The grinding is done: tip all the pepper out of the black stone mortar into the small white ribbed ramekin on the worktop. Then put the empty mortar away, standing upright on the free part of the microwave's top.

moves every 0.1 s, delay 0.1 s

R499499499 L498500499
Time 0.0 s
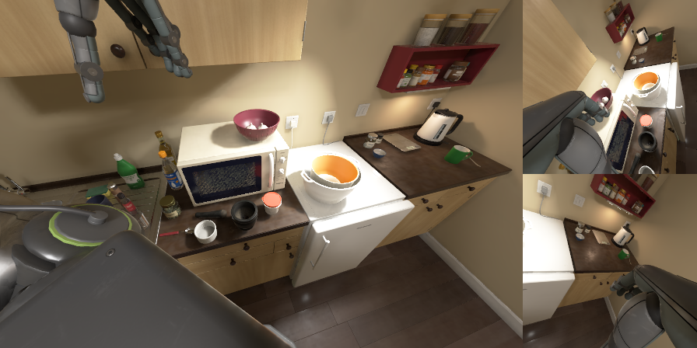C542 R685581299500600500551500586114t518487647i525624648m505625649r485625645l467623622e660582213 L457515318500600500449500414114t518513647i525376648m505376649r485375645l467377622e366479261

Lt500502500i500497499m500499500
Lt500510496i500488495m500493497r500497499l500499499
Lt499519490i500478486m500484490r500488493l499493496
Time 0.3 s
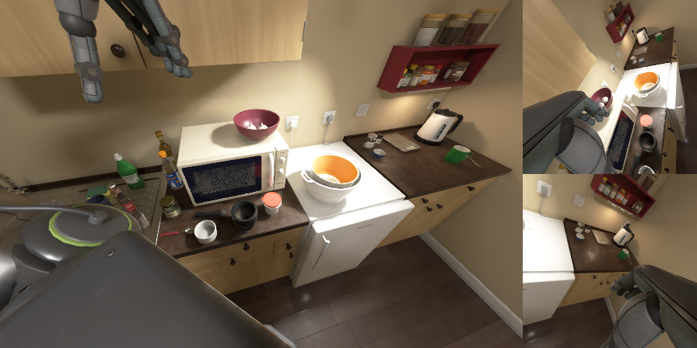C542 R685581299500600500551500586114t518487647i525624648m505625649r485625645l467623622e660582213 L457515318500600500449500414114t518514647i525374648m505375649r485375645l467377622e366479261

Lt500524484i500476481m500473482r500479486l498484488
Lt501520484m500478481r500479484l498479483
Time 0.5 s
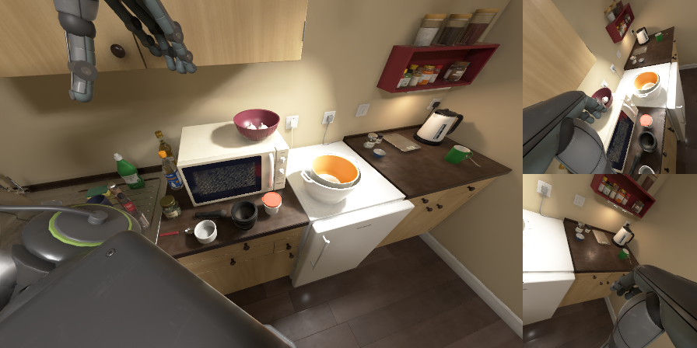C542 R685581299500600500551500586114t518487647i525624648m505625649r485625645l467623622e660582213 L457515318500600500449500414114t517528640i525360640m505364642r485367640l466375621e366479261

Lt501512489r500483485l498481482
Lt497505494i500496495m500496494
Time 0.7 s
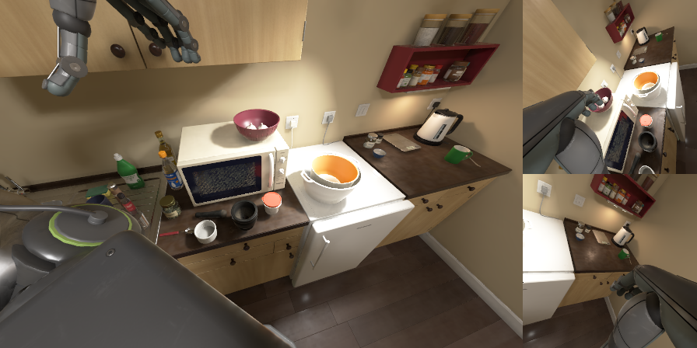C542 R685581299500600500551500586114t518487647i525624648m505625649r485625645l467623622e660582213 L457515318500600500449500414114t518541629i525349629m505348629r485352629l465360609e366479261

Lt499502497r500495495l499495494
Lr500498498l499497496
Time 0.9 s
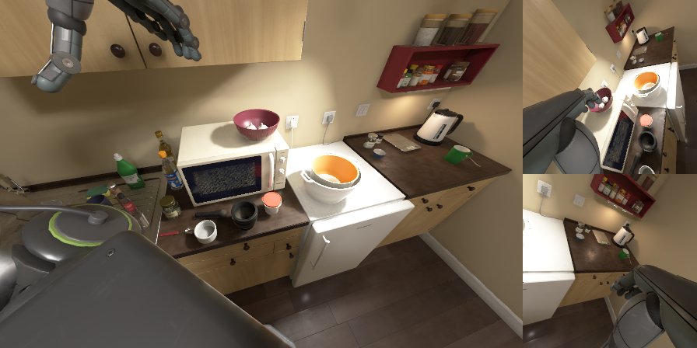C542 R685581299500600500551500586114t518487647i525624648m505625649r485625645l467623622e660582213 L457515318500600500449500414114t517543626i525347626m505346626r485346623l464353601e366479261

R498496499 L499496499
R498489499e500491502 L499489499e502489499
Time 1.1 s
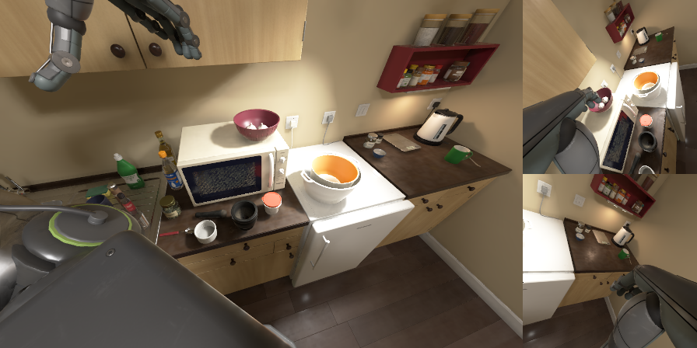C542 R685581299500600500551500586114t518487647i525624648m505625649r485625645l467623622e660582213 L457515318500600500449500414114t517544625i525346625m505346626r485345622l464352600e366479261

R499479499e500482502 L499480499e502480500
R499472499e500475502 L498474499e501473501
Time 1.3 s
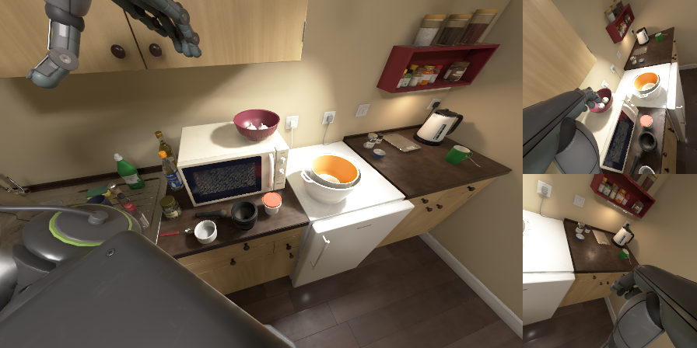C542 R685581299500600500551500586114t518487647i525624648m505625649r485625645l467623622e660583214 L457514318500600500449500414114t517544625i525346625m505346626r485345622l464352600e366479260

R499472499e499474502 L498473499e501472501
R498477499e499478501 L498478499e500475503
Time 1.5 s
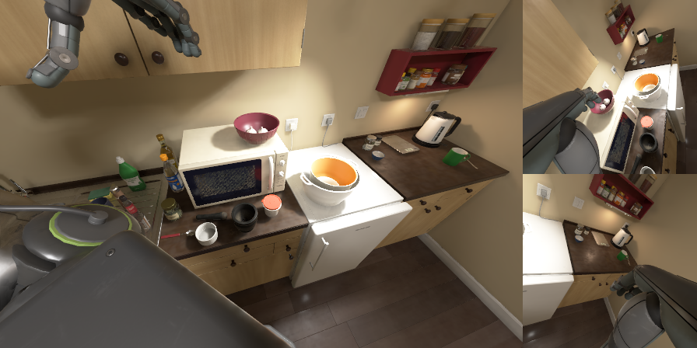C542 R685581299500600500551500586114t518487647i525624648m505625649r485625645l467623622e660583214 L457514318500600500449500414114t517544625i525346625m505346626r485345622l464352600e366480260

R498486499 L498486499e500483503
hold
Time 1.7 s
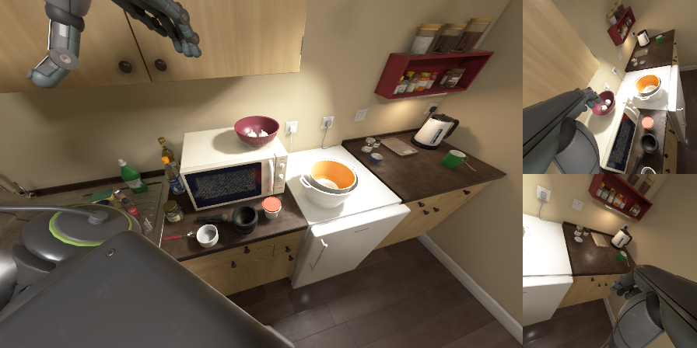C542 R685581299500600500551500586114t518487647i525624648m505625649r485625645l467623622e660583214 L457515318500600500449500414114t517544625i525346625m505346626r485345622l464352600e366480260

R499498500
hold
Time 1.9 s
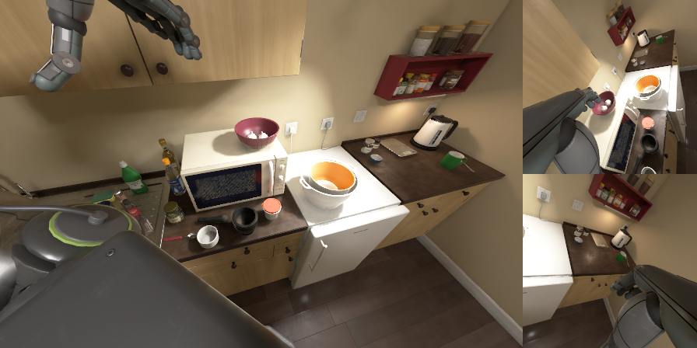C542 R685582299500600500551500586114t518487647i525624648m505625649r485625645l467623622e660582213 L457515318500600500449500414114t517544625i525346625m505346626r485345622l464352600e366479261

hold
hold
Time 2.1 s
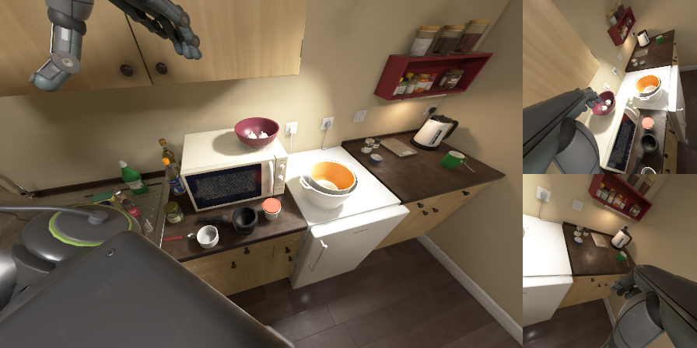C542 R685582299500600500551500586114t518487647i525624648m505625649r485625645l467623622e660582213 L457515318500600500449500414114t517544625i525346625m505346626r485345622l464352600e366479261

L503504502496499497500t500498501i500501501m500501501r500502502l501502503
L509508506492499494500t500494504i500505505m500505505r500505505l502505506
L515514511486498492500t500492508i500508508m500508508r500508508l502505506
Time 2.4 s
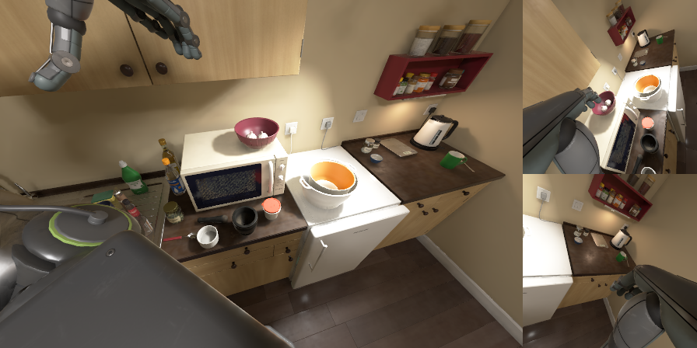C542 R685581300500600500551500586114t518487647i525624648m505625649r485625645l467623622e660582214 L458515318500600499449500414114t517543625i525346625m505346626r485345622l464352601e366479261

L518517513483497490500t501495505i500505505m500505505r500505505l501504505
R499499500 L519519514481496489500t500496505i500505505m500505505r500506505
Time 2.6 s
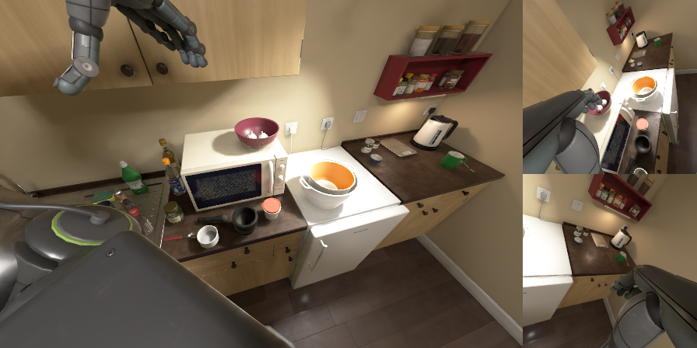C542 R685581300500600500551500586114t518487647i525624648m505625649r485625645l467623622e660582214 L460517319505600492450496414114t517539629i525350630m505350631r485350627l465356605e366478267

L519520513480495488500t500496504i500502501m500501500
L518520512480495488500t500488507i500508504m500504501
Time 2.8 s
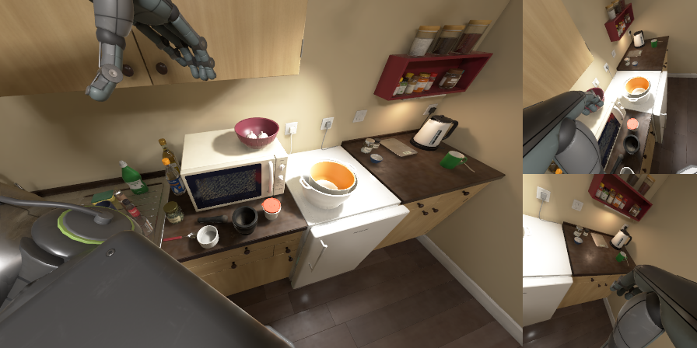C542 R685582300500600500551500586114t518487647i525624648m505625649r485625645l467623622e660582214 L464521321511598481451488413114t518536633i525353633m505353634r485353630l466359608e367478273

L516520511480494488500t500500501i500502502m500502502
L516520510480493488500t500497502i500502502m500501501
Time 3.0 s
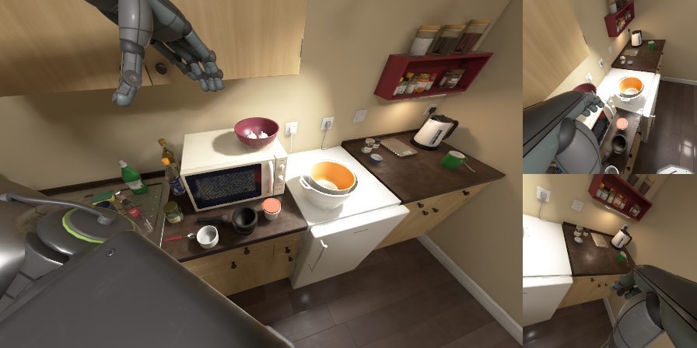C542 R685581299500600500551500586114t518487647i525624648m505625649r485625645l467623622e660582213 L468524323518594469453481414114t518531636i525356634m505355634r485355632l466359608e367479281

L515520510479493489500t501484507i500509504m500505502
L514520509479492489500t500502498i500499499m500500501
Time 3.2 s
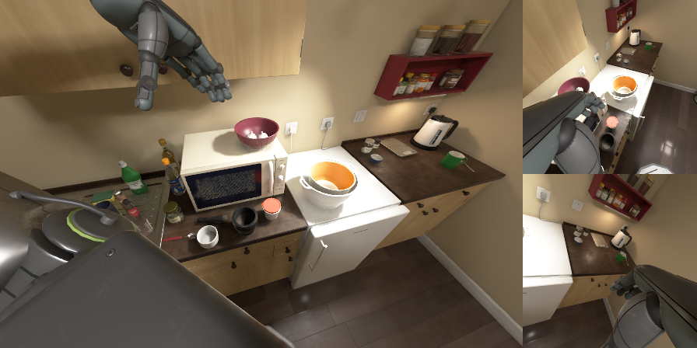C542 R685581299500600500551500586114t518487647i525624648m505625649r485625645l467623622e660582213 L471527324525588459454473415114t518530637i525357636m505356635r485356632l466359608e366482288

L513520509479492489500i500496498
L512519508479492490500
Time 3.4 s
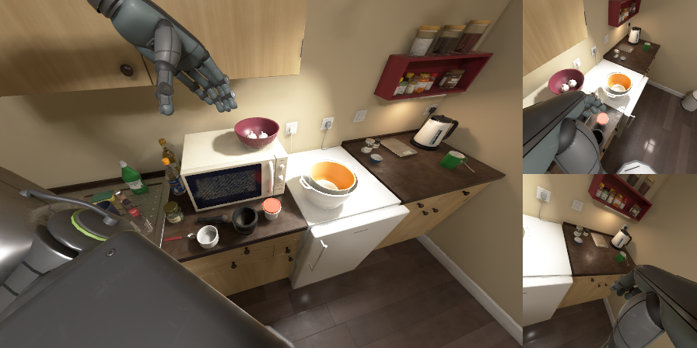C542 R685581299500600500551500586114t518487647i525624648m505625649r485625645l467623622e660582213 L475530325532580449456465417114t518521641i525363638m505358636r485356632l466359608e366485295

L511519508479492490500
L511519507480491491500t501502499
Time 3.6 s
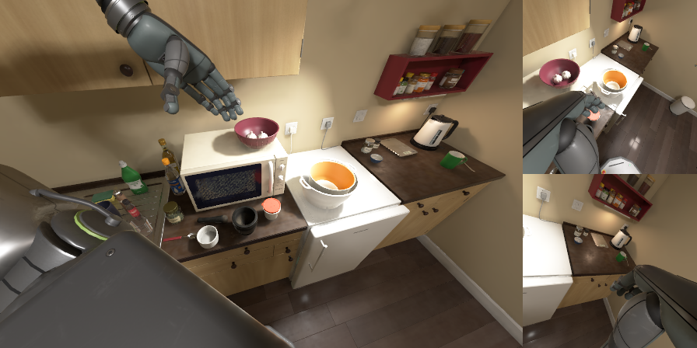C542 R685581299500600500551500586114t518487647i525624648m505625649r485625645l467623622e660582213 L478534327539571441457457420114t517531636i525357635m505356636r485356632l466359608e365490302

L510519506480491491500
L509519506479491491500
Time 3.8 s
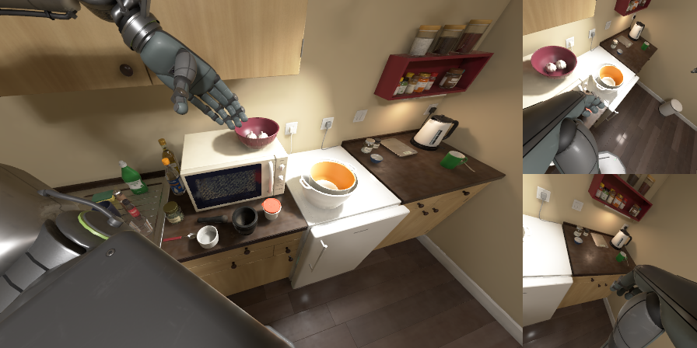C542 R685581299500600500551500586114t518487647i525624648m505625649r485625645l467623622e660582213 L480536328546560435458450424114t517532636i525357635m505356636r485356632l466359608e364493307

L508518506479491491500
L507518506479490491500
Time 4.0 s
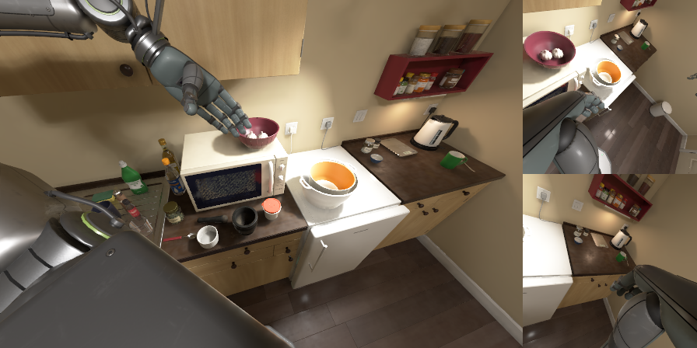C542 R685581299500600500551500586114t518487647i525624648m505625649r485625645l467623622e660582213 L482539329552550431460443429114t517533636i525357635m505356636r485356632l466359608e364498312

L506518506480490491500
L505517505479490491500e492535518
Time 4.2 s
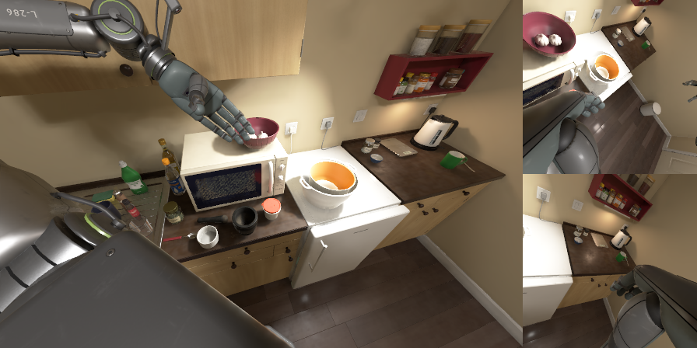C542 R685581299500600500551500586114t518487647i525624648m505625649r485625645l467623622e660582213 L485542330558538428460436434114t517533636i525357635m505356636r485356632l466359608e363503315

L504516505479490491500e493534515
L503516505479490492500e493529511
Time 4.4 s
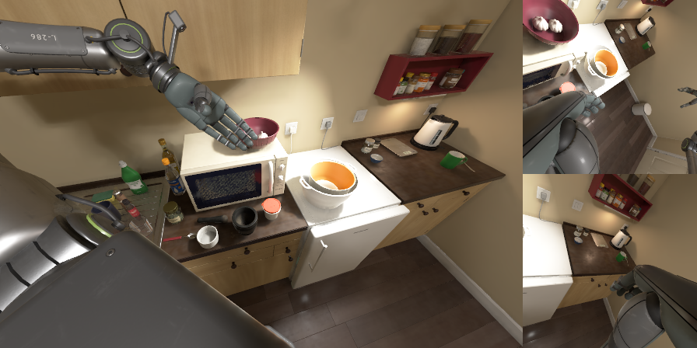C542 R685581299500600500551500586114t518487647i525624648m505625649r485625645l467623622e660582213 L486544331564525427460430441114t517533636i525357635m505356636r485356632l466359608e361510319

L502515504480490492500e495526508
L501515504480490492500e494524505
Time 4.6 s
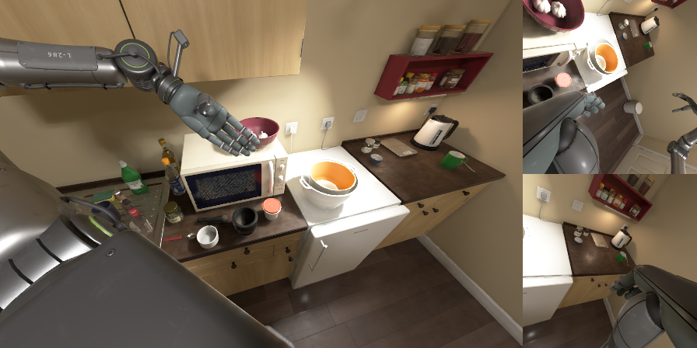C542 R685581299500600500551500586114t518487647i525624648m505625649r485625645l467623622e660582213 L488547333569512429460425448114t517533636i525357635m505356636r485356632l466359608e360515321

L500514504480490492500
L499514504479490492500
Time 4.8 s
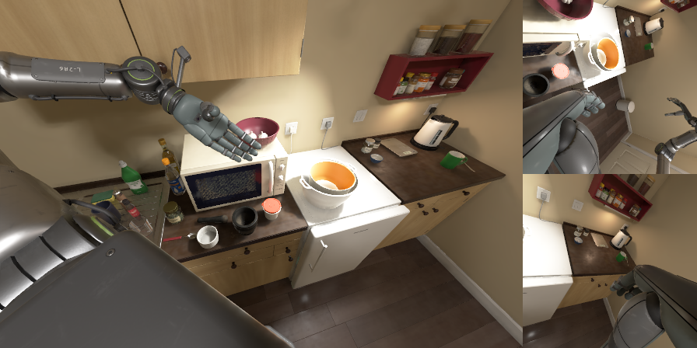C542 R685581299500600500551500586114t518487647i525624648m505625649r485625645l467623622e660582213 L489549334573501432459421455114t517533636i525357635m505356636r485356632l466359608e359519322

R499499499 L498513505479490492500
L497513505479489492500
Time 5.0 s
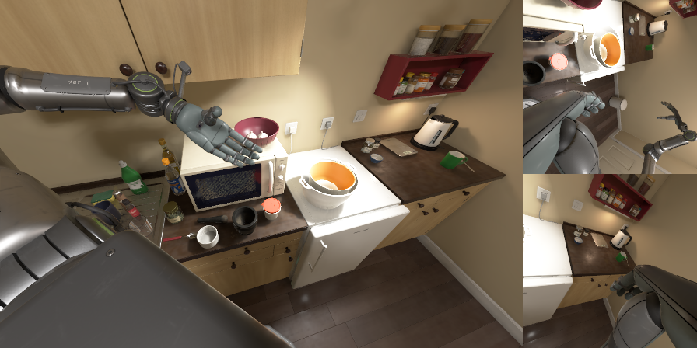C542 R685581299500600500551500586114t518487647i525624648m505625649r485625645l467623622e660582213 L489551335577489437457418463114t517533636i525357635m505356636r485356632l466359608e358525323

L497513506479489492500
L496513506480489493500
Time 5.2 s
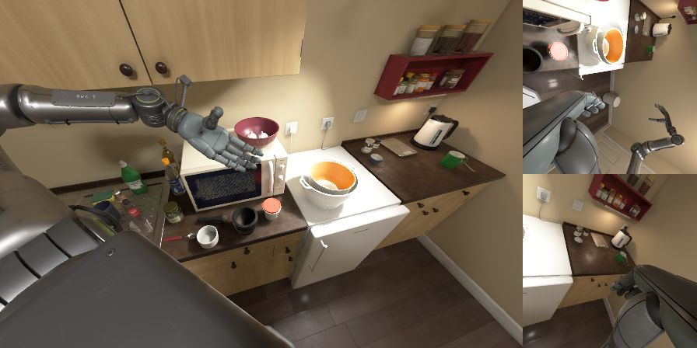C542 R685581299500600500551500586114t518487647i525624648m505625649r485625645l467623622e660582213 L490553337580477444455416471114t517533636i525357635m505356636r485356632l466359608e356532323

L496513506480489492500
L495512507480489493500
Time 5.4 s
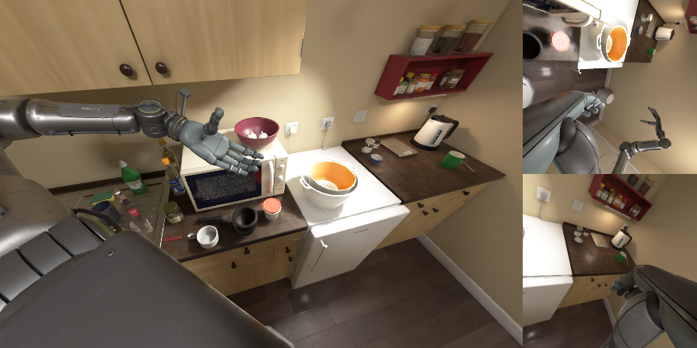C542 R685581299500600500551500586114t518487647i525624648m505625649r485625645l467623622e660582213 L490555338582467452453414478114t517533636i525357635m505356636r485356632l466359608e355538323

L494512506480490493500
L495508504486493495500
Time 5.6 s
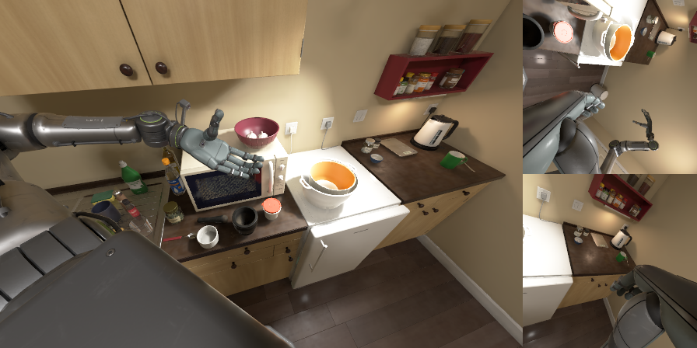C542 R685581299500600500551500586114t518487647i525624648m505625649r485625645l467623622e660582213 L489557341583458462450414485114t517533636i525357635m505356636r485356632l466359608e353545322

hold
hold
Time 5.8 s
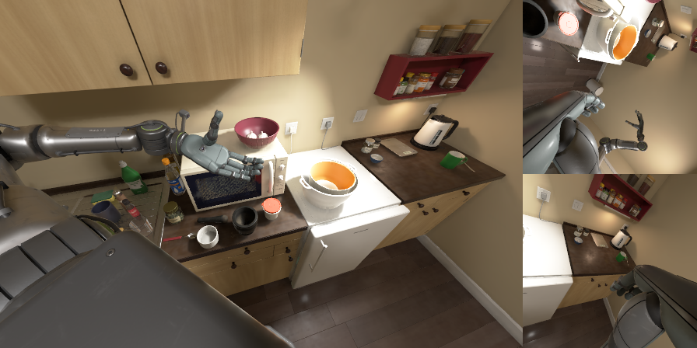C542 R685581299500600500551500586114t518487647i525624648m505625649r485625645l467623622e660582213 L489558342583452471448415492114t517533636i525357635m505356636r485356632l466359608e352550320

hold
hold
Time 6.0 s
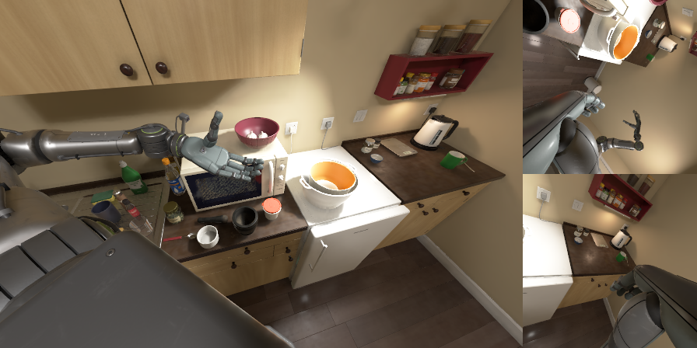C542 R685581299500600500551500586114t518487647i525624648m505625649r485625645l467623622e660582213 L489559343583451473447415493114t517533636i525357635m505356636r485356632l466359608e352552320

hold
L496503502493496497500
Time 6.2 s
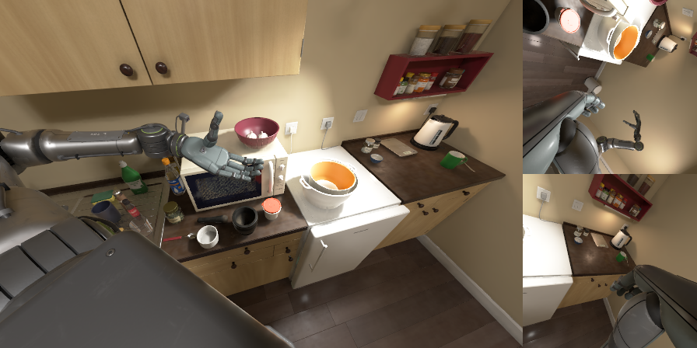C542 R685581299500600500551500586114t518487647i525624648m505625649r485625645l467623622e660582213 L489559343583451473447415493114t517533636i525357635m505356636r485356632l466359608e352552320

L493508505486492495500
L491513508481489493500
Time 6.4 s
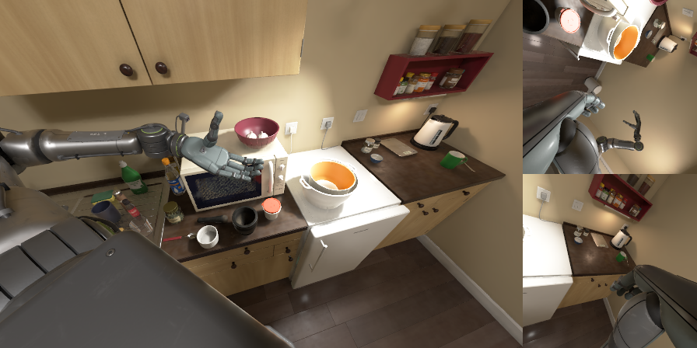C542 R685581299500600500551500586114t518487647i525624648m505625649r485625645l467623622e660582213 L489559343583450474447415494114t517533636i525357635m505356636r485356632l466359608e351553320

L490514509480489492500
L490515509480489492500
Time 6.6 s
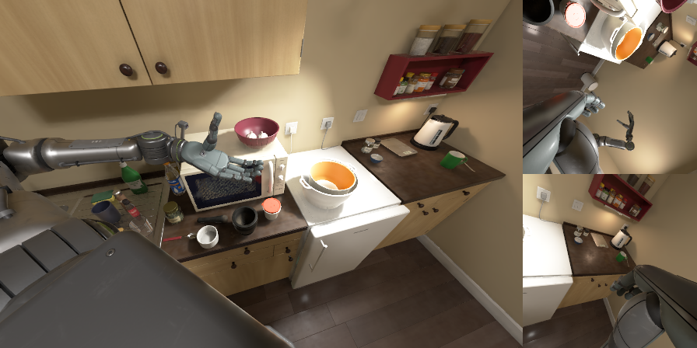C542 R685581299500600500551500586114t518487647i525624648m505625649r485625645l467623622e660582213 L487561345582445485444417500114t517533636i525357635m505356636r485356632l466359608e350558318

L490516510479489492500
L489517510480488493500
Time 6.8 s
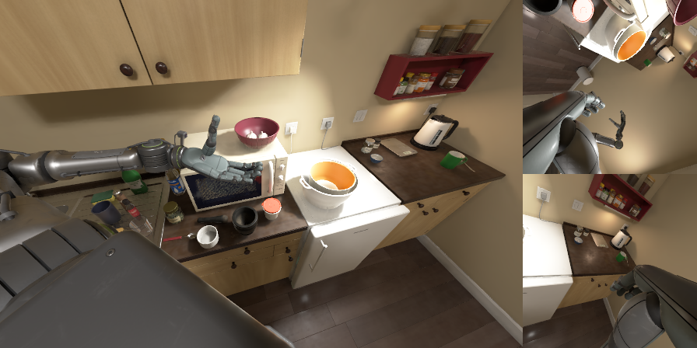C542 R685581299500600500551500586114t518487647i525624648m505625649r485625645l467623622e660582213 L486563348580440498440420506114t517533636i525357635m505356636r485356632l466359608e349565315

L489518510479488493500
L488519510480488493500
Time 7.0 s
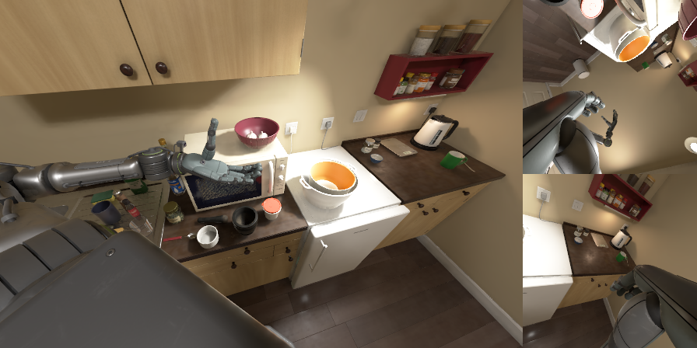C542 R685581299500600500551500586114t518487647i525624648m505625649r485625645l467623622e660582213 L485566350577437511436424511114t517533636i525357635m505356636r485356632l466359608e349572311

L487521510479488492500
L487522509480488492500
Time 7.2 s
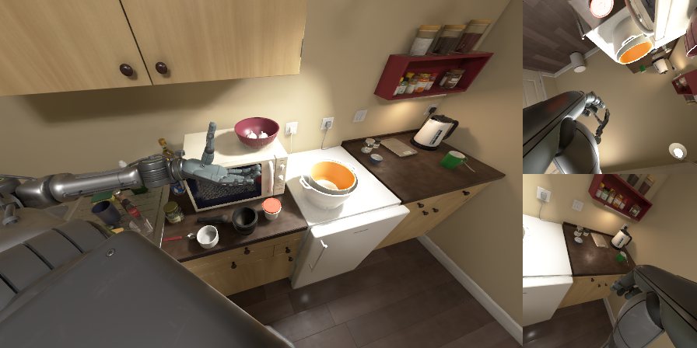C542 R685581299500600500551500586114t518487647i525624648m505625649r485625645l467623622e660582213 L483570353573436524432428515114t517533636i525357635m505356636r485356632l466359608e348579308

L487523509479488493500
L487524508480488493500
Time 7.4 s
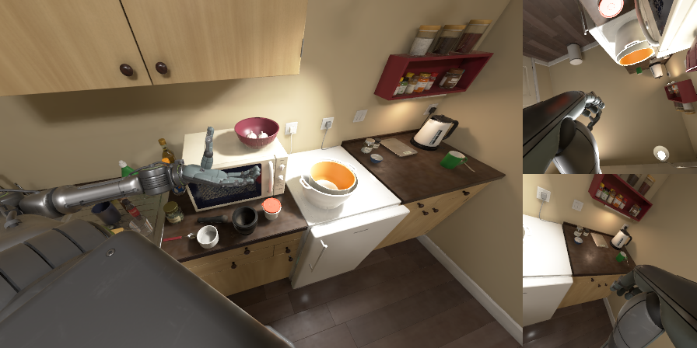C542 R685581299500600500551500586114t518487647i525624648m505625649r485625645l467623622e660582213 L481574355568436536427434519114t517533636i525357635m505356636r485356632l466359608e348586303

L487524508480489493500
L489521506483491494500
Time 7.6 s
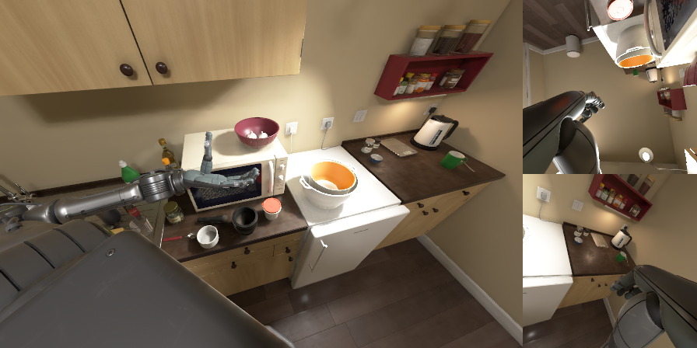C542 R685581299500600500551500586114t518487647i525624648m505625649r485625645l467623622e660582213 L479578358562439549423439521114t517533636i525357635m505356636r485356632l466359608e349593298

L492517503487493496500
L494514502490495497500
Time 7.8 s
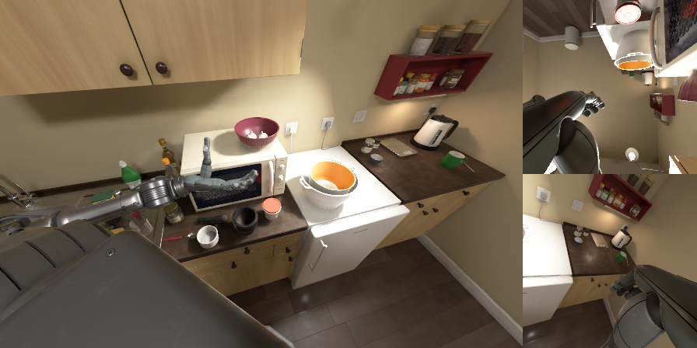C542 R685581299500600500551500586114t518487647i525624648m505625649r485625645l467623622e660582213 L476582360556442559420445523114t517533636i525357635m505356636r485356632l466359608e350599293

L494512501491495498500
L493512502491495497500
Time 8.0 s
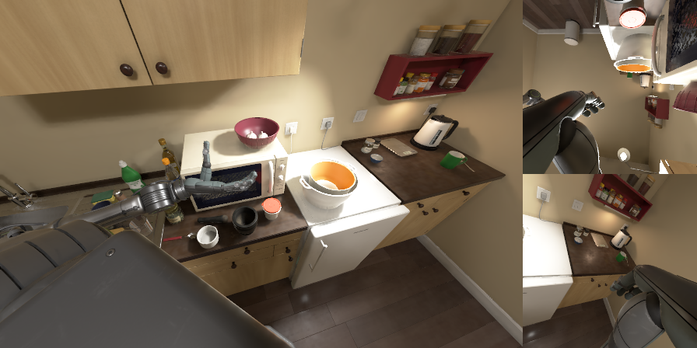C542 R685581299500600500551500586114t518487647i525624648m505625649r485625645l467623622e660582213 L475585361553445564418448523114t517533636i525357635m505356636r485356632l466359608e351602291

L491518502487493496500
L489525503483490494500
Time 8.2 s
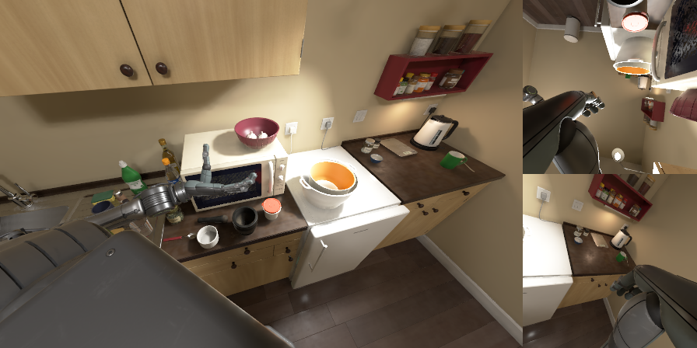C542 R685582299500600500551500586114t518487647i525624648m505625649r485625645l467623622e660582213 L475588361551448569417450524114t517533636i525357635m505356636r485356632l466359608e352605288

L489531502480489493500
L490534501479488493500
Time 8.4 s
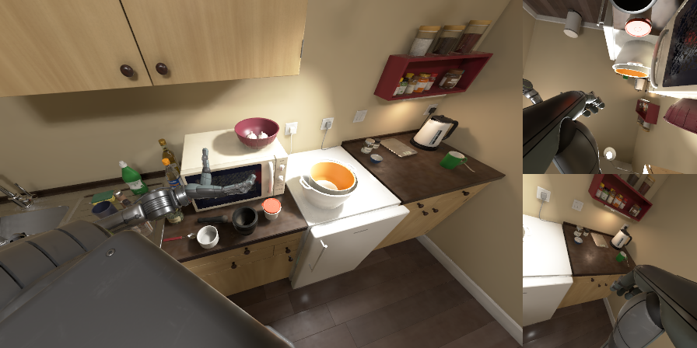C542 R685582299500600500551500586114t518487647i525624648m505625649r485625645l467623622e660582213 L473593362546453575414455524114t517533636i525357635m505356636r485356632l466359608e354609284

L492537499479489493500
L493538497479489493500
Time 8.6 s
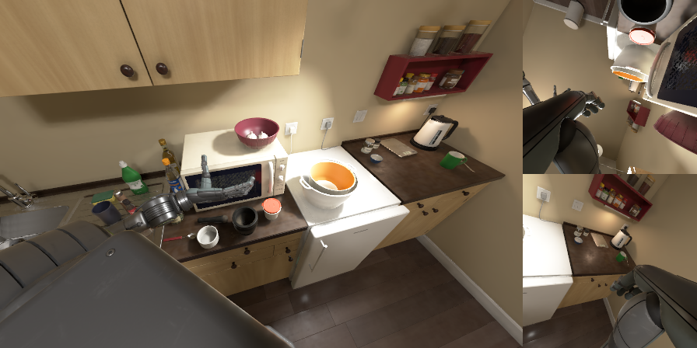C542 R685582299500600500551500586114t518487647i525624648m505625649r485625645l467623622e660582213 L471599363538461584411461523114t517533636i525357635m505356636r485356632l466359608e357616278

L495540495478490494500
L497540493478490494500
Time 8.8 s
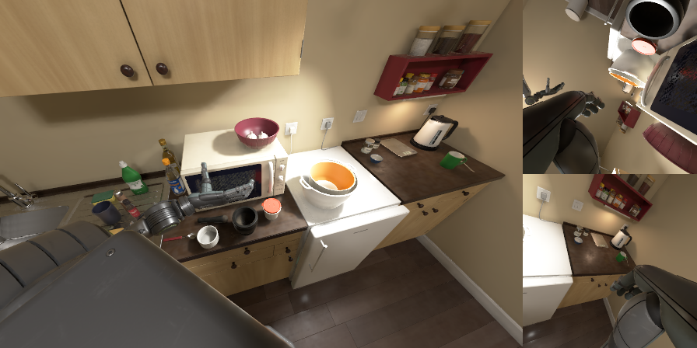C542 R685582299500600500551500586114t518487647i525624648m505625649r485625645l467623622e660582213 L469606363531470590408468521114t517533636i525357635m505356636r485356632l466359608e361623272

L499541490477491494500
L502541488477491493500
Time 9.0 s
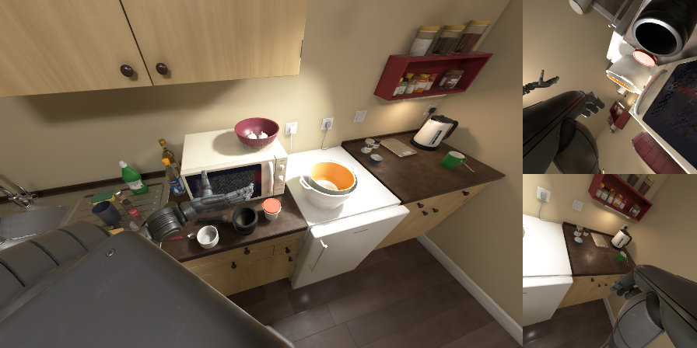C542 R685582299500600500551500586114t518487647i525624648m505625649r485625645l467623622e660582213 L468613363525481595406473519114t517533636i525357635m505356636r485356632l466359608e366628265

L505542485477492493500
L508542483477492493500
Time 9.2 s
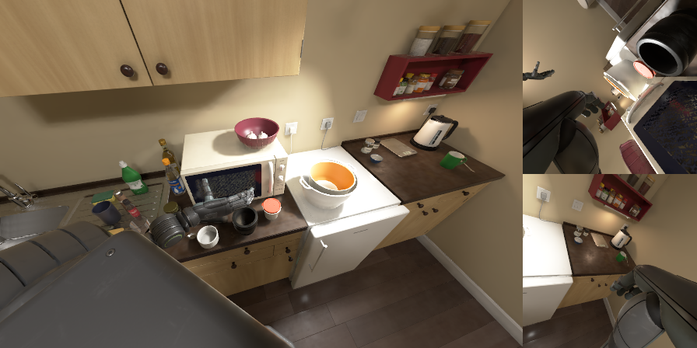C542 R685582299500600500551500586114t518487647i525624648m505625649r485625645l467623622e660582213 L468621361519493598404479517114t517533636i525357635m505356636r485356632l466359608e372634259

L511541480477493494500
L514540478477494494500
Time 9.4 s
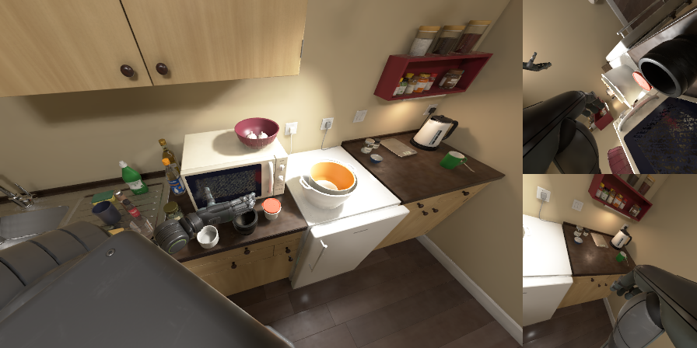C542 R685582299500600500551500586114t518487647i525624648m505625649r485625645l467623622e660582213 L469629359514505599402485514114t517533636i525357635m505356636r485356632l466359608e379639252

L517536477478495494500
L518532478480496494500
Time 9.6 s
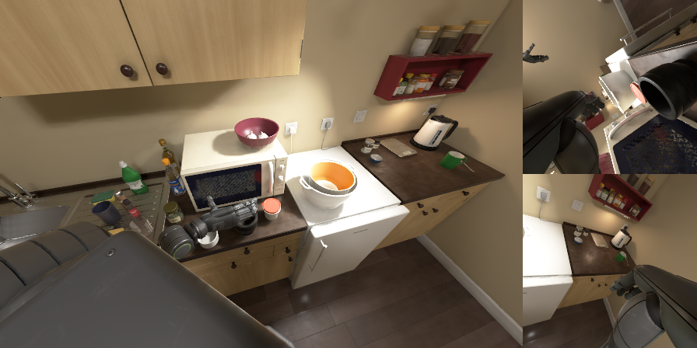C542 R685582299500600500551500586114t518487647i525624648m505625649r485625645l467623622e660582213 L471636355510518598401490512114t517533636i525357635m505356636r485356632l466359608e388644246

L517525480483498494500
L513519483486499495500
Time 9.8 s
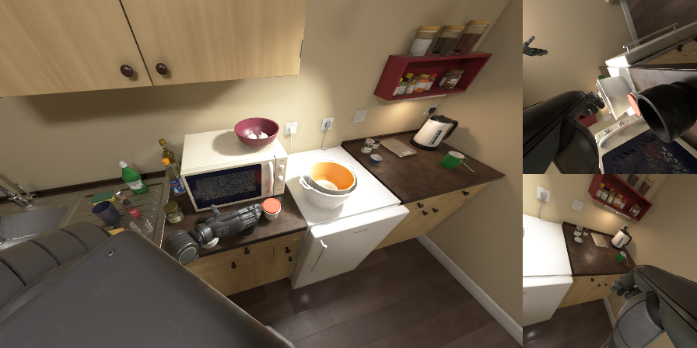C542 R685582299500600500551500586114t518487647i525624648m505625649r485625645l467623622e660582214 L475643351508529595401495510114t517533636i525357635m505356636r485356632l466359608e396647240

L508511489
L503505495495500498500
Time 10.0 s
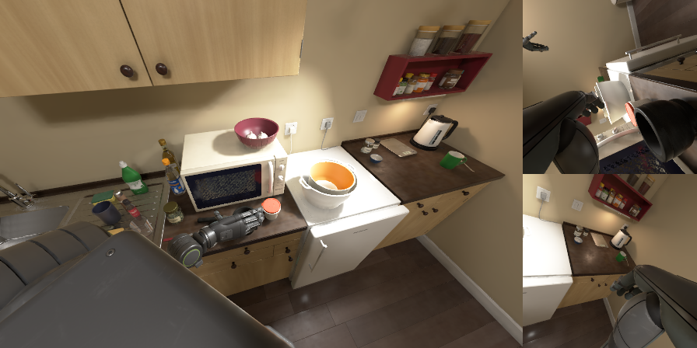C542 R685582299500600500551500586114t518487647i525624648m505625649r485625645l467623622e660582214 L477647348508537592400498509114t517533636i525357635m505356636r485356632l466359608e402649237

hold
hold
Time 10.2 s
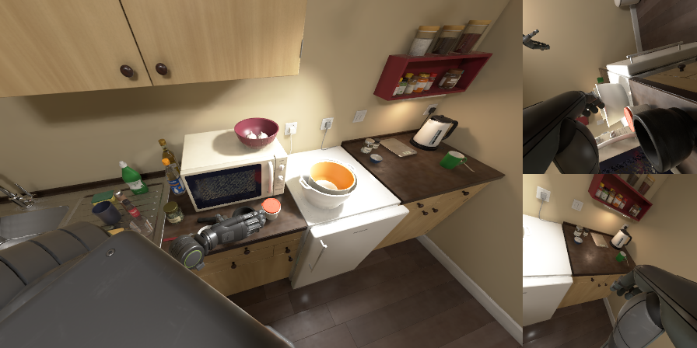C542 R685582299500600500551500586114t518487647i525624648m505625649r485625645l467623622e660582214 L478648346508540591400500509114t517533636i525357635m505356636r485356632l466359608e404649235

hold
hold
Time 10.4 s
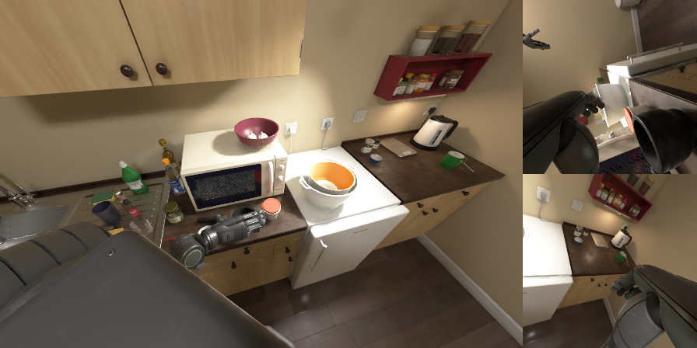C542 R685582299500600500551500586114t518487647i525624648m505625649r485625645l467623622e660582214 L479649346508541591400500509114t517533636i525357635m505356636r485356632l466359608e404649236

hold
L498499499
L497499499
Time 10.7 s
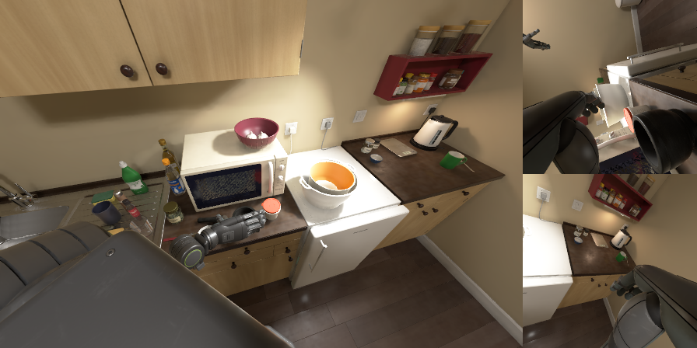C542 R685582299500600500551500586114t518487647i525624648m505625649r485625645l467623622e660582214 L479648346509541591400500509114t517533636i525357635m505356636r485356632l466359608e404649236

hold
hold
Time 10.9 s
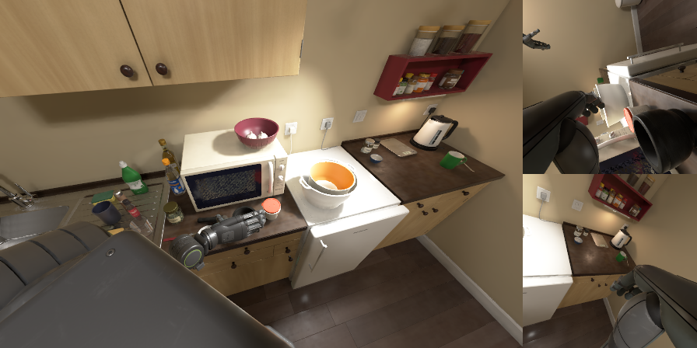C542 R685582299500600500551500586114t518487647i525624648m505625649r485625645l467623622e660582214 L478648346509541591400500509114t517533636i525357635m505356636r485356632l466359608e404649236

hold
L498501501m500501500
L498510506t500496502i500504503m500504503r500504503l501503503
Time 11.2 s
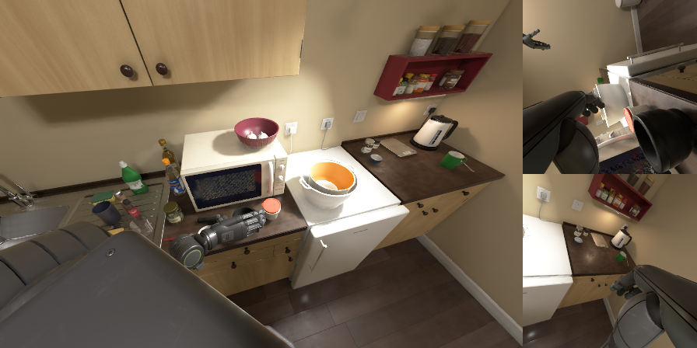C542 R685582299500600500551500586114t518487647i525624648m505625649r485625645l467623622e660582214 L478648346509541591400500509114t517533636i525357635m505356636r485356632l466359608e403649236

L499521511500499500500t500495503i500505504m500505504r500505504l501504504
L500533516i500505504m500505504r500505504l501504504
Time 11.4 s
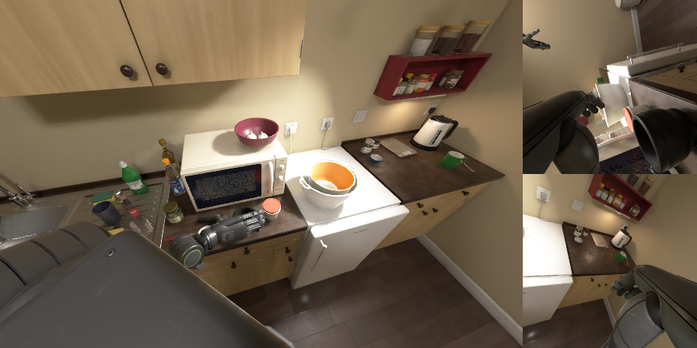C542 R685582299500600500551500586114t518487647i525624648m505625649r485625645l467623622e660582214 L478649347509541591400500509114t518532636i525357636m505357637r485357633l466360609e403649236

L501539518t500497501l500503503
L501542519500499500500
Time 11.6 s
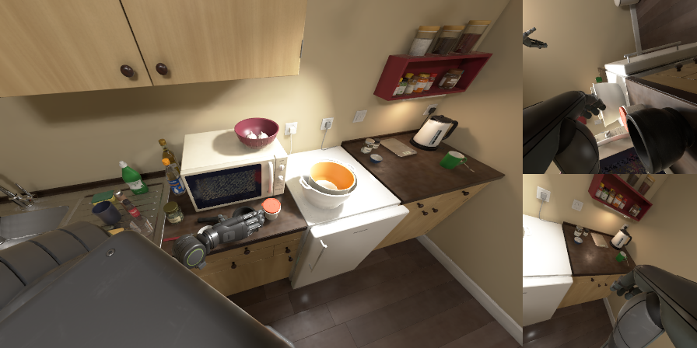C542 R685582299500600500551500586114t518487647i525624648m505625649r485625645l467623622e660582214 L478654350508541591400500509114t517528638i525361639m505361640r485360636l467363612e404650237

L501542519t500499501
L501539518t500497502i500504502m500502501
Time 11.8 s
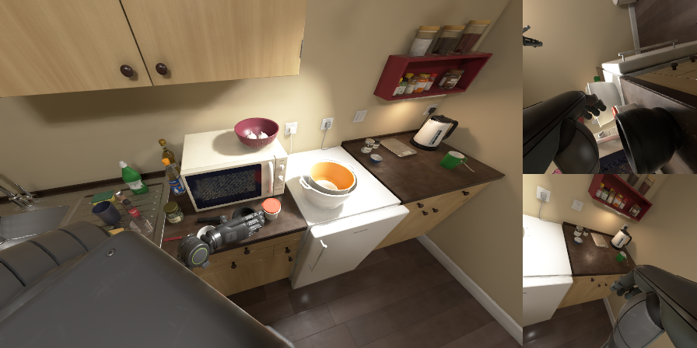C542 R685582299500600500551500586114t518487647i525624648m505625649r485625645l467623622e660582213 L479661353508541591400500508114t518527638i525362640m505362641r485361636l466364613e405650238

L501536517t500501499i500501500m500501500
L500529514t501500500m500499500
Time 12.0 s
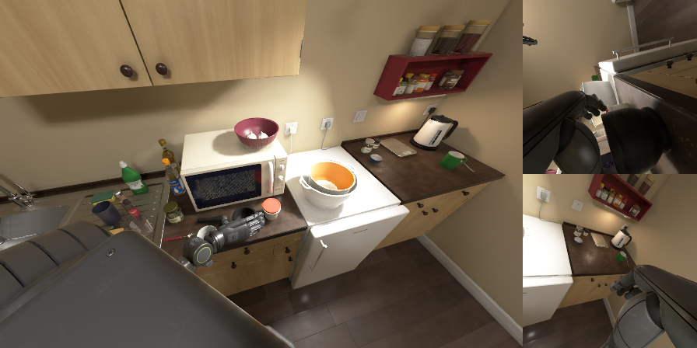C542 R685582299500600500551500586114t518487647i525624648m505625649r485625645l467623622e660582213 L479668356507541591400500508114t517526640i525363640m505363641r485361637l466364613e407651239

L500522512t500501500m500499500
L499513507i500499500m500499500
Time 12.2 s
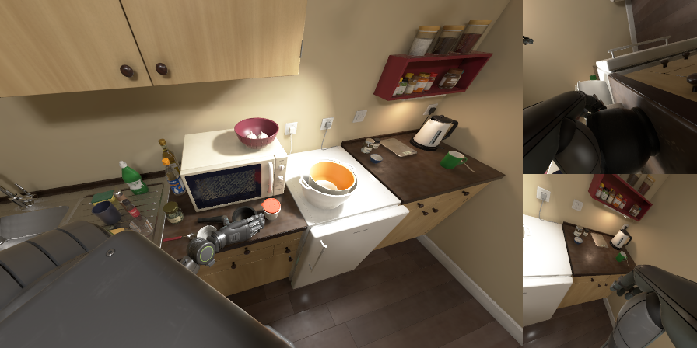C542 R685582299500600500551500586114t518487647i525624648m505625649r485625645l467623622e660582213 L480674359507541591400500508114t518526639i525364640m505363641r485361637l466364613e408652241

hold
hold
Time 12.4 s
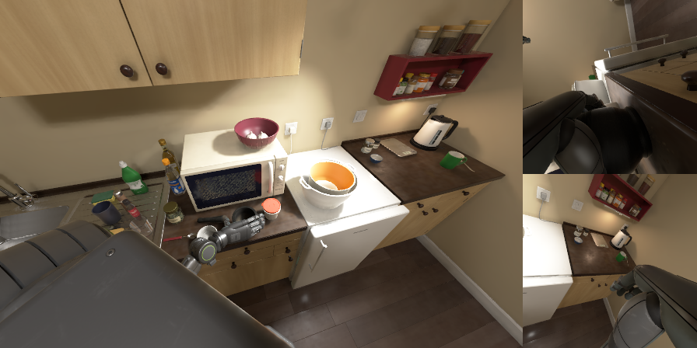C542 R685582299500600500551500586114t518487647i525624648m505625649r485625645l467623622e660582213 L480677361507541591400500508114t518526640i525363640m505362641r485361637l466364613e408652243

hold
Lt500498501i500501501m500502501r500502501l500503502
L499500500t500495503i500505504m500506504r500505503l500506504
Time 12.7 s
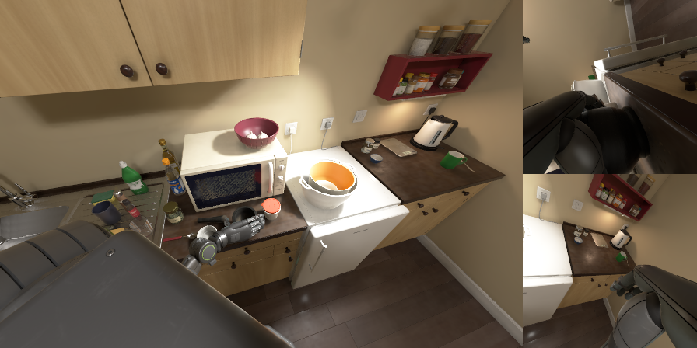C542 R685582299500600500551500586114t518487647i525624648m505625649r485625645l467623622e660582213 L480677361507541591400500508114t518526640i525363640m505362641r485361637l466364613e408653243

Lr500505503
Li500507504m500505503r500504503l500505504
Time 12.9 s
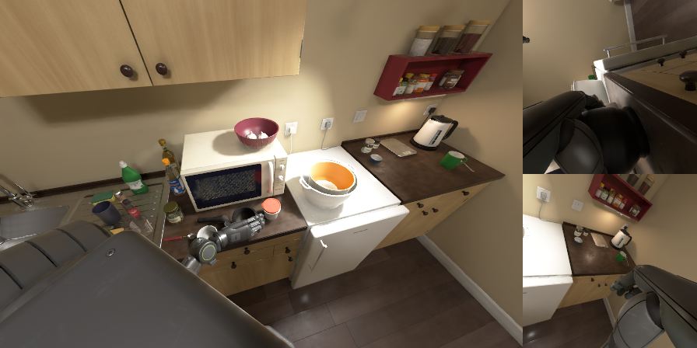C542 R685582299500600500551500586114t518487647i525624648m505625649r485625645l467623622e660582213 L480677361507541591400500508114t517524641i525364642m505365643r485364638l466368616e408653243

Li500507504m500506503r500504503l500506504
Lt501497502i500507504m500505503r500504503l500505504
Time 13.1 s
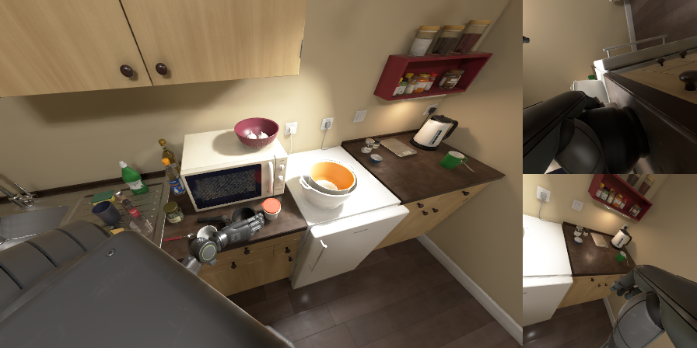C542 R685582299500600500551500586114t518487647i525624648m505625649r485625645l467623622e660582213 L480677361507541591400500508114t517521642i525368644m505368645r485367640l466371618e408653243

Lt500495503i500502501m500505503r500505503l500504503
Lt500495503i500502500m500505502r500505503l500503502
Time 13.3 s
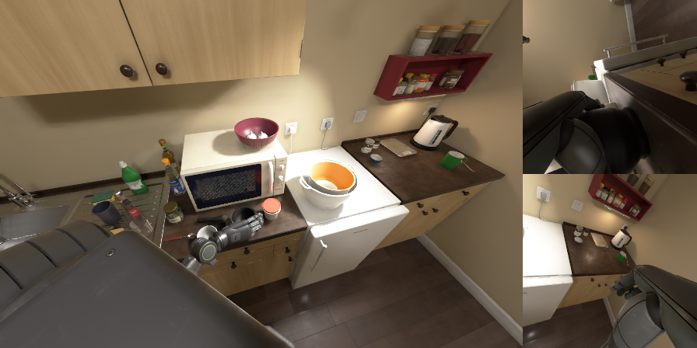C542 R685582299500600500551500586114t518487647i525624648m505625649r485625645l467623622e660582213 L480677361507541591400500508114t518520643i525369646m505372648r485369642l466375621e408653243

Lt500494503m500506501r500506502l501504502
R497498500 Lt500497501m500505500r500506501l500504502
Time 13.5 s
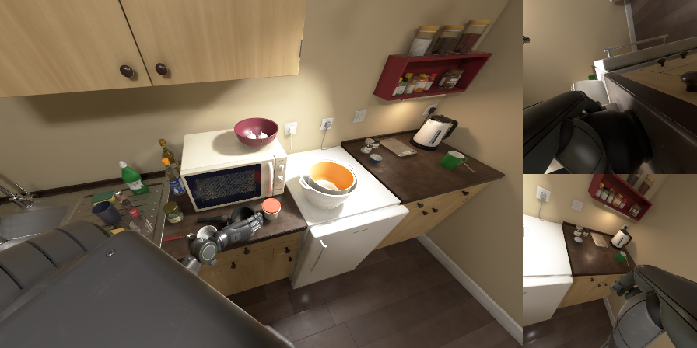C542 R685582299500600500551500586114t518487647i525624648m505625649r485625645l467623622e659582214 L480677361507541591400500508114t517517645i525372647m505375649r485372644l466377622e408653243

Lm500504500r500505500l500504502
Lm500505500r500505500l500504502
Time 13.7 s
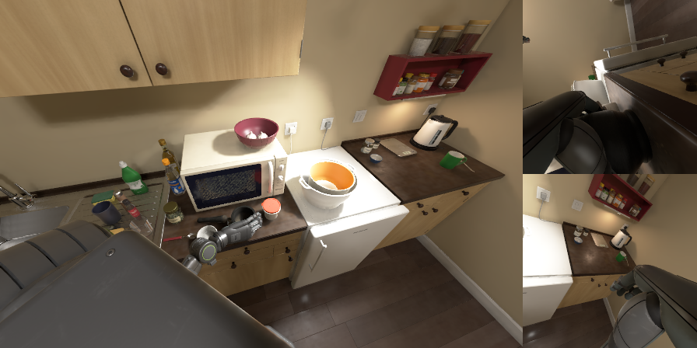C542 R685582299500600500551500586114t518487647i525624648m505625649r485625645l467623622e660582214 L480677361507541591400500508114t517517646i525372647m505379649r485377645l467382625e408653243

Lm500505500r500505500l500505502
Lm500505500r500505500l500501501
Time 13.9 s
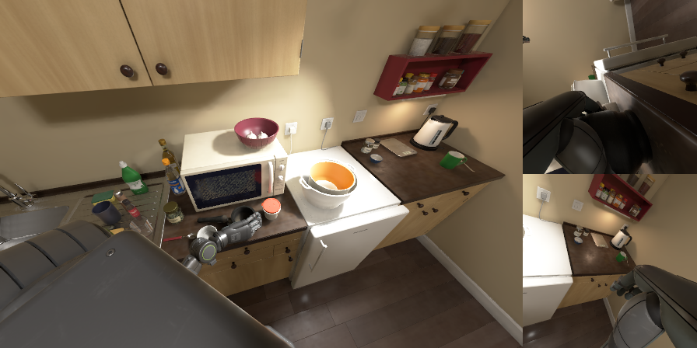C542 R685582299500600500551500586114t518487647i525624648m505625649r485625645l467623622e660582213 L480677361507541591400500508114t517516646i525373647m505381649r485380645l467385627e408653243

Lt500497501i500502501m500499500r500503500l500497499
Lt500479505i500511504m500503500
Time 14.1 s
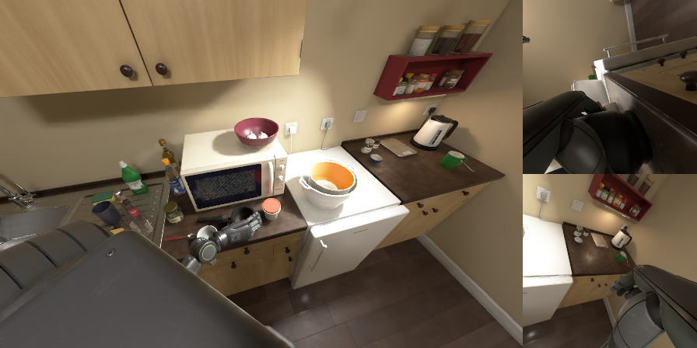C542 R685582299500600500551500586114t518487647i525624648m505625649r485625645l467623622e660582213 L480677361507541591400500508114t518517645i525373647m505384649r485383645l467387627e408653243

Lt501460506i500520505m500509500
Lt502447503i499526505m500514500r500508501l500501500
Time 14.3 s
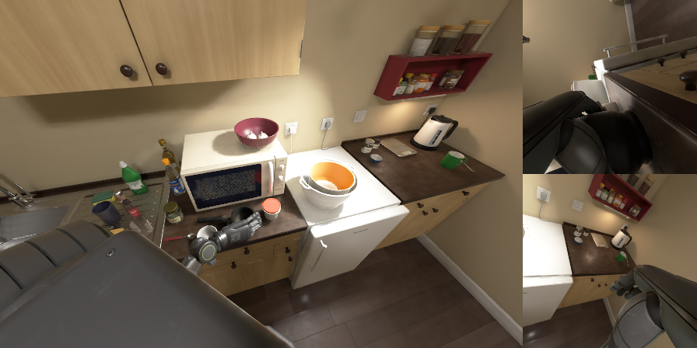C542 R685582299500600500551500586114t518487647i525624648m505625649r485625645l467623622e660582213 L480677361507541591400500508114t517515646i525376648m505383649r485384645l467384626e408653243

Lm500515500r500509501l500501500
R499499499 Lm500516500r500510501l500499500
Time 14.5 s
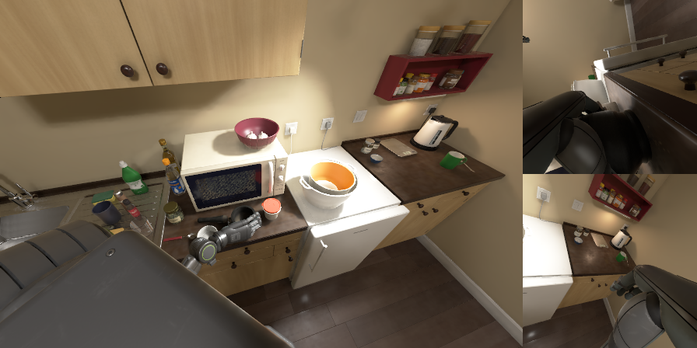C542 R685582299500600500551500586114t518487647i525624648m505625649r485625645l467623622e660582213 L480677361507541591400500508111t518510647i525379649m505383649r485383644l467384626e408652243

Lt501455502m500517500r501510501l500493496
L499500499i500522504
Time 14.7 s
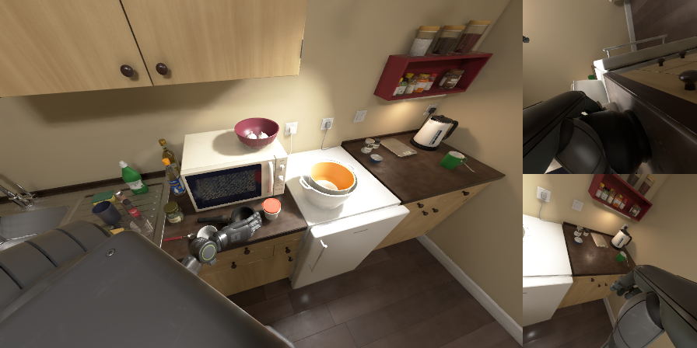C542 R685582299500600500551500586114t518487647i525624648m505625649r485625645l467623622e660582213 L480677361507541591400500508109t518508648i524379649m504383649r485384645l467384626e408653243

hold
Ll500497499
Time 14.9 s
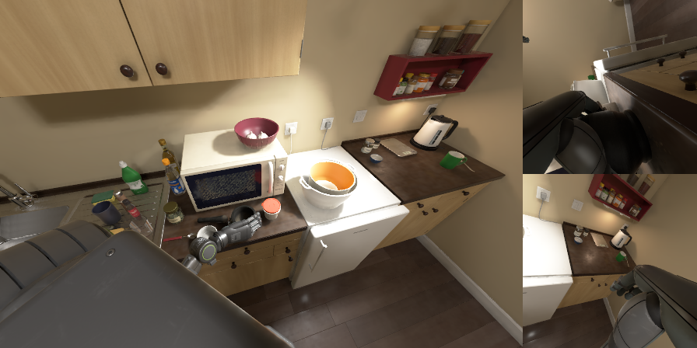C542 R685582299500600500551500586114t518487647i525624648m505625649r485625645l467623622e660582213 L480677361507541591400500508109t518508648i525380649m504383649r485384645l467379623e408653243

hold
L498496499501499500500
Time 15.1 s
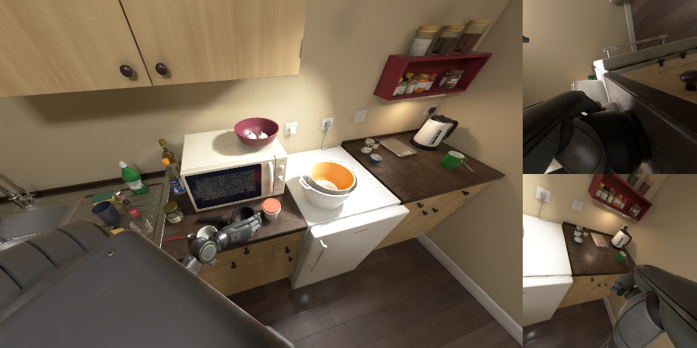C542 R685582299500600500551500586114t518487647i525624648m505625649r485625645l467623622e660582213 L480677361507541591400500508109t518508648i525380649m504383649r485384645l467377622e408653243

L498490499501498500500t500455502r501510501l500502501
L497483499501495499500
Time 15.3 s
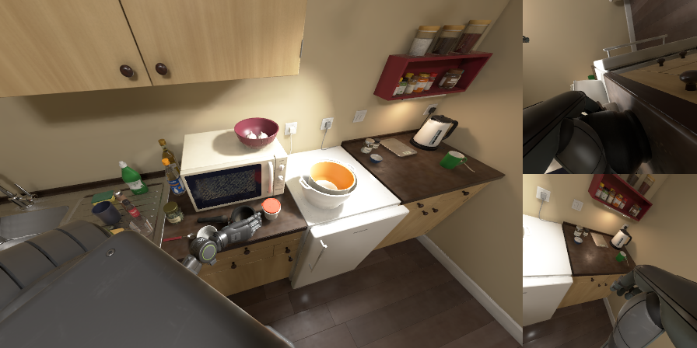C542 R685582299500600500551500586114t518487647i525624648m505625649r485625645l467623622e660582213 L480677361507542591400500508109t518508648i525380649m504383649r485384645l467376622e408653243

R498498499 L496474500501492498500
L494469501502488496500t495454502i498521504l500499500
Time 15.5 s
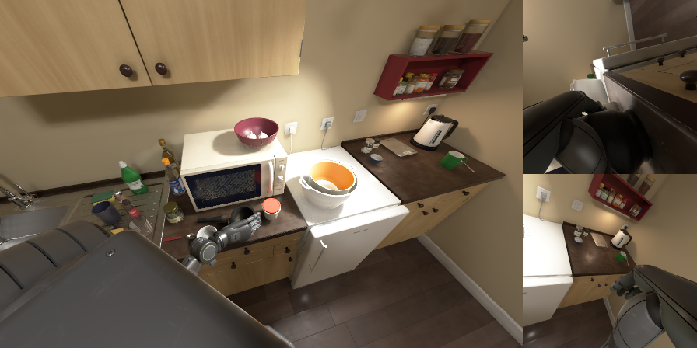C542 R685582299500600500551500586114t518487647i525624648m505625649r485625645l467623622e660582213 L479676360505542591400500506110t522509648i526380649m505384649r486385645l467378623e409653242

L492467500502484494500t493454502m500515500
L489472501502481492500
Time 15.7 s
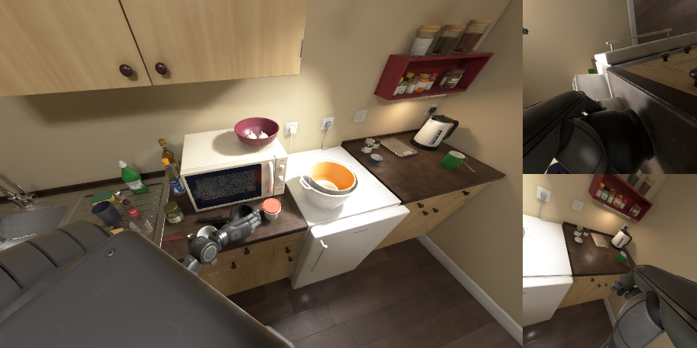C543 R685582299500600500551500586114t518487647i525624648m505625649r485625645l467623622e660582212 L479672361500541591400501500110t522509648i526379649m505384649r486385645l467377623e411653240

L487477502503479491500t492455501l500503502
L484483504504478490500
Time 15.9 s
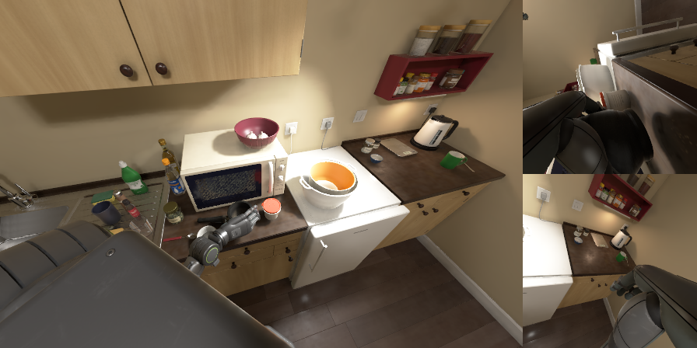C542 R685582299500600500551500586114t518487647i525624648m505625649r485625645l467623622e660582213 L477667361492541591401506489110t522509648i525378649m505384650r486385645l467379623e414653238

L483487505504478490500t491455501i499523504m500516499l500502501
L483488505505480490500
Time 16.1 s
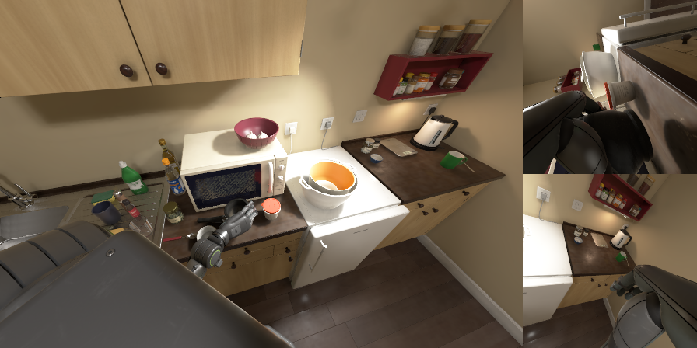C542 R685582299500600500551500586114t518487647i525624648m505625649r485625645l467623622e660582213 L474665362483540590403511477109t521508648i525378649m505384650r486385645l467380624e418653235

L484490505506482490500
L485491504506483491500t492455501i499519503l500497498
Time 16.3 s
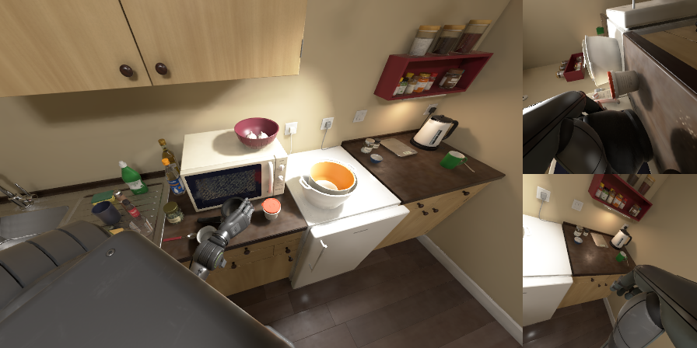C542 R685582299500600500551500586114t518487647i525624648m505625649r485625645l467623622e660582213 L470664363475540588408518465108t520508647i526381650m506384650r486385645l467381625e422654233

L487492503506485492500
L488492503506486493500
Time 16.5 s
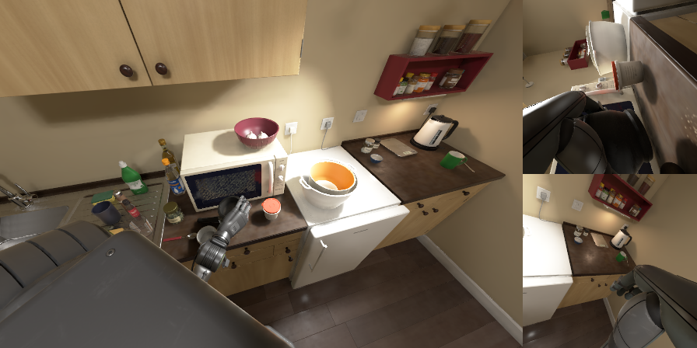C542 R685582299500600500551500586114t518487647i525624648m505625649r485625645l467623622e660582213 L467663364468539586413524457108t520508647i526381650m506384650r486385645l467381624e424654231

L488492503506486493500t492456501r501510501l500497498
L488492503506487493500
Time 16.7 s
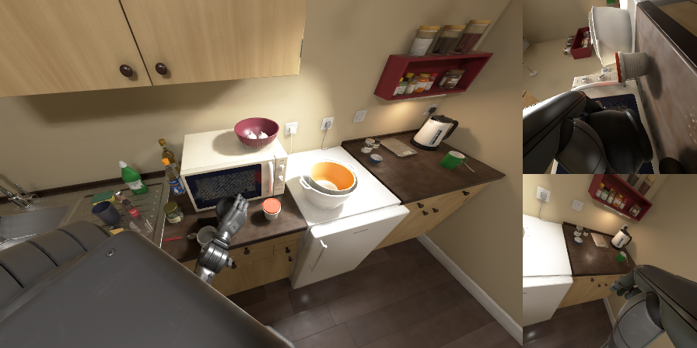C542 R685582299500600500551500586114t518487647i525624648m505625649r485625645l467623622e660582213 L465662365463538585418529451107t520508647i526382650m506384650r486384645l467379623e427654230

L488493503506487493500
L488493503507487494500
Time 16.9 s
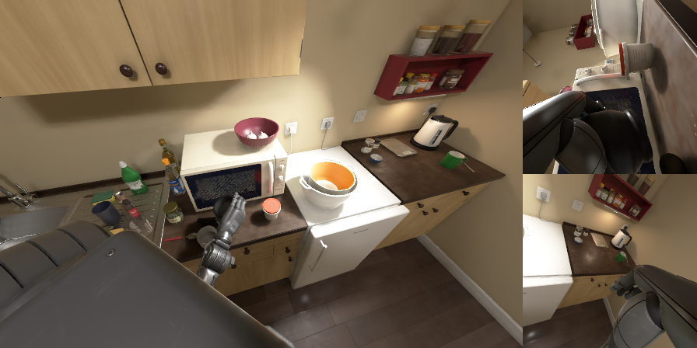C542 R685582299500600500551500586114t518487647i525624648m505625649r485625645l467623622e660582213 L463661366458537583423534445107t519508647i526382650m506384650r486384645l467377622e430654230

L488493504507486494500
L487494503508486493500
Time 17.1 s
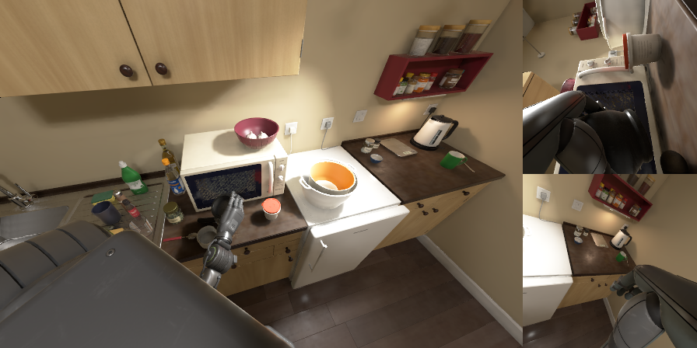C542 R685582299500600500551500586114t518487647i525624648m505625649r485625645l467623622e660582213 L461661366453536581429539441107t519508647i526382650m506384650r486384645l467376621e432654230

L486494503509485493500i498516503r500510501
L485493503511484492500
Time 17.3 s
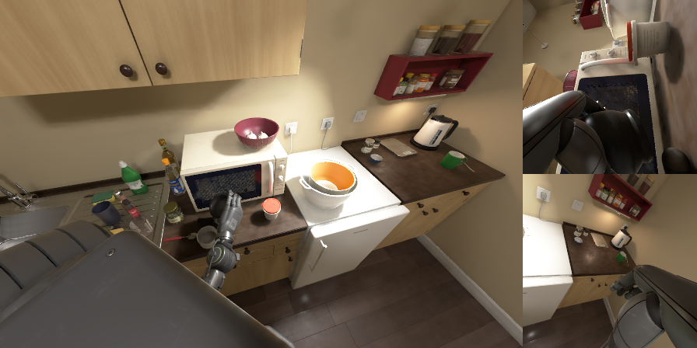C542 R685582299500600500551500586114t518487647i525624648m505625649r485625645l467623622e660582213 L458660367448535578436544437108t518508647i526382650m506384650r486384645l467376621e434655231

L484493503512483492500
L483493503514482491500
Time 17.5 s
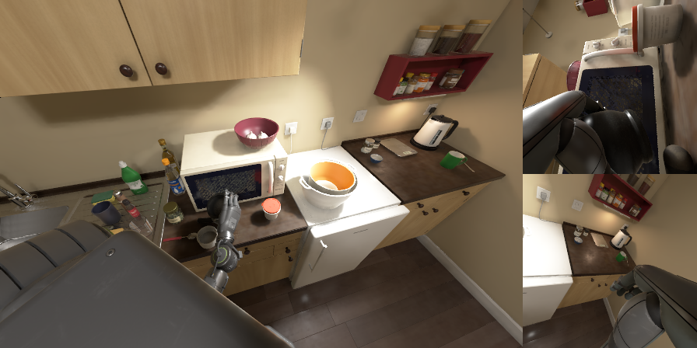C542 R685582299500600500551500586114t518487647i525624648m505625649r485625645l467623622e660582213 L456660368443533575444551435108t518508647i526381650m506384650r486384645l467376621e436655232

L483493502515483492500
L485492500516484491500
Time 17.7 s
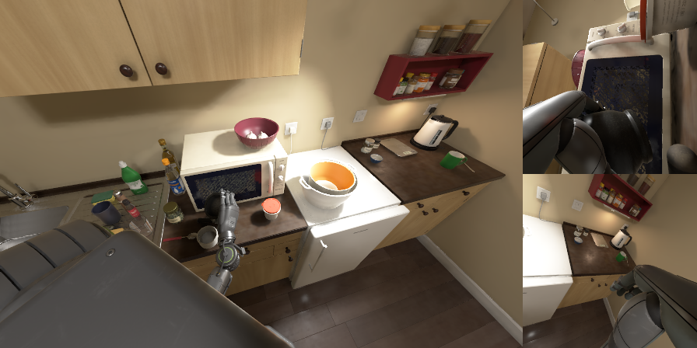C542 R685582299500600500551500586114t518487647i525624648m505625649r485625645l467623622e660582213 L453659368437531571453558434108t518509647i526381650m506384650r486384645l467376621e438656233

L487492496518486491500
L489493492519488490500
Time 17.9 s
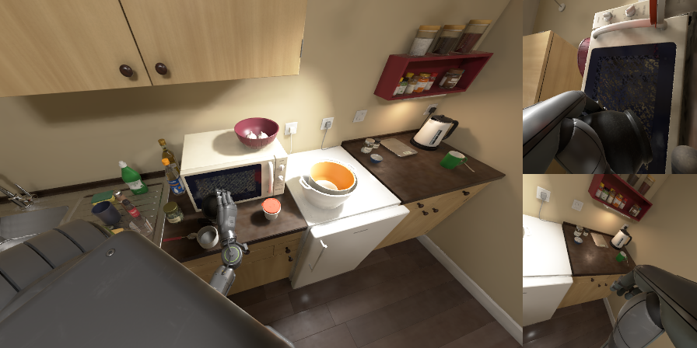C542 R685582299500600500551500586114t518487647i525624648m505625649r485625645l467623622e660582212 L450658369432528568463566435108t517509647i526382650m506384650r486384645l467376621e440656236

L490494489519490489500
L492494487519493487500
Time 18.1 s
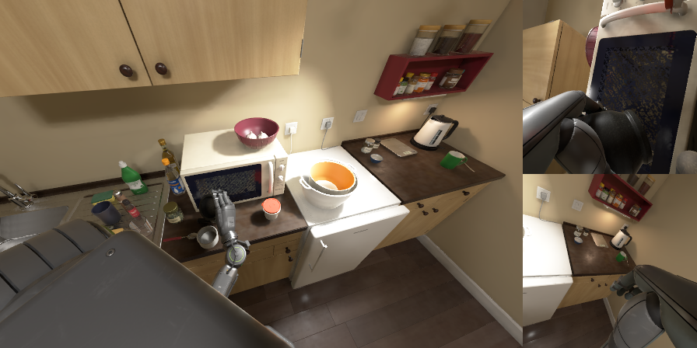C543 R685582299500600500551500586114t518487647i525624648m505625649r485625645l467623622e660582212 L448657368429525566472575441108t517509647i526382650m506384650r486384645l467376621e441657238

L493494486519494486500t497455502i498516503m500516500
L494495487518495486500
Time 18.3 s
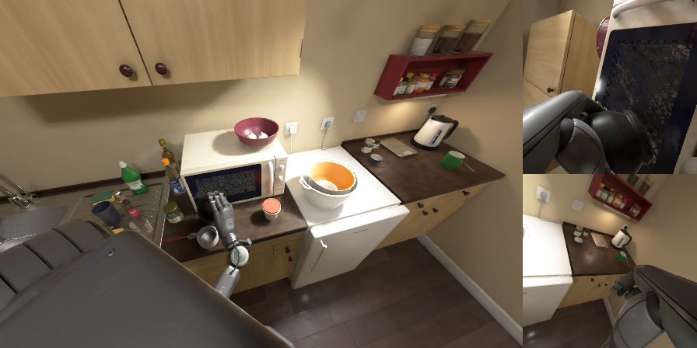C542 R685582299500600500551500586114t518487647i525624648m505625649r485625645l467623622e660582212 L446657366428523565480583448108t516509647i526382650m506384650r486384645l467376621e442657238

L494495489517495487500
L495496492515496489500
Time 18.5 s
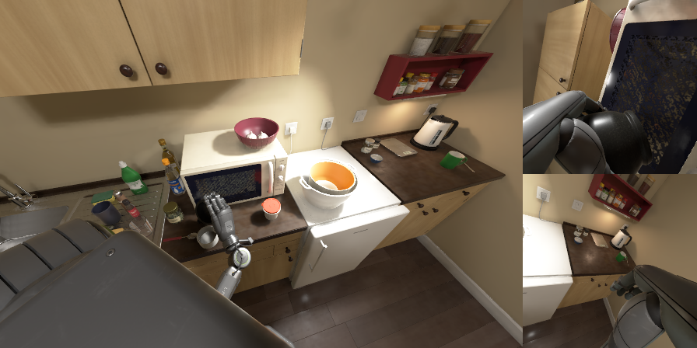C542 R685582299500600500551500586114t518487647i525624648m505625649r485625645l467623622e660582213 L445656364428522566489590457109t516510647i526382650m505385650r486384645l467376621e444657239

L496496494513496491500t499454502r501509501
L497496496509497493500
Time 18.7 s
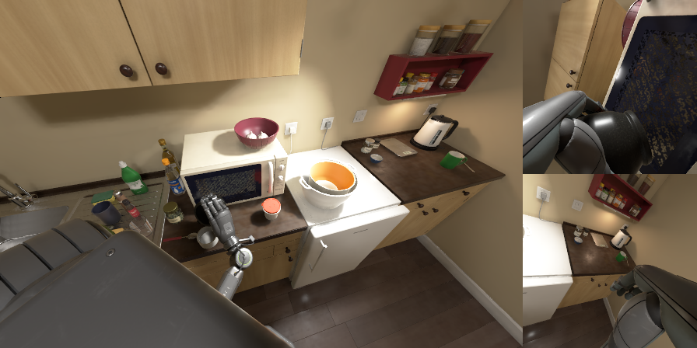C542 R685582299500600500551500586114t518487647i525624648m505625649r485625645l467623622e660582213 L445656362428521566496594466109t515510647i526382650m505385650r486385645l467376621e444657240

hold
hold
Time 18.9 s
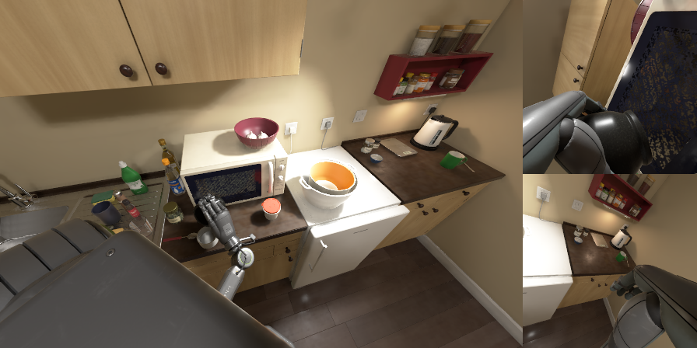C542 R685582299500600500551500586114t518487647i525624648m505625649r485625645l467623622e660582213 L444656362428520566501596472108t516509647i526382650m505385650r486385645l467376621e445658241

hold
Lt501454503i498515503
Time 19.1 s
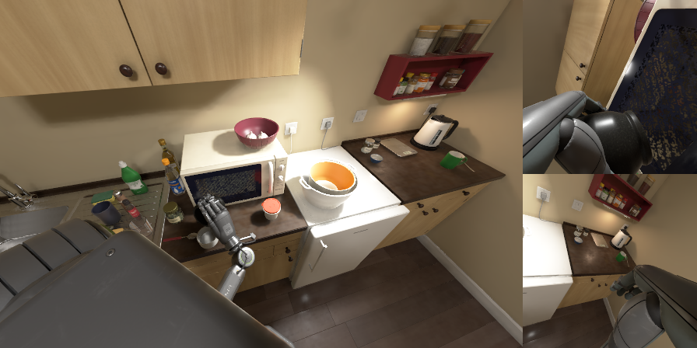C543 R685582299500600500551500586114t518487647i525624648m505625649r485625645l467623622e660582212 L444655361427520566503596473108t516509647i526382650m505385650r486385645l467376621e445658241

hold
hold
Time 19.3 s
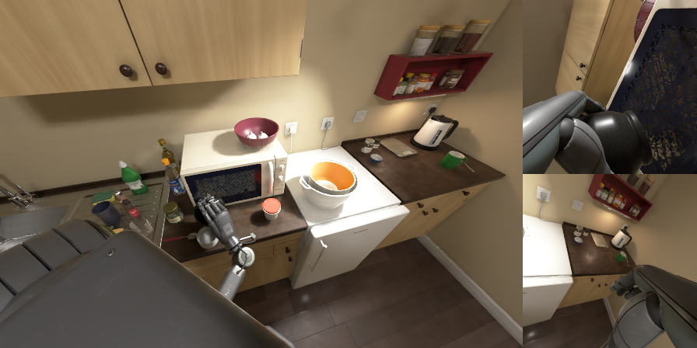C542 R685582299500600500551500586114t518487647i525624648m505625649r485625645l467623622e660582213 L444655361427520566503596473109t516510647i526381650m505385650r486385645l467376621e445658242

hold
L498497498505500497500t501452503i498514503m500513500r501507501
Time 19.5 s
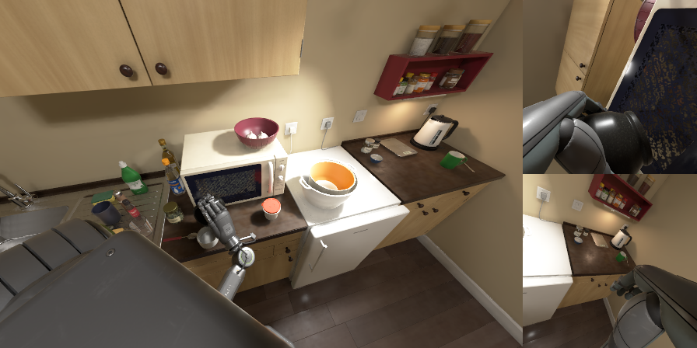C542 R685582299500600500551500586114t518487647i525624648m505625649r485625645l467623622e660582213 L444655361427520566503596473110t516511647i526382650m505386650r486385646l467376621e445658242

L497497496509499494500
L496497495514498490500
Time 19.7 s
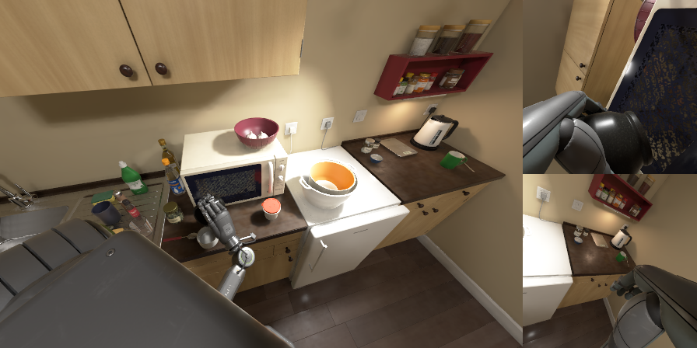C542 R685582299500600500551500586114t518487647i525624648m505625649r485625645l467623622e660582212 L444655361427520566503596474110t516511647i526381650m505386650r486385646l467376621e445658242

L496497494516497488500
L496497493518497487500t502452503r501506500
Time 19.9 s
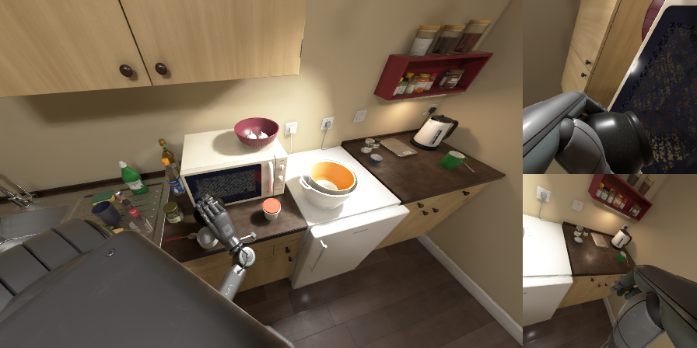C542 R685582299500600500551500586114t518487647i525624648m505625649r485625645l467623622e660582213 L444655361428519567508598481111t516511647i525380650m505386650r486386646l467376621e446658243

L496497491519497487500
L496498490519497488500
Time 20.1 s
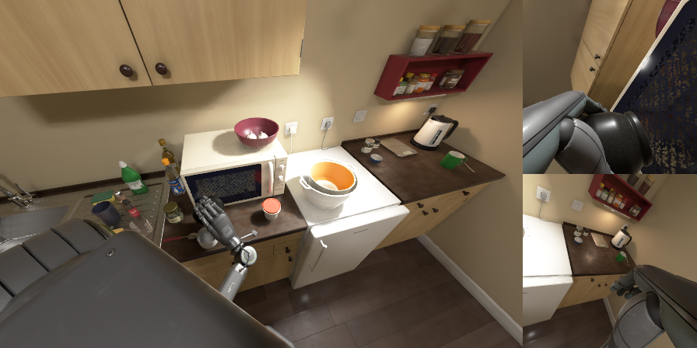C542 R685582299500600500551500586114t518487647i525624648m505625649r485625645l467623622e660582213 L443655360428518567516598491111t516511647i525380650m505386650r486386646l467376621e446658245

L496498490518497488500
L496498491516498490500
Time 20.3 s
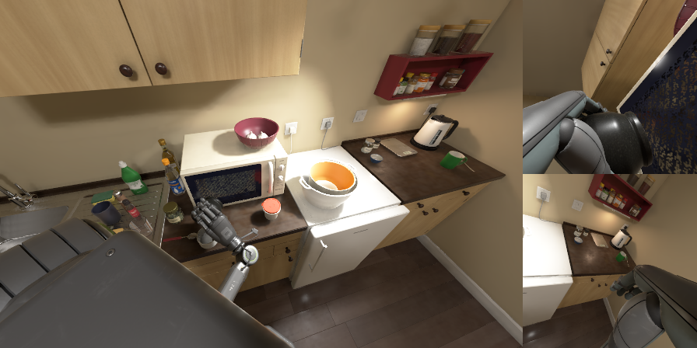C543 R685582299500600500551500586114t518487647i525624648m505625649r485625645l467623622e660582212 L442655358428516568523597502111t516511647i525380650m505386650r485386646l467376621e447658247

L496498492514499491500t504452503i497516503r501507501
L496498492513499492500
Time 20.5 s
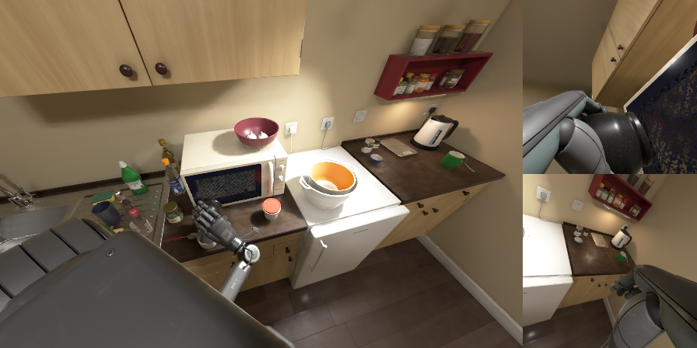C542 R685582299500600500551500586114t518487647i525624648m505625649r485625645l467623622e660582212 L442655357428513569530595512111t516511647i525380650m504386650r485385646l467376621e448659249

L496498493513499491500
L496498492514499492500
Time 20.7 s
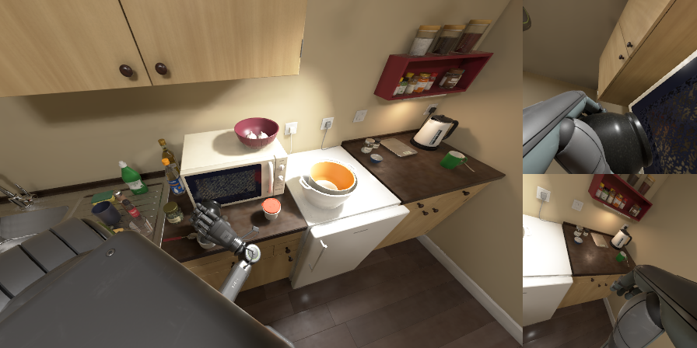C542 R685582299500600500551500586114t518487647i525624648m505625649r485625645l467623622e660582212 L441655356429511569534592520112t516512646i524379649m504387651r485386646l467376621e448659249

L496498492514499492500
L496498491514499492500t505450503i498516503m501511499r501505500
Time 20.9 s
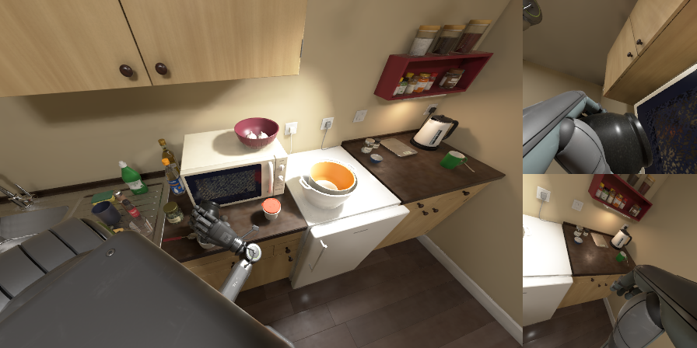C542 R685582299500600500551500586114t518487647i525624648m505625649r485625645l467623622e660582212 L441655355429510570539588527112t516512646i524379649m504387651r485387646l467376621e449659251

L496498491513500492500
L497498491513500493500
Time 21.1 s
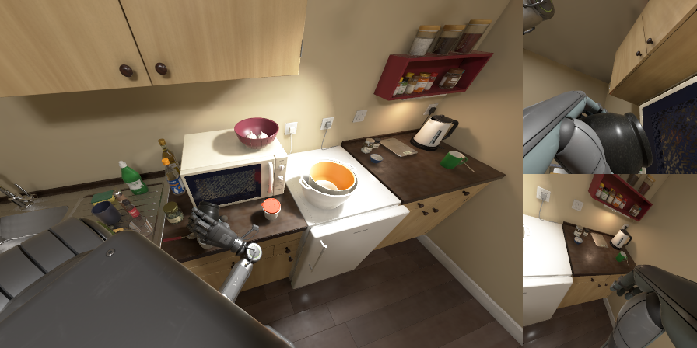C542 R685582299500600500551500586114t518487647i525624648m505625649r485625645l467623622e660582212 L440655353429507570542584534112t516512646i524379649m504387651r485386646l467376621e449659252

L497499491514500493500
L497498492514500493500
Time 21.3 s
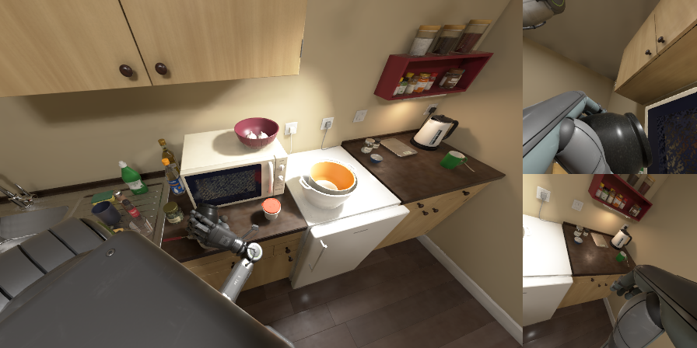C542 R685582299500600500551500586114t518487647i525624648m505625649r485625645l467623622e660582212 L440655352430505571546579540112t515512646i524379649m504387650r485386646l467376621e449659252

L497499492514500493500
L496498492514501493500t507450503r501506500
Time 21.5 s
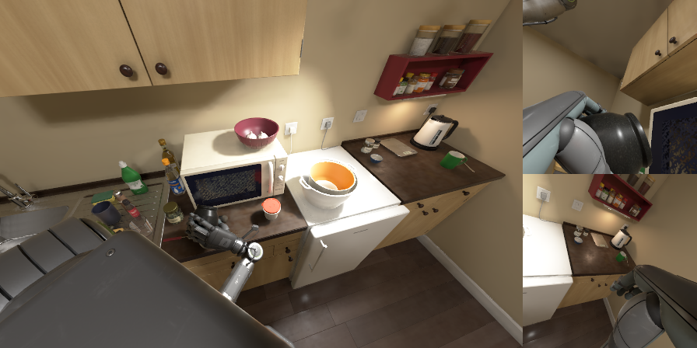C542 R685582299500600500551500586114t518487647i525624648m505625649r485625645l467623622e660582213 L440656351430502571549574547112t515512646i524379649m504387650r485386646l467376621e450659253

L496499491515501493500
L497499491515501494500
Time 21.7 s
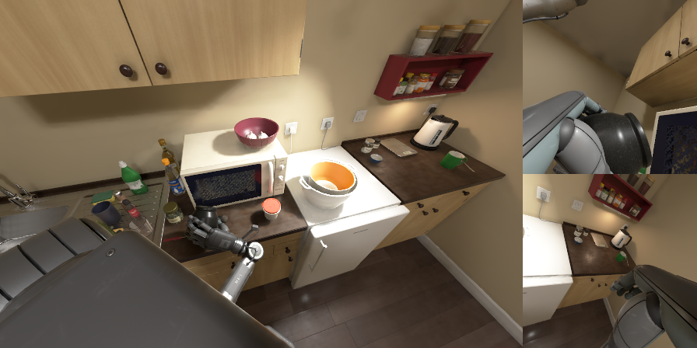C542 R685582299500600500551500586114t518487647i525624648m505625649r485625645l467623622e660582212 L439656349430499571552568552112t515512646i524379649m503387650r485386646l467376621e450659253

L497500490516501494500
L497501490517501494500
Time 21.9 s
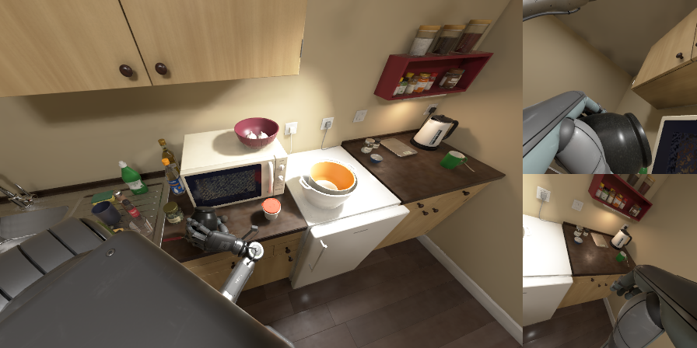C542 R685582299500600500551500586114t518487647i525624648m505625649r485625645l467623622e660582212 L439656348431495572555561557112t515512646i524379649m503387650r484386645l467376621e450659254

L497501490517501493500
L497501491516502494500
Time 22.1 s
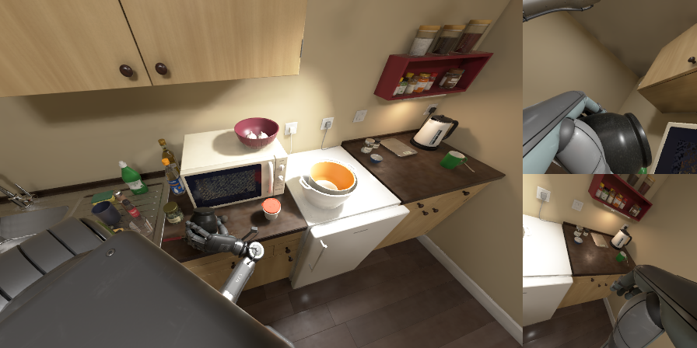C542 R685582299500600500551500586114t518487647i525624648m505625649r485625645l467623622e660582213 L439656346431491572557553562112t515512646i523379649m503386650r484386645l467376621e451659254

L497500492514502495500
L497499494510501497500
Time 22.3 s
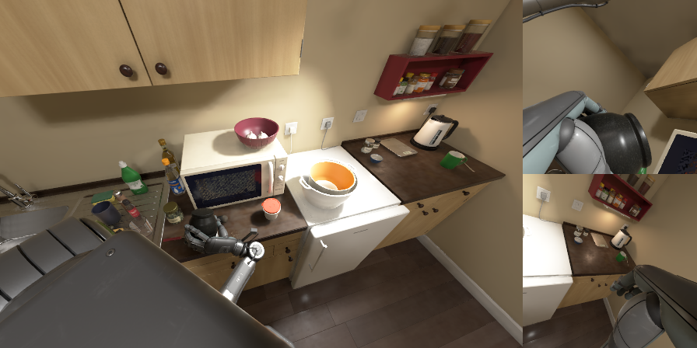C542 R685582299500600500551500586114t518487647i525624648m505625649r485625645l467623622e660582212 L438656345431486571560544567112t515512646i523379649m503386650r484386645l467376621e451659255

L498498497
Lt509450503i499515504
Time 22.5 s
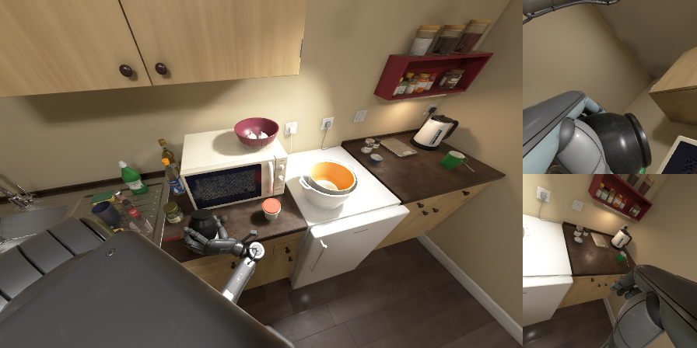C542 R685582299500600500551500586114t518487647i525624648m505625649r485625645l467623622e660582212 L438657344432483571562538569112t515512646i523379649m503386650r484386645l467376621e451659255

hold
hold
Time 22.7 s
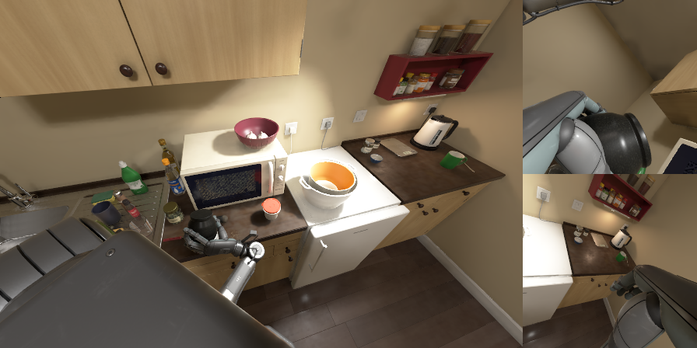C542 R685582299500600500551500586114t518487647i525624648m505625649r485625645l467623622e660582213 L438657344431482570562537570111t515511647i523379649m503386650r484386645l467376621e451659255

Lt506454503i499516504m502515500r501509501
L499495501497500500500
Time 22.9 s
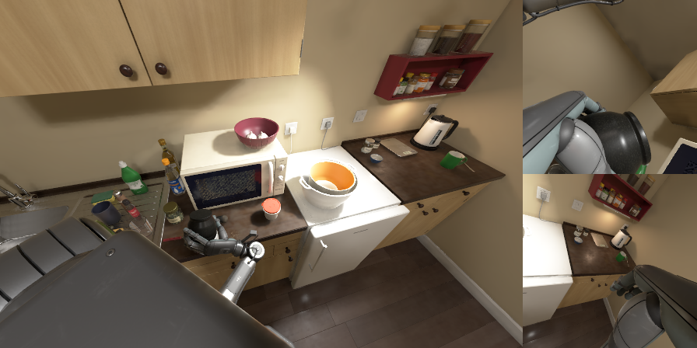C542 R685582299500600500551500586114t518487647i525624648m505625649r485625645l467623622e660582212 L438657344431482570562537570110t517509647i523378649m503384650r484385645l467376621e451659255

L499492503492501502500
L500487505487501505500
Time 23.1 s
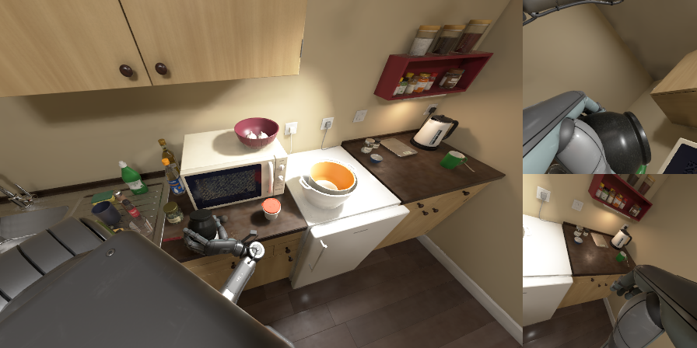C542 R685582299500600500551500586114t518487647i525624648m505625649r485625645l467623622e660582212 L438657344431482571562538569112t517510647i523377649m503385650r484385645l467376621e451659255

L501484507483502508500
L501482509480503510500
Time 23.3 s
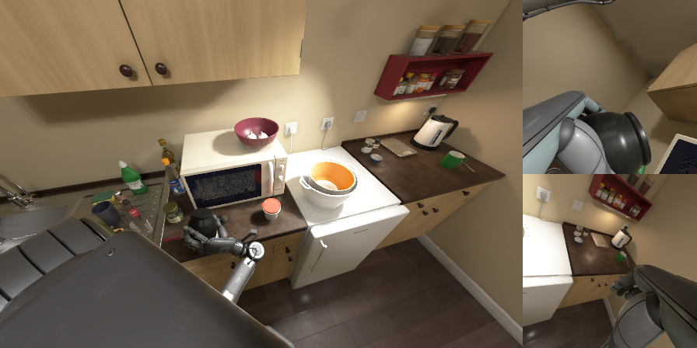C543 R685582299500600500551500586114t518487647i525624648m505625649r485625645l467623622e660582212 L438655345432486572561544566112t517511647i523377649m503385650r484386645l467376621e451659254

L501482509479503511500t505452503m502514500
L501481510480504512500
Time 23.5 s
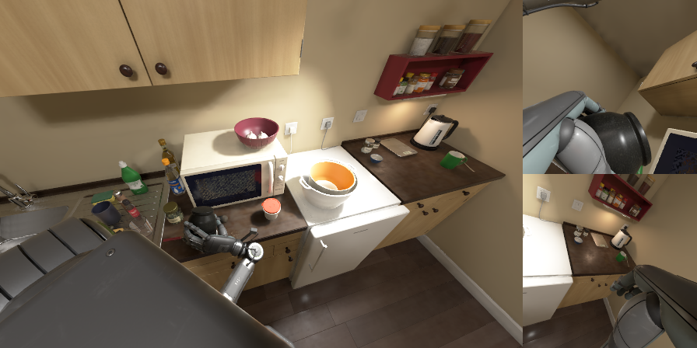C542 R685582299500600500551500586114t518487647i525624648m505625649r485625645l467623622e660582212 L439653346434490574559554560112t517511647i523378649m503385650r484386645l467376621e450659251

L501481509481505512500
L501480510481506513500
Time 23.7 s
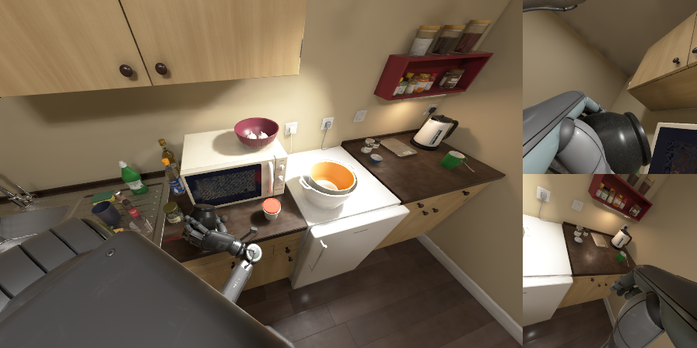C542 R685582299500600500551500586114t518487647i525624648m505625649r485625645l467623622e660582213 L439651348436495576556565551112t517511647i523378649m503385650r484386645l467376621e449658248

L501480509482506514500
L502480509483507515500
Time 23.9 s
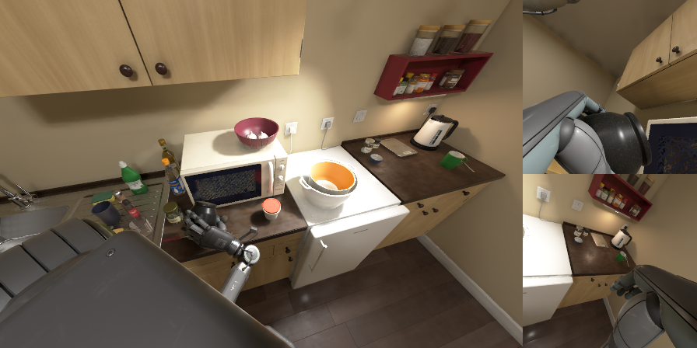C542 R685582299500600500551500586114t518487647i525624648m505625649r485625645l467623622e660582212 L440648350438500579552575541112t517511647i523378649m503386650r484386645l467376621e448658245

L502481509484507516500t504452503i500515504
L501481510484508516500
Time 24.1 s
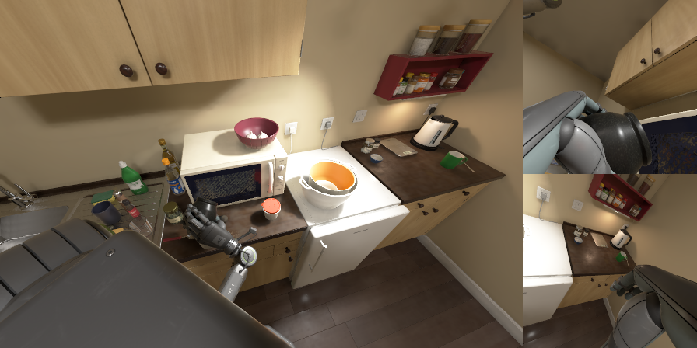C542 R685582299500600500551500586114t518487647i525624648m505625649r485625645l467623622e660582213 L440645352441503581547583531112t517511647i523378649m503386650r484386645l467376621e447657241

L501480510485509516500
L501479510486510516500
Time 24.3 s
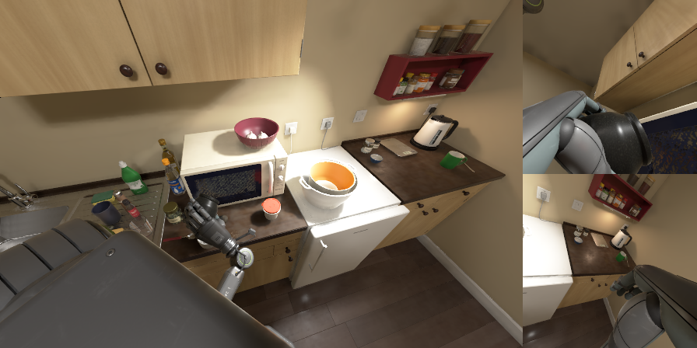C542 R685582299500600500551500586114t518487647i525624648m505625649r485625645l467623622e660582213 L441643354444505583539590521111t518511647i523379649m504386650r484386645l467376621e445657238

L502479509487511516500t502452503i500514503
L502478509487512516500
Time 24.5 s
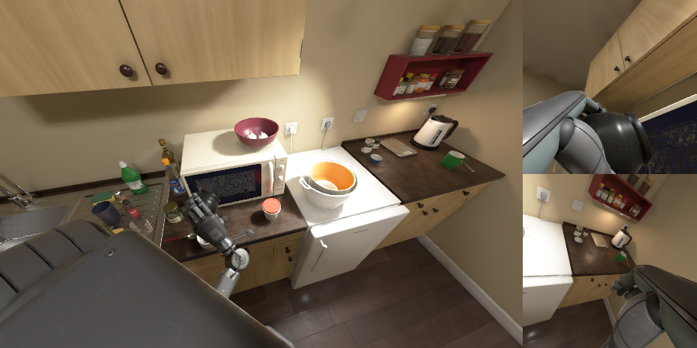C542 R685582299500600500551500586114t518487647i525624648m505625649r485625645l467623622e660582213 L442640356448508585531594510111t518511647i523380650m504386650r484386645l467376621e442656235

L503477509488514515500
L503475508489515515500
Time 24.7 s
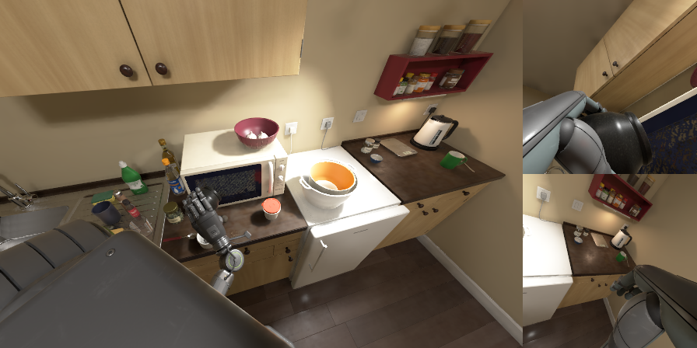C542 R685582299500600500551500586114t518487647i525624648m505625649r485625645l467623622e660582213 L443637358453510588522598500110t518511647i524381650m504386650r485386645l467376621e438655233

L504474508490515515500
L504473508492516516500
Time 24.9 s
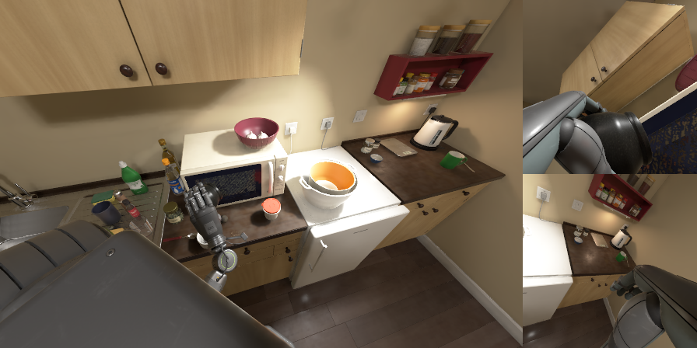C542 R685582299500600500551500586114t518487647i525624648m505625649r485625645l467623622e660582213 L444633360459513590513599492109t518511647i524382650m504386650r485386645l467376621e433655231

L505473509493516516500t500452503
L505473509493517515500
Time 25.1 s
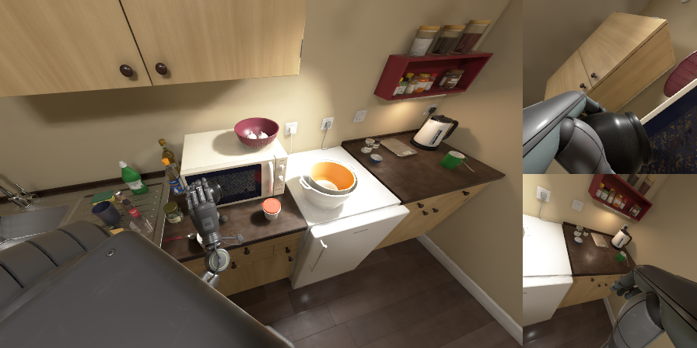C542 R685582299500600500551500586114t518487647i525624648m505625649r485625645l467623622e660582213 L445630362466515593502599485109t518510647i524381650m504386650r485386645l467376621e427654230

L506472509494517515500
L506472508494517515500
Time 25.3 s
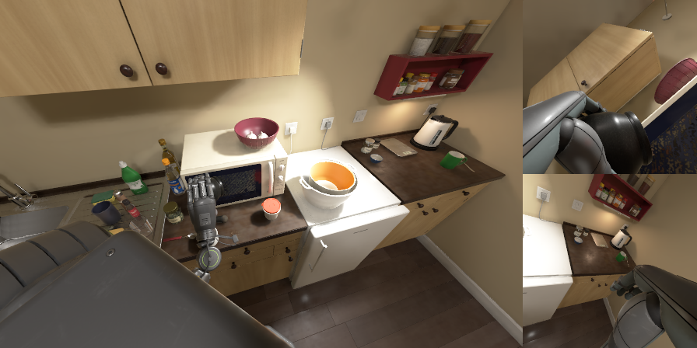C542 R685582299500600500551500586114t518487647i525624648m505625649r485625645l467623622e660582213 L446626364473516595491598481110t518510647i524381650m504385650r485386645l467376621e419653232

L506472508495517515500
L506473508496516515500
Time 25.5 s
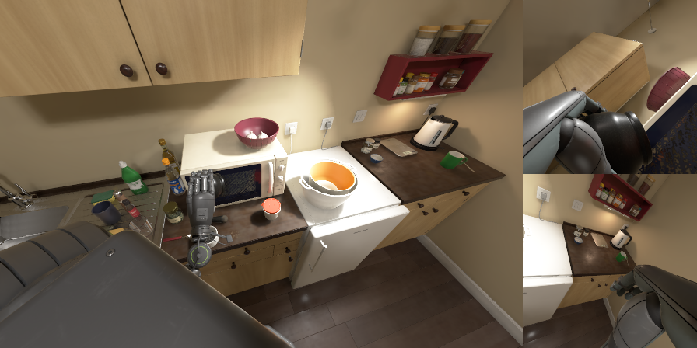C542 R685582299500600500551500586114t518487647i525624648m505625649r485625645l467623622e660582213 L448622366481518597480596479109t518510647i524381650m504385650r485386645l467376621e409651235

L505474508497516515500t499453502
L506474509497515516500
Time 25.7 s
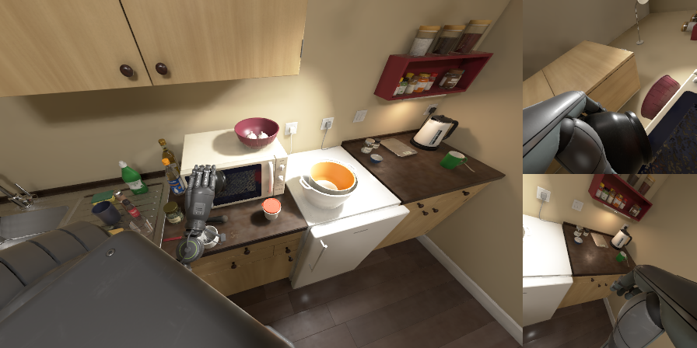C542 R685582299500600500551500586114t518487647i525624648m505625649r485625645l467623622e660582213 L450618368489519598469593478110t519510647i524381650m505385650r485386645l467376621e398648240

L506475509497515516500
L505475510497514517500t497454502m501515500
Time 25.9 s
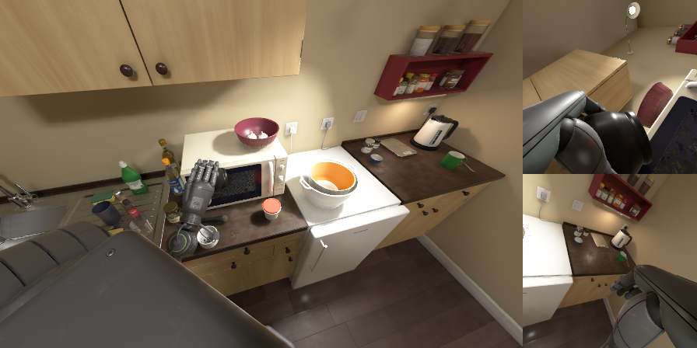C542 R685582299500600500551500586114t518487647i525624648m505625649r485625645l467623622e660582213 L451614369496520598459589480109t519509647i524381650m505385650r485386645l467376621e387643247

L504476511497514517500
L503477512498513517500
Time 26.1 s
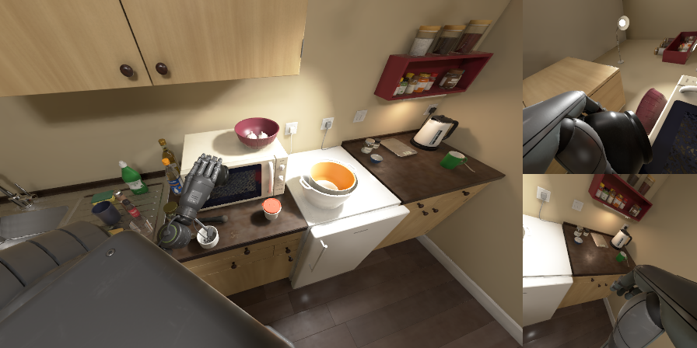C542 R685582299500600500551500586114t518487647i525624648m505625649r485625645l467623622e660582213 L453610371502522597448584482109t519509647i524381650m505385650r485385645l467376621e376637256

L502479513498511518500
L501481514497509519500t495454502i500514503
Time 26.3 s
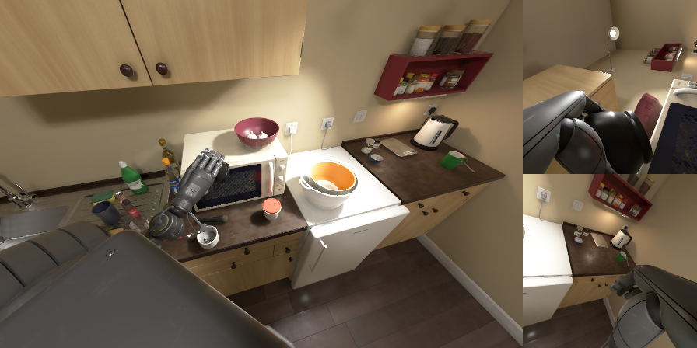C543 R685582299500600500551500586114t518487647i525624648m505625649r485625645l467623622e660582212 L454607374508525597439578485109t519509647i524380650m505385650r485385645l467376621e365627267

L498483517497506521500
L496486521496504522500
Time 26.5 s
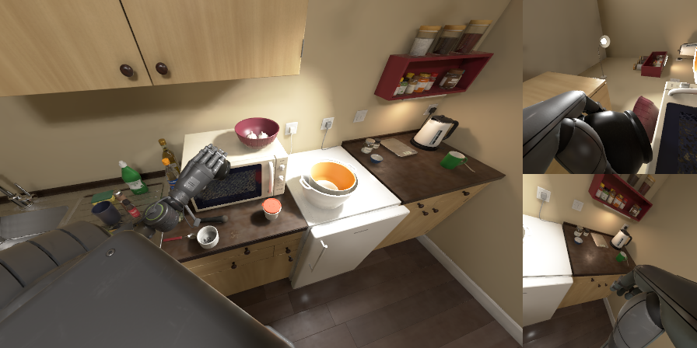C543 R685582299500600500551500586114t518487647i525624648m505625649r485625645l467623622e660582212 L454604376511527596430570488109t519509647i525380650m505385650r485385645l467376621e357616277

L492488527496501523500
L489490533496498523500
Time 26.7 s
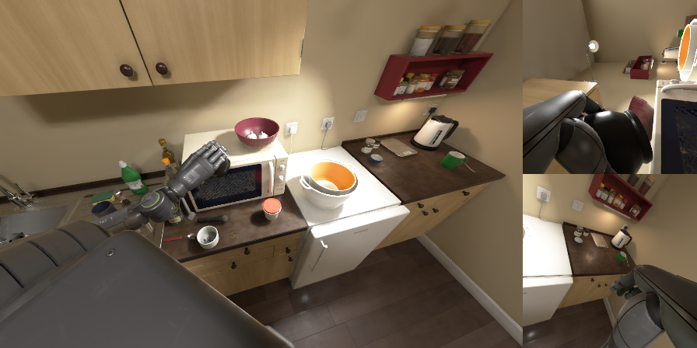C543 R685582299500600500551500586114t518487647i525624648m505625649r485625645l467623622e660582212 L454603380510530595421560489109t519509647i525380650m505385650r485385645l467376621e351604286

L485492540496496523500
L483492544495495523500t494454501r500509501
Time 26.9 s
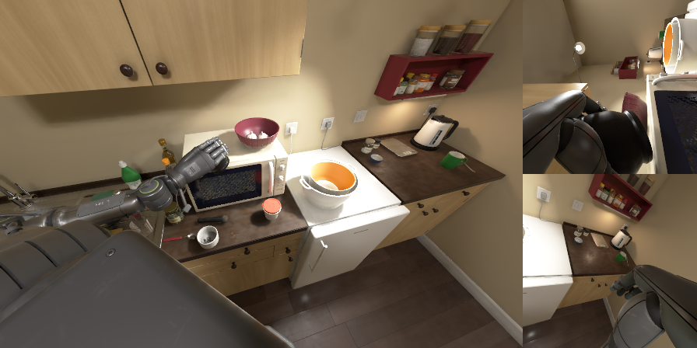C543 R685582299500600500551500586114t518487647i525624648m505625649r485625645l467623622e660582212 L452602386505534594413548488109t519509647i525380650m506385650r486385645l467376621e348592296

L482492547495495522500
L482491547495495521500
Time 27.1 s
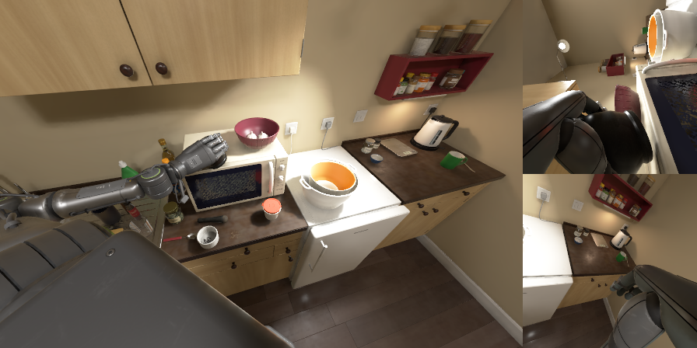C543 R685582299500600500551500586114t518487647i525624648m505625649r485625645l467623622e660582212 L449602393498536593408536484109t519509647i525380650m506384650r486385646l467376621e348584303

L483492544495496519500
L484492539496496516500t493456501m500517499
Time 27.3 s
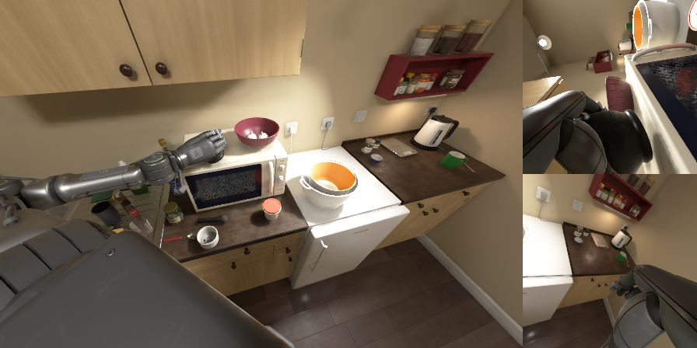C543 R685582299500600500551500586114t518487647i525624648m505625649r485625645l467623622e660582212 L446601402490538592405523480109t519508648i525379649m506384651r486384646l467376621e349578309

L486493534496496513500
L488494531497497510500
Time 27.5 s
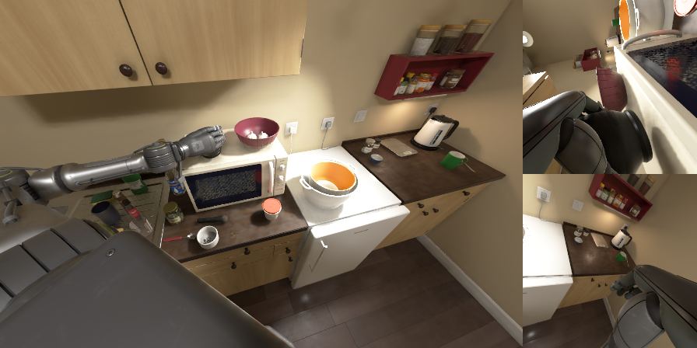C543 R685582299500600500551500586114t518487647i525624648m505625649r485625645l467623622e660582212 L443601410484539591403512477109t519508648i525379649m506384650r486384646l467376621e351576314

L490499527498498507500
L492503522499499505500
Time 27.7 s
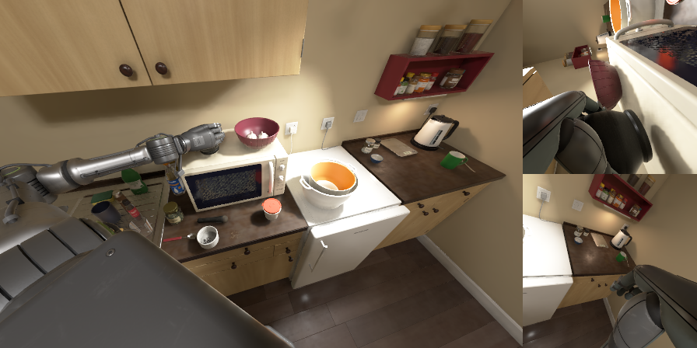C543 R685582299500600500551500586114t518487647i525624648m505625649r485625645l467623622e660582212 L440600416479540589403505475109t519508648i525379649m506384650r486384646l467376621e353577317

L495503513t492456501m500518499r500510501
hold
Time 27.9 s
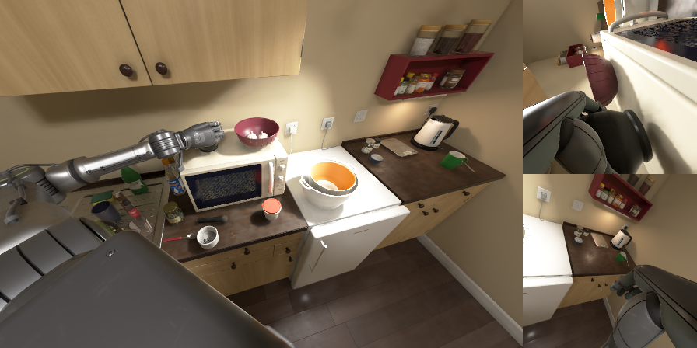C543 R685582299500600500551500586114t518487647i525624648m505625649r485625645l467623622e660582211 L438601420477540589403501474109t519508648i525378649m506383650r486384646l467376621e355580319

hold
hold
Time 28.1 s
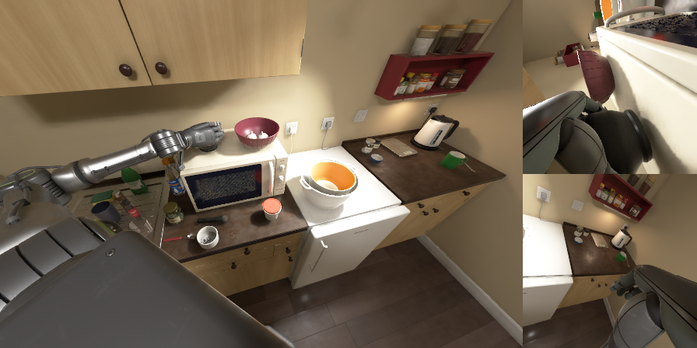C543 R685582299500600500551500586114t518487647i525624648m505625649r485625645l467623622e661582211 L438603422476540589403500474109t519508648i525378649m506383650r486384646l467376621e356582319

hold
hold
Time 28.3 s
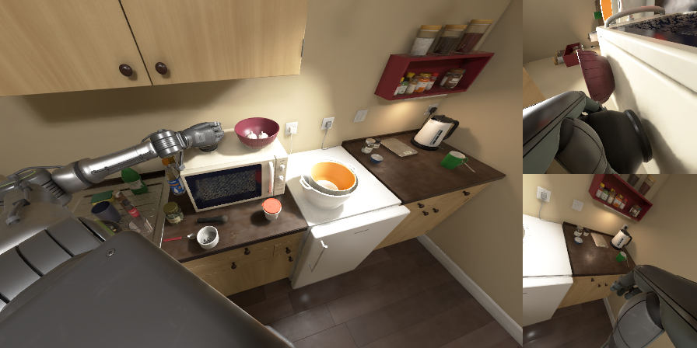C543 R685581299500600500551500586114t518487647i525624648m505625649r485625645l467623622e661582211 L438603422476540589403500474109t519508648i525378649m506383650r486384646l467376621e356582319

L501495496
L502494495
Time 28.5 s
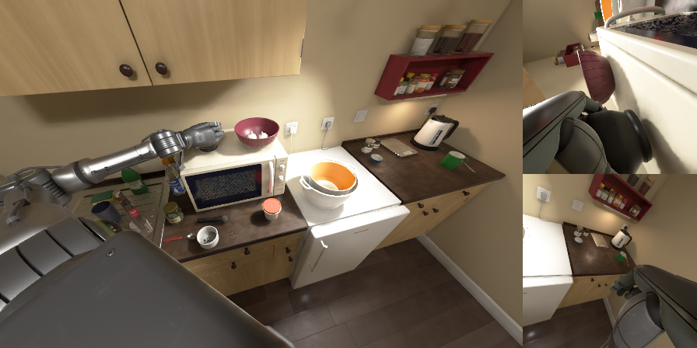C543 R685582299500600500551500586114t518487647i525624648m505625649r485625645l467623622e660582212 L438602422476540589403500474109t519508648i525378649m506383650r486384646l467376621e356582319

L502493494
Lt491457501
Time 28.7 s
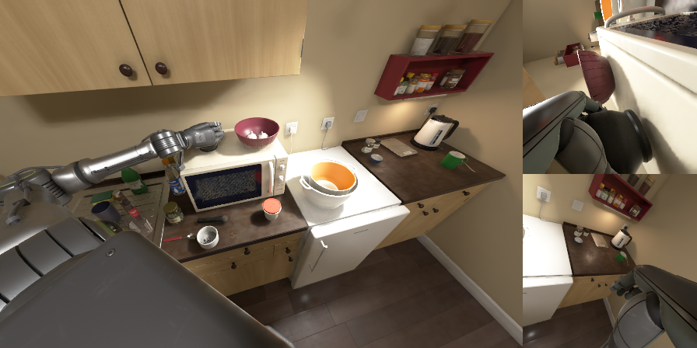C543 R685582299500600500551500586114t518487647i525624648m505625649r485625645l467623622e660582211 L438602422476540589403501474109t519508648i525378649m506383650r486384646l467376621e356582319

hold
hold
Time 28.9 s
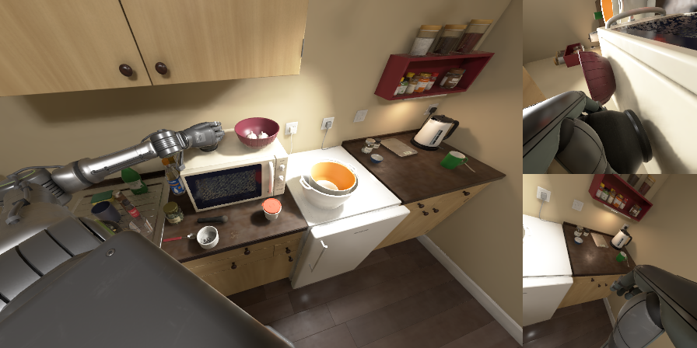C543 R685582299500600500551500586114t518487647i525624648m505625649r485625645l467623622e660582211 L438602422476540589403501474109t518508648i525378649m506383650r486383646l467376621e356581319

hold
L500496497
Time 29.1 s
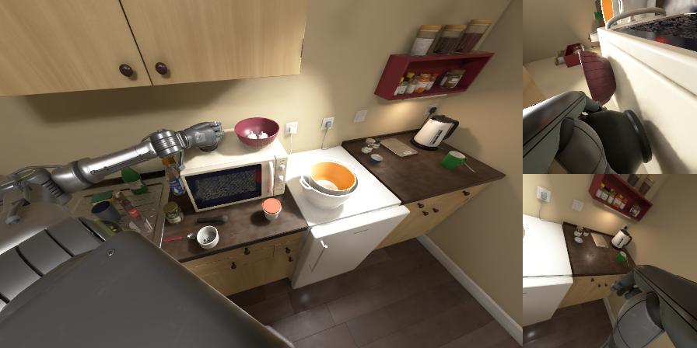C543 R685582299500600500551500586114t518487647i525624648m505625649r485625645l467623622e660582212 L438602422476540589403501474109t518508648i525378649m506383650r486383646l467376621e356581319

L500502499
L500507500
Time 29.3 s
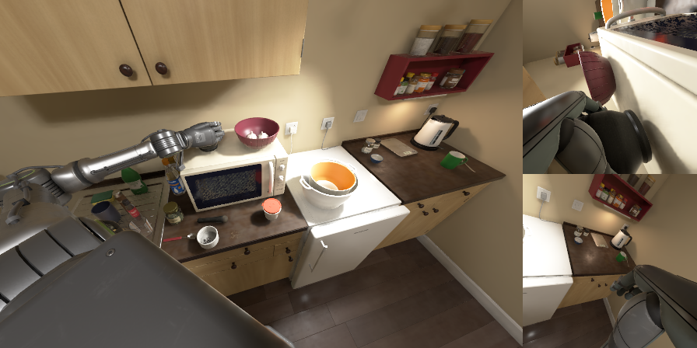C543 R685582299500600500551500586114t518487647i525624648m505625649r485625645l467623622e660582211 L438602422476540589403500474109t518508647i525378649m506383650r486383646l467376621e356581319

L500510499
L500509498
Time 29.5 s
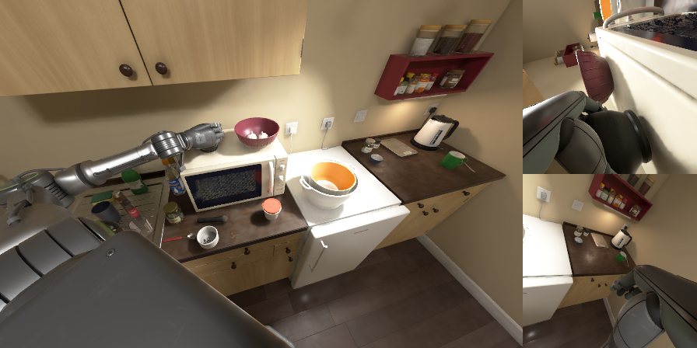C543 R685582299500600500551500586114t518487647i525624648m505625649r485625645l467623622e660582212 L438604423476540589403500474109t518508647i525378649m506383650r486383646l467376621e357583319

L500504497
hold
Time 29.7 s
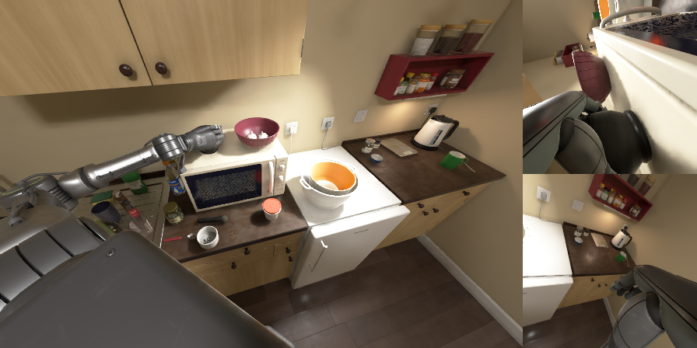C543 R685582299500600500551500586114t518487647i525624648m505625649r485625645l467623622e660582211 L438607423476540589403500474109t517508647i525378649m506383650r486383646l467376621e358587318

L501497496t495457502i500516504
hold
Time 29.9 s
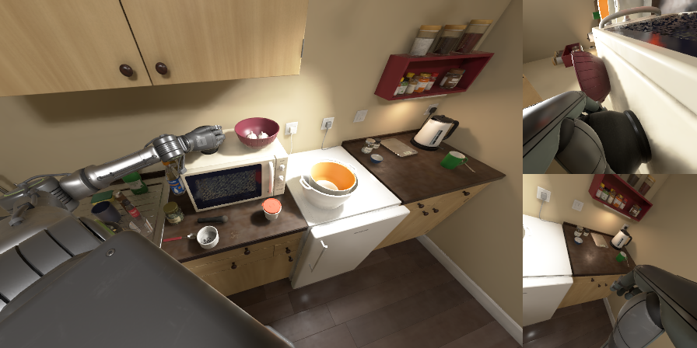C543 R685582299500600500551500586114t518487647i525624648m505625649r485625645l467623622e660582212 L438607423476540589403501474109t516508647i525378649m506383650r486383646l467376621e358588318

hold
hold
L500499497t498478503i500508502m500509500r500505501
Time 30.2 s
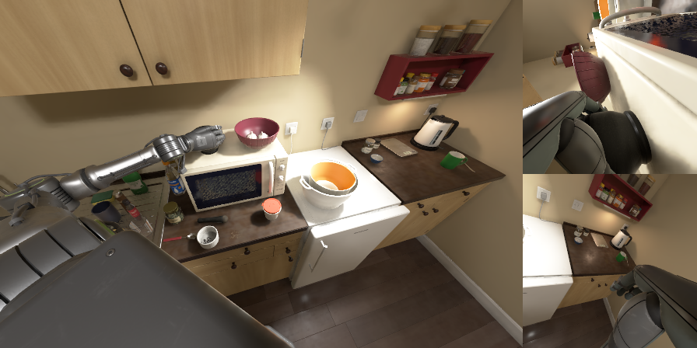C543 R685582299500600500551500586114t518487647i525624648m505625649r485625645l467623622e660582212 L438607423476540589403501474111t516509647i526377649m506384650r486383646l467376621e358588318

L500498497t500499500i500499500m500499500r500499500
L500497497t500500501l500499500
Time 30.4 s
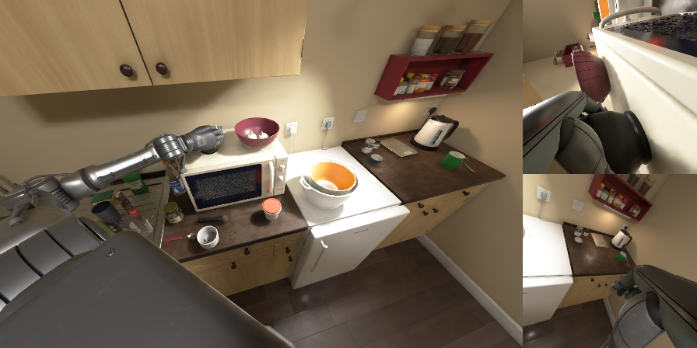C543 R685582299500600500551500586114t518487647i525624648m505625649r485625645l467623622e661582212 L438607423477540589403501474113t516511647i526376648m506384650r486384646l467376621e358588318

L501496497t499498501i500499500m500498500r500498500l500499499
L501496497t498497501i500498499m500498500r500498500l500499499
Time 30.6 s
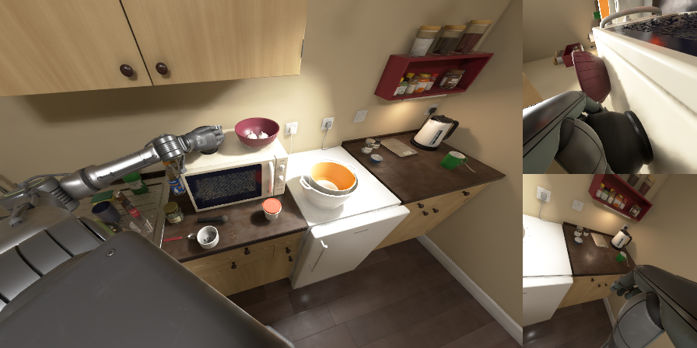C543 R685582299500600500551500586114t518487647i525624648m505625649r485625645l467623622e660582212 L438607423477540589403501474114t518515646i526376648m506383650r486383646l467375621e358588318

L501495497t498496501m500498500r500498500l500498498
L502494493t498500500i500495497m500495499r500495499l500494497
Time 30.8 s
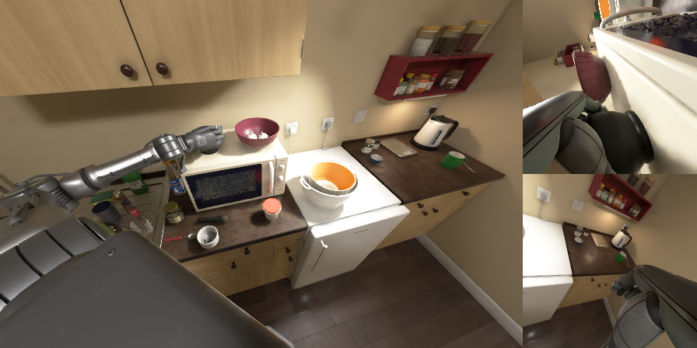C542 R685582299500600500551500586114t518487647i525624648m505625649r485625645l467623622e661582212 L438606423477540589403501474114t518515646i526375648m506382650r486381646l467375620e358588319

L504493486t498505497i500492495m500490497r500490497l500491494
L506491478t499508495i500490494m499488495r500487495l500490492
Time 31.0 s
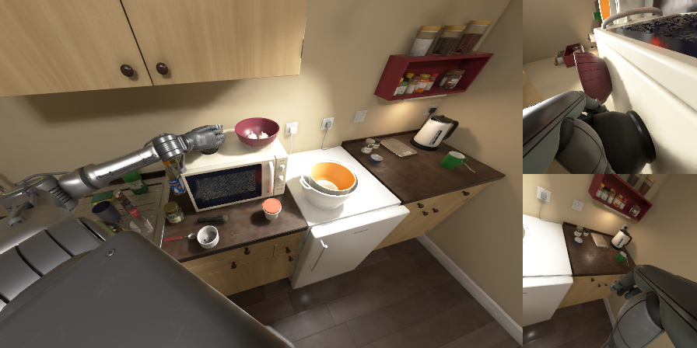C542 R685582299500600500551500586114t518487647i525624648m505625649r485625645l467623622e660582212 L439605422477539589403501474114t517516646i526372646m506379650r486378645l467371618e358587319

L507488470t500511493i500489493m499487493r500489494l500491492
L508484463t501509494i499489492m499488492r500491494l498490491
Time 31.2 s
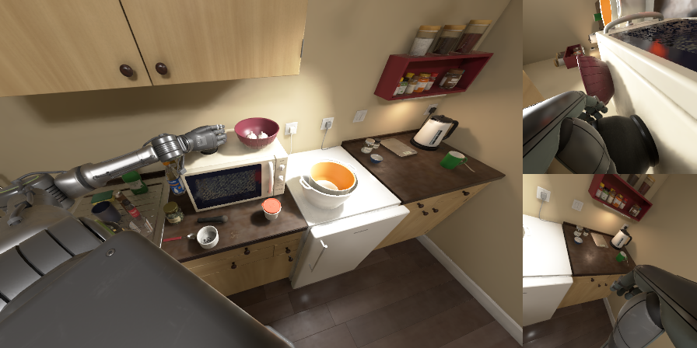C543 R685582299500600500551500586114t518487647i525624648m505625649r485625645l467623622e660582212 L440604419477540589403501474114t516521642i526365642m505370646r486369642l467364613e356585318

L510481458t501509495i499489491m500488491r500492494l498490490
L511481455t501507497i500493494r500491493
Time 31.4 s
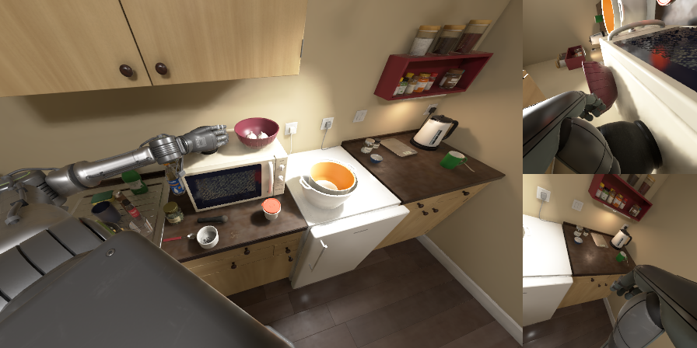C543 R685582299500600500551500586114t518487647i525624648m505625649r485625645l467623622e660582212 L441601413477540589403501474114t517527639i525358637m505362641r486364638l465358607e355581318

L511481455i500498498r500493495l499498498
L510482459i500501501l500501501
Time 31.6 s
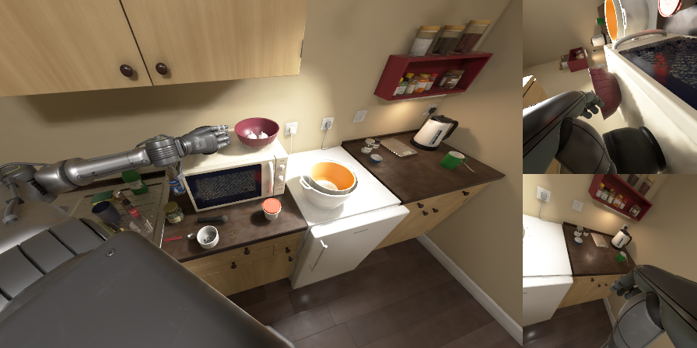C542 R685582299500600500551500586114t518487647i525624648m505625649r485625645l467623622e660582213 L443598405477540589403501474114t518533638i525353633m505357637r486358634l464353602e353576318

L509484465t500500498i500502502l501502502
L505489477i500502502l501502502
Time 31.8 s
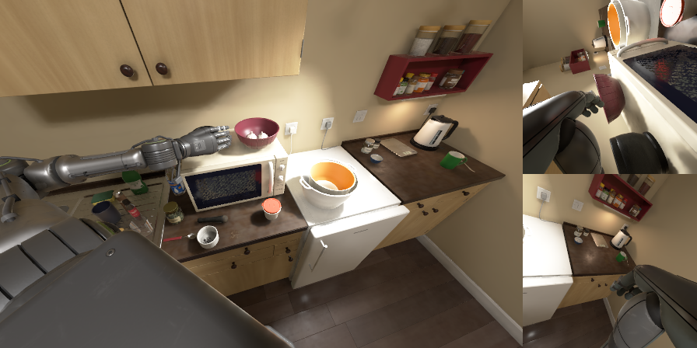C542 R685582299500600500551500586114t518487647i525624648m505625649r485625645l467623622e660582213 L445595398477540589403501474114t518533636i525354634m505356636r486356632l464355603e352571318

Ll501502502
L499498496i500501501l501502502
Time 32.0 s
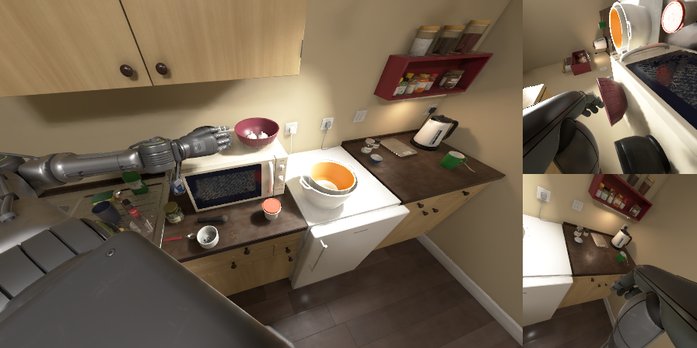C542 R685582299500600500551500586114t518487647i525624648m505625649r485625645l467623622e660582213 L446594395476540589403501474114t518533635i525356635m505356636r486356632l465356605e351568318

Ll501502503
L499499498l501502503
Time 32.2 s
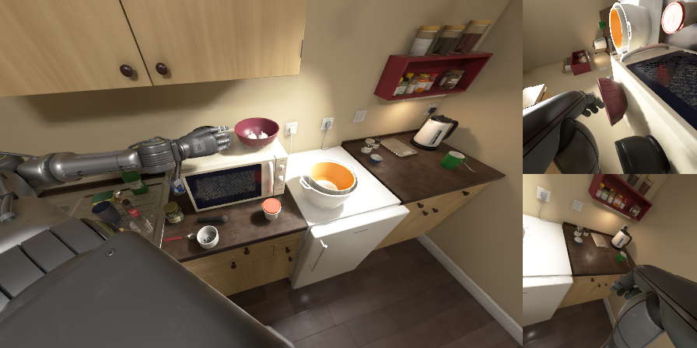C542 R685582299500600500551500586114t518487647i525624648m505625649r485625645l467623622e660582213 L446594394476540589403501474114t518533635i525356635m505356636r486356632l465357606e351568318

hold
hold
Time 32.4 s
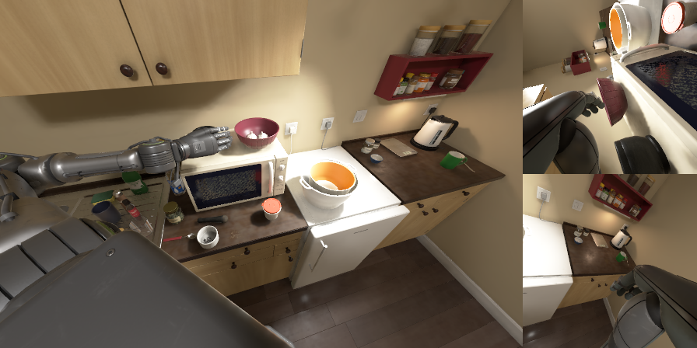C542 R685582299500600500551500586114t518487647i525624648m505625649r485625645l467623622e660582213 L446594394476540589403501474114t518533636i525356636m505356636r486356632l466358608e352568318

hold
hold
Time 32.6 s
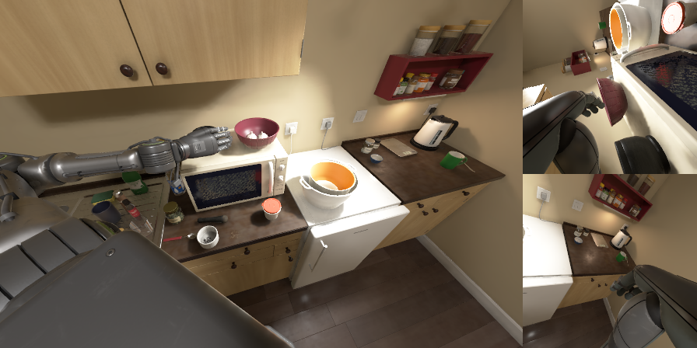C542 R685582299500600500551500586114t518487647i525624648m505625649r485625645l467623622e660582213 L446594394476540589403501474114t518533636i525356636m505356636r486356632l466361610e352568318

hold
hold
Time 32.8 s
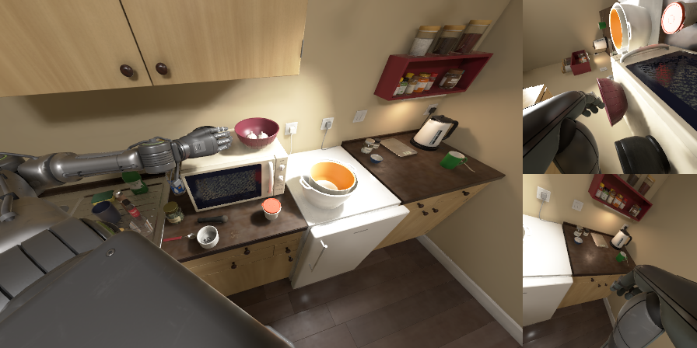C542 R685582299500600500551500586114t518487647i525624648m505625649r485625645l467623622e660582213 L446594394476540589403500474114t518533636i525356636m505356636r486356632l466361610e351568318

hold
hold
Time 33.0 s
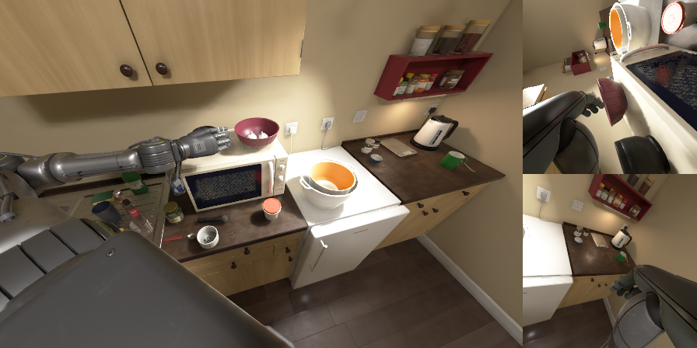C542 R685582299500600500551500586114t518487647i525624648m505625649r485625645l467623622e660582213 L446594394476540589403500474114t518533636i525356636m505356636r486356632l466361610e352568318

hold
hold
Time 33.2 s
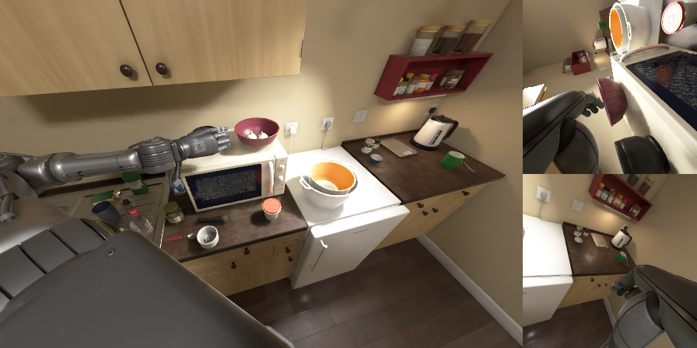C542 R685582299500600500551500586114t518487647i525624648m505625649r485625645l467623622e660582213 L446594394476540589403500474114t518533636i525356636m505356636r486356632l466361610e352568318

done
